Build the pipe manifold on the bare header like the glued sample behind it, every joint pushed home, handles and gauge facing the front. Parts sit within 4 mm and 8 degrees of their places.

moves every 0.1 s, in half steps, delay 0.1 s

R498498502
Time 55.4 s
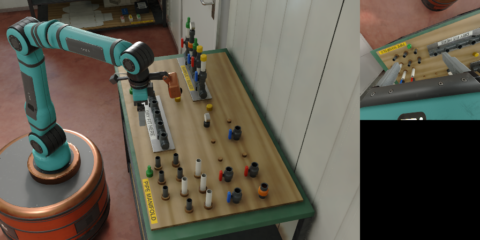C543 R465754529500600500489500599110

E498510
E494535
E489569
E484601
E481621
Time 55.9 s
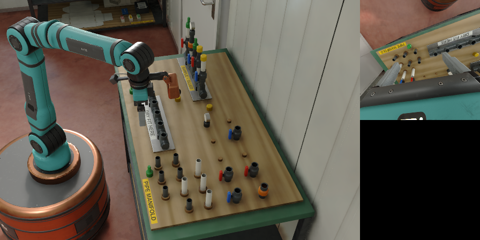C543 R465754529500600500489500599110

E480621
E483602
E489568
hold
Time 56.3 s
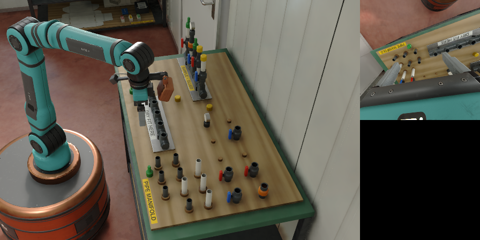C543 R465754529500600500489500599110

hold
hold
hold
hold
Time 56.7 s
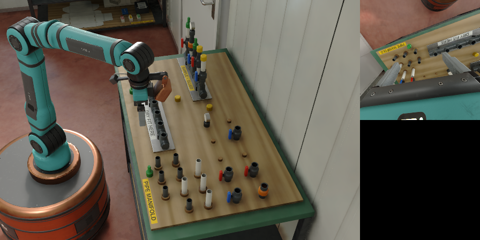C543 R465754529500600500489500599110

hold
R501480510500500498460
R506464521500500496460
R514436540501498494460
R519418559501498492460
R529402578501496490469
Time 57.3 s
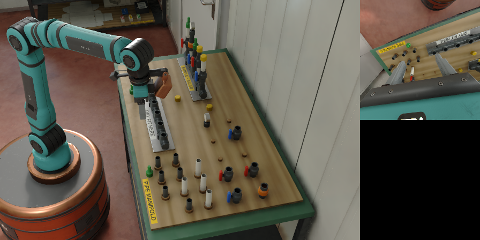C543 R467749532502600500488500599059

R535398595502496486500
R541398606502494484500
R544402615502494482500
R544406619502494482500
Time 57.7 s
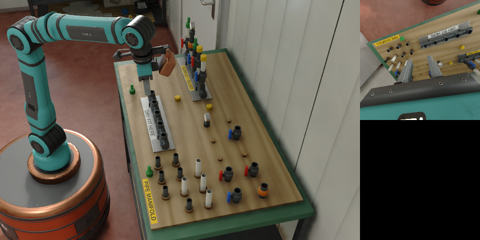C543 R472734546508600501486500599038

R547408620503494482500
R546410622505494483500
R547410623505494483500
R546410621505494483500
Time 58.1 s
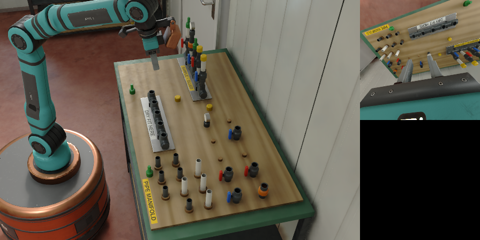C543 R479722561516599502483501599038

R545410622505494483500
R545410620503496482500
R543414616503496484500
R537426601502496488500
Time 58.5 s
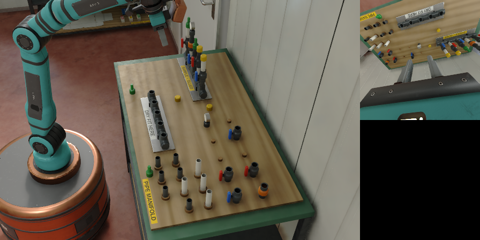C543 R487707581525597505480500598038

R528442581
R518462553503498495500
hold
hold
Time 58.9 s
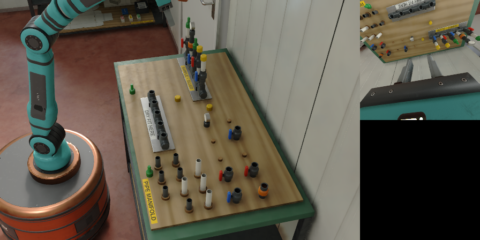C543 R492699593529595506479500598038

hold
hold
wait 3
R495494503
hold
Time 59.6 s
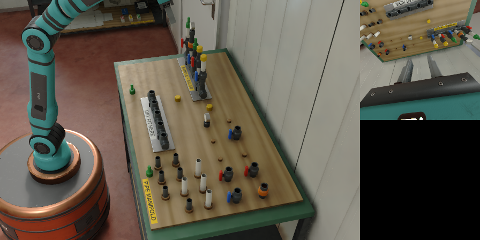C543 R492698594530595507479500598038

hold
hold
R496498501
hold
hold
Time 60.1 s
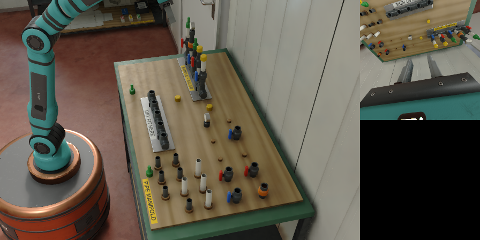C543 R492698594530595507479500598038

R498512491
R499530477500500502500
R501556459499500504500
R500580443499500506500
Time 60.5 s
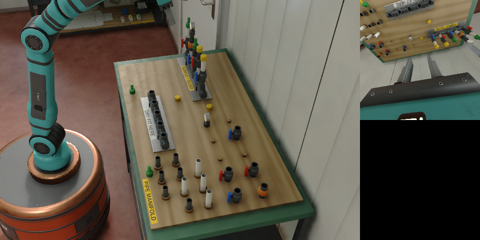C543 R492700592530595507479500598038

R501600429498500508500
R501612420496500507500
R500618416496500509500
R500620414496500509500
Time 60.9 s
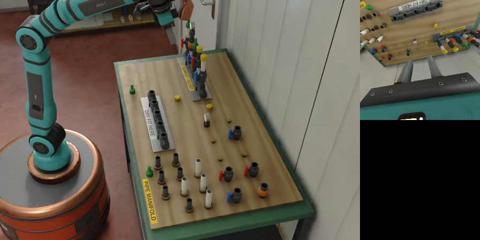C543 R492715582526596506479500598038

R501622412497500512500
R503624413497500512500
R501624412497500514500
R501624412495500513500
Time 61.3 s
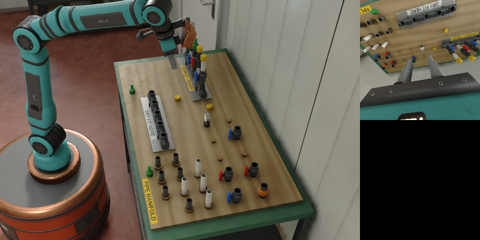C543 R493734569520598505478499598038

R501622412495500513500
R501622412495500511500
R500622414497500512500
R499622414497500512500
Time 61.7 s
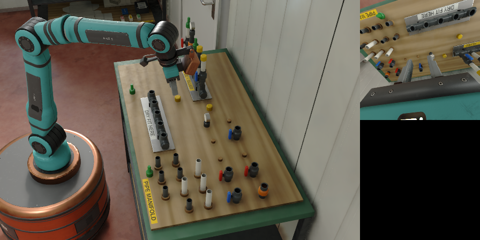C543 R494755554513599503478500598038

R501622414497500512500
R501622412495500511500
R500622414495500511500
R500622414495500511500
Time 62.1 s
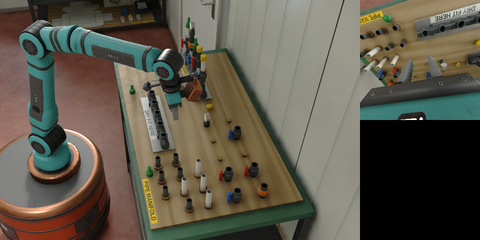C543 R494774540507600502478500598038

R502622418498500510500
R503618423498500510500
R501604439
R500584455497500505500
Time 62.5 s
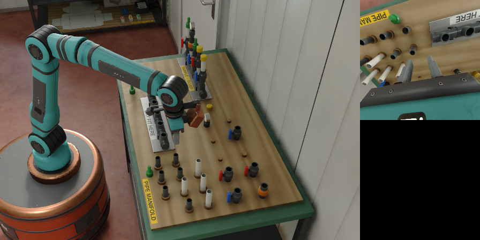C543 R495790529502600501479499598038

R498554473
hold
R498510498
hold
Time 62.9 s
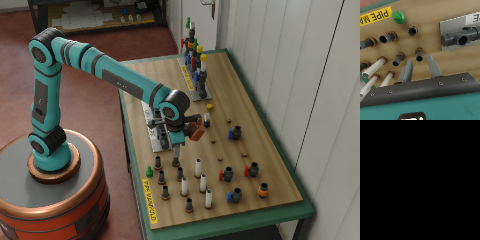C543 R495799525500600500479500598038

hold
hold
R500508500
R500520500
R500532500
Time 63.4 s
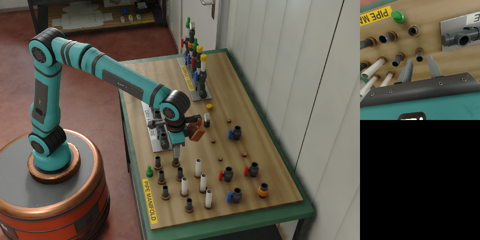C543 R495800525500600500479500598038

R500538500
R500536500
R498530502
R498518502
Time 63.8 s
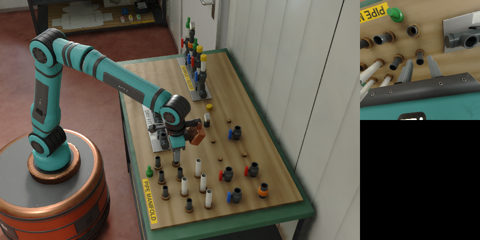C543 R495805524500600500479500598038

hold
hold
R498498502500500500462
hold
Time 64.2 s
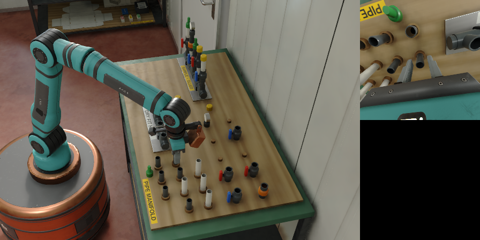C543 R495808524500600500479500598037

hold
hold
R500494502
R500480502
R500458502
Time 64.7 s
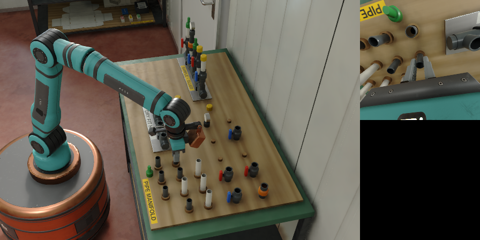C543 R495808524500600500479500598018

R496426507
R492400519
R484388546
R475392574
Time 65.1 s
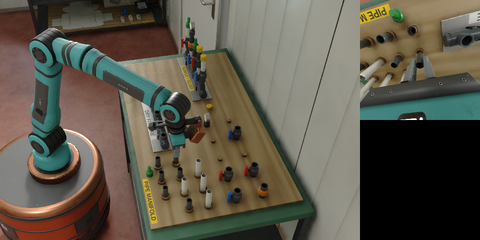C543 R495800525500600500479500598018

R467412605
R460436626
R457460640
R455478648
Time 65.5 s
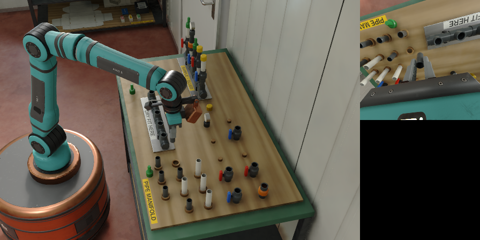C543 R491785540500600499479501598018

R455488650
R452494651
R452496651
R453498649
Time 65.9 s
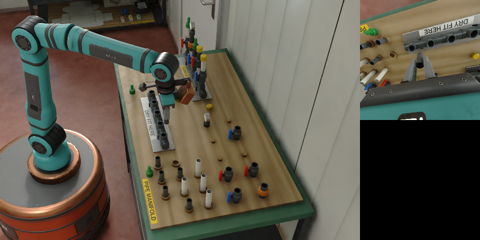C543 R484783563500600499479501598018

R455498650
R455498650
R454498652
R453498649
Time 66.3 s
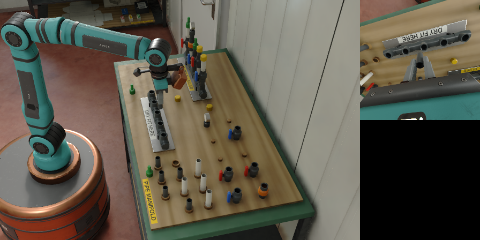C543 R478783585500600499479501598018

R453502647
R457508642
R463514621
R472520592
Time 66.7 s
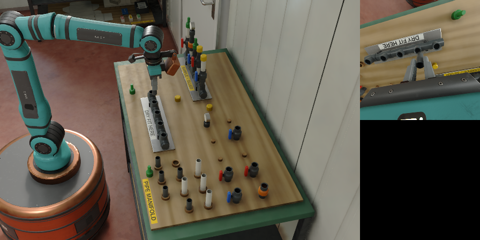C543 R471784607500600499479501598018

R481518557
hold
hold
hold
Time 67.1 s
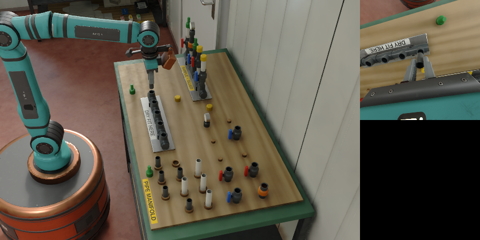C543 R468787616500600500479500598018

hold
R500506498
R501516496498500500500
R501526496
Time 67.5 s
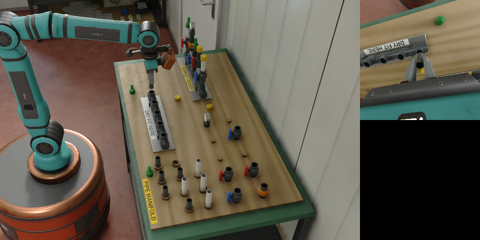C543 R468788616500600500479500598018

R498530498
R498530500
R498528500
R498530500
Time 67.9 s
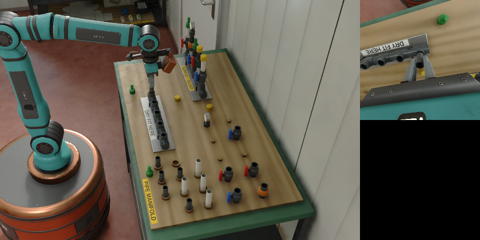C543 R469792616500600499479501598018

R498530500
R498524500
hold
hold
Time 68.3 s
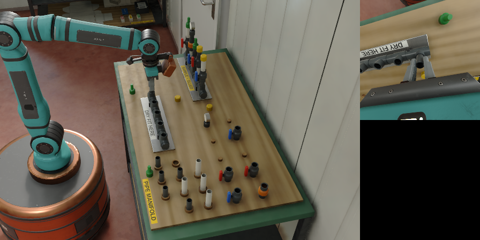C543 R469796616500600499479501598018

hold
R498502500500500500519
hold
hold
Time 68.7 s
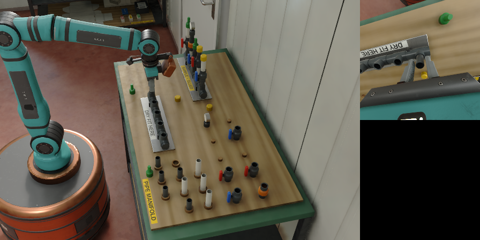C543 R469797616500600499479501598037

hold
R498494502
R500478502
R500456500
R502424490
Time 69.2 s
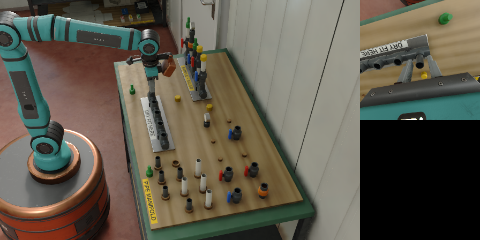C543 R469795616500600499479501598037

R508402475
R523406440
R541426407
R554456377
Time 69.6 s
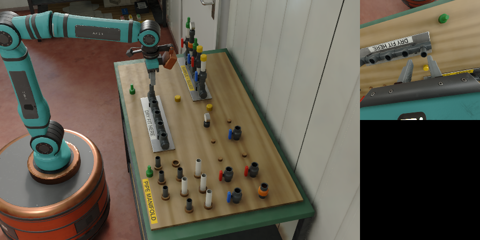C543 R471781610501600499479501598037

R561480362
R562498356
R563506352
R563512352
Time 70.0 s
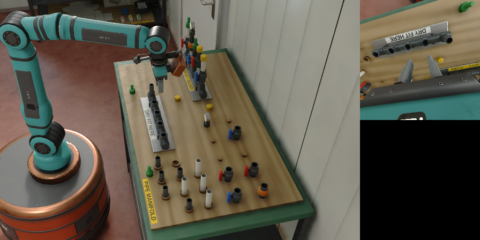C543 R481779589500600500479500598037

R563514352
R565516352
R565516352
R565516352
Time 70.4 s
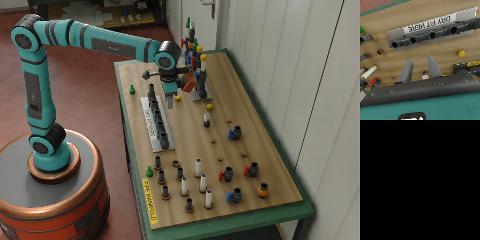C543 R491782567500600500479500598037

R563514352500500500500
R563514354
R563514354
R565516354
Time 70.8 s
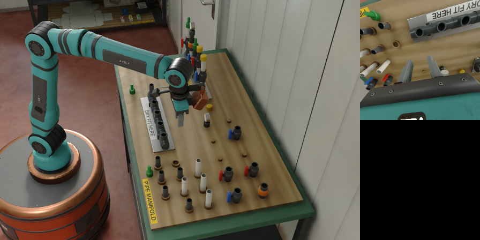C543 R500784547500600500479500598037

R564516356
R562520356
R559524363
R550528384
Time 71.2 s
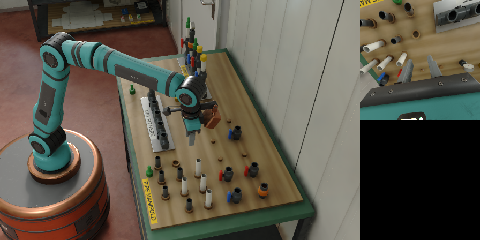C543 R511787523500600501479499598037

R538530410
R522522445
R510512474
hold
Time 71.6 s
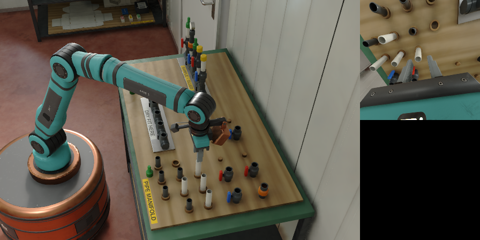C543 R516792511500600500479500598037

hold
hold
R500508500
R502520500
R502534500
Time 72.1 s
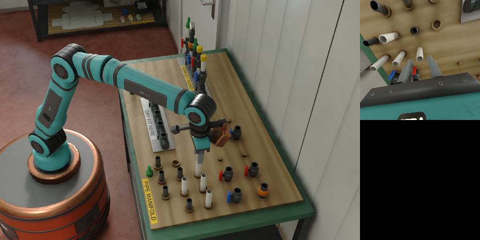C543 R516792511500600500479500598037

R500538500500498500500
R498536502
R498528502
R498518502
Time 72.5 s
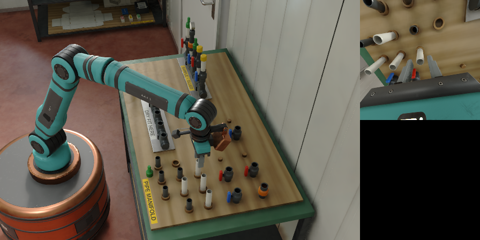C543 R517798510500600500478500598037

hold
hold
R498498502500500500463
hold
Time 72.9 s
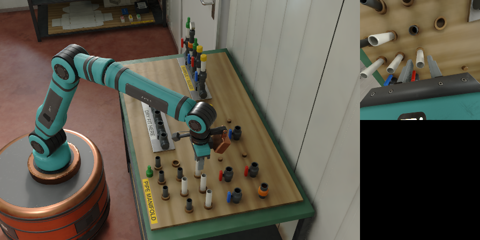C543 R517800510500600500478500597037

hold
hold
R498494502
R498478502
R497460505
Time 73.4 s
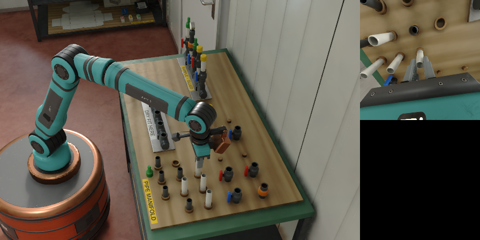C543 R516800510500600500478500597018

R489438520
R478426542
R463428574
R448440601
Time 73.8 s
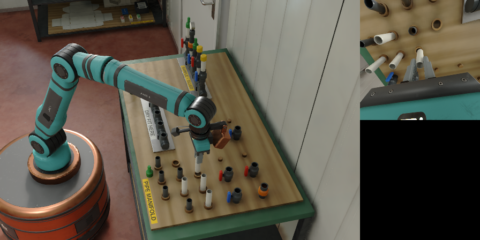C543 R516794512500600500478500598018

R437456621
R433466630
R430472634
R430476636
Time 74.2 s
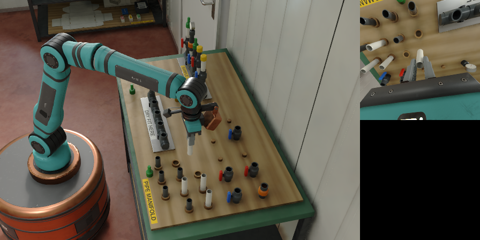C543 R506786531500600500478500597018

R430478636
R430478636
R430478636
R432476636
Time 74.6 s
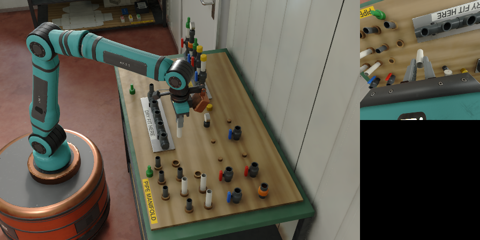C543 R496783551500600500478500597018

R430476636
R430476636
R430478636
R430480636
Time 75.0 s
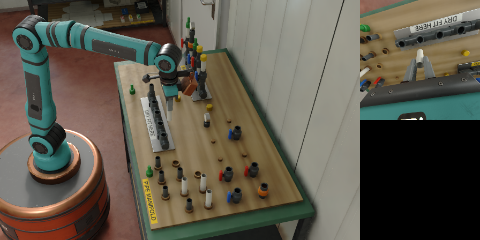C543 R488780569500600500478500597018

R432484634
R434490629
R442500610
R454508584
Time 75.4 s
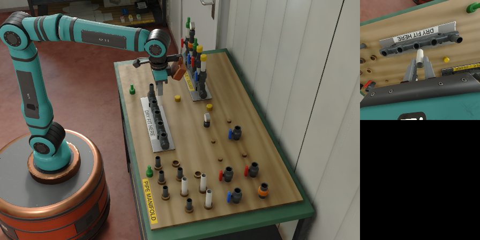C543 R476778591500600499478501597018

R472510553
hold
hold
hold
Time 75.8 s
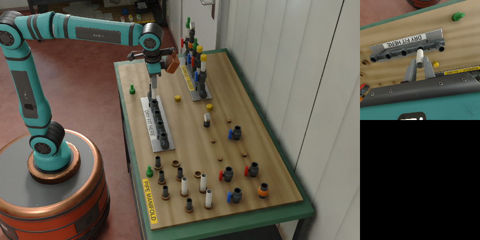C543 R472779600500600500478500597018

hold
R500508500498502500500
R500518498
R500528498
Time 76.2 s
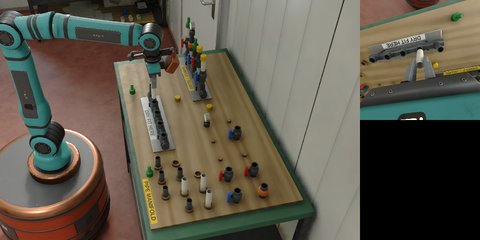C543 R472780600500600500478500598018

R500532498
R498532500498500498500
R498530500
R498530500
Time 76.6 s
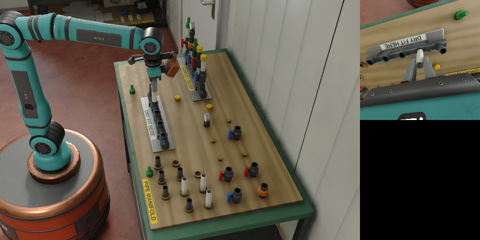C543 R472785600500600499479501598018

R498530500
R498522500
hold
hold
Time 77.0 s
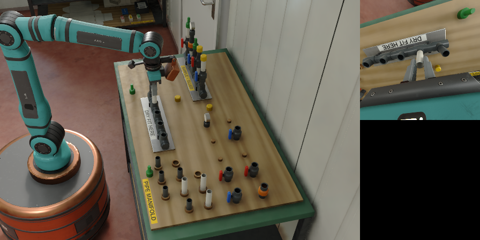C543 R472789599501600499479501598018

hold
R498504500500500502519
hold
hold
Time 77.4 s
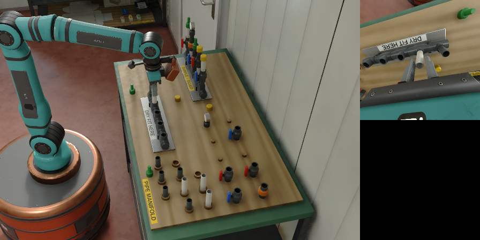C543 R472790599500600499479501598037

hold
R498494502
R498480502
R498462500
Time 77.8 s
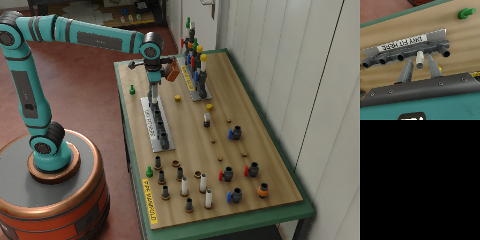C543 R472789599500600499479501598037

R499440487
R500426471
R504438435
R505462401
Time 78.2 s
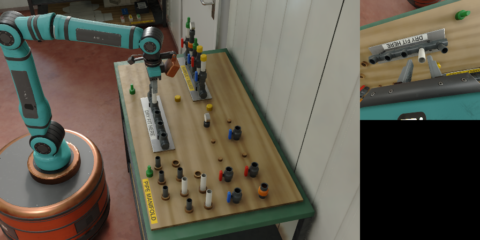C543 R473780596500600499479501598037

R507490373
R508506360
R507516356500500500500
R507520356
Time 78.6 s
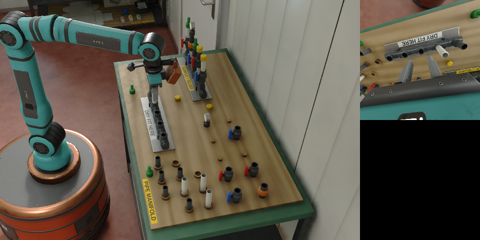C543 R474779579500600499479501598037

R507524354
R507524354
R507524354500500500500
R509526357
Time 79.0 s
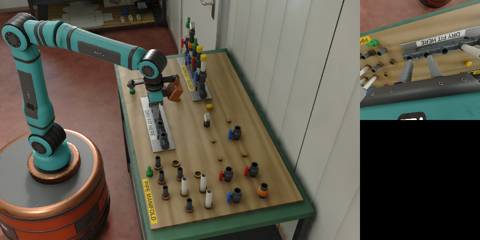C543 R475783557500600500479500598037

R508530359
R508536360
R506548368
R506558380
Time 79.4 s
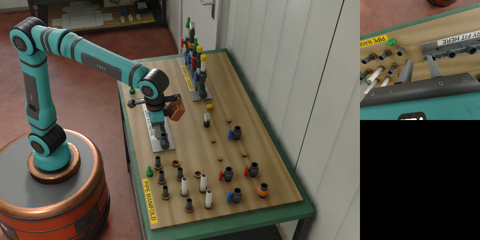C543 R477789533500600500479500598037

R504564409
R503560439
R501542469
R499522487
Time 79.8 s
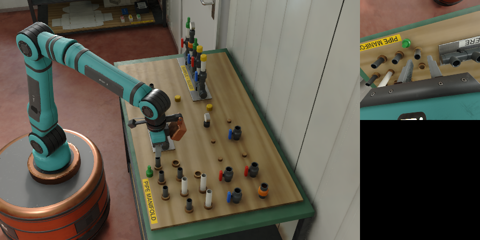C543 R478797522500600500479500598037

R498508498
hold
hold
hold
R500510500
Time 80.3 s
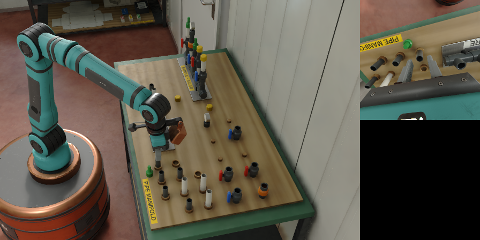C543 R478799521500600500479500598037

R500522500
R500534500
R500538500
R498536502
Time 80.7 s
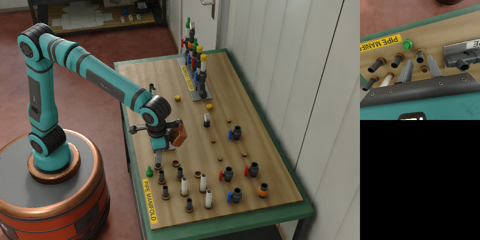C543 R478803521500600500479500598037

R498528502500498498500
R498518502
hold
R498502502500500500500
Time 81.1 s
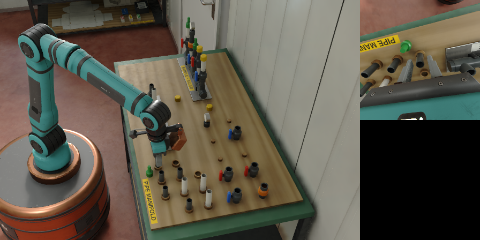C543 R478808521500600500478500598037

R498498502500500500463
hold
hold
hold
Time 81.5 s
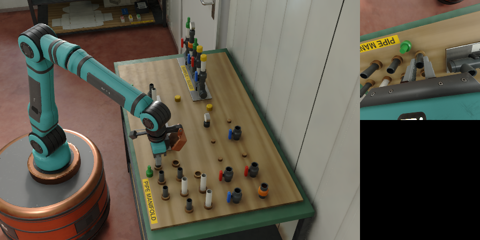C543 R478808521500600500478500598018

R500494502
R500480502
R499460504
R497430512
R496408528
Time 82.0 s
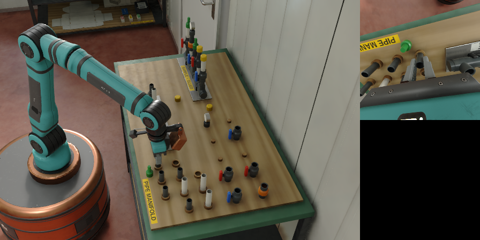C543 R478805521500600500478500598018

R495404560
R493414595
R492432623
R491448639
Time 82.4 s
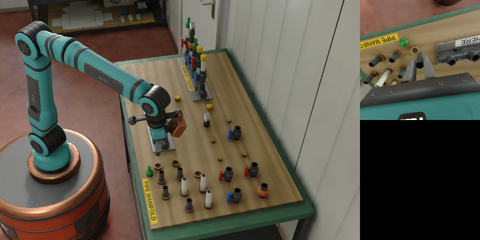C543 R478792529500600500478500598018

R491464648
R492472650
R492480652
R492482654
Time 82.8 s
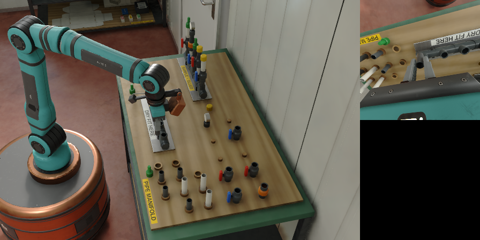C543 R477786551500600499478501598018

R490488652
R491492646
R492502623
R493510595
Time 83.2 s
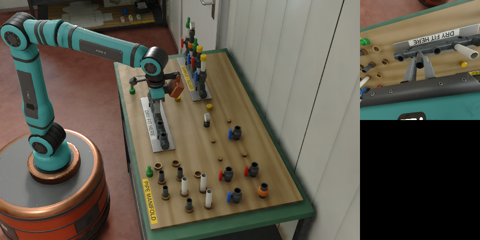C543 R476785573500600499478501597018

R494512560
hold
hold
hold
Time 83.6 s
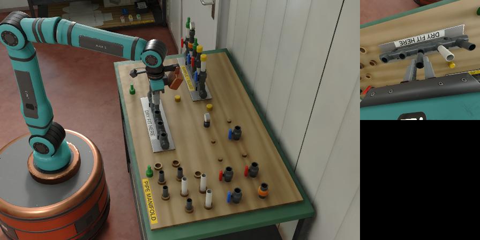C543 R476787583500600500478500598018

hold
R500508500498502502500
R502518498
R502528498
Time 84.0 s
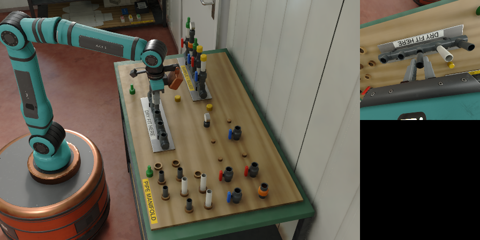C543 R476787583500600500478500598018

R502532500
R500530500
R498530502
R498530502
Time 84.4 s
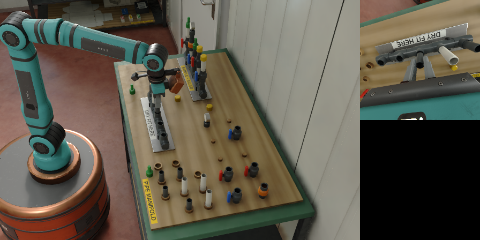C543 R476793583499600499479501598018

R498530502
R498522502
R498514502
hold
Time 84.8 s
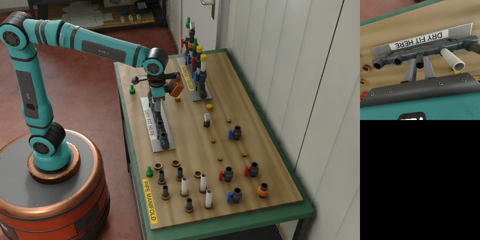C543 R476796583500600499479501598018

hold
hold
R498504502500500500519
hold
hold
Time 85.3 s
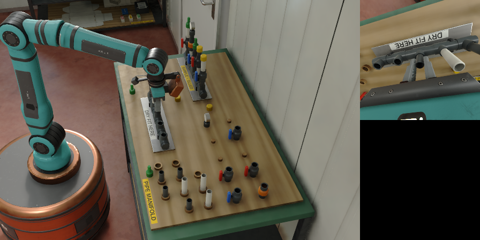C543 R476797583500600499479501598037

R498496500500500500500
R498486500
R498470500
R501448494
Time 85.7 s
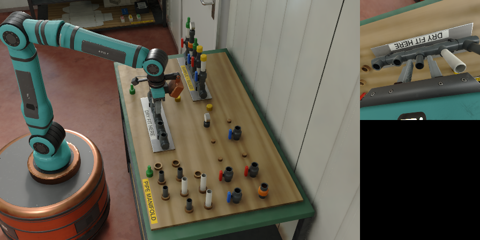C543 R476797583500600499479501598037

R504426482
R512426454
R522440417
R531464386
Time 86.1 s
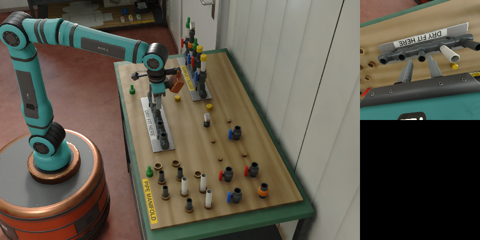C543 R477787579500600499479501598037

R535484366
R539496359
R537500357
R537504357
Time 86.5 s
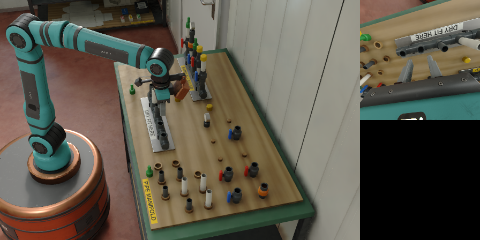C543 R482784563500600499479500598037

R537506357
R539506357
R539506357
R539506357500500500500
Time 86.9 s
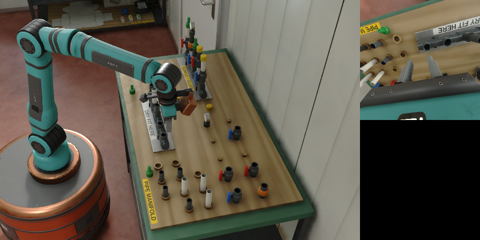C543 R489785538499600500479500598037

R537506357
R537506357
R539508357
R539510359498498498500
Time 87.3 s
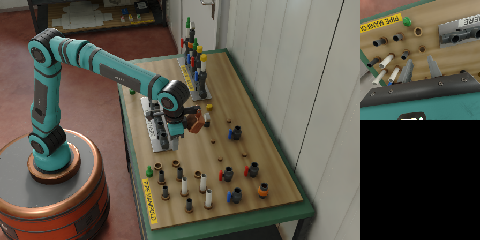C543 R495787516499600500479500598037

R538514363
R533518378
R524524401500500500500
R517522432
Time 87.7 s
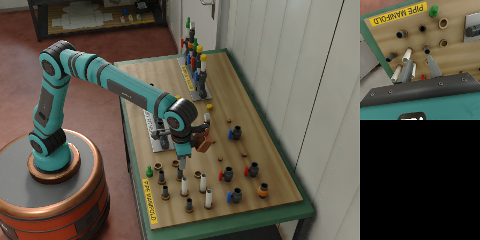C543 R501789496500600500478500598037

hold
R503506484
hold
hold
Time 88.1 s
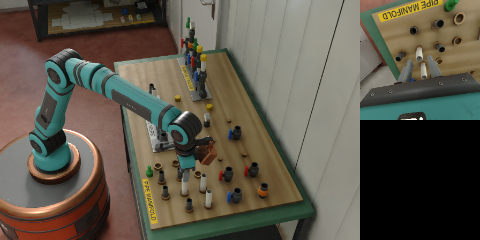C543 R503792490500600501478499598037

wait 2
R498508502
R500520500
R500532500498500498500
R500538500
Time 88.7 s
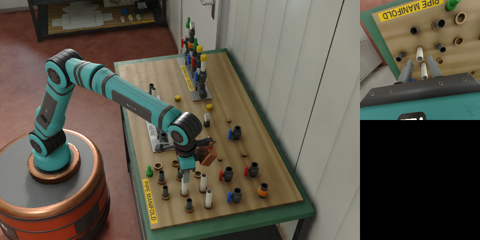C543 R503794489500600500478500598037

R498536502
R498530502
hold
hold
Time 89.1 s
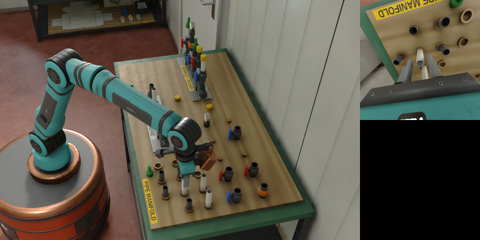C543 R503799489501600500478500598037

hold
R498498502500500500463
hold
hold
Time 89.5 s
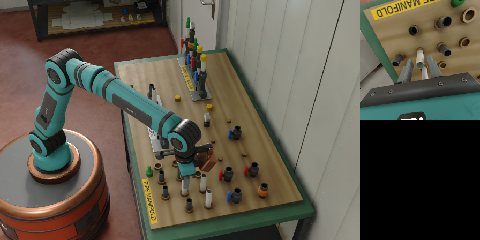C543 R503800489501600500478500598030

hold
R498494502
R498480502
R497460503
R496428507
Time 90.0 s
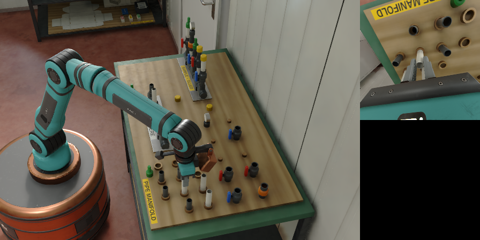C543 R503799489501600500478500598018

R494404517
R487390540
R477392569
R468410599
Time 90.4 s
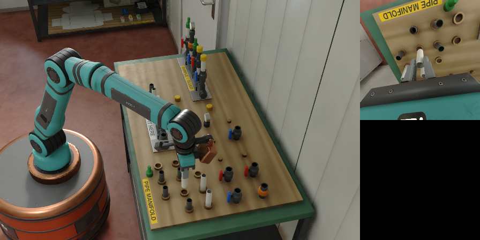C543 R503789491501600500478500598018

R460432622
R455458636
R454474641
R454486643
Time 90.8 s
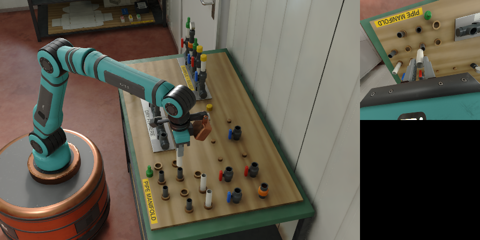C543 R497776509501600499478501598018

R453492645
R453496645
R453496645
R453498645
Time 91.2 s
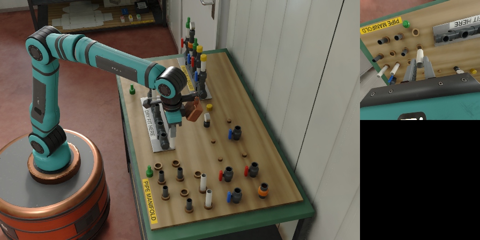C543 R490776531501600499478501598018

R453498645502500500500
R454502643
R455506637
R462514616
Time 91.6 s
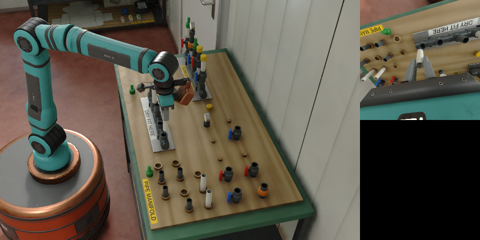C543 R484776552500600499478501598018

R470520590
R481518555
hold
hold
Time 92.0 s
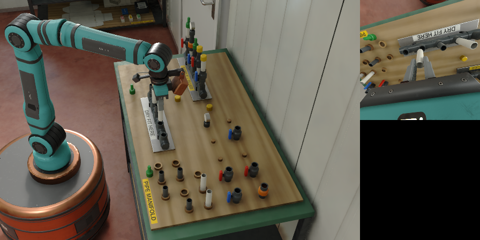C543 R480779565500600500478500598018

hold
hold
R498506502498500500500
R498516502
R498526502496500499500
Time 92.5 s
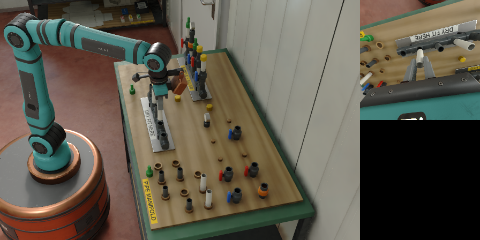C543 R479780566500600500478500598018

R498530502
R498530500
R498528500
R498530500500500500500
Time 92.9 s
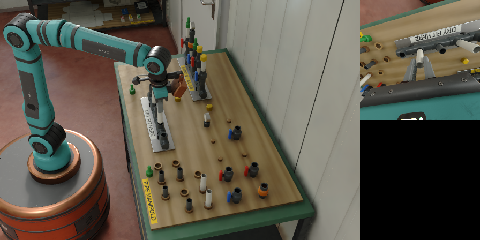C543 R479784566500600499478502598018

R498530502
R498522502
hold
R498504502
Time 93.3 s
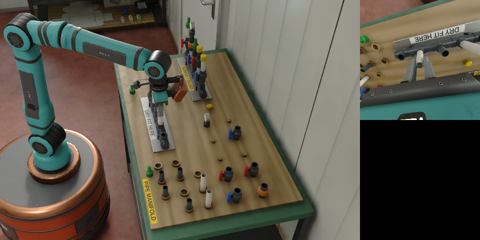C543 R480789566501600499478502598018

hold
hold
R498504502500500500519
hold
R498502502
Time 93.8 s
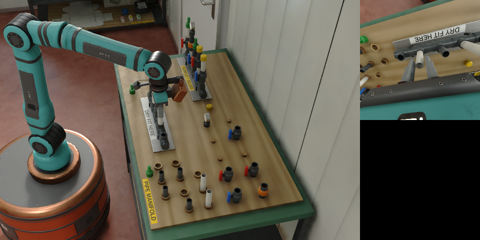C543 R480789566501600499478501598037

hold
R498486502
R498468502
R501440496
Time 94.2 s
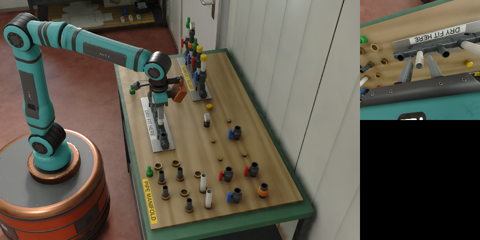C543 R480788566501600499478501598037

R503412484
R513412458
R524440419
R536480385
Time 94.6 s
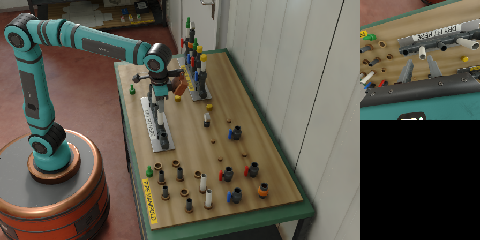C543 R481778563501600499478502598037

R542516366
R544540358502500500500
R544552358
R543558360
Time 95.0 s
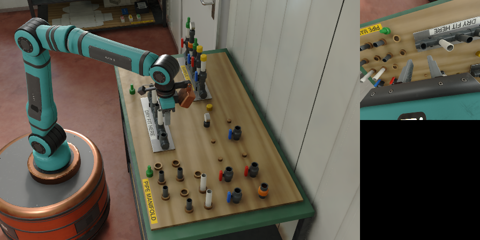C543 R487779544500600499478501598037

R543560360
R543562364
R542566366
R537566381
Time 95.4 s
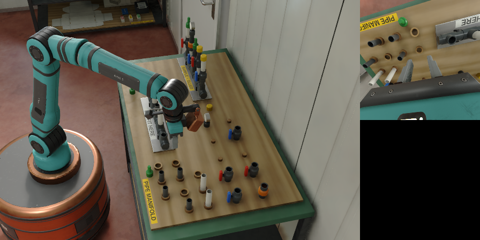C543 R494789523500600500478500598037

R529562406
R518548436
hold
R503512486500500500500
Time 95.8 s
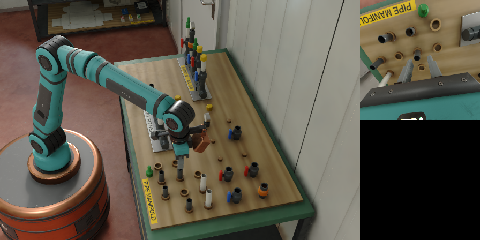C543 R499799508500600500478500598037

hold
hold
hold
hold
R498508500
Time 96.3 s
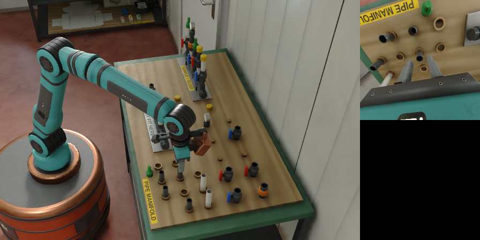C543 R499799507500600500478500598037

R500520500
R500534498498500500500
R500540500
R498536502
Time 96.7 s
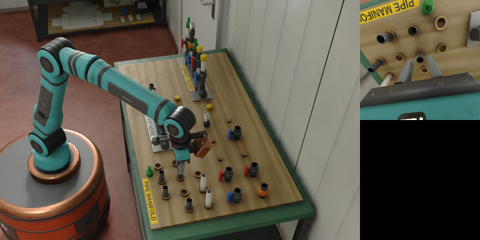C543 R499804507500600500478500598037

R498530502
hold
hold
R498502502
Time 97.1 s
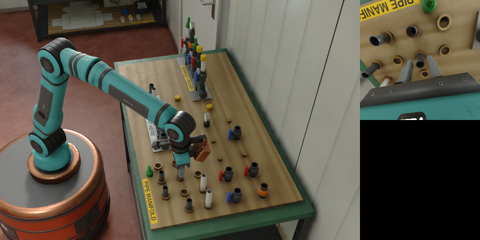C543 R499808507500600500478500598037

R498498502500500500463
hold
hold
hold
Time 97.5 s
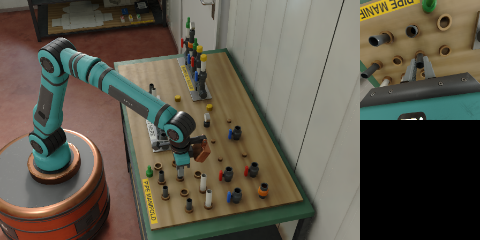C543 R499808507500600500478500598018

R498494502
R498478502
R497458505
R490432525
R481416549
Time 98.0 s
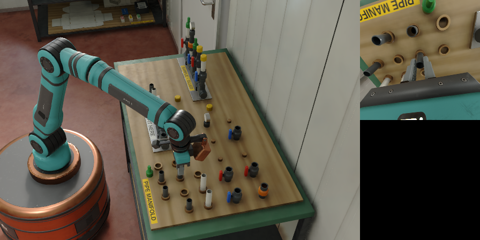C543 R499804507500600500478500598018

R467414585
R456422613
R448436632
R444446641
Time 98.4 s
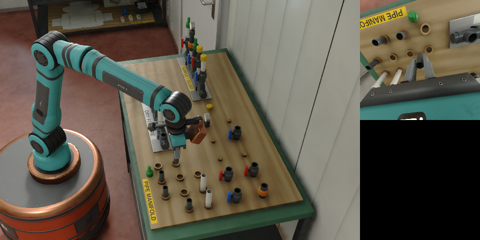C543 R494792521500600499478501598018

R443454645
R444464641502500500500
R452478623
R462494596
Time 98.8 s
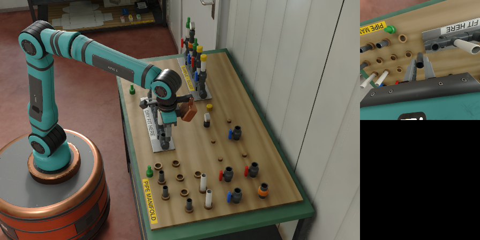C543 R486786542500600499478501598018

R476500562
hold
hold
hold
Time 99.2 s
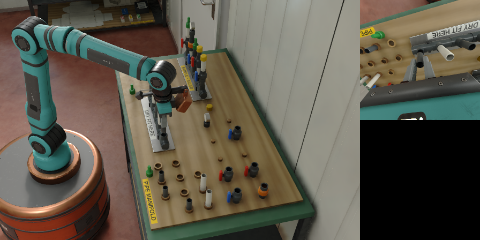C543 R483787550500600500478500598018

hold
R498506502500500498500
R498514502
R498524502
R498526502
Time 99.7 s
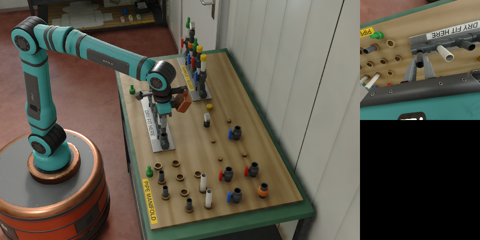C543 R483787550500600500478500598018

R498528502
R498528502
R498528502
R498530502
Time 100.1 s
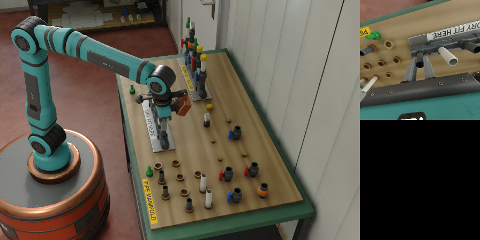C543 R483792550501600500478500598018

R498524502500500500500
hold
hold
hold
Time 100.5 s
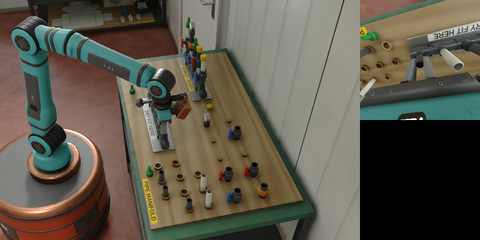C543 R483795550501600500478500598018

R498504502500500500519
hold
hold
hold
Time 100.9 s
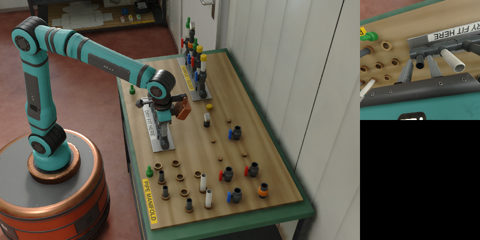C543 R483797550501600500478500598037

R498492502
R500478502
R502460500
R511438494
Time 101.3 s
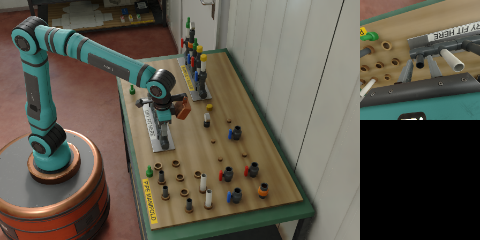C543 R483794550501600500478500598037

R524426483500500500508
R556438461
R583462439
R607490423
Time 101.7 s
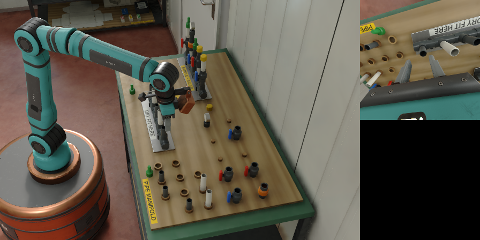C543 R490785545501600500478500598045

R617508415
R619516414
R618520413
R620522414
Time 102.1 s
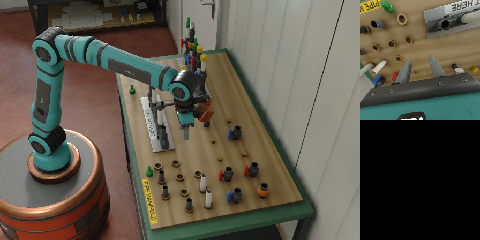C543 R505786534501600500478500598045

R620524414
R619524416
R619526416
R617528415
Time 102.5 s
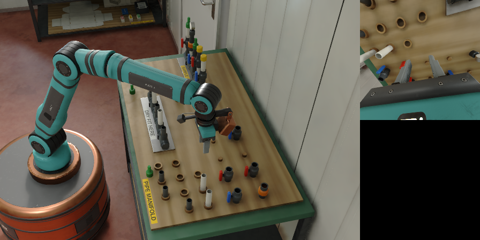C543 R526791519501600500478500598045

R610532420500500502500
R591536432
R569536450
R541526470
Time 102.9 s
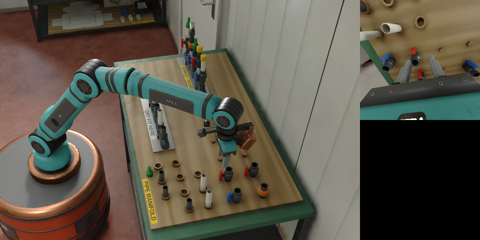C543 R541796508500600501478499598045

hold
hold
hold
hold
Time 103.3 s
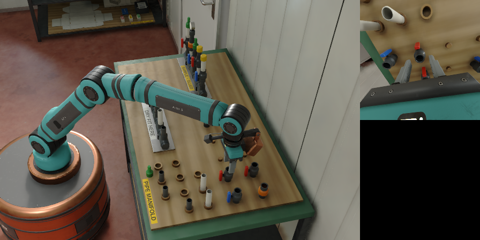C543 R544798506500600500478500598045

R500508502
R500518502
R500528502498500498500
R500530500
R498528502
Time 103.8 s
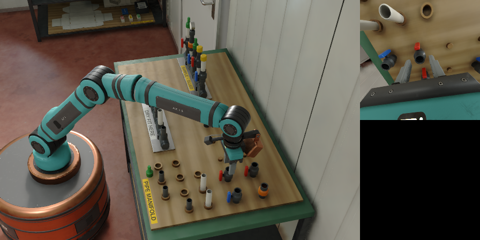C543 R544801506500600500478500598045

R498524502
hold
hold
hold
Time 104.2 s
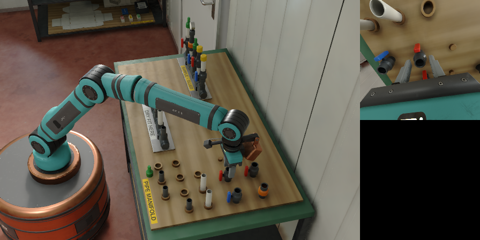C543 R544805506501600500478500598045

R498498502500500500460
R498498502500500500460
R498498502500500500467
hold
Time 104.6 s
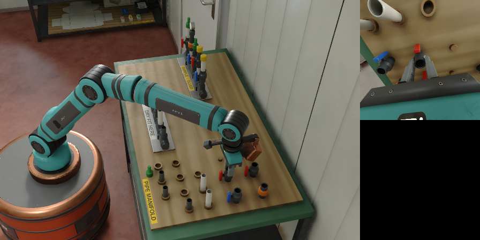C543 R544805506501600500478500598026

R498494502
R498478502
R497456503
R491424512
R479402528
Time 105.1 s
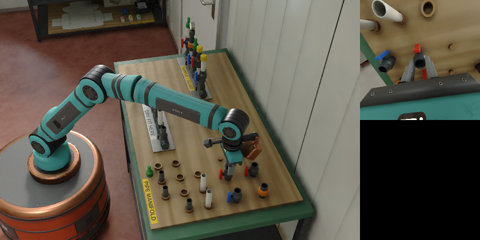C543 R544801506500600500478500598026

R461396557
R441406583
R425424606
R416440619
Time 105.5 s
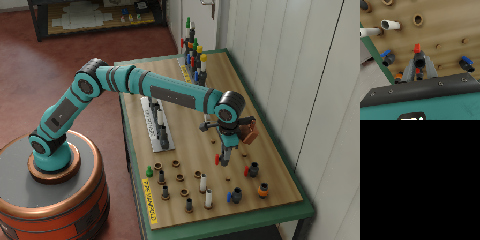C543 R537787516501600500478501598026

R413454626
R410462630
R408468629
R407470631
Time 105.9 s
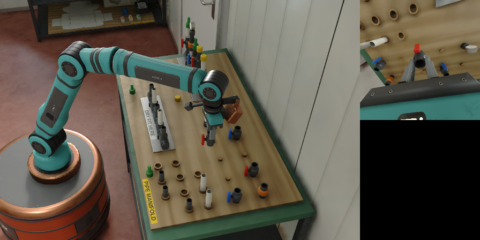C543 R525781535501600499478501598026

R407470631
R407470631
R407470631
R410470630
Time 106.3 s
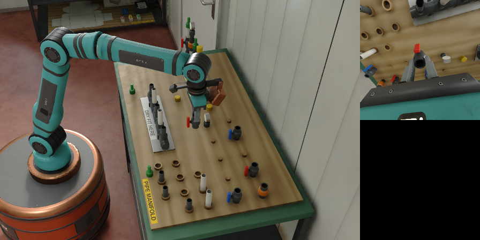C543 R511777554501600499478501598026

R409470631
R410470630
R407470631
R407468631
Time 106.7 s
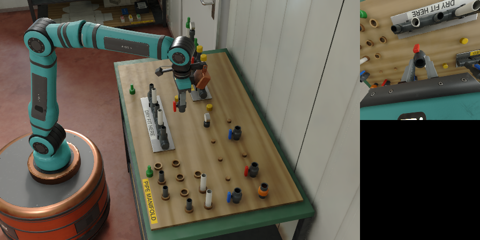C543 R498773574501600499478501598026

R408468629
R410470630
R410474630
R409480631
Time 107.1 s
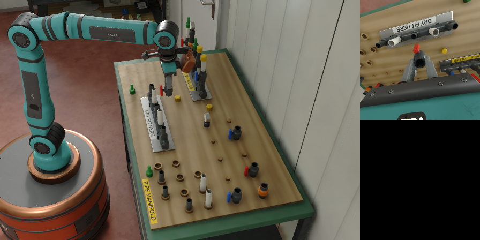C543 R486770591501600499478501598026

R410492630
R413506622
R429526597
R450540569
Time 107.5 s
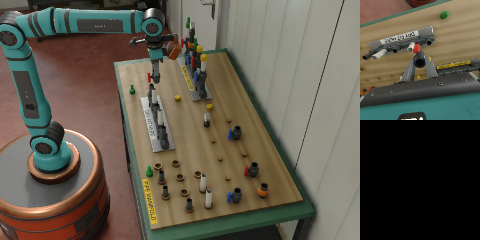C543 R472769612501600499478501598026

R473536537
R488524518
hold
hold
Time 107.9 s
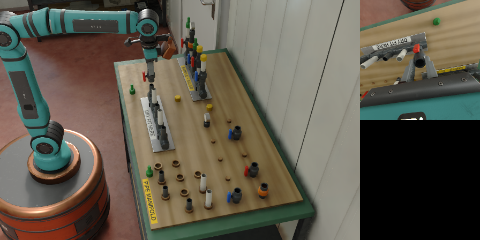C543 R468774616501600500478501598026

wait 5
R498496498
hold
hold
R498498500
hold
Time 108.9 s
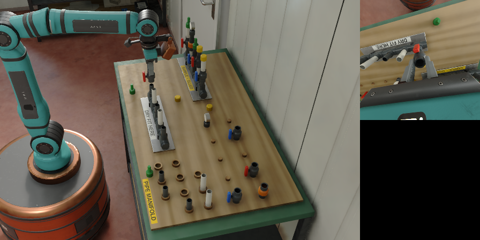C543 R468774616501600500478500598026

hold
R498506500499508504500
R500516500500514508500
R500524500
R500530500
R498528500500504502500
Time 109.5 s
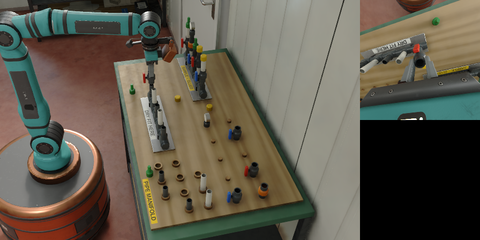C543 R469777616497600500484500599026

R496528499
R498528500
R498530500
R498522500
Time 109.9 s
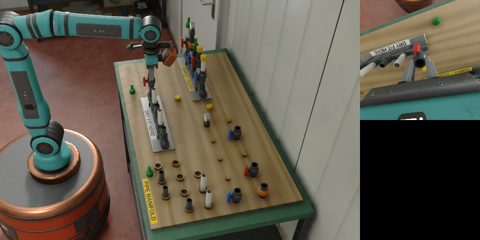C543 R469782616497600500485500599026

hold
hold
hold
R498504500500500500519
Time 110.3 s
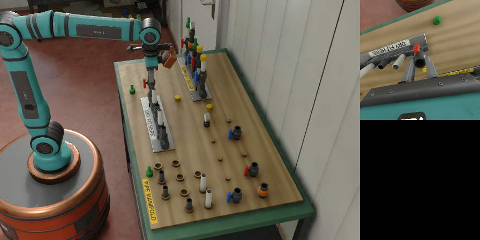C543 R469783616497600500485500599026

hold
hold
hold
R498494500
R498478500
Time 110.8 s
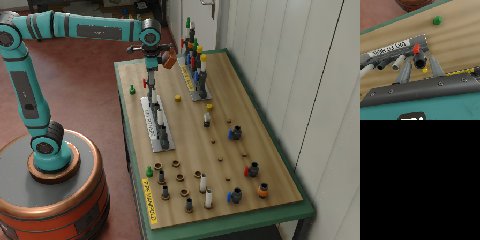C543 R469784616497600500485500599045

R502460498
R520442487
R545438472
R578458451500498500500
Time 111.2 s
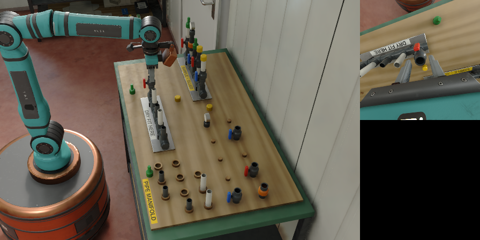C543 R470779615497600500485500599045

R603484433
R621508422
R629522417500498498500
R631528416500496498500
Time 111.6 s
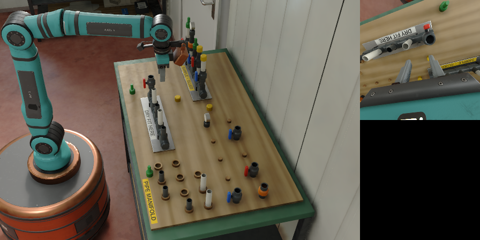C543 R485776606497600500484500599045

R631532416
R630532416498496498500
R630534417
R631532418498496498500
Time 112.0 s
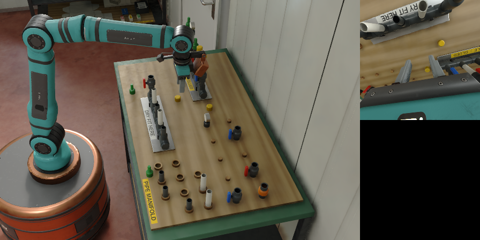C543 R505781593498600500482499598045

R631532416
R632534417501496496500
R630534417
R628534417
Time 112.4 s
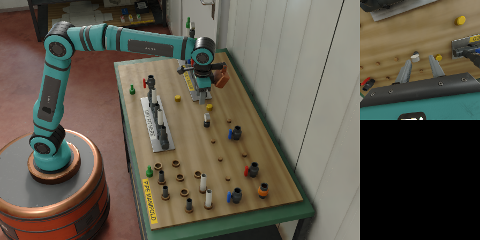C543 R525786581498600500480500598045

R629534418498498498500
R627538418498498498500
R622542423
R603544436498498498500
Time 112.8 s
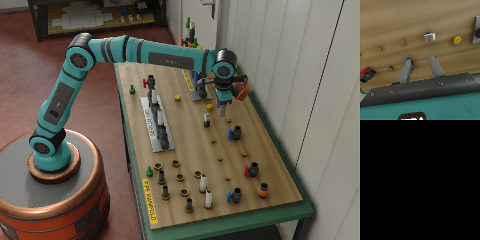C543 R543791570499600500480500598045

R578542451
R547528471
R521514486
hold
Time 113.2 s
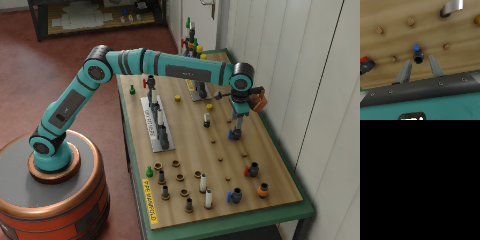C543 R557798561500600500479500598045

hold
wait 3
R497496503
hold
hold
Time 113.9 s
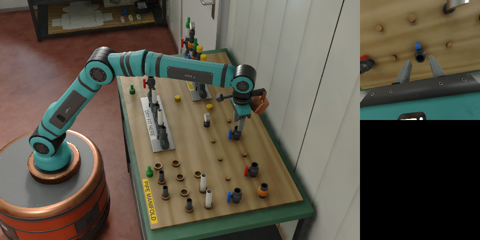C543 R558798560500600500479500598045

R499506504500498500500
R499516504
R499526504502498500500
R500532502
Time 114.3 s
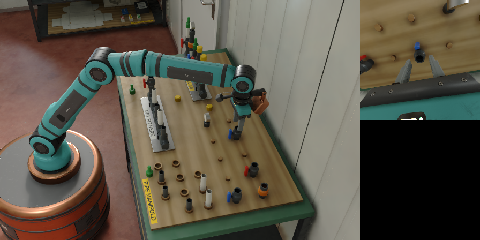C543 R558800560500600500478500598045

R498528502
R498524502
R498514502
hold
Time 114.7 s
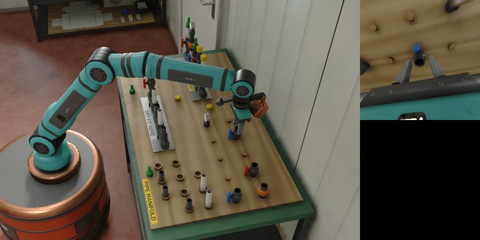C543 R558805560500600501478499597045

hold
R498498502500500500460
R498498502500500500460
R498498502500500500467
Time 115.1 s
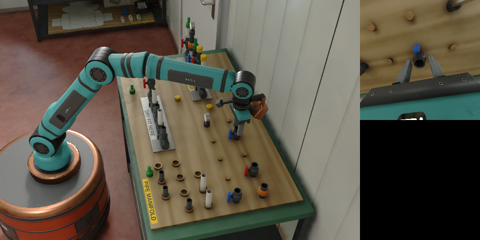C543 R558805560500600501478499597027

hold
R498494502
R498480502
R495460503
R480436508
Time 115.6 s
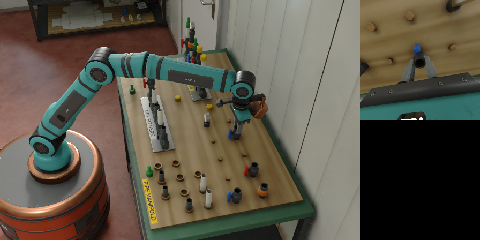C543 R558804560500600501478499597026

R458420513
R425418522
R397426530
R375438535
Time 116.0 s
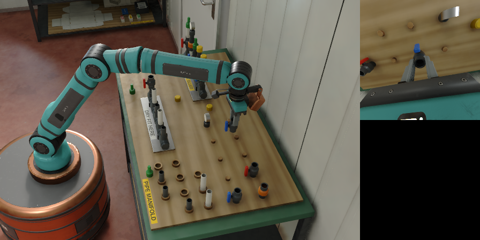C543 R550793563500600501478499597026

R364446539
R360452540
R360456540
R358458539
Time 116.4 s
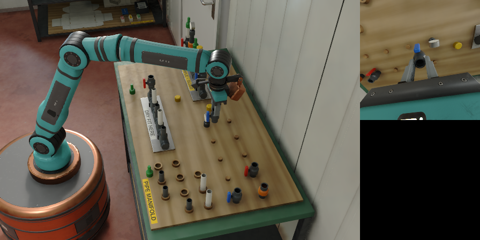C543 R532786568500600500478500597026

R358458539
R358458539
R358458539
R357458541
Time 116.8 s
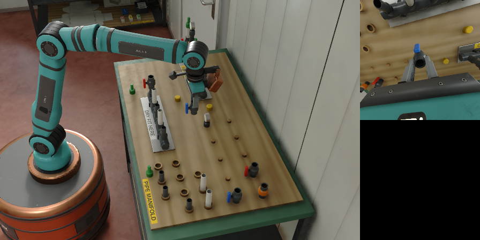C543 R511780573500600501478500597026

R357460541498502500500
R360464540
R364470539
R384484532
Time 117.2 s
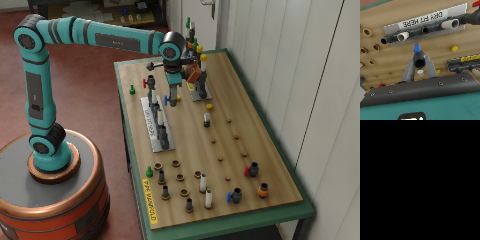C543 R490775579501600500478500598026

R409496525
R443502516
R469502510
hold
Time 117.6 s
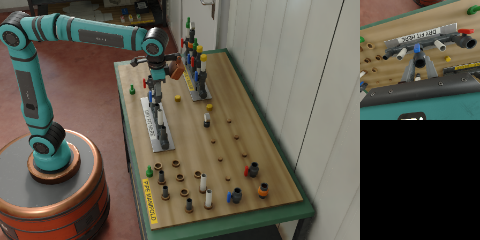C543 R476774583500600500479500598026

hold
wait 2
R498506500504498501500
R498516498505498503500
R500526498
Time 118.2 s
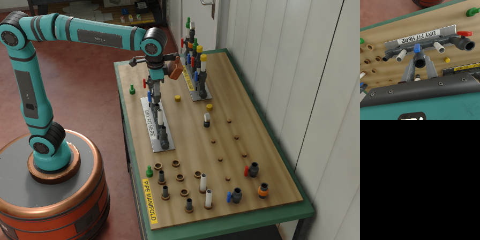C543 R476774583500600500478500598026

R500530500
R498530500502500500500
R498528502
R498530502
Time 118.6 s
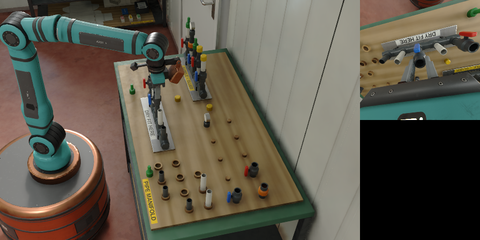C543 R476779583499600502478498597026

R498530502
R498522502
hold
hold
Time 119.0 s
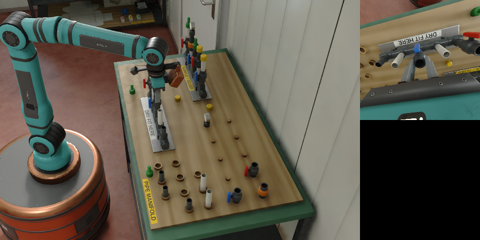C543 R476784583499600503478497597026

hold
R498504502500500500519
hold
hold
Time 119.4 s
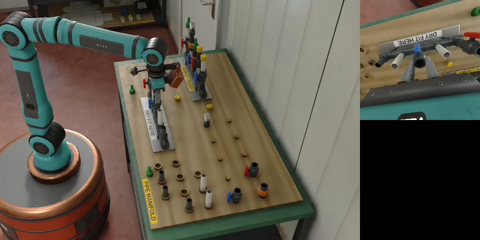C543 R476784583499600503478497597036

hold
R498486500
R498468500
R506450491
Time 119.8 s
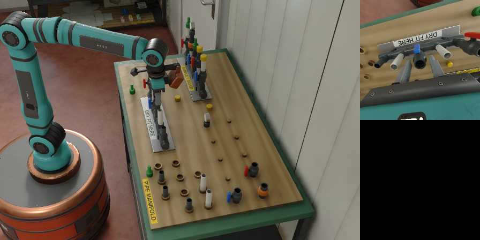C543 R476784583499600503478497597045

R518436473
R537442447500500498500
R558462417
R575488394501500496500
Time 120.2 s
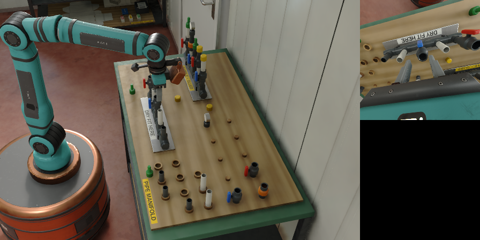C543 R478776580499600503478497597045

R585508382499500496500
R588518376499500494500
R588522376
R588524376499500494500
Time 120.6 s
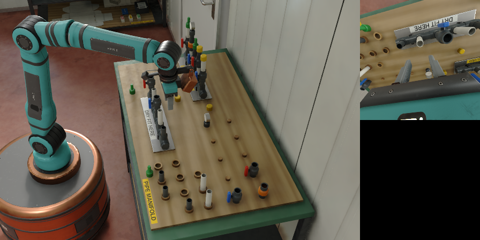C543 R490776564501600503478497597045

R588526377499500494500
R588526376499500494500
R588526377497500493500
R588526377497500493500
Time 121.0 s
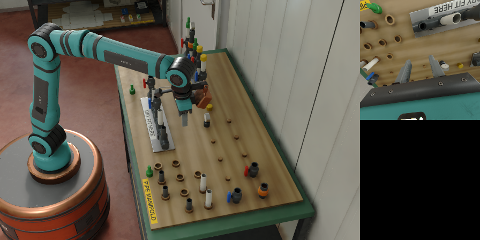C543 R505780542504600504478497597045

R589526379497500493500
R588526377499502494500
R587526379499500494500
R588526377500502492500
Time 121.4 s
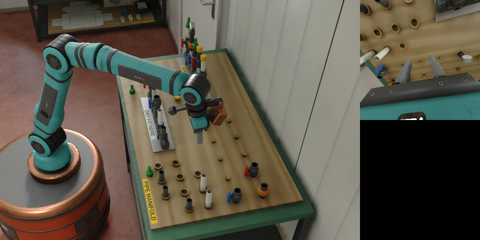C543 R519785524507600503478499597045

R587526378
R587524378499500494500
R587526378499500494500
R588530380
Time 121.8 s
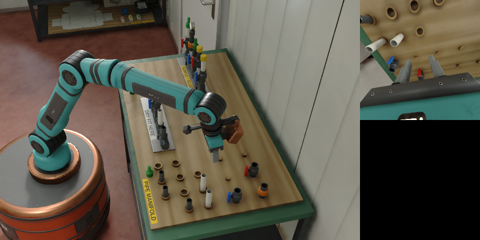C543 R531788507510599503478499598045

R586532380499500494500
R575536394
R560538415499500496500
R539532443
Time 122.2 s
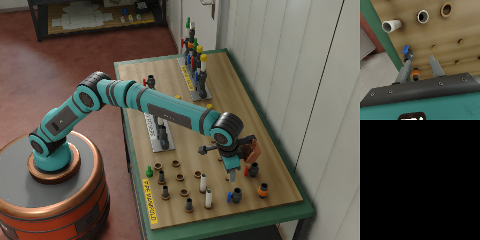C543 R546794487513599504478499598045

R521520470
hold
hold
hold
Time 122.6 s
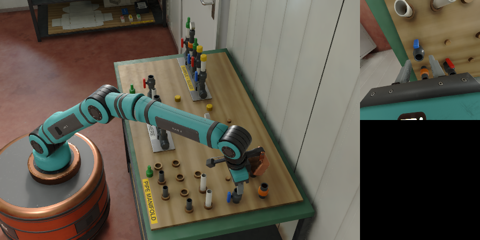C543 R550798482514599503478500598045

hold
R500508500
R500518498
R500528498
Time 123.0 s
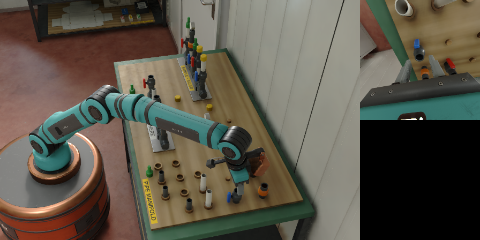C543 R550798482514599503478500598045

R500532500
R500530502
R498524502
hold
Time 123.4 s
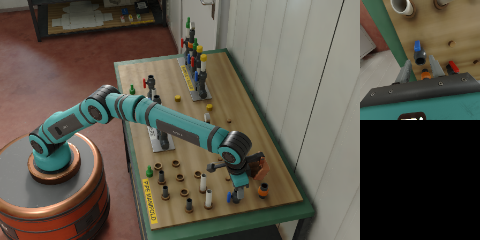C543 R550804481514599503478500598045

R498506502
hold
R498498502500500500460
R498496502500500500460
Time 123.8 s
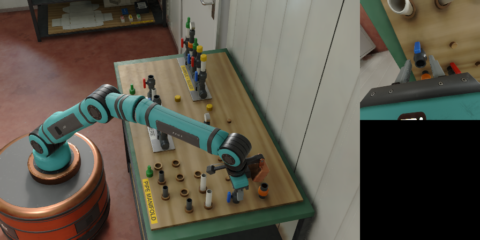C543 R550805481514599503478500598045

R498496502500500500460
R498496502500500500474
R498494502
R497478503
R497456503
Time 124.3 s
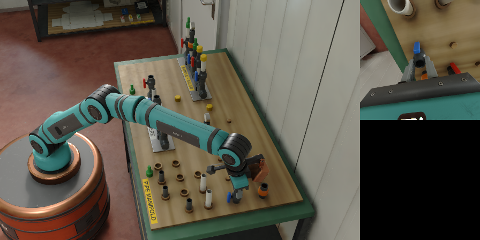C543 R550805481513599503478500598026

R494424507
R487396513
R468384534
R445384555
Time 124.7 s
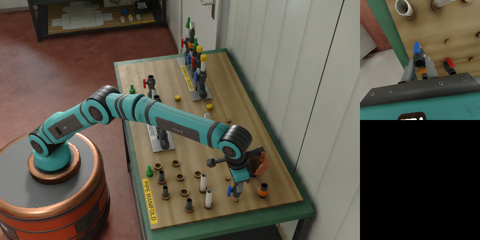C543 R550795482513599503478500598026

R423400577
R407418594
R397444604
R392460609
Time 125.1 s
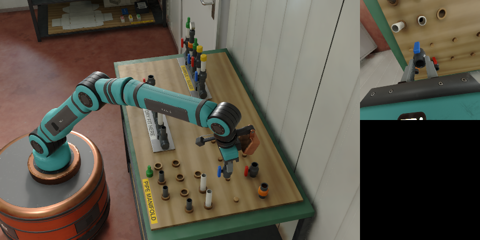C543 R539781493513599503478500598026

R389472610
R389476612
R388478614
R388478614
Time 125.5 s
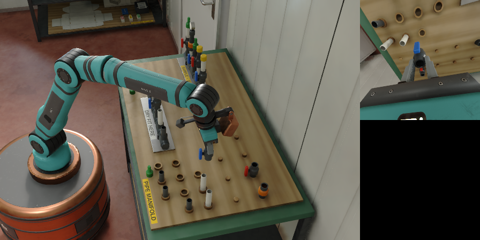C543 R521776511514599503478500598026

R388478614
R389480612
R389480612
R389482612
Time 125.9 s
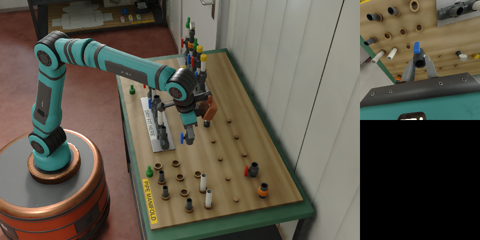C543 R505774528514599503478500598026

R389484612
R394490607
R410500593500500500500
R428510572
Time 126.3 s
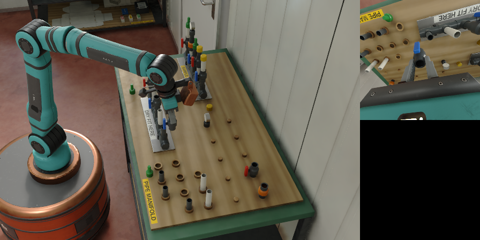C543 R489772544514599503478500598026

R455510545
hold
R490502510
hold
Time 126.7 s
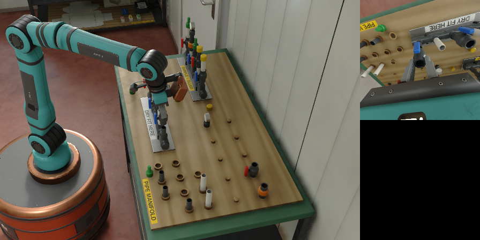C543 R483774550514599503478500598026

hold
hold
R498506502498500500500
R500516502
R500526502496498499500
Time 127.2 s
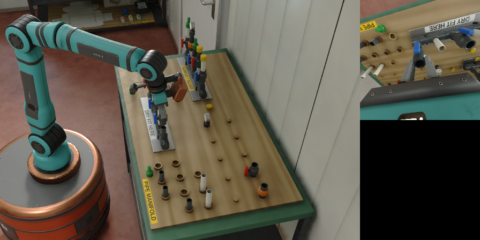C543 R483775550514599503478500598026

R500530502
R500530502
R498528502
R498530501
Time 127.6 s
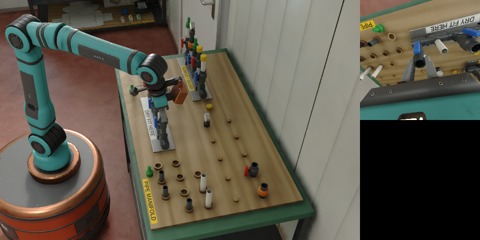C543 R484780550514599501477502597026

R498528501
R498522501
hold
hold
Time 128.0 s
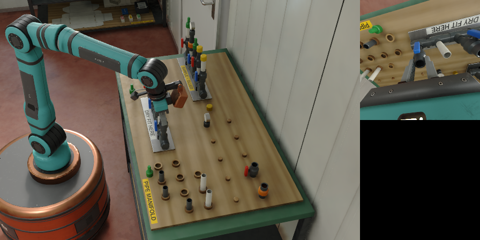C543 R484784550514599501477502597026

hold
R498502501500500500519
hold
hold
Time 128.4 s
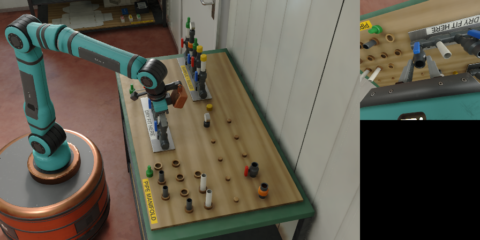C543 R484784550514599501477502597045

hold
R498492501
R498476501
R502458499
R523444491
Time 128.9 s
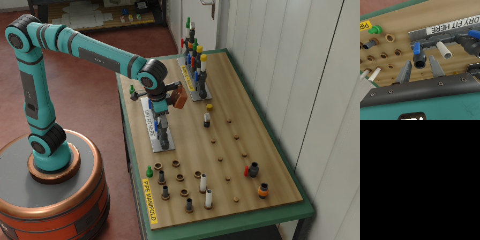C543 R484784550514599501477502597045

R548442478
R585460462502500499500
R614486451503500497500
R632510443503502495500
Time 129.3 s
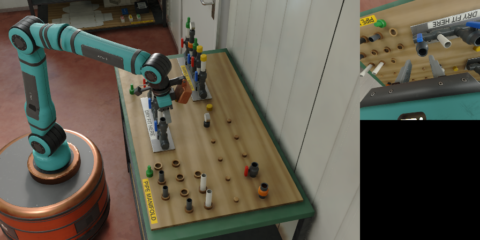C543 R489776547514599501477502597045

R640524438501502494500
R640530438502500492500
R641532438502500492500
R641534438502500492500
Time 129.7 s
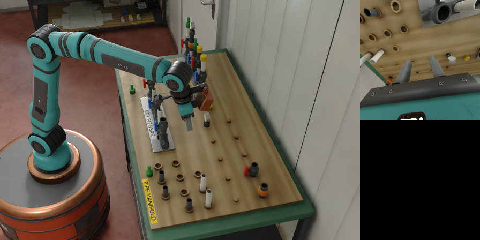C543 R510778538516599503478501598045

R641536438502500492500
R641536438502500492500
R641536438502500492500
R641536438502500492500
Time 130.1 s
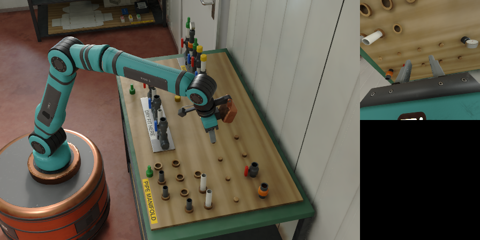C543 R534785527520598504478500598045

R641538438502500492500
R639540439
R632544442501500494500
R609544453
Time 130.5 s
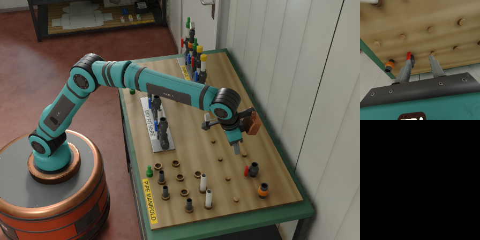C543 R555791518523597505478500598045

R582542465
R548528480499500496500
R525514491
hold
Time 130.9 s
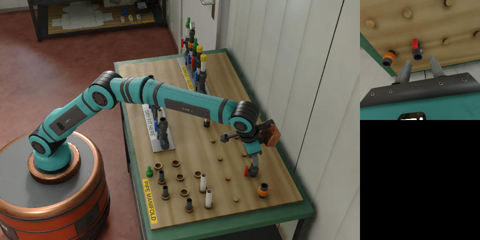C543 R568797512525597506478500598045

hold
hold
hold
R498508500
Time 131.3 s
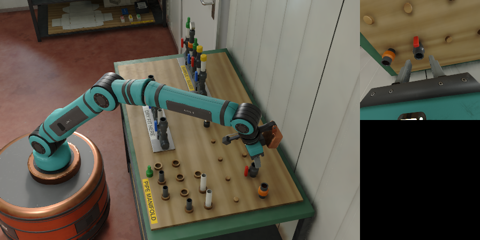C543 R569798512525597505478500598045

R498518498
R498528498502500500500
R498532500
R498530502
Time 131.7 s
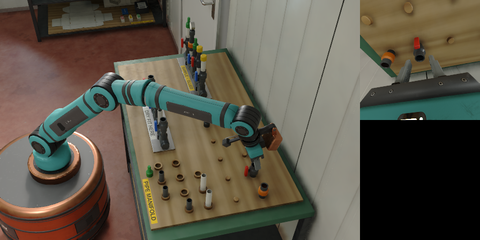C543 R569800511525597506478500598045

R498524502
R498514502
hold
hold
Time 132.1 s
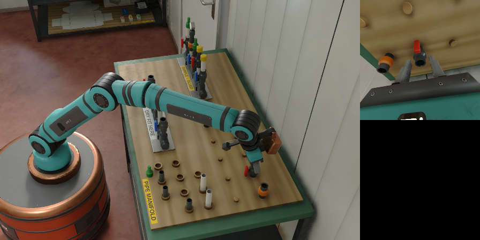C543 R569805511525597506478499598045

R498496502500502500460
R498496502500502500460
R498496502500500500469
hold
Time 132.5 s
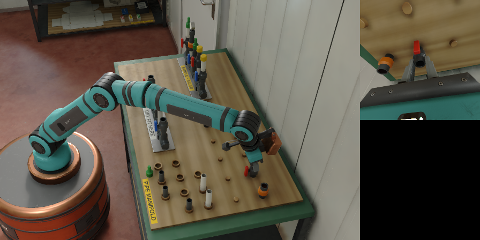C543 R569805511525597506478499598026

R498492502
R498478502
R495458505
R481434512
R462416524
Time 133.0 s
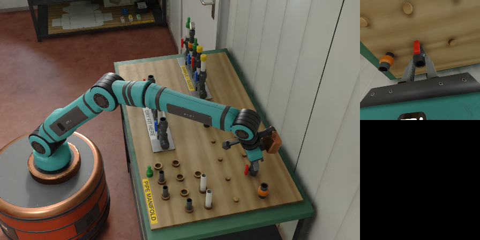C543 R569801511525597506478499598026

R433412542
R409416557
R390428570
R381436574
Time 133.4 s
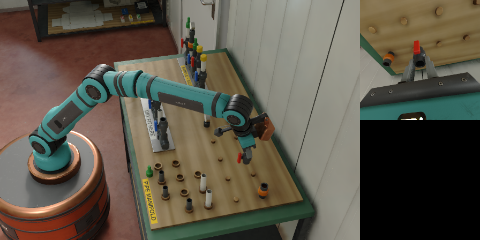C543 R558789518525597506478499598026

R376442577
R374444576
R374446576
R374446578
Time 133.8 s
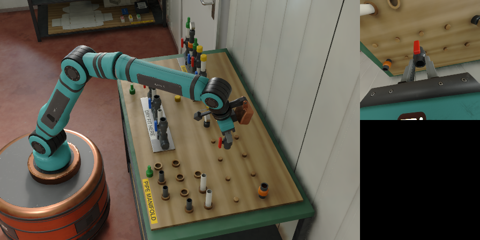C543 R540781530526596506478500598026

R374446578
R374446578
R374446578
R376446579
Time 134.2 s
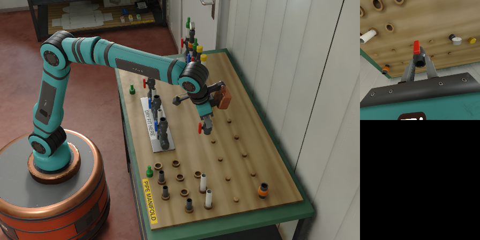C543 R523774540525597506478500598026

R376446579498500500500
R376446579
R374448578
R372454578
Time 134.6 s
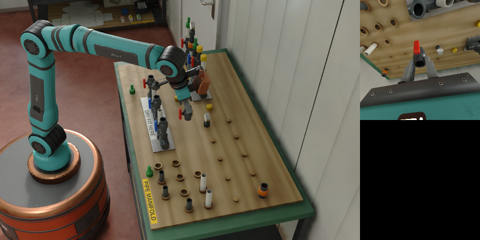C543 R502765553526596505478501598026

R374466578
R379482575
R402508562
R431526544
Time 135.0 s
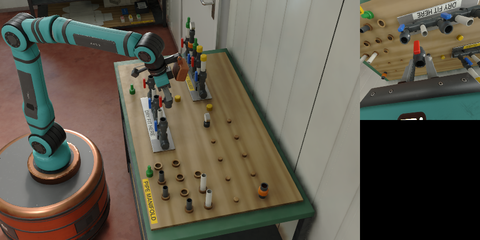C543 R486762563526596505478501598026

R460530524
hold
hold
hold
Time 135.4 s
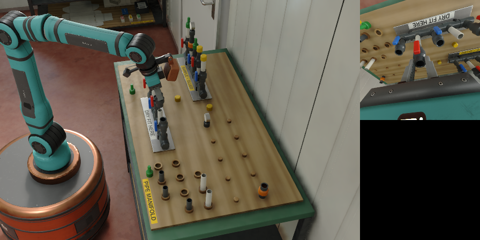C543 R480766567526597505478500598026

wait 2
R498508500500498500500
R500518500500496500500
R500528500
R500532500
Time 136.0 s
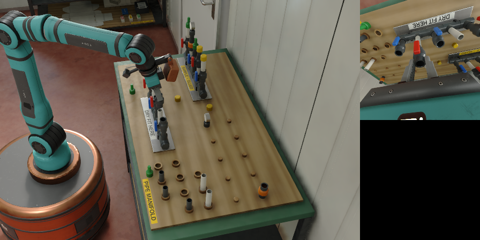C543 R480768566525597506477500597026

R498530501
R498528501
R498530501
R498530501
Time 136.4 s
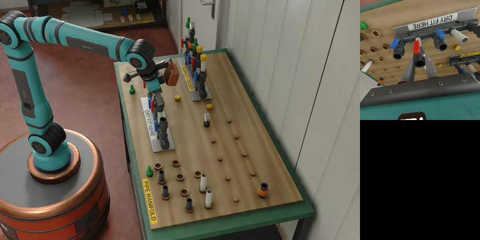C543 R480773566525597506476500597026

R498522501
hold
hold
hold
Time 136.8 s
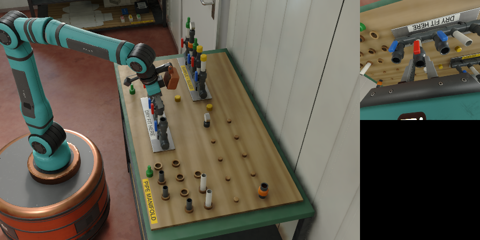C543 R480776566526596506476501597026

R500502502500498502500
hold
hold
R498504501500500500519
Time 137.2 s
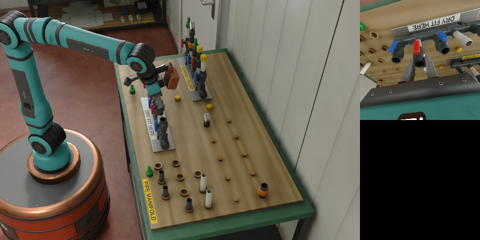C543 R480776566525597505476501597026

hold
hold
hold
R498492501
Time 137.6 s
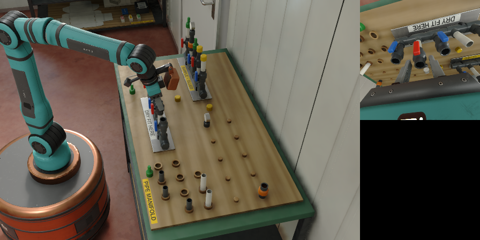C543 R480777566525597505476501597045

R498478501
R500460498
R516444485
R534438469
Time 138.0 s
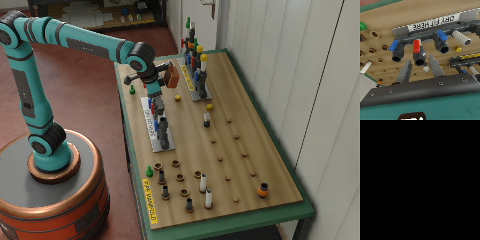C543 R480773566525597505476501597045

R565456446500502498500
R589482425501504496500
R604508412501504494500
R611522405502506492500
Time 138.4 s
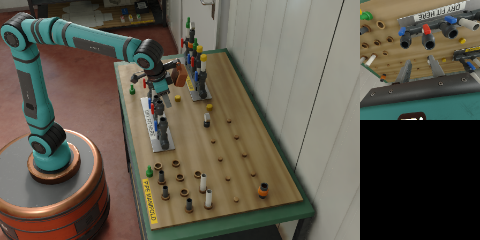C543 R490768558526596506477501597045

R613528403502506490500
R614532403503508488500
R615534404503508488500
R614534403500508488500
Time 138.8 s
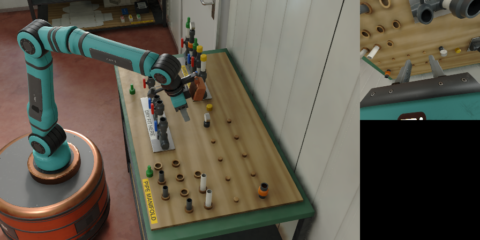C543 R509773542531595506481500598045

R615534404500508488500
R614534403500510488500
R614534404502510488500
R615534405502510486500
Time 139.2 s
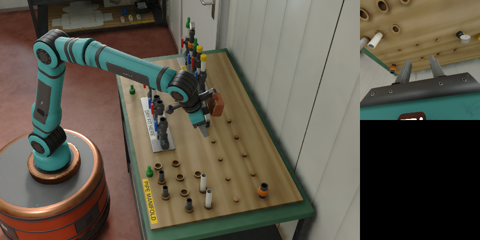C543 R527778527537593506485500599045

R615532404500508486500
R614532405500508486500
R615532404500508488500
R614534404501508488500
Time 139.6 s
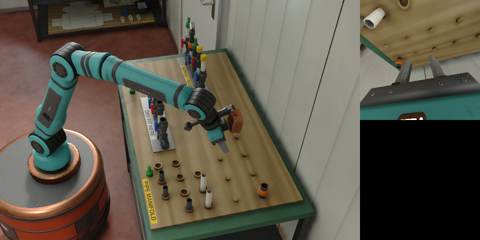C543 R542783514542591505489500599045

R615534405501508488500
R614536404501508490500
R610538405499508490500
R605542410499506492500
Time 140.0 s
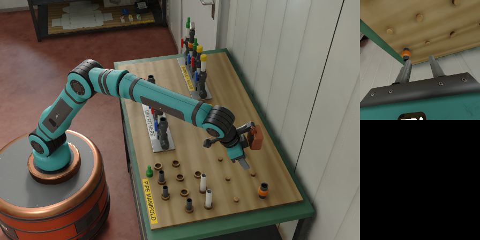C543 R562789498547588503494500600045

R587544425
R565540446
R538528468500502496500
hold
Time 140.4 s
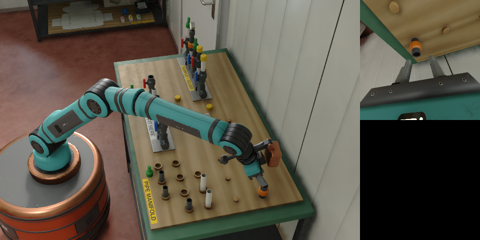C543 R574796488549587502495500600045

hold
hold
hold
R502508502
R502518502
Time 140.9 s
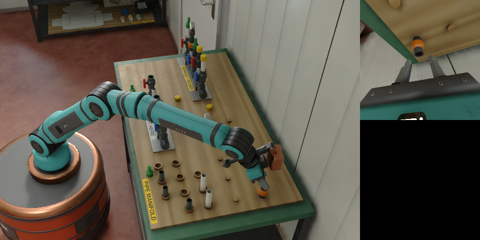C543 R575797487550586502496500600045

R502528502
R500532502
R498530502
R498524502
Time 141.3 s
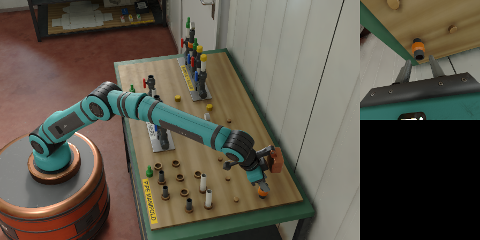C543 R575801487550586502496500600045

R498514502
hold
hold
R498498502500500500460
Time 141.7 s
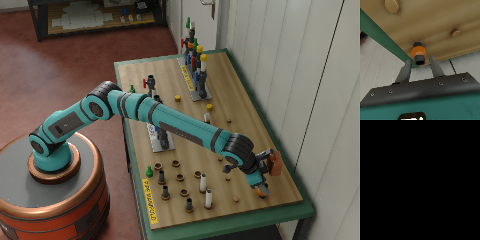C543 R575804487550586502496500600045

R498498502500500500460
R498498502500500500465
hold
R498494502
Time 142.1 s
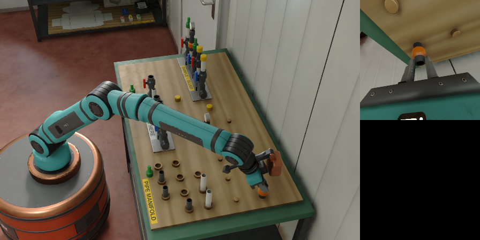C543 R575804487550586502496500600025

R498478502
R494456504
R479430521498498500500
R460414542
R435416571500496500500
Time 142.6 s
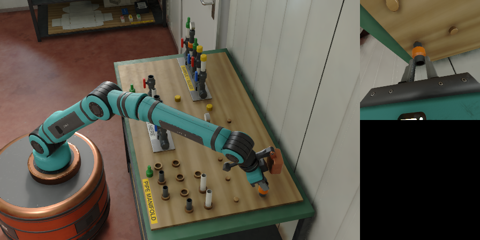C543 R574799488550587502495500600025

R415426592500496500500
R402440607500496500500
R395448614500496500500
R392454617500496500500
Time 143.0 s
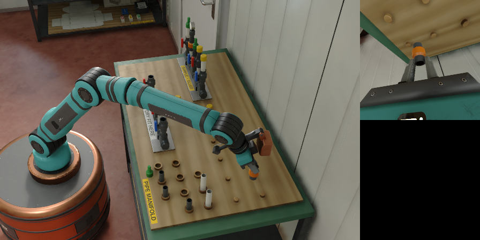C543 R563788501550586503494500600025

R390458619500494500500
R391458619
R390458620500494502500
R389458619500494502500
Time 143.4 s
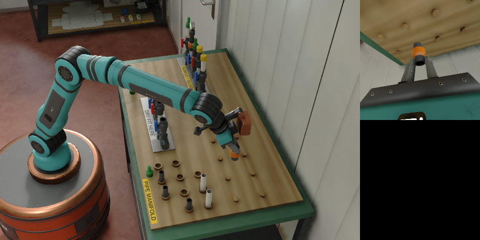C543 R549783516551586504491501600025

R391458618
R392458620502494500500
R391458619502494500500
R390460618502494500500
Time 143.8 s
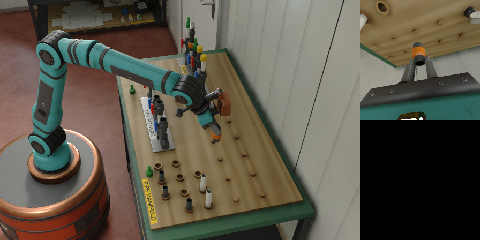C543 R531776536550586505488501599025

R391460620500494500500
R390460619500494502500
R391458618500492502500
R390458620
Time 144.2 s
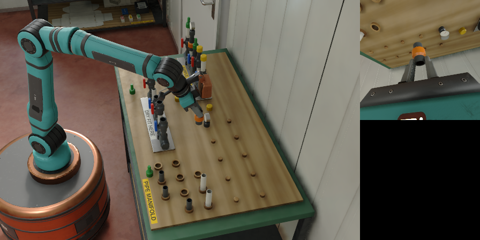C543 R514770554550586507485501599025

R391458619500494500500
R391460620500494500500
R391460619500494500500
R392462619502494500500
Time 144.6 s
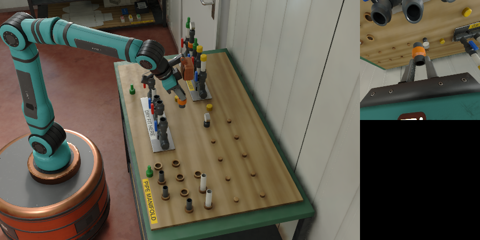C543 R498765572550586508482501598025

R391466618
R390478617502496500500
R394494614500496500500
R414516591500496500500
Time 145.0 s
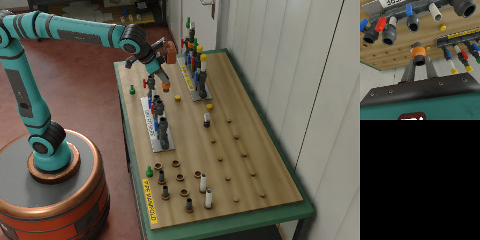C543 R482760589549586510480500598025

R438534565
R466534536
hold
R492508507
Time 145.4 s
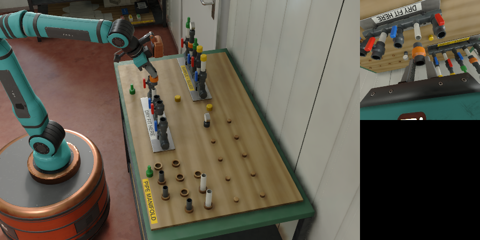C543 R473765600549587510479501598025

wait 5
R498498500
R498498498
hold
hold
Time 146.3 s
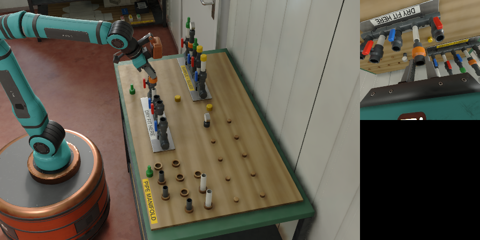C543 R473765600549587510479500598025

hold
hold
R498508500502498500500
R500518500
R500528498
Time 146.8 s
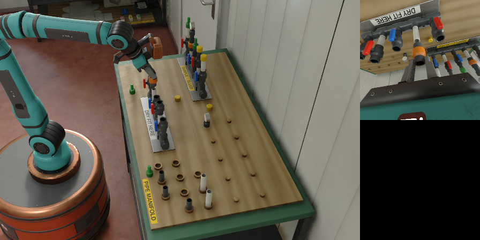C543 R473766600549587511478500598025

R500532498
R498530500
R498530500
R498528502
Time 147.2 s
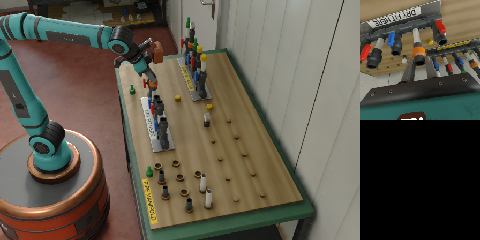C543 R473771600549587512478499598025

R498530500
R498524502
hold
hold
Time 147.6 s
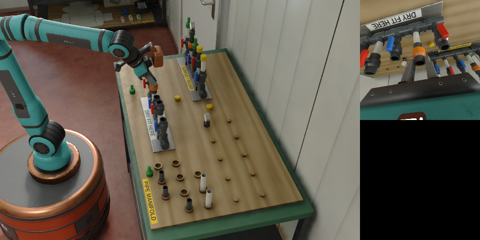C543 R473775600549586512478500598025

hold
R498504500500500500520
hold
hold
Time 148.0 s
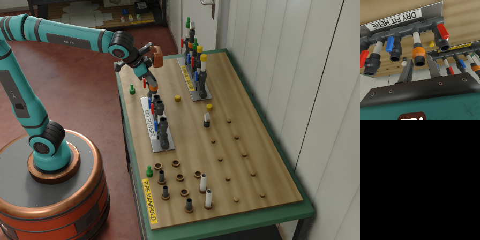C543 R473776600549586511478500598045

hold
R498494500
R498478500
R501458496
R510440476500500502500
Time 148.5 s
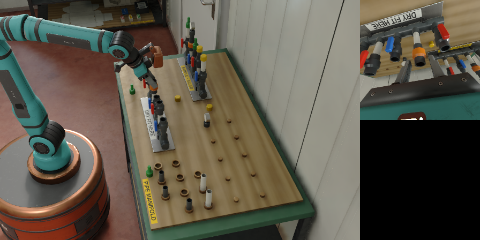C543 R473775600549586511478500598045

R522434448499500506492
R538454412498500510500
R551478384497500514500
R560502364496500516500
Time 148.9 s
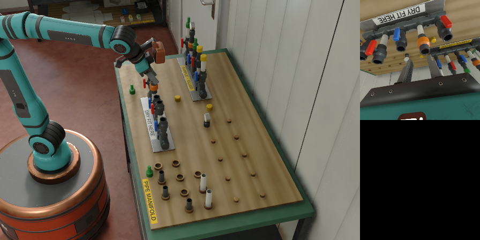C543 R477766592546588511478500598037

R562514356496500518500
R563520352496500519500
R561522352496500519500
R561524352493500521500
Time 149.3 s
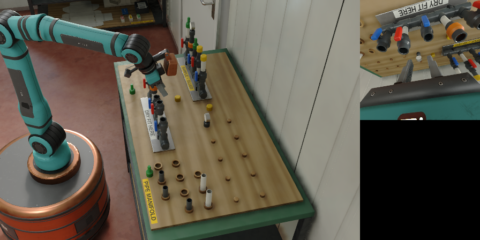C543 R485768573539591510478499597037

R561524352493502521500
R560524354493502523500
R562524354493502523500
R562524354493500523500
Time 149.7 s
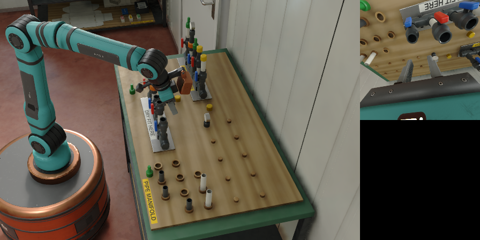C543 R496772548528596507478499598037

R561524354493500523500
R561524354493500521500
R562524354493500521500
R561528356496500520500
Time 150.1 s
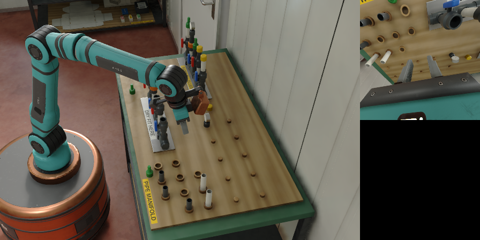C543 R506776526516599504478500598037

R560532358496500520500
R558544361496500518500
R555556373494500517500
R543566401495500513500
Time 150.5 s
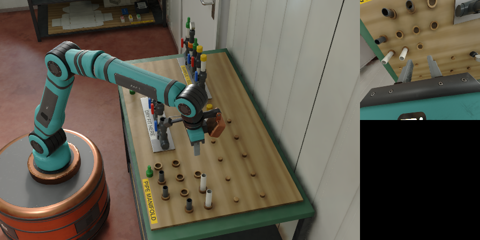C543 R514780507507600502478499598037

R527566432496500509500
R514548466497500505500
hold
hold
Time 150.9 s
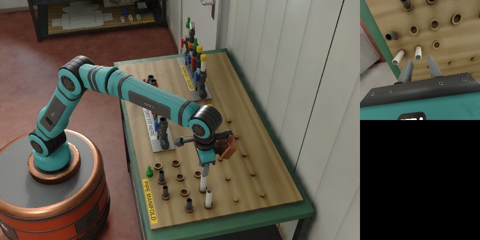C543 R520791493500600500478500598037

R498500500
hold
hold
R500508502
R500520502
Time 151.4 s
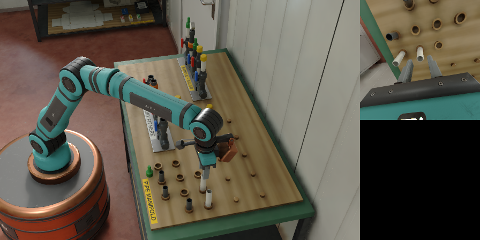C543 R520792493500600500478500598037

R500532502
R500538500
R500534500500500500500
R498530502
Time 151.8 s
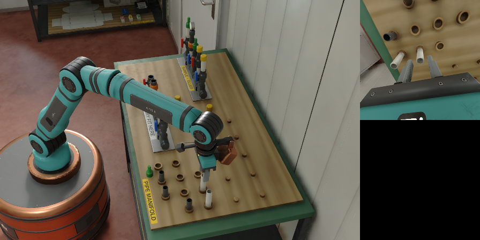C543 R520796493500600500478500598037

hold
hold
hold
R498498502500500500463
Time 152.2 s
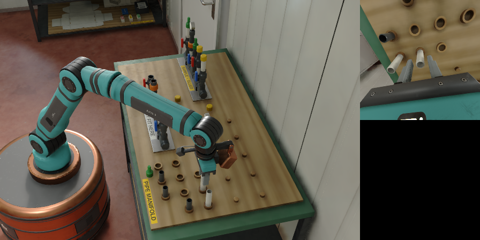C543 R520800493500600500478500598037

hold
hold
hold
R498494502
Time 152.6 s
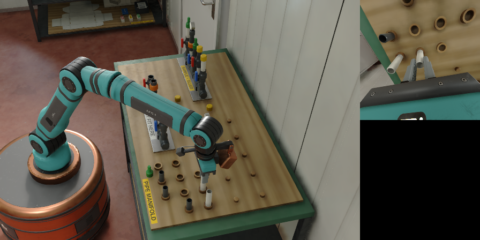C543 R520800493500600500478500598018

R498478502
R497456505
R494432527
R490416555
R483418593
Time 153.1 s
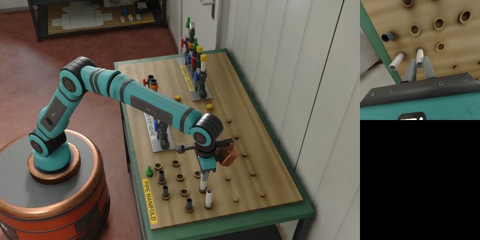C543 R520795494500600500478500598018

R479426622
R476440642
R474448652
R473454656
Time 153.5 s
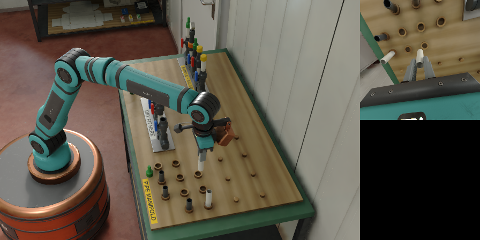C543 R517784512500600500478500598018

R473458658
R473458658
R473458658
R473458658
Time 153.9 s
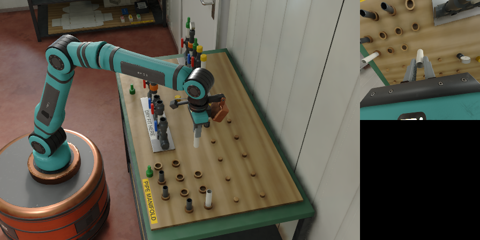C543 R514778535500600499478501598018

R473458658
R473458658
R471458655
R469458655
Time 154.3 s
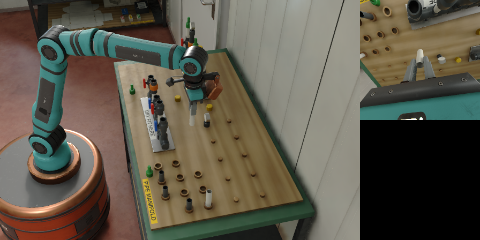C543 R510772558500600499478501598018

R464458654
R454458652
R442456649
R425458641
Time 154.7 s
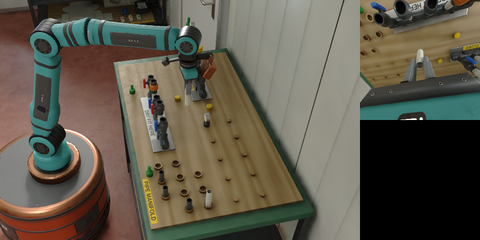C543 R506767579500600499478501598018

R411458632
R394460616
R381462602
R371468592
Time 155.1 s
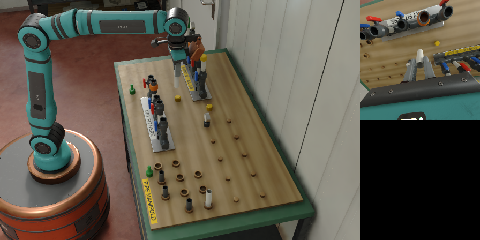C543 R492760601500600499478501598018

R369474583
R384488568
R409502551
R442508532
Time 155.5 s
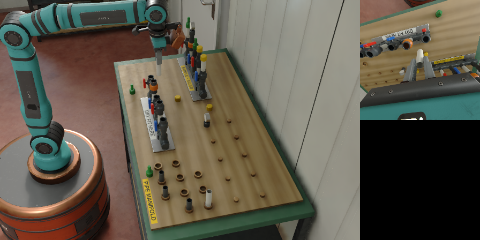C543 R473757613500600500478501598018

hold
hold
hold
hold
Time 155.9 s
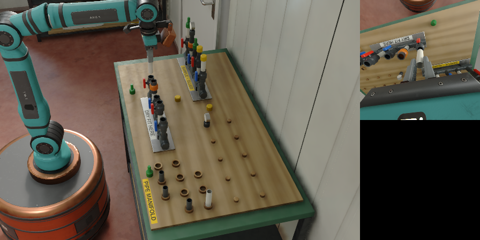C543 R468758616500600500478500598018

R498506500498500500500
R498516500
R498524500
R498528500
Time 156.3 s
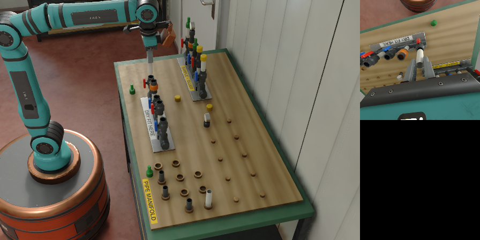C543 R468760616500600499478501598018

R496530499
R498528500
R498530500
R498530500
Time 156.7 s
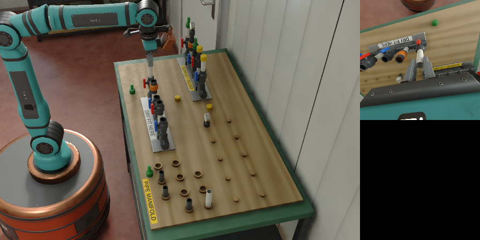C543 R468765616500600499478501598018

R498524500
hold
hold
hold
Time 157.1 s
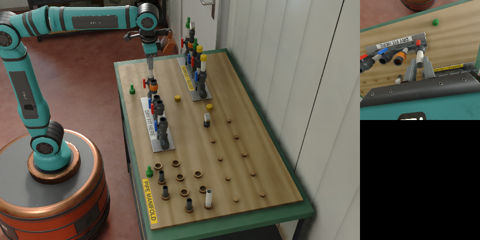C543 R468768616500600499478501598018

R498502502500500500519
hold
hold
hold
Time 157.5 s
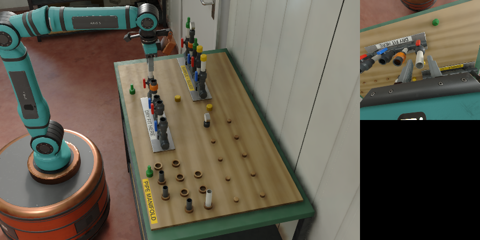C543 R468768616500600499478501598037

R498494500
R498478500
R498456498
R499426487
R501408469
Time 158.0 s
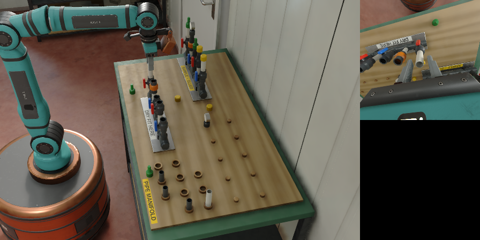C543 R468765616500600499478501598037

R505420431
R510448394
R514484366
R517510352
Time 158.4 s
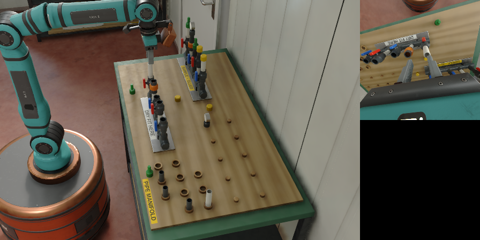C543 R469754606500600499478501598037

R516530348
R516540346
R516544346
R516546346
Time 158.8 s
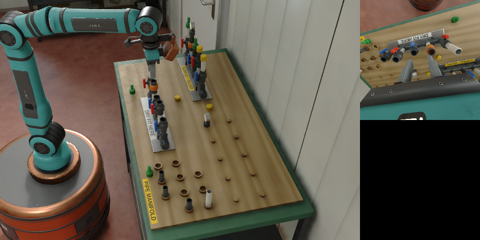C543 R472758583500600500478500598037

R515548348
R515548348
R515546348
R515546348
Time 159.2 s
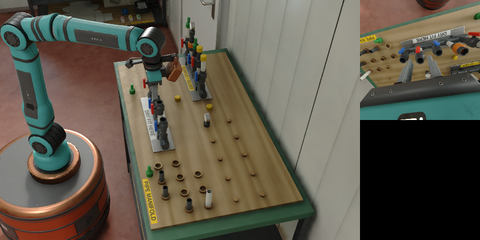C543 R475765560500600500478500598037

R515546348500500500500
R516548348
R515548348
R517552350
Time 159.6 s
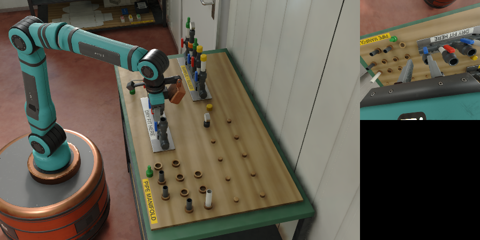C543 R478772537500600500478500598037

R516558354
R514570362
R513588376
R511600396
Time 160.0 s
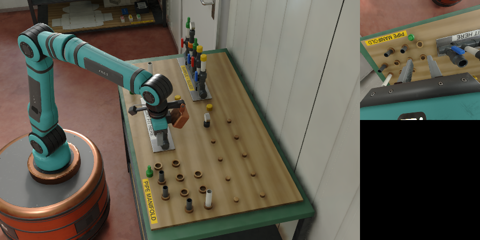C543 R481782515500600500478500598037

R506600426
R502588455
R500558480
hold
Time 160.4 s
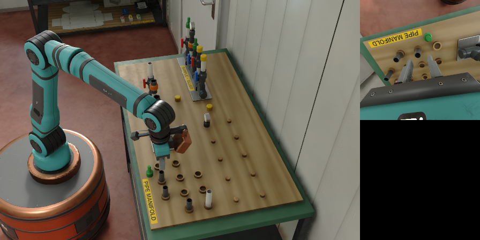C543 R482797504500600500478500598037

hold
R498502500
hold
hold
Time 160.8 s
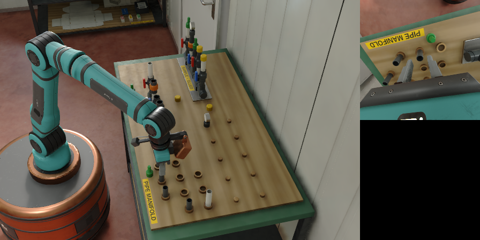C543 R482799503500600500478500598037

R498510502
R500522502
R500534502
R500538502
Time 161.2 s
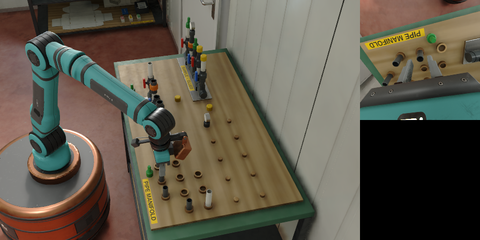C543 R482801503500600500478500598037

R498536502
R498530502
hold
hold
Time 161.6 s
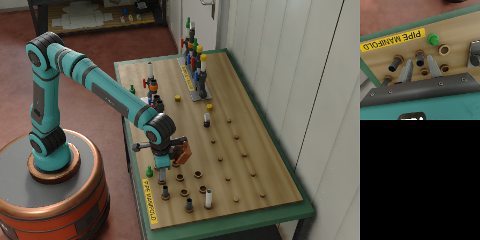C543 R482807503500600500478500598037

hold
R498498502500500500463
hold
hold
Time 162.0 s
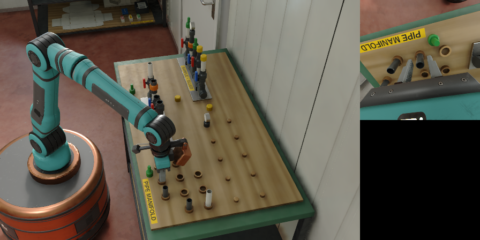C543 R482808503500600500478500598019

hold
R500494502
R498478502
R498456502
R498420502
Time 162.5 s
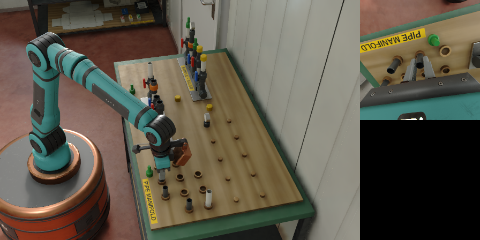C543 R482808503500600500478500598018

R497390505
R496368520
R494360538
R491366568
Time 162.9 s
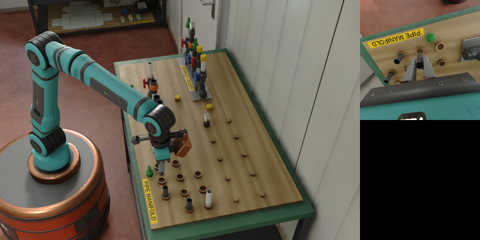C543 R482792504500600500478500598018

R489378594
R486398620
R484416634
R482432644
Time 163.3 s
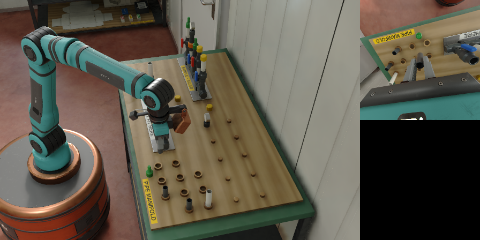C543 R481774517500600500478500598018

R481444649
R480450653
R480452655
R482452656
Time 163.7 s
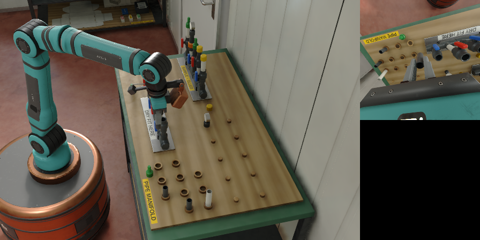C543 R478766539500600499478501598018

R482454654
R482452654
R482454654
R480456655
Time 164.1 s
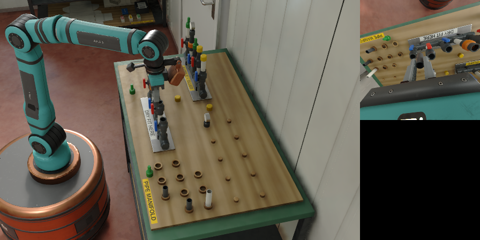C543 R476760560500600499478501598018

R482462656
R480474655
R483490650
R485512622
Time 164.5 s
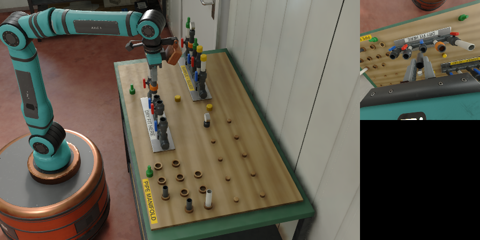C543 R473754586500600499478501598018

R489530586
R493532550
hold
hold
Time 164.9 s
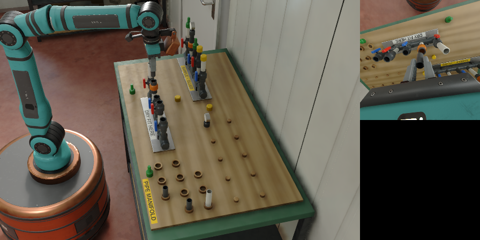C543 R472757599500600500478500598018

hold
hold
R500508498498500500500
R500520498
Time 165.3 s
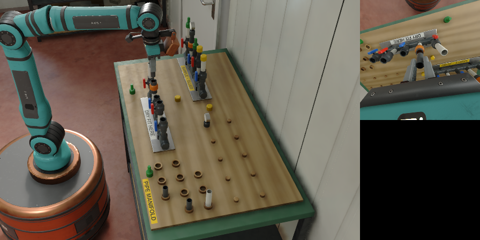C543 R472758600500600500478500598018

R500530498
R498534500498500500500
R498532500
R498530500
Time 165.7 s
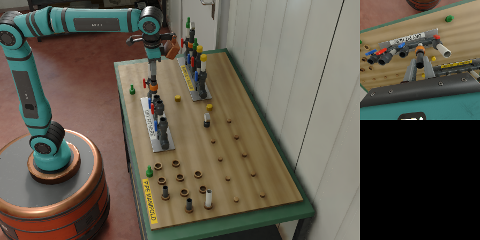C543 R472763599500600499478501598018

R498530500
R498530500
R498522500
hold
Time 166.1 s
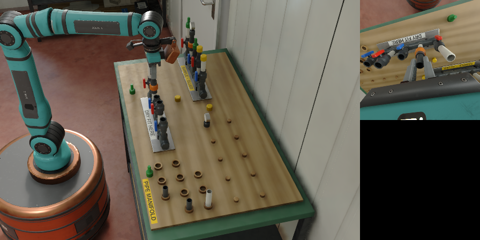C543 R472768599500600499478501598018

hold
hold
R498504500500500500519
hold
hold
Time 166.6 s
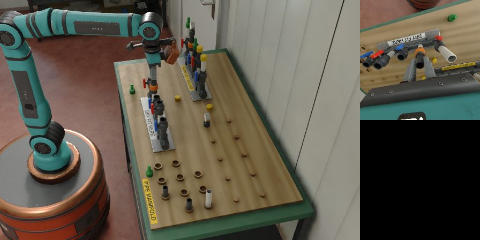C543 R472769599500600499478501598037

hold
R498494502
R498480502
R498458500
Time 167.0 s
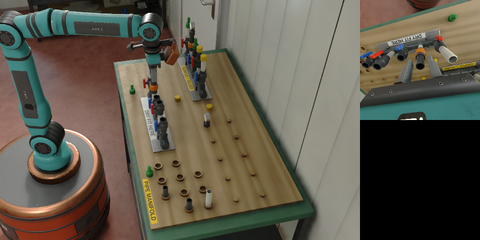C543 R472769599500600499478501598037

R500428492
R501410476
R505422440
R510452402
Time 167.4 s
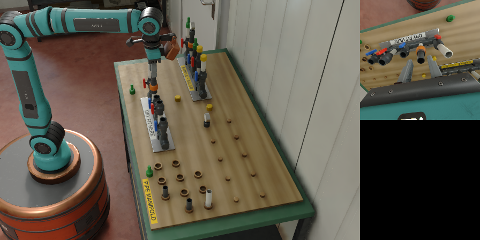C543 R472761598500600499478501598037

R512492374
R515522360
R514542356
R514552356
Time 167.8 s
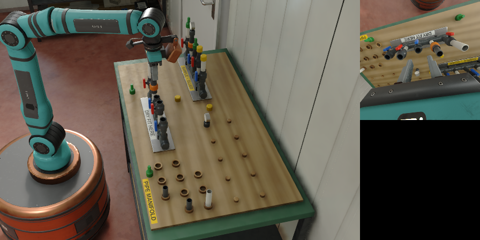C543 R475757580500600499478501598037

R514556356
R516558356
R516558356
R515558358
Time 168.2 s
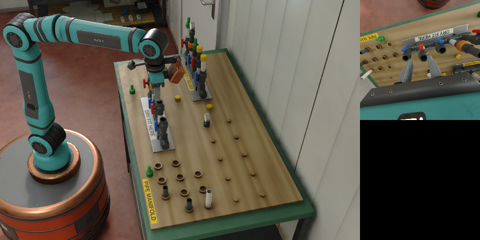C543 R477765558500600499478501598037

R513558357500500500500
R513558357
R513558357
R515558358
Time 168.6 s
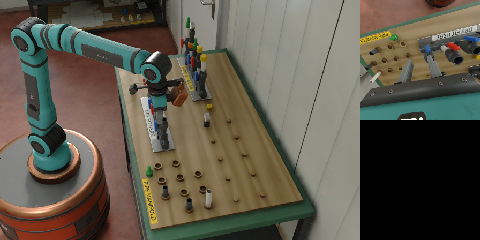C543 R480774536500600500478500598037

R515556360
R515556360
R515558360
R515560360
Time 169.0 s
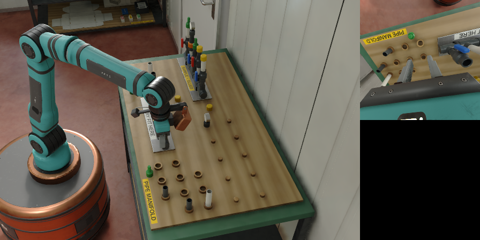C543 R482782517500600500478500598037

R514562362
R513564370
R510560392
R508554420
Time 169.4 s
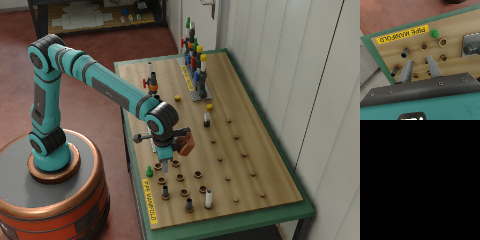C543 R485793494500600500478500598037

R503536451
hold
hold
R498500498
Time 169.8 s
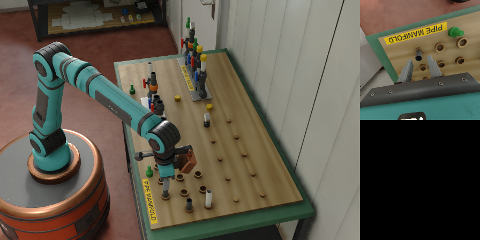C543 R486799486500600500478500598037

hold
hold
R500510500500500498500
R500520500
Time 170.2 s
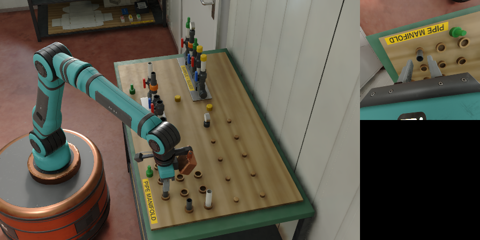C543 R486799485500600500478500598037

R500534500502500498500
R500540502
R498536502
R498528502
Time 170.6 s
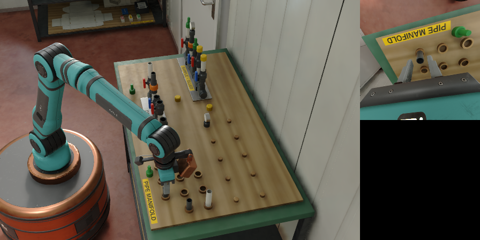C543 R486805485500600501478500598037

R498516502
R498508502
hold
R498498502500500500462
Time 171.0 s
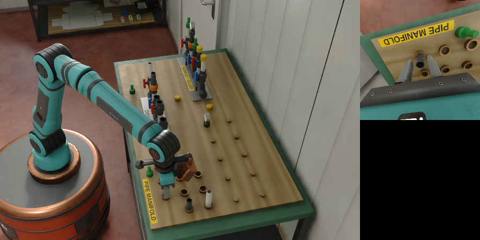C543 R486808485500600501478499598037

hold
hold
hold
R498494502
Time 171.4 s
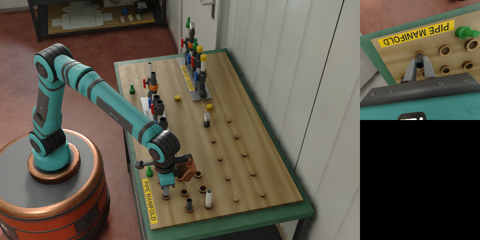C543 R486808485500600501478499598018

R498478502
R497458503
R497426512
R494402525
R492390554
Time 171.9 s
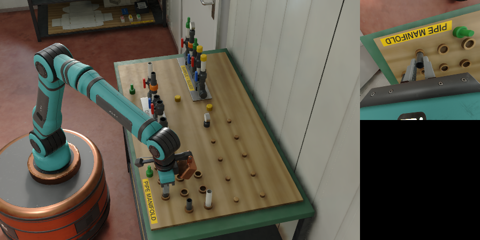C543 R486802486500600501478499598018

R490390584
R487400612
R484410628
R482424635500500500500
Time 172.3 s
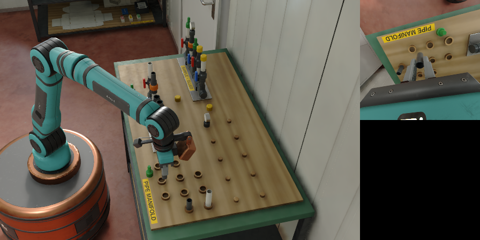C543 R485788495500600500478500598018

R483432642
R482436644
R482438644
R482438646
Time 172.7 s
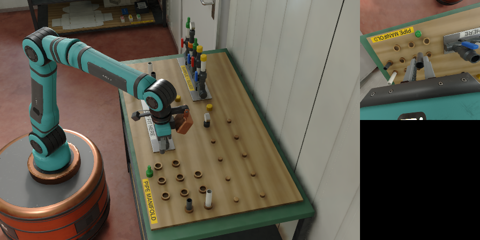C543 R483776519500600500478500598018

R482438646
R482438646500500500500
R480438645
R480438645
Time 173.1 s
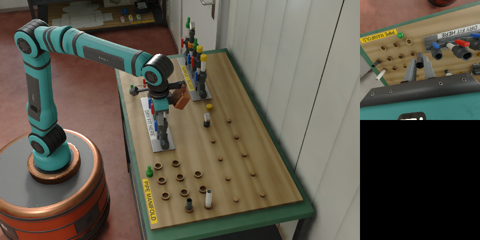C543 R481768537500600500478500598018

R480440645
R482444648
R482456648
R482484644
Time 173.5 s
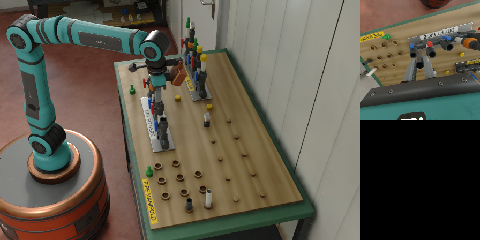C543 R478760559500600499478501598018

R483516631
R486544599
R492556564
R495546530
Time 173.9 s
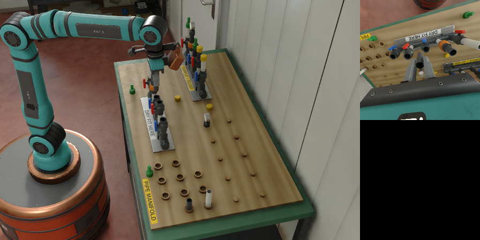C543 R476761581500600499478501598018

R497528512
hold
hold
hold
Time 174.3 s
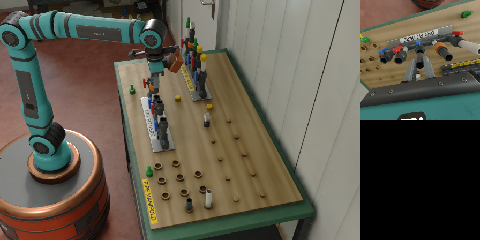C543 R476766583500600500478500598018

hold
R500508502498500500500
R500518500
R500528500
R500532500498500500500
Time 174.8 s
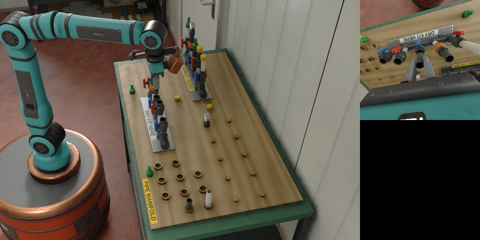C543 R476768583500600499478501598018

R498532502
R498530502
R498530502
R498530502
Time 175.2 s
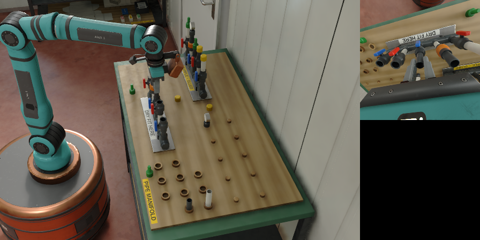C543 R476773583500600499478501598018

R498524502
hold
hold
hold
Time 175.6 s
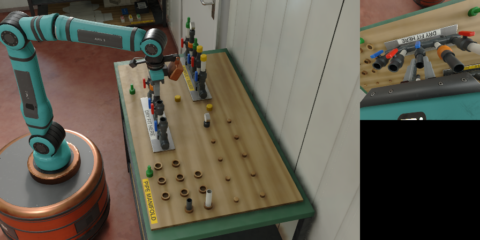C543 R476775583501600499478501598018

R498504500500500500519
hold
hold
hold
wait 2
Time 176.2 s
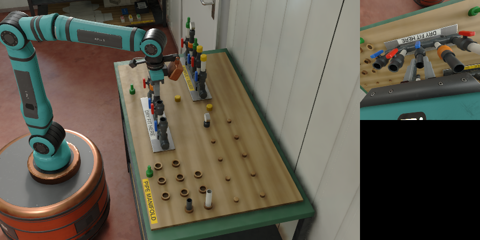C543 R476775583501600499478501598018

hold
hold
R498492502
R498478502
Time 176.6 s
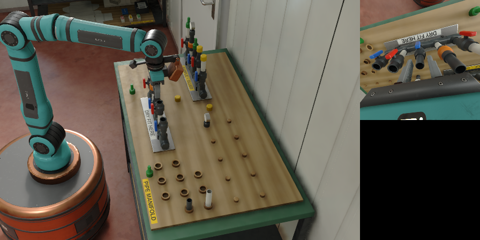C543 R476776583501600499478501598037

R498458500
R502428492
R505408479
R515420444
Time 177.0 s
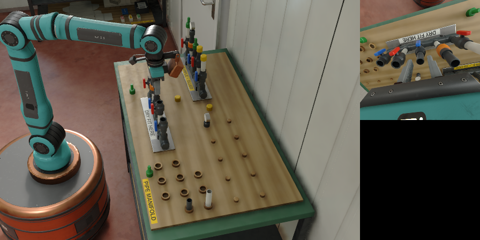C543 R476770582501600499478501598037

R523446407
R531484378
R537512363
R537530359
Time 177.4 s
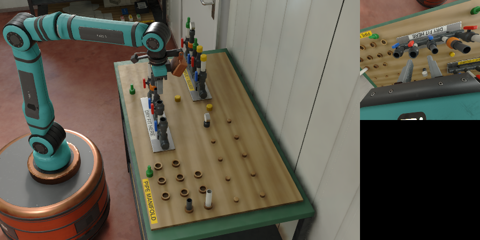C543 R480762569501600499478501598037

R536540358500500500500
R535544358
R535548360
R537548361
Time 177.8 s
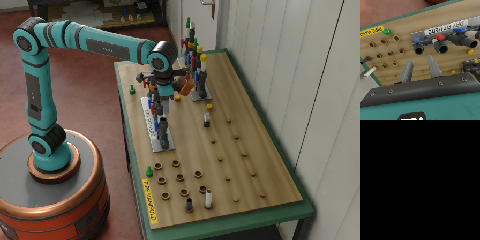C543 R486769545500600500478500598037

R537548361
R537548361
R535548360
R535548360
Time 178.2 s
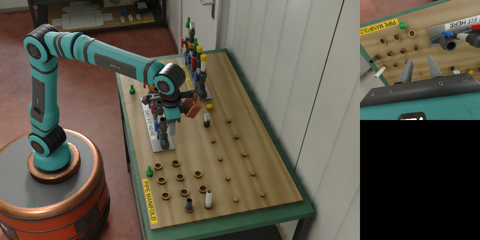C543 R492776527500600500478500598037

R535548362500500500500
R537548361
R537548361
R537548361
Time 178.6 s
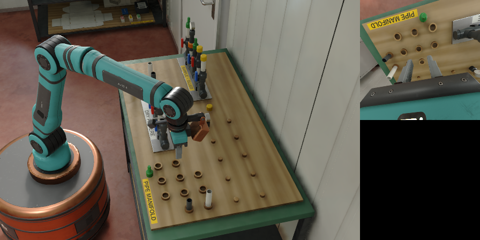C543 R497783506500600500478500598037

R535550362
R534552366
R532556372
R528554393
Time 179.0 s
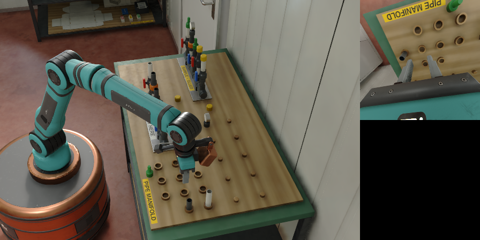C543 R504792482500600500478500598037

R520550420
R510534453
R505516477
hold
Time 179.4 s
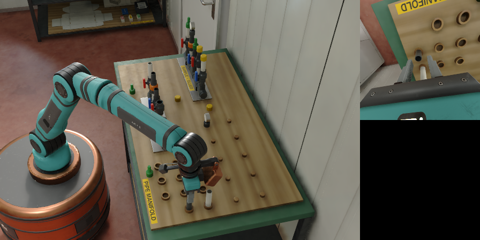C543 R507799472500600500478500598037

hold
hold
R498498502
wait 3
R497496503
hold
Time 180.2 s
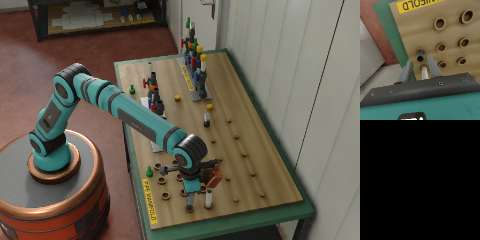C543 R507799472500600500478500598037

hold
R499508504
R500520502
R500534502
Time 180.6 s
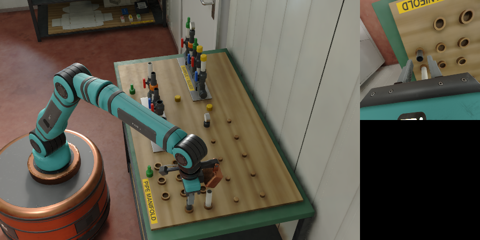C543 R507801472500600500478500598037

R500538502
R498534502
R498528502
R498518502
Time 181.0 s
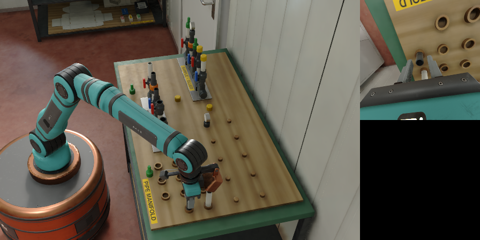C543 R507806472500600500478500598037

hold
hold
R498498502500500500462
hold
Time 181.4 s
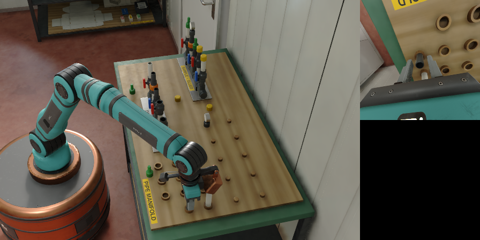C543 R507808472500600500478500598037

hold
hold
R498494502
R498478502
R497456505
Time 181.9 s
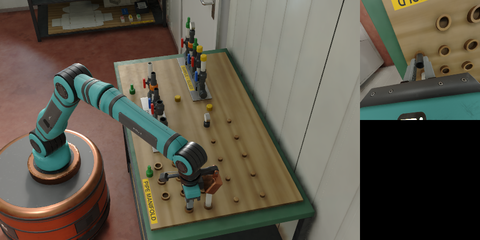C543 R507808472500600500478500598018

R493430523
R486412546
R476406579
R467410605
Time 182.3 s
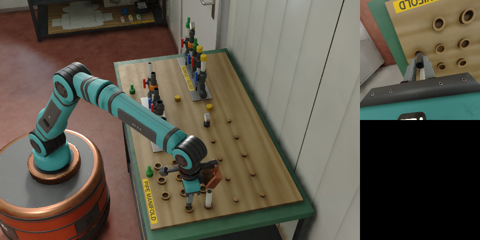C543 R506799475500600500478500598018

R460418626
R458426636
R457432640
R456434642
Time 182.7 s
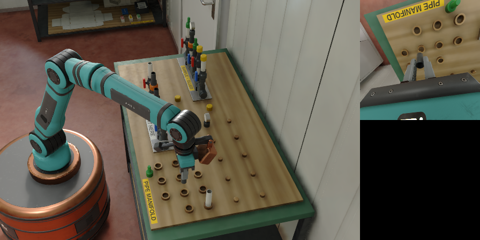C543 R501787493500600499478501598018

R456434642
R456434644
R456434644
R456436644
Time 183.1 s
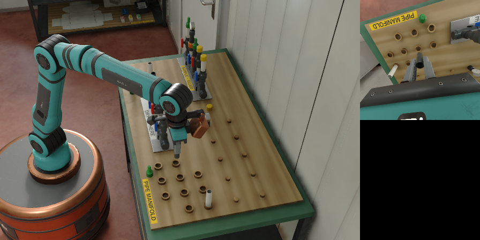C543 R495777514500600499478501598018

R454436641
R454436641
R456436642
R456438642
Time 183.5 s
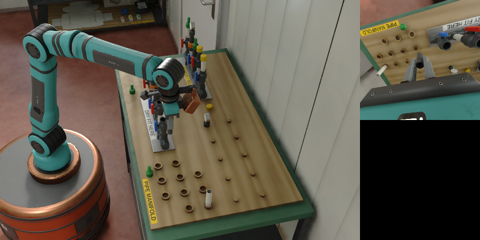C543 R488768535500600499478501598018

R456440642
R457446640
R463462621
R468480597
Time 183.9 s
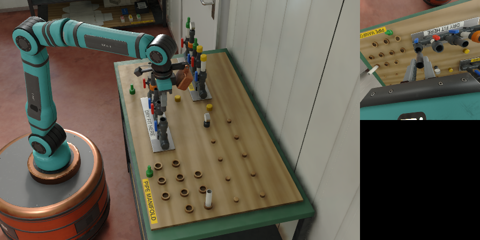C543 R482760557500600499478501598018

R480492561
hold
hold
hold
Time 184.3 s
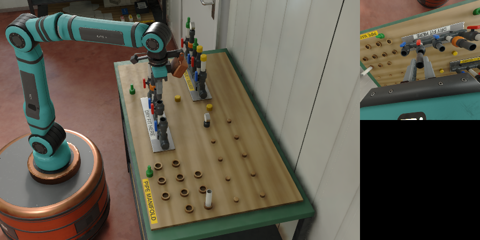C543 R479758566500600500478500598018

hold
R498506502502500500500
R498516502
R500526502
R500530502
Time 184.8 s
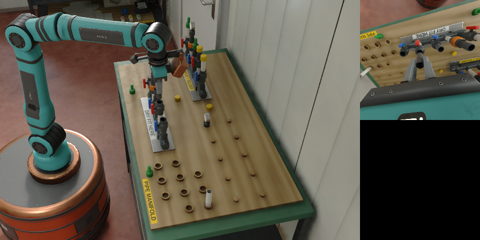C543 R479760566500600501478499598018

R498530502
R498528502
R498530502
R498530502
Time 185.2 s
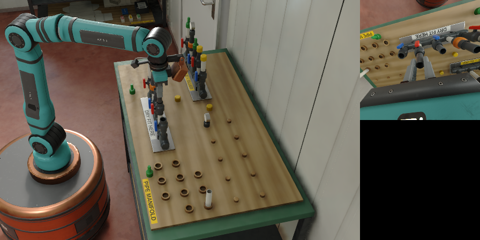C543 R479764566500600501478499598018

R498524502
hold
hold
hold
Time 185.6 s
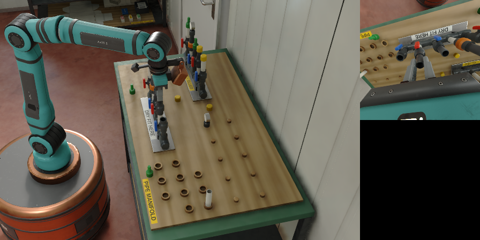C543 R479768566500600501478499598018

R498502502500500500519
hold
hold
hold
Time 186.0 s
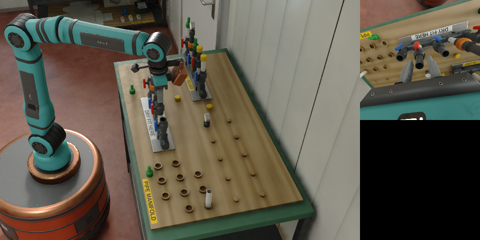C543 R479768566500600501478499598037

R498494502
R498480502
R500460500
R501430494
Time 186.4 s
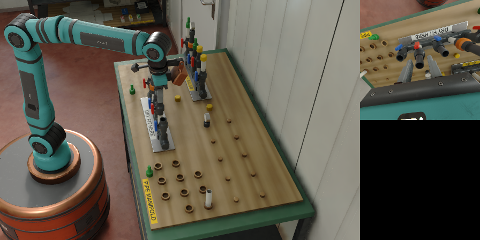C543 R479767566500600501478499598037

R508412481
R523422450
R539448416
R553486389
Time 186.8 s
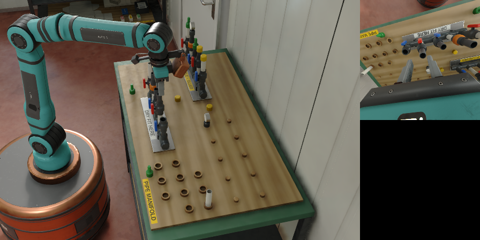C543 R482755561500600501478499598037

R559516374
R559536372
R559546372
R559550374
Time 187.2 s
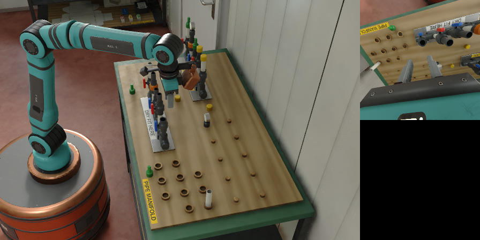C543 R491759542500600501478499598037

R561552374
R558554376
R559554374
R559554374
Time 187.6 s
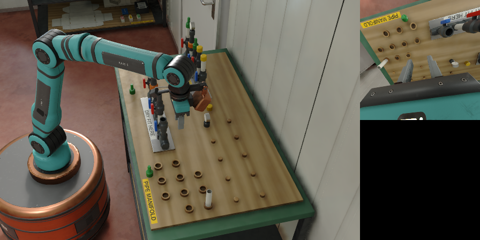C543 R501767523500600501478499598037

R559554374498500500500
R561554374
R560554376
R560556376
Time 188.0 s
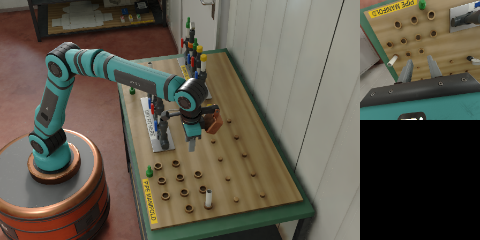C543 R510776504500600501478499598037

R558556376498500500500
R557558380
R554560385
R544558405
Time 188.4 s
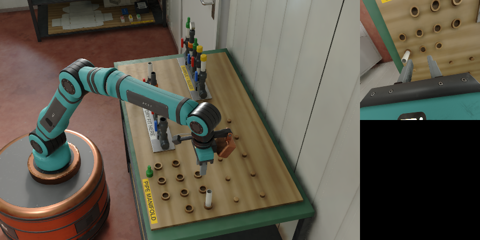C543 R518783487500600501478499598037

R532552429
R517534459
hold
R503506495
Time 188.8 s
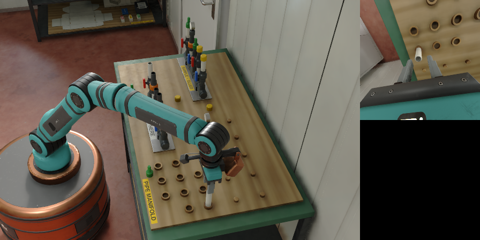C543 R524791476500600500478500598037

hold
hold
hold
R500508502
R500520500
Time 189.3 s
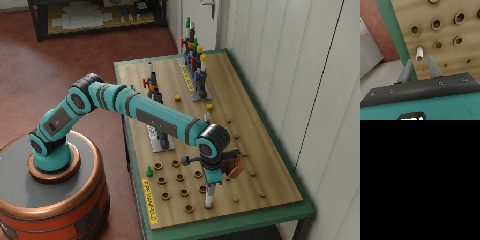C543 R524792476500600500478500598037

R500532500
R500538500498500500500
R498534502
R498526502
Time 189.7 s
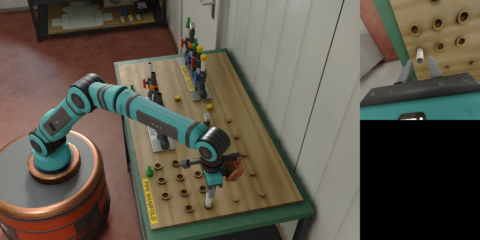C543 R524796475500600500478500598037

R498516502
hold
hold
R498500502500500498462
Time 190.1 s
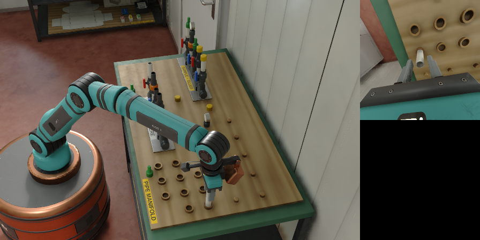C543 R524800475500600499478501598037

hold
hold
R498496502500500500500
R498494502
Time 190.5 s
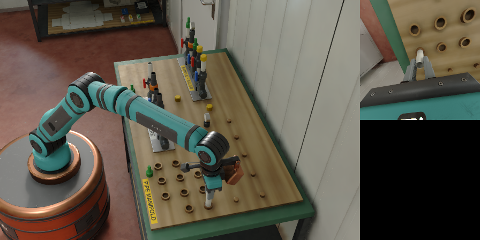C543 R524800475501600500478501598018

R497478503
R497458505
R489432520
R477414538
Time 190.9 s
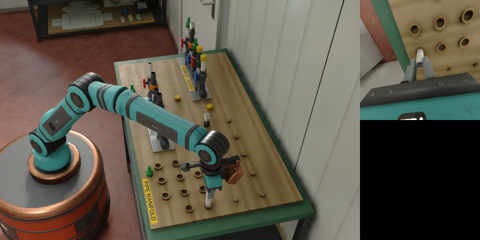C543 R524799475500600500478500598018

R461410567
R447412593
R436422613
R430430622
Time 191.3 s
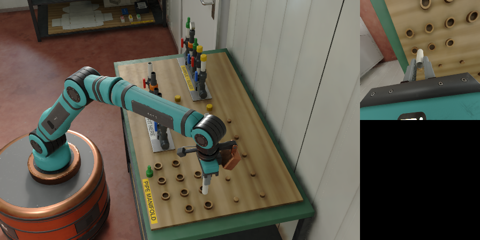C543 R520787483500600499478501598018

R429436626
R427438627
R427438627
R427438627
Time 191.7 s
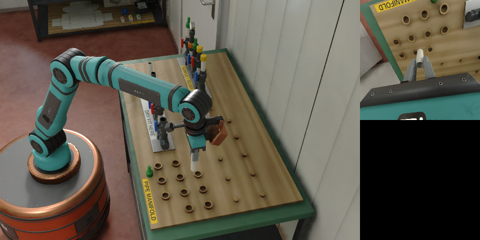C543 R509776503500600499478501598018

R427440627
R427440627
R428440630
R426442629
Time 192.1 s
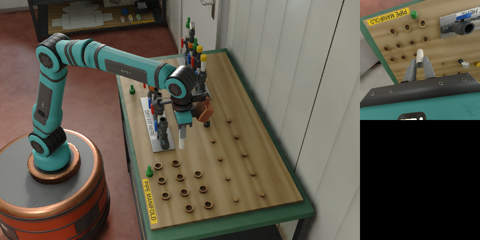C543 R499768520501600499478501598018

R429444628502500500500
R430452624
R440466605
R450484585
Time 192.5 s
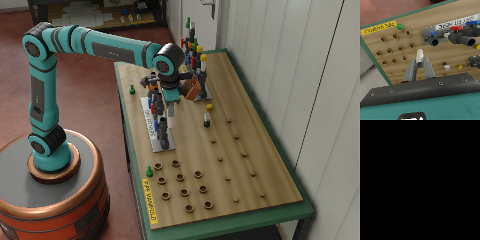C543 R488759541500600500478501598018

R467494554
hold
hold
hold
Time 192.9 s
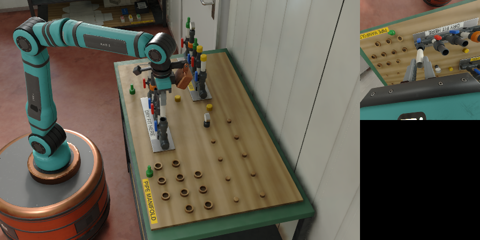C543 R483758550500600500478500598018

hold
R498506502498500500500
R500516502
R500526502496500501500
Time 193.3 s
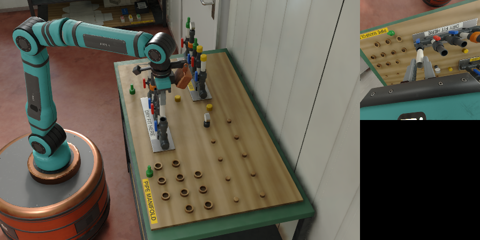C543 R483759550500600500478500598018

R500530502
R500530502498500500500
R498528502
R498528502
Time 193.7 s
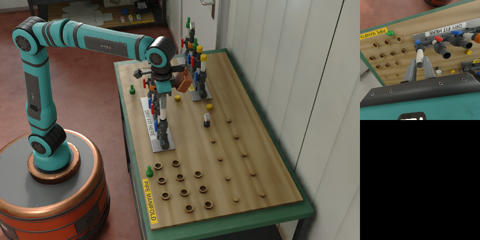C543 R483764550500600498478501598018

R498530502
R498522502
hold
hold
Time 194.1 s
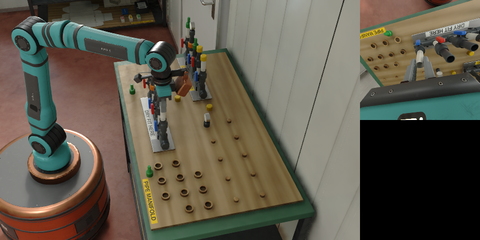C543 R483768550500600498478502598018

R498502502
hold
hold
R498502502500500502519
hold
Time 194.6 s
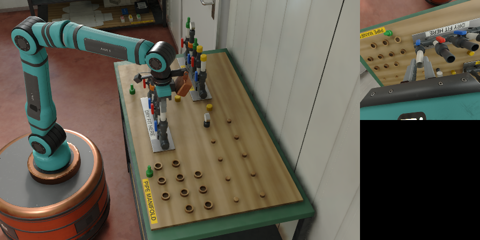C543 R483768550500600498478502598033

hold
R498496502500500500500
R498486502
R498468502
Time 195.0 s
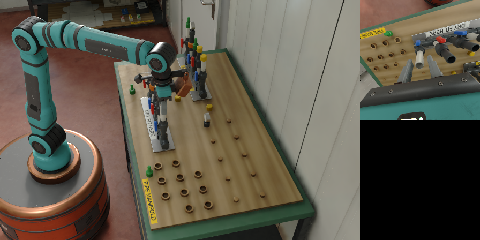C543 R483768550500600498478502598037

R498444508500502500500
R500416520500504500500
R506424548500510502507
R515460585499518504500
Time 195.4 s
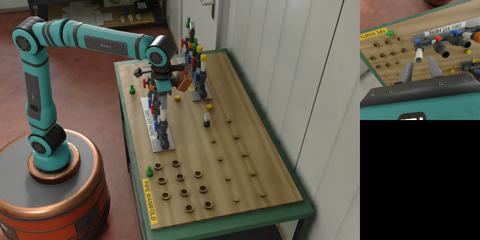C543 R483759552500600498480501598045

R520508614499526504500
R523546630501530506500
R523568635501534506500
R523580633501536506500
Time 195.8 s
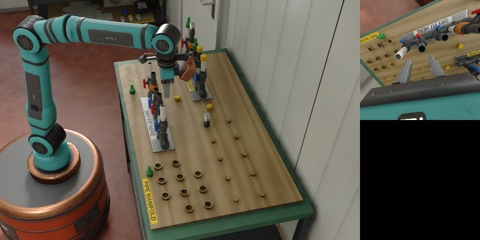C543 R487762569497600498494501600044

R522586632502538506500
R520588630502538506500
R521588631502540508500
R522588631503540508500
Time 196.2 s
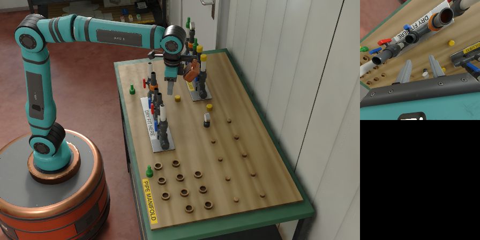C543 R491776589493600500514501599044

R522590630503538508500
R521594626503536506500
R520598621505534505500
R519604611504532505500
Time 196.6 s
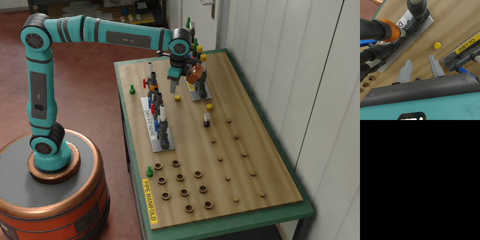C543 R494790608489599503533501594044

R515604592504528505500
R511594565503522503500
R504572538503514501500
R500542518
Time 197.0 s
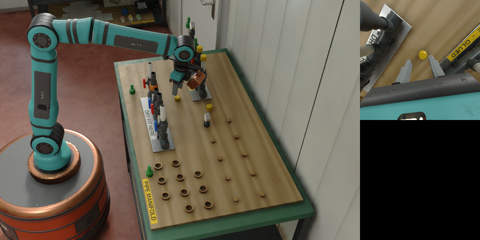C543 R497805620487599506545501589044

hold
hold
hold
hold
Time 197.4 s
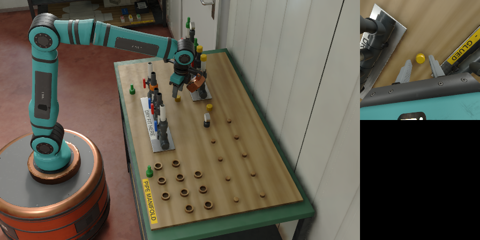C543 R497808621488599506546500589044

hold
hold
R500498500
hold
R499498498
R499498498
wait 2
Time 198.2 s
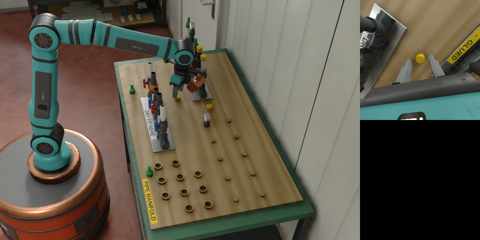C543 R497808620488599506546500589044

hold
R500508500
R500520500500502500500
R500532500
R497536499
R497534499
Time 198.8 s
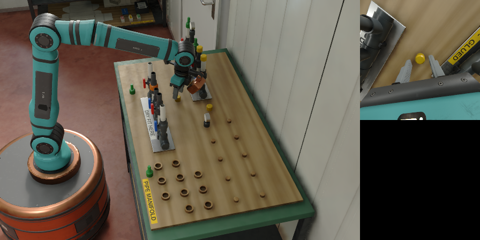C543 R497810620488599506546500589044

R497526499
R498516501
R498508501
hold
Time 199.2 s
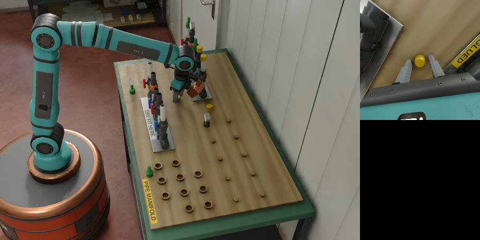C543 R497815620488599506547500588044

R498500501500500500460
R498498501500500500460
R498498501500500500468
hold
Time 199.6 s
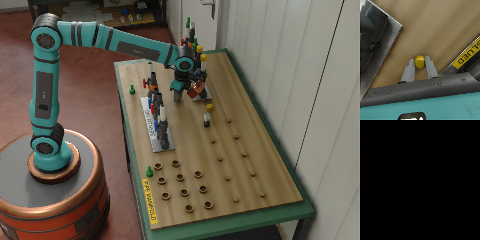C543 R497816620488599506547500588026

R497494499
R497480499
R497458499
R498428496499494498500
R494400489500490500500
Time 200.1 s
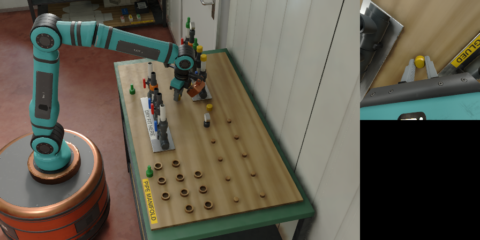C543 R497813620487599506547500589026

R489378474500480500500
R482370455500474500500
R476370436500466500500
R471376419500462500500
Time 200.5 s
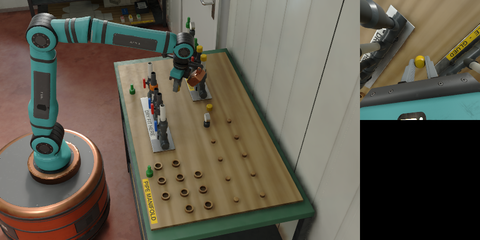C543 R495793615487599505535500593026

R465384402500458500500
R461394393500456500500
R458402387500456500500
R458406382498456500500
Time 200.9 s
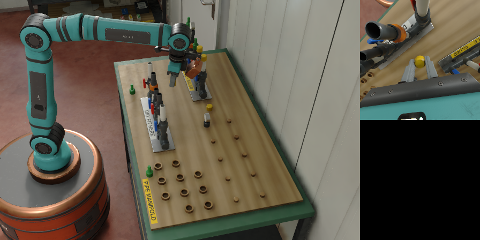C543 R490777600487599503514499599026

R457410381498456500500
R458412379498458500500
R457416379498462500500
R458422383498466502500
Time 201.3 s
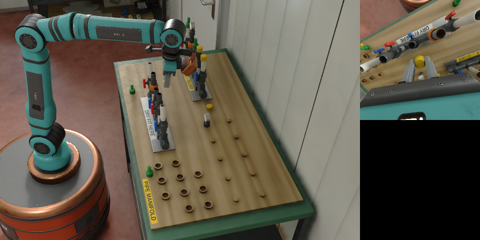C543 R484763582487599499492500600026

R462440399498472502500
R470462418498480502500
R480480448500488500500
R489490473500494500500
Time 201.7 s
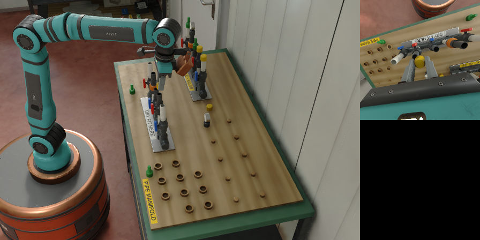C543 R479756568486599497479500598026

hold
hold
R498498502
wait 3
R497498503
hold
hold
R497506503
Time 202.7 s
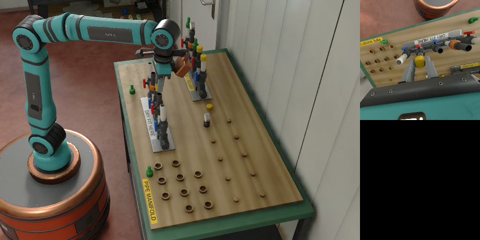C543 R479756566486599497478500598026

R498516502
R498526502
R498530502
R498530502
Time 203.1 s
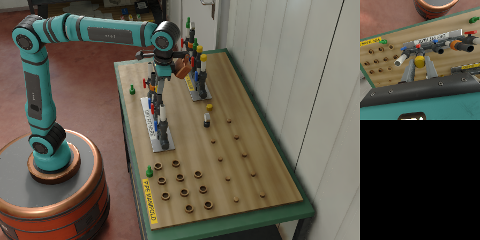C543 R479759566486599497478500598026

R498528502
R498528502
R498530502
R498524502
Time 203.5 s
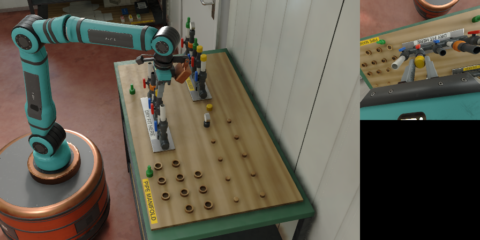C543 R479763566486599497478500598026

hold
hold
hold
R500502502500500500519
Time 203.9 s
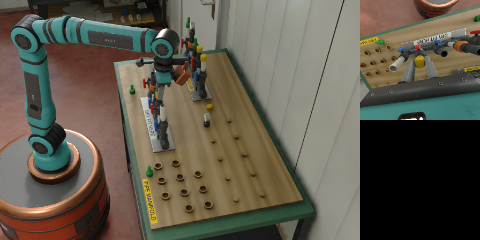C543 R479765566487599497478500598026

hold
hold
hold
R496494501
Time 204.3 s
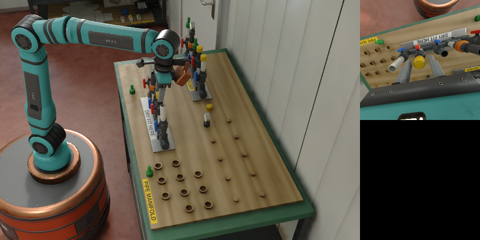C543 R479766567487599497478500598045

R498480502
R495462505
R489442520
R477432540
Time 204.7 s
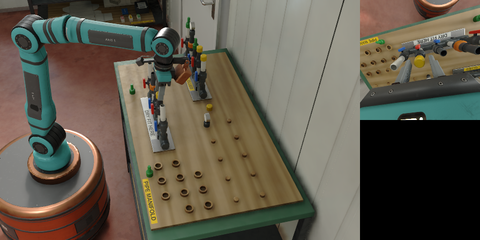C543 R479763567487599497478500598045

R462448571500500498500
R445474601501500496500
R437500621501500494500
R430516632501500494500
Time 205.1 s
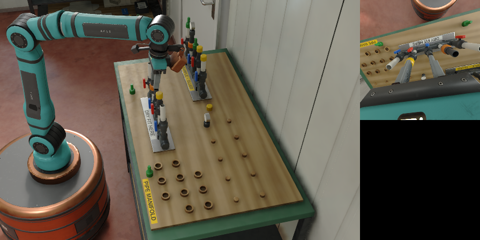C543 R473757579488599497478500598045

R429526634501500494500
R429530634501500494500
R429532634502500492500
R430532632504500493500
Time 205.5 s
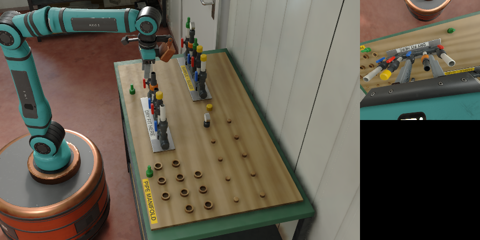C543 R464760597491600497478501598045

R430536632504500493500
R430544630504500493500
R433558624504500493500
R437572615
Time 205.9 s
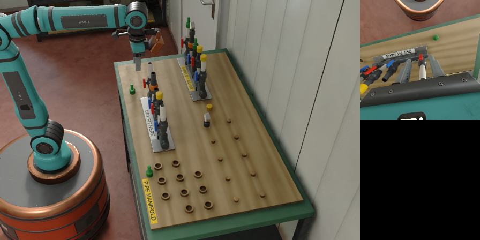C543 R452767619495600498478501598045

R448594597503500495500
R458612579503500495500
R472628553503500495500
R485634531503500495500
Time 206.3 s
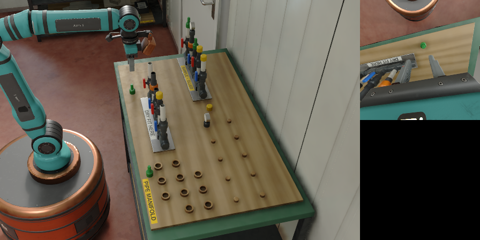C543 R445783632498600499478501598045

R493620513
R497598503501500496500
R498562502
hold
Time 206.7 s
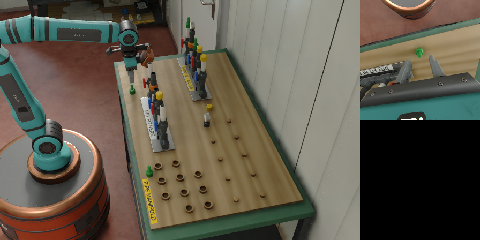C543 R445798634499600500478500598045

hold
hold
R498498500
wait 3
R498498498
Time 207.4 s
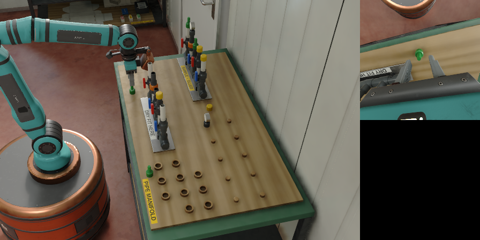C543 R445801634500600500478500598045

hold
hold
R499512496
R499528494
R499546494
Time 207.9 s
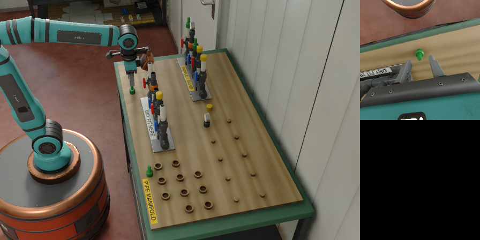C543 R445802633500600500478500598045

R499556496502500500500
R500558498
R500556498
R498546500
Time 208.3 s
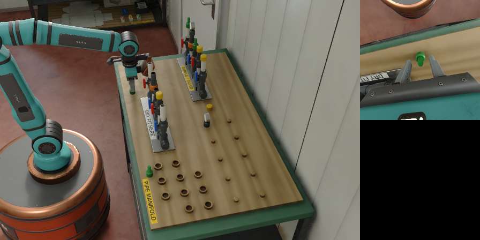C543 R445811633500600500478500598045

R498534500
R498520500
hold
hold
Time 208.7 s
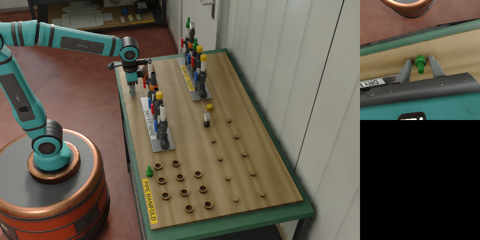C543 R445816633500600500478499598045

R498498500500500498460
R498498500500500498460
R498498500500500498465
hold
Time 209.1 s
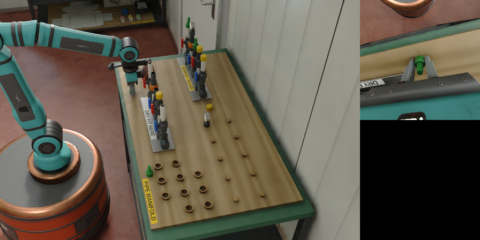C543 R445816633500600501478499598026

R498496500
R498480500
R498458500
R498426500
R498398500
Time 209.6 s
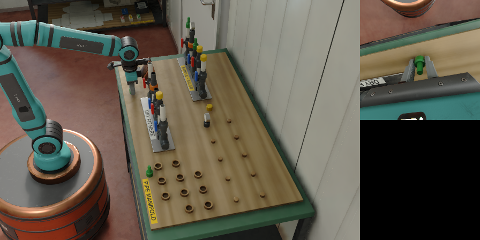C543 R445814633501600501478499598026

R498374500
R498358500
R500348498
R503346497
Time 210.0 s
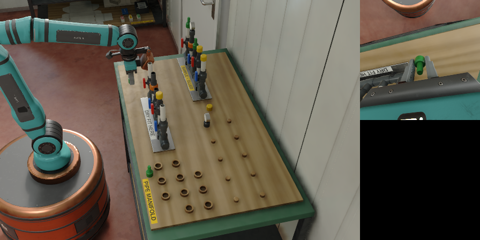C543 R445798633501600501478499598026

R513348489
R528352477498500502500
R550366462
R571382448
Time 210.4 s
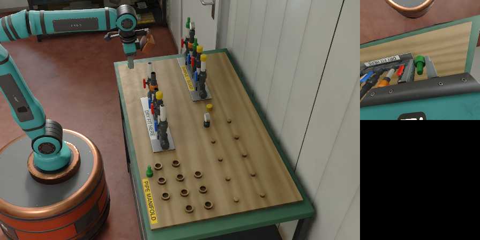C543 R447775632501600501478500598026

R589404434
R596424427
R589454432
R571478446
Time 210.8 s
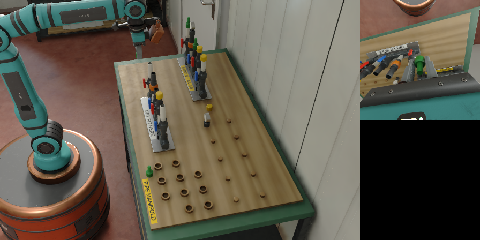C543 R460757622500600500478500598026

R545494465
hold
R508500492
hold
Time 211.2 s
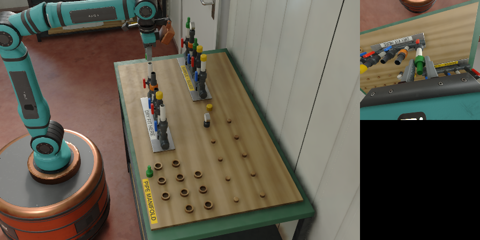C543 R467756617500600500478500598026

hold
hold
R500508500
R500516500
R500526500
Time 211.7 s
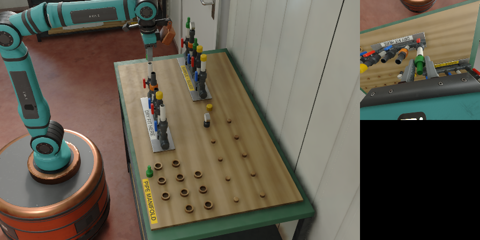C543 R468757616500600500478500598026

R500530500
R498530500
R498530500
R498530500
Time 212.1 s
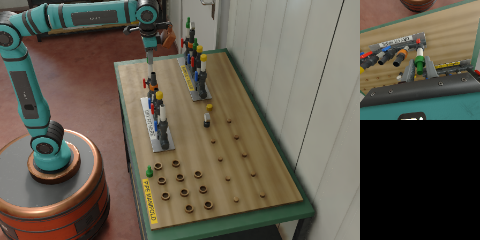C543 R468761616500600500478500598026

R498530500
R498524500
R498514500
hold
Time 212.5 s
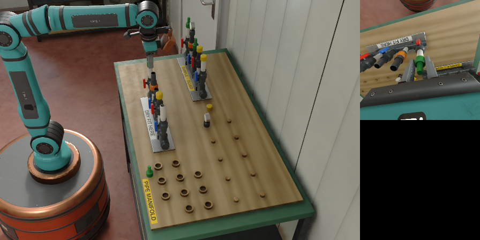C543 R468766616500600500478500598026

hold
R500504500500500500519
hold
hold
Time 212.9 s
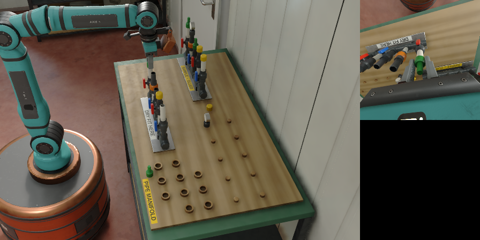C543 R468766616500600500478500598038

hold
R496492501
R498476502
R498454500
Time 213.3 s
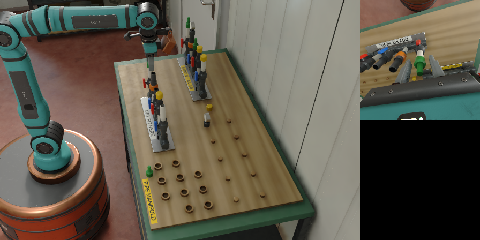C543 R468766616500600500478500598045

R498420500
R504398499
R541410493
R585442484
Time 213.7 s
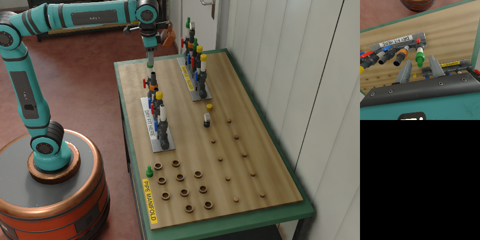C543 R469758616500600500478500598045

R624484479
R645516475
R651534474
R652542472
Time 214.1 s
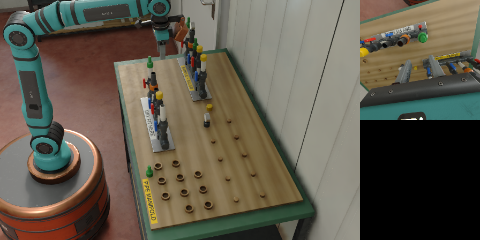C543 R483751614500600500478500598045

R650548472
R649554474
R645564475
R636576477
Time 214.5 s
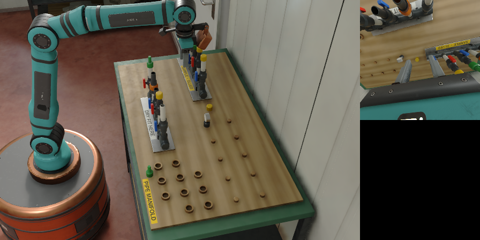C543 R506758609500600500478500598045

R622594478
R602612482
R572630488
R545644492
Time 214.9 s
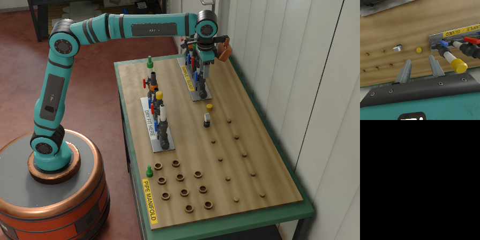C543 R528774606500600500478500598045

R521650497
R508650500
R502632500
R500606502
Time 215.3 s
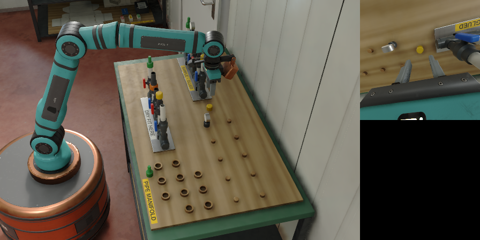C543 R532796605500600500478500598045

R498568502
hold
hold
hold
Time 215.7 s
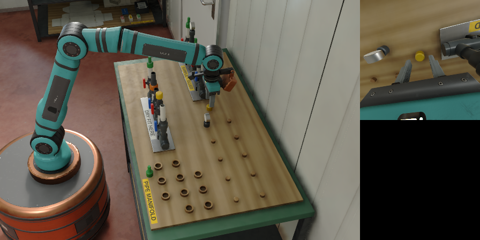C543 R532808605500600500478500598045

hold
hold
R498508500
R498520500
R498532498
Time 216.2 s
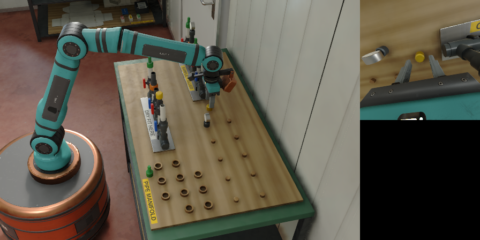C543 R532809605500600500478500598045

R500536500502500500500
R500532500
R500526502
R498516502
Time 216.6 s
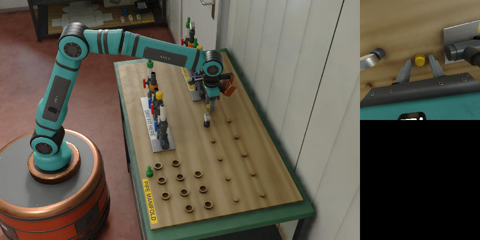C543 R533815605500600501478499598045

hold
hold
R498498500500500500460
R498498500500500500460
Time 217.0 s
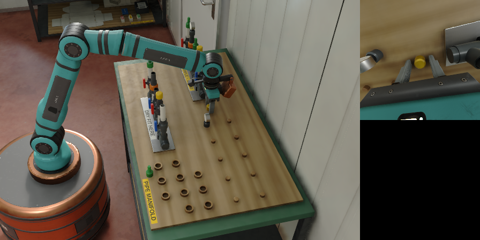C543 R532816605500600501478499598037

R498498500500500500463
hold
R498494502
R498480502
R496460499
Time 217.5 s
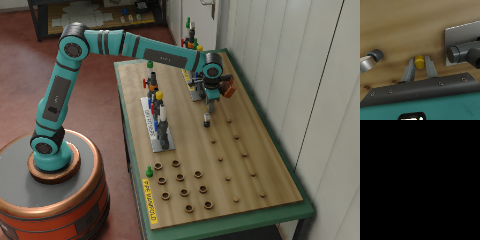C543 R532815605500600501478499598026

R488432489
R475410476
R457398453
R441396435
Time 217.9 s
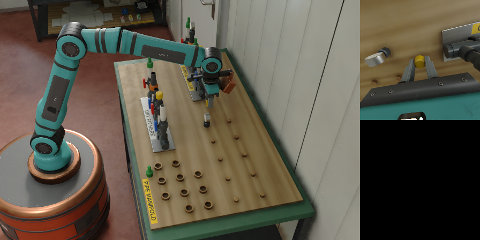C543 R530804602500600501478499598026

R426400420
R419404414
R415406411
R414408409
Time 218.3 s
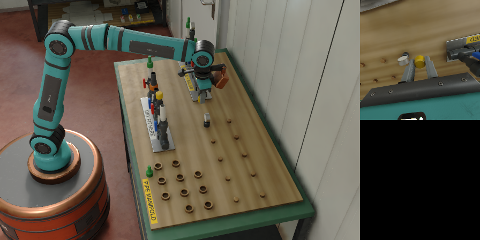C543 R519790590500600501478499598026

R414410407
R414410407
R414410407
R414410409
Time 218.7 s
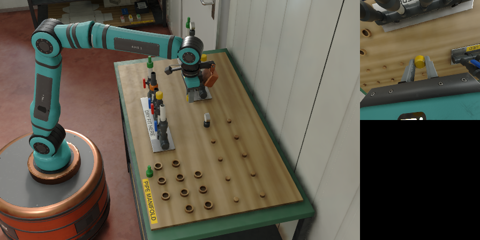C543 R506777576500600501478499598026

R412410408
R412412409498500500500
R412416409
R416422409
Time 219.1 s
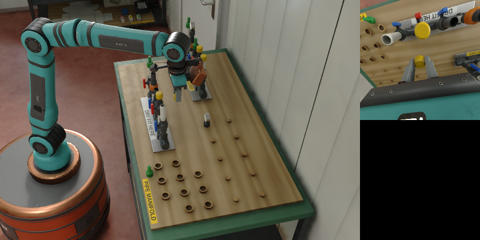C543 R493764562501600501478499598026

R425440422
R440462437498500502500
R460480460
hold
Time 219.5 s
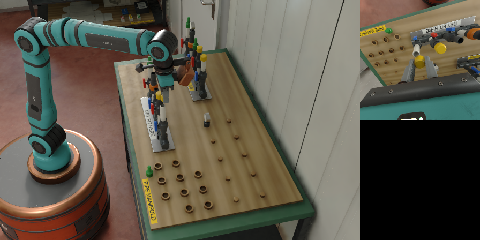C543 R484757551500600500478500598026

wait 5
R497498503
hold
hold
R499506504
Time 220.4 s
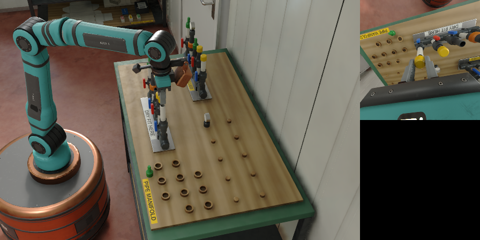C543 R483756550500600500478500598026

R501516504502500500500
R501524504
R499530504
R498528502
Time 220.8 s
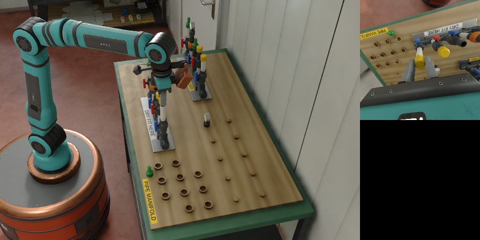C543 R483760550500600501478499598026

R498528502
R498528502
R498530502
R498522502
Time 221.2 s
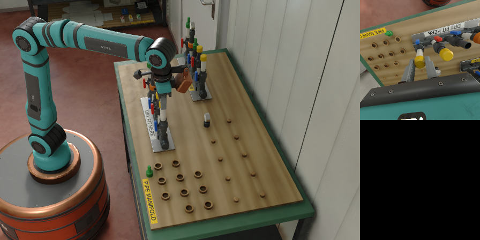C543 R483764550500600501478499598026

hold
hold
hold
R497502503500500500519
hold
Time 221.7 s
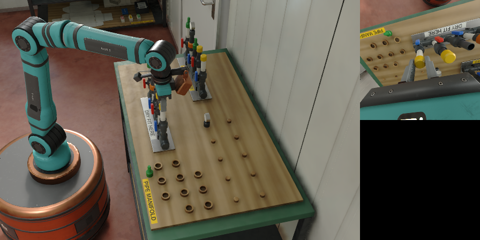C543 R483766550500600501478499598026

hold
hold
R498494502
R498478502
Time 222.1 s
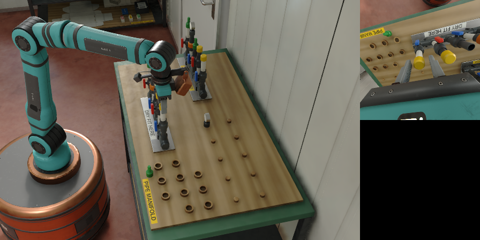C543 R483766550500600501478499598045

R498458500
R494430488
R488418471
R477446437
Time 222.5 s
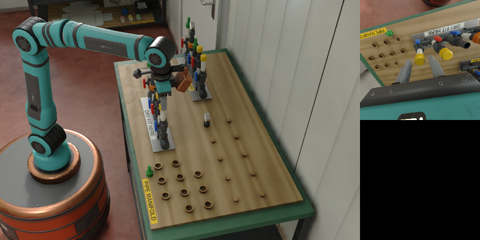C543 R483759549500600501478499598045

R466490406
R458540386
R455570379
R458590386498500500500
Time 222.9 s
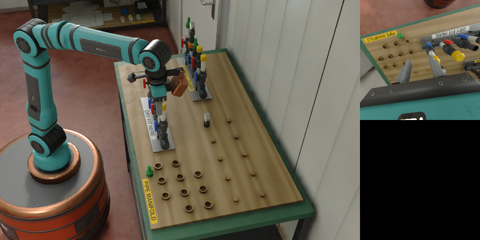C543 R478760534500600501478499598045

R460604393
R464616404
R468626415
R476634435
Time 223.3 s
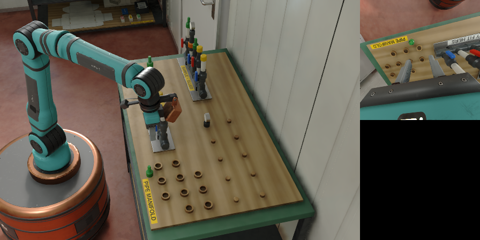C543 R472777518500600501478499598045

R481636455
R487622475
R492598488
R495562497
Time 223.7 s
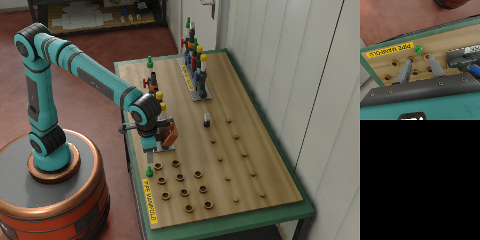C543 R470797512500600501478499598045

hold
R498512502
hold
hold
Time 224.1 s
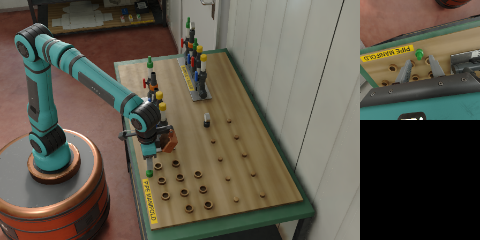C543 R470801512500600500478500598045

hold
R500512500
R500526498
R500544498
R500554500
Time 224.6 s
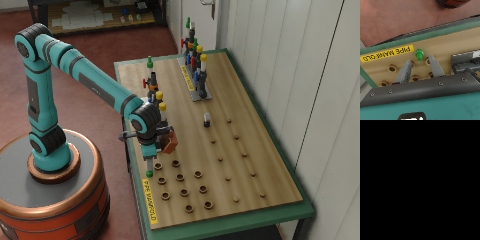C543 R470803512500600500478500598045

R498556500
R498554502
R498544502
R498534502
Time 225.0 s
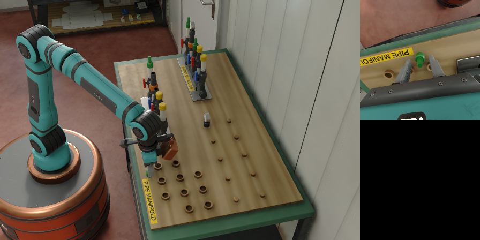C543 R471812511500600500478500598045

R498520502
hold
hold
R498498502498500500460
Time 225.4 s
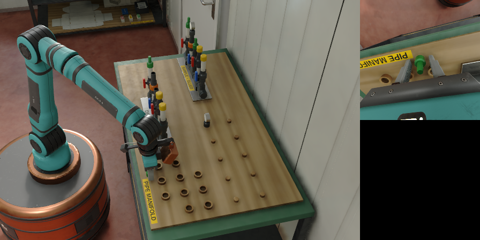C543 R471816511500600500478500598045

R498498502498500500460
R498498502500500500461
hold
R500494502
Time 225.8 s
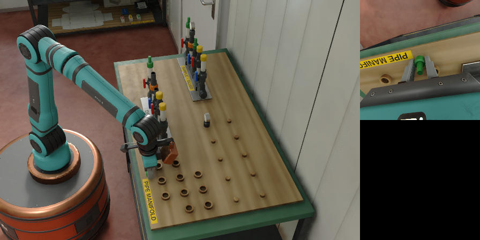C543 R471816511500600500478500598026

R500478502
R500458502
R498424502
R498396502
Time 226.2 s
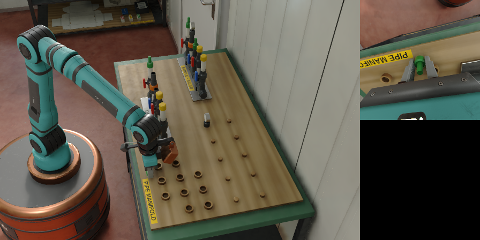C543 R471813511500600500478500598026

R498372502
R498356502
R499350506
R497348514
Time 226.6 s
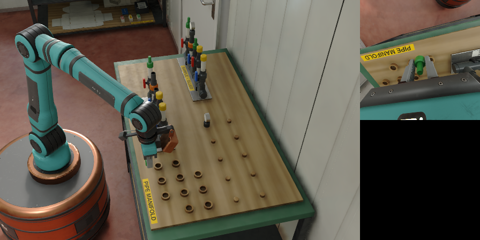C543 R471795511500600500478500598026

R498352534
R501362558
R503378587
R504396610
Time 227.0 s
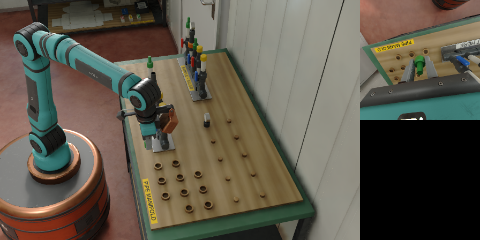C543 R471773516500600500478500598026

R506418628
R506434639
R507446645
R506452647
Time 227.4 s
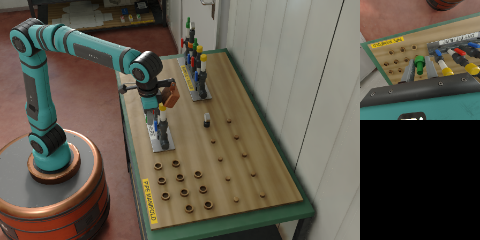C543 R472761535500600500478500598026

R508458649
R507462651
R507470653
R507480653
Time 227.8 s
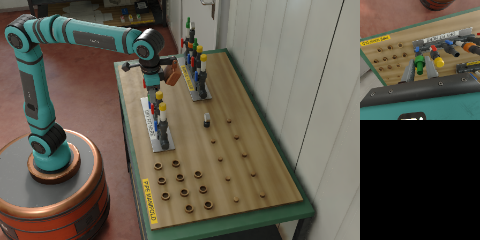C543 R474755557500600500478500598026

R507508643
R506536628
R503558595
R503566560
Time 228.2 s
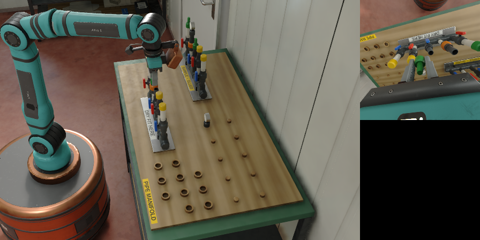C543 R475755576500600499478500598026

R499550531
R499528512
hold
hold
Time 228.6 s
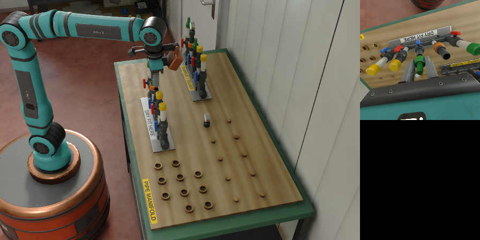C543 R475763583500600500478500598026

hold
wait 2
R498508500
R500518498498500500500
R500528498
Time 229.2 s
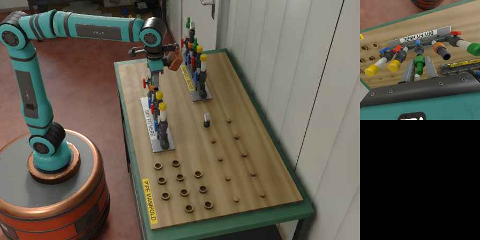C543 R475764583500600500478500598026

R500532498
R498530500
R498528500
R498530502
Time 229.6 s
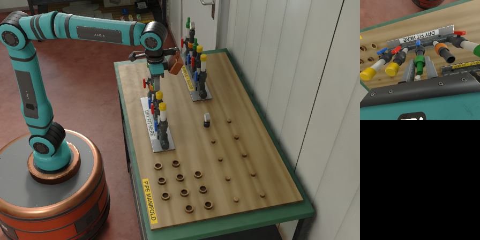C543 R476769583500600499478501598026

R498530502
R498522502
hold
hold
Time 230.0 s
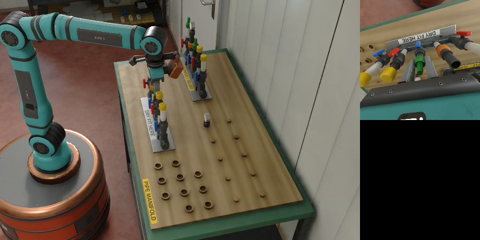C543 R476773583500600499478501598026

hold
hold
R498504500500500500519
hold
hold
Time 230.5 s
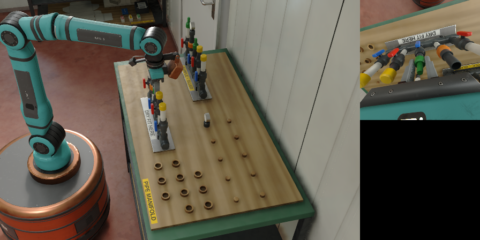C543 R476774583500600499478501598044

hold
R498486502
R498468502
R498436502
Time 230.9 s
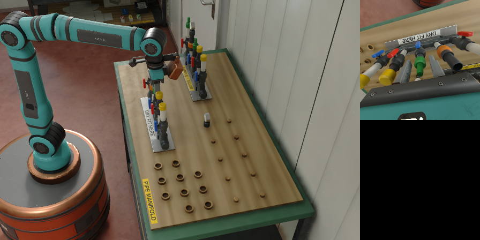C543 R476774583500600499478501598045

R498404502
R520408500500500500511
R558448497
R596504493
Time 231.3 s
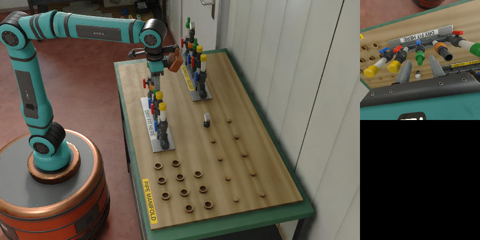C543 R477761583501600499478501598056

R621550492
R627578491
R627588491
R625596491
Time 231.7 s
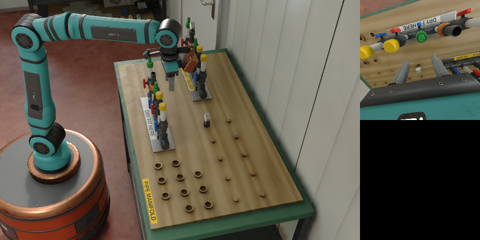C543 R494768581500600500478500598056

R627598492
R623600493
R621602492
R606596493
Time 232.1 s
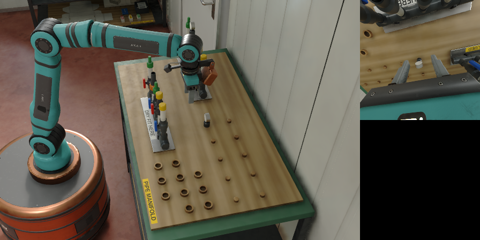C543 R513783580500600500478500598056

R583586496
R554564498
R529536500
hold
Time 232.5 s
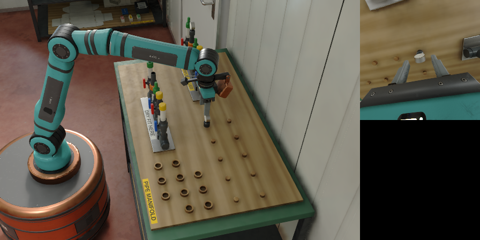C543 R526796579500600500478500598056

hold
hold
hold
R502508502502500500500
R504520501
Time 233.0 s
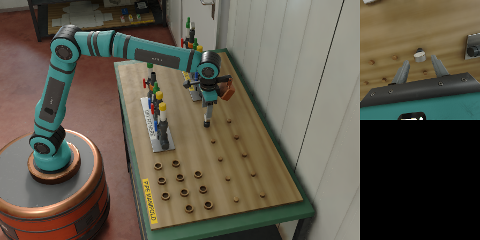C543 R527797579500600500478500598056

R506532501
R504540501
R500540502
R498540502
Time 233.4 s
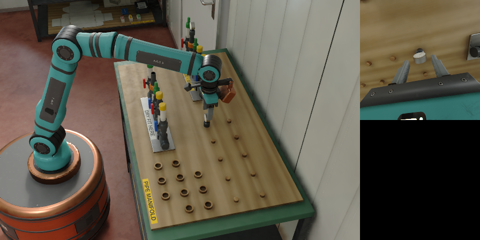C543 R528801579500600500478500598056

R498532502
R498524502
hold
hold
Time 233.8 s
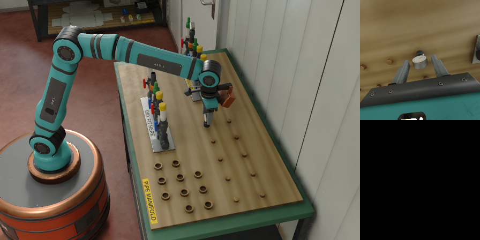C543 R528807579500600500478499598056

hold
R500498502500500500460
R500498502500500500460
R498498502500500500460
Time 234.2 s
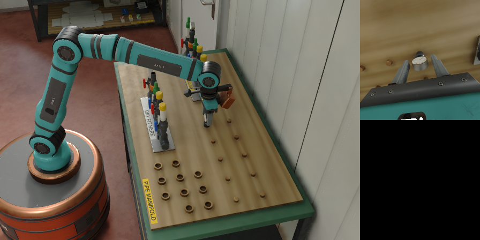C543 R528808579500600501478499598044

R498498502500500500463
R498494502
R498480502
R498458502
R491426504
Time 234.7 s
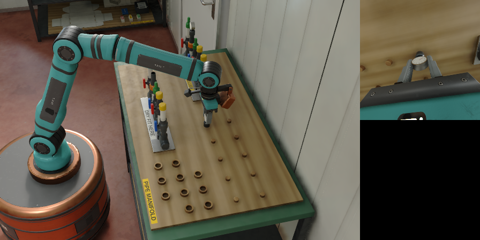C543 R528807579500600501478499598037

R480400508
R457382517
R435374524
R415378532
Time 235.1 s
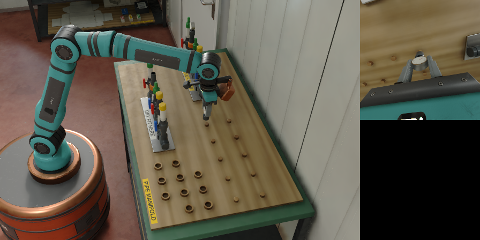C543 R525793580500600501478499598037

R401384537
R392392541
R386398542
R384400544
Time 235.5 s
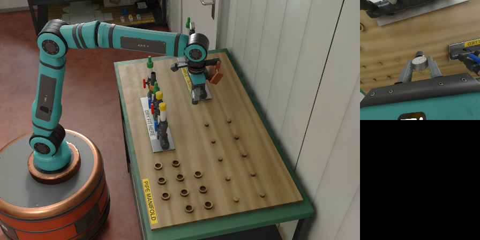C543 R511776585500600500478500598037

R382402543
R382404543500500500500
R382406543
R381408545
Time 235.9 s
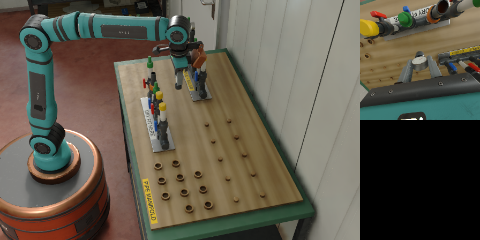C543 R494762592500600500478500598037

R384416544
R397436538
R417458531
R445478518
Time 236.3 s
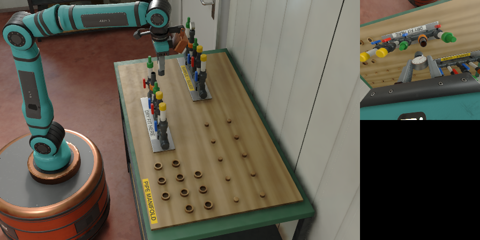C543 R477750598500600500478500598036

R471488510
R487494503
hold
hold
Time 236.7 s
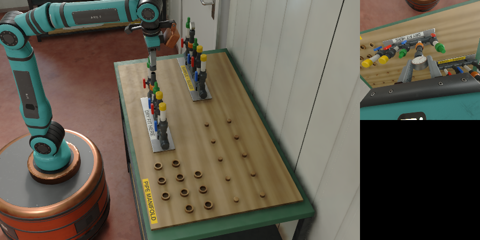C543 R472748600500600500478500598036

hold
R496508499503492497500
R496518499505484495500
R494526499505484495500
R496530499
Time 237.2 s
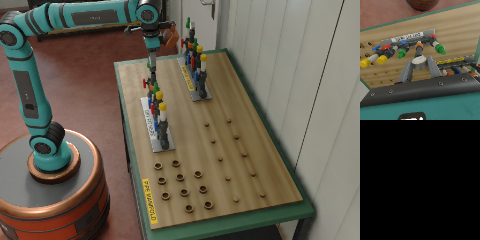C543 R472750600501600502474498597036

R496530501
R498530501
R498530501
R498530501
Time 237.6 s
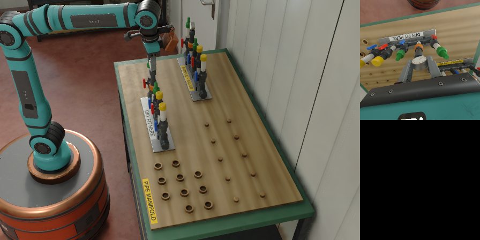C543 R472755600502600503471498596036

R498524501
hold
hold
hold
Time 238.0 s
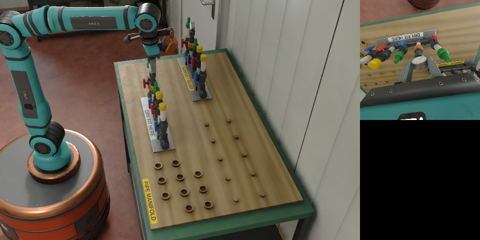C543 R471758600502600503471498596036

R500510500500490500500
R498512501500484500500
R497512501500498500500
R497512501500514500500
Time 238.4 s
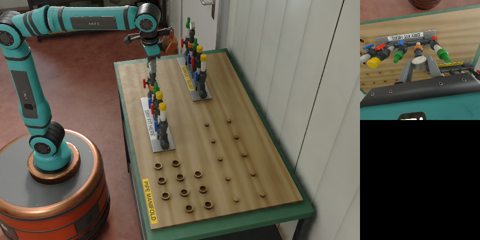C543 R471758600502600504466497594036

hold
R500510500500508500500
R500508500498498499500
R500504500
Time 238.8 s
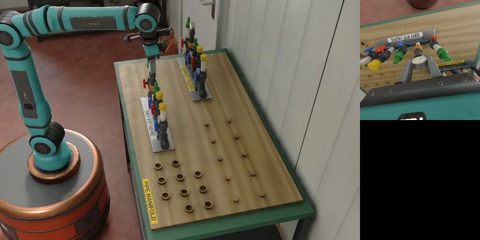C543 R471758600502600504472497596036

hold
R498504499
R498504499500500500500
hold
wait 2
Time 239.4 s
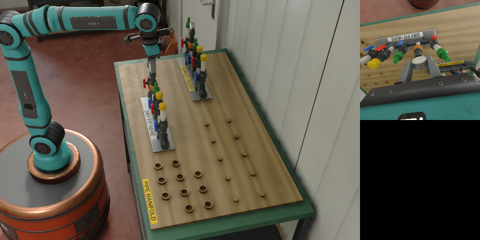C543 R471758600502600504471497596036

R498512499500490500500
R498520499500484500500
R498522499500498500500
R500520500498514499500
R501520498
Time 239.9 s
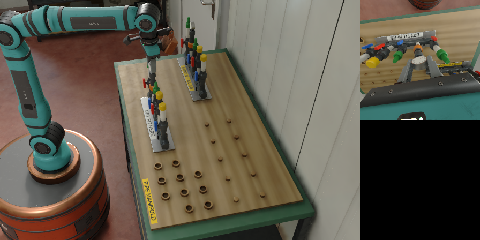C543 R471758600502600504466497594036

R501518498497508501500
R501512498499498502500
R500504500
R498502499
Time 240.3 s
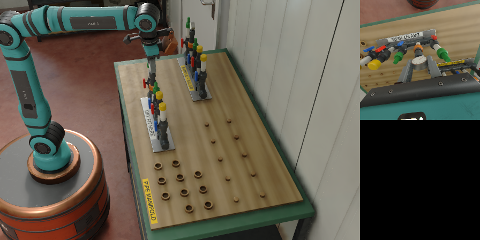C543 R471758600503600504472497596036

hold
hold
hold
hold
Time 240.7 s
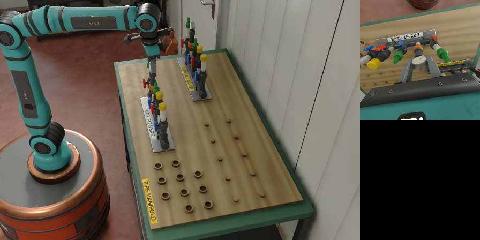C543 R471758600502600504471497596036

R498504499498500499519
hold
hold
hold
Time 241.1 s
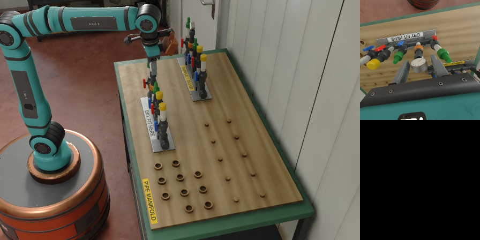C543 R471759600502600503471498596055

R498494501
R498478501
R498458499
R494428498501502496500
R489408495503502490540
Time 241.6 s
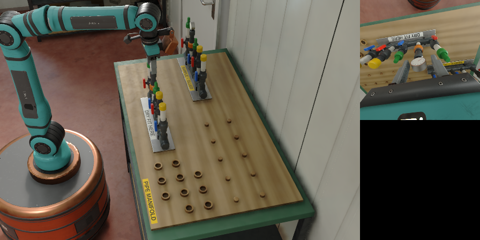C543 R471755600502600503471498596055

R470412482506504479540
R451428469508504465540
R435452458511506457521
R429468456512506451500
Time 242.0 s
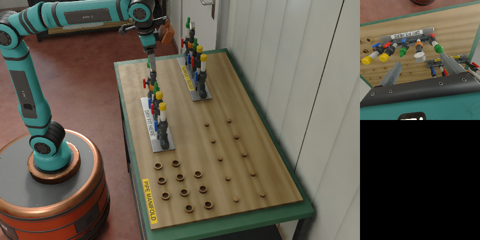C543 R467743597513599506472498596110

R433480458510506449500
R435486457510508449500
R431486456510508449500
R429486454509508451500
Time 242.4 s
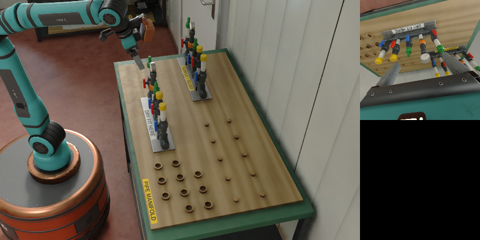C543 R458740591538592511475499597110

R432486458506506458500
R441488463504504466500
R459492474503504478500
hold
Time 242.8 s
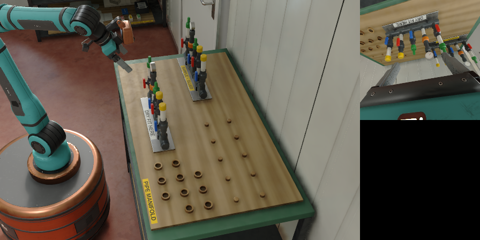C543 R448739584558581513478500597110

hold
hold
hold
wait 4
R498500498
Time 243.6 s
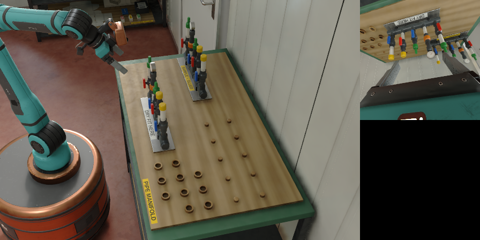C543 R446738583560579513479500598110

hold
hold
hold
hold
hold
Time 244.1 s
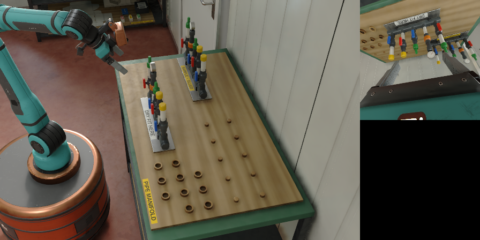C543 R446739583560579513479500598110

hold
hold
hold
hold
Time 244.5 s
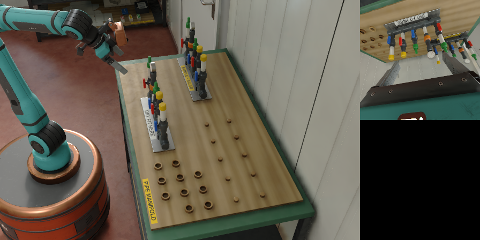C543 R446739583560579513479500598110

done
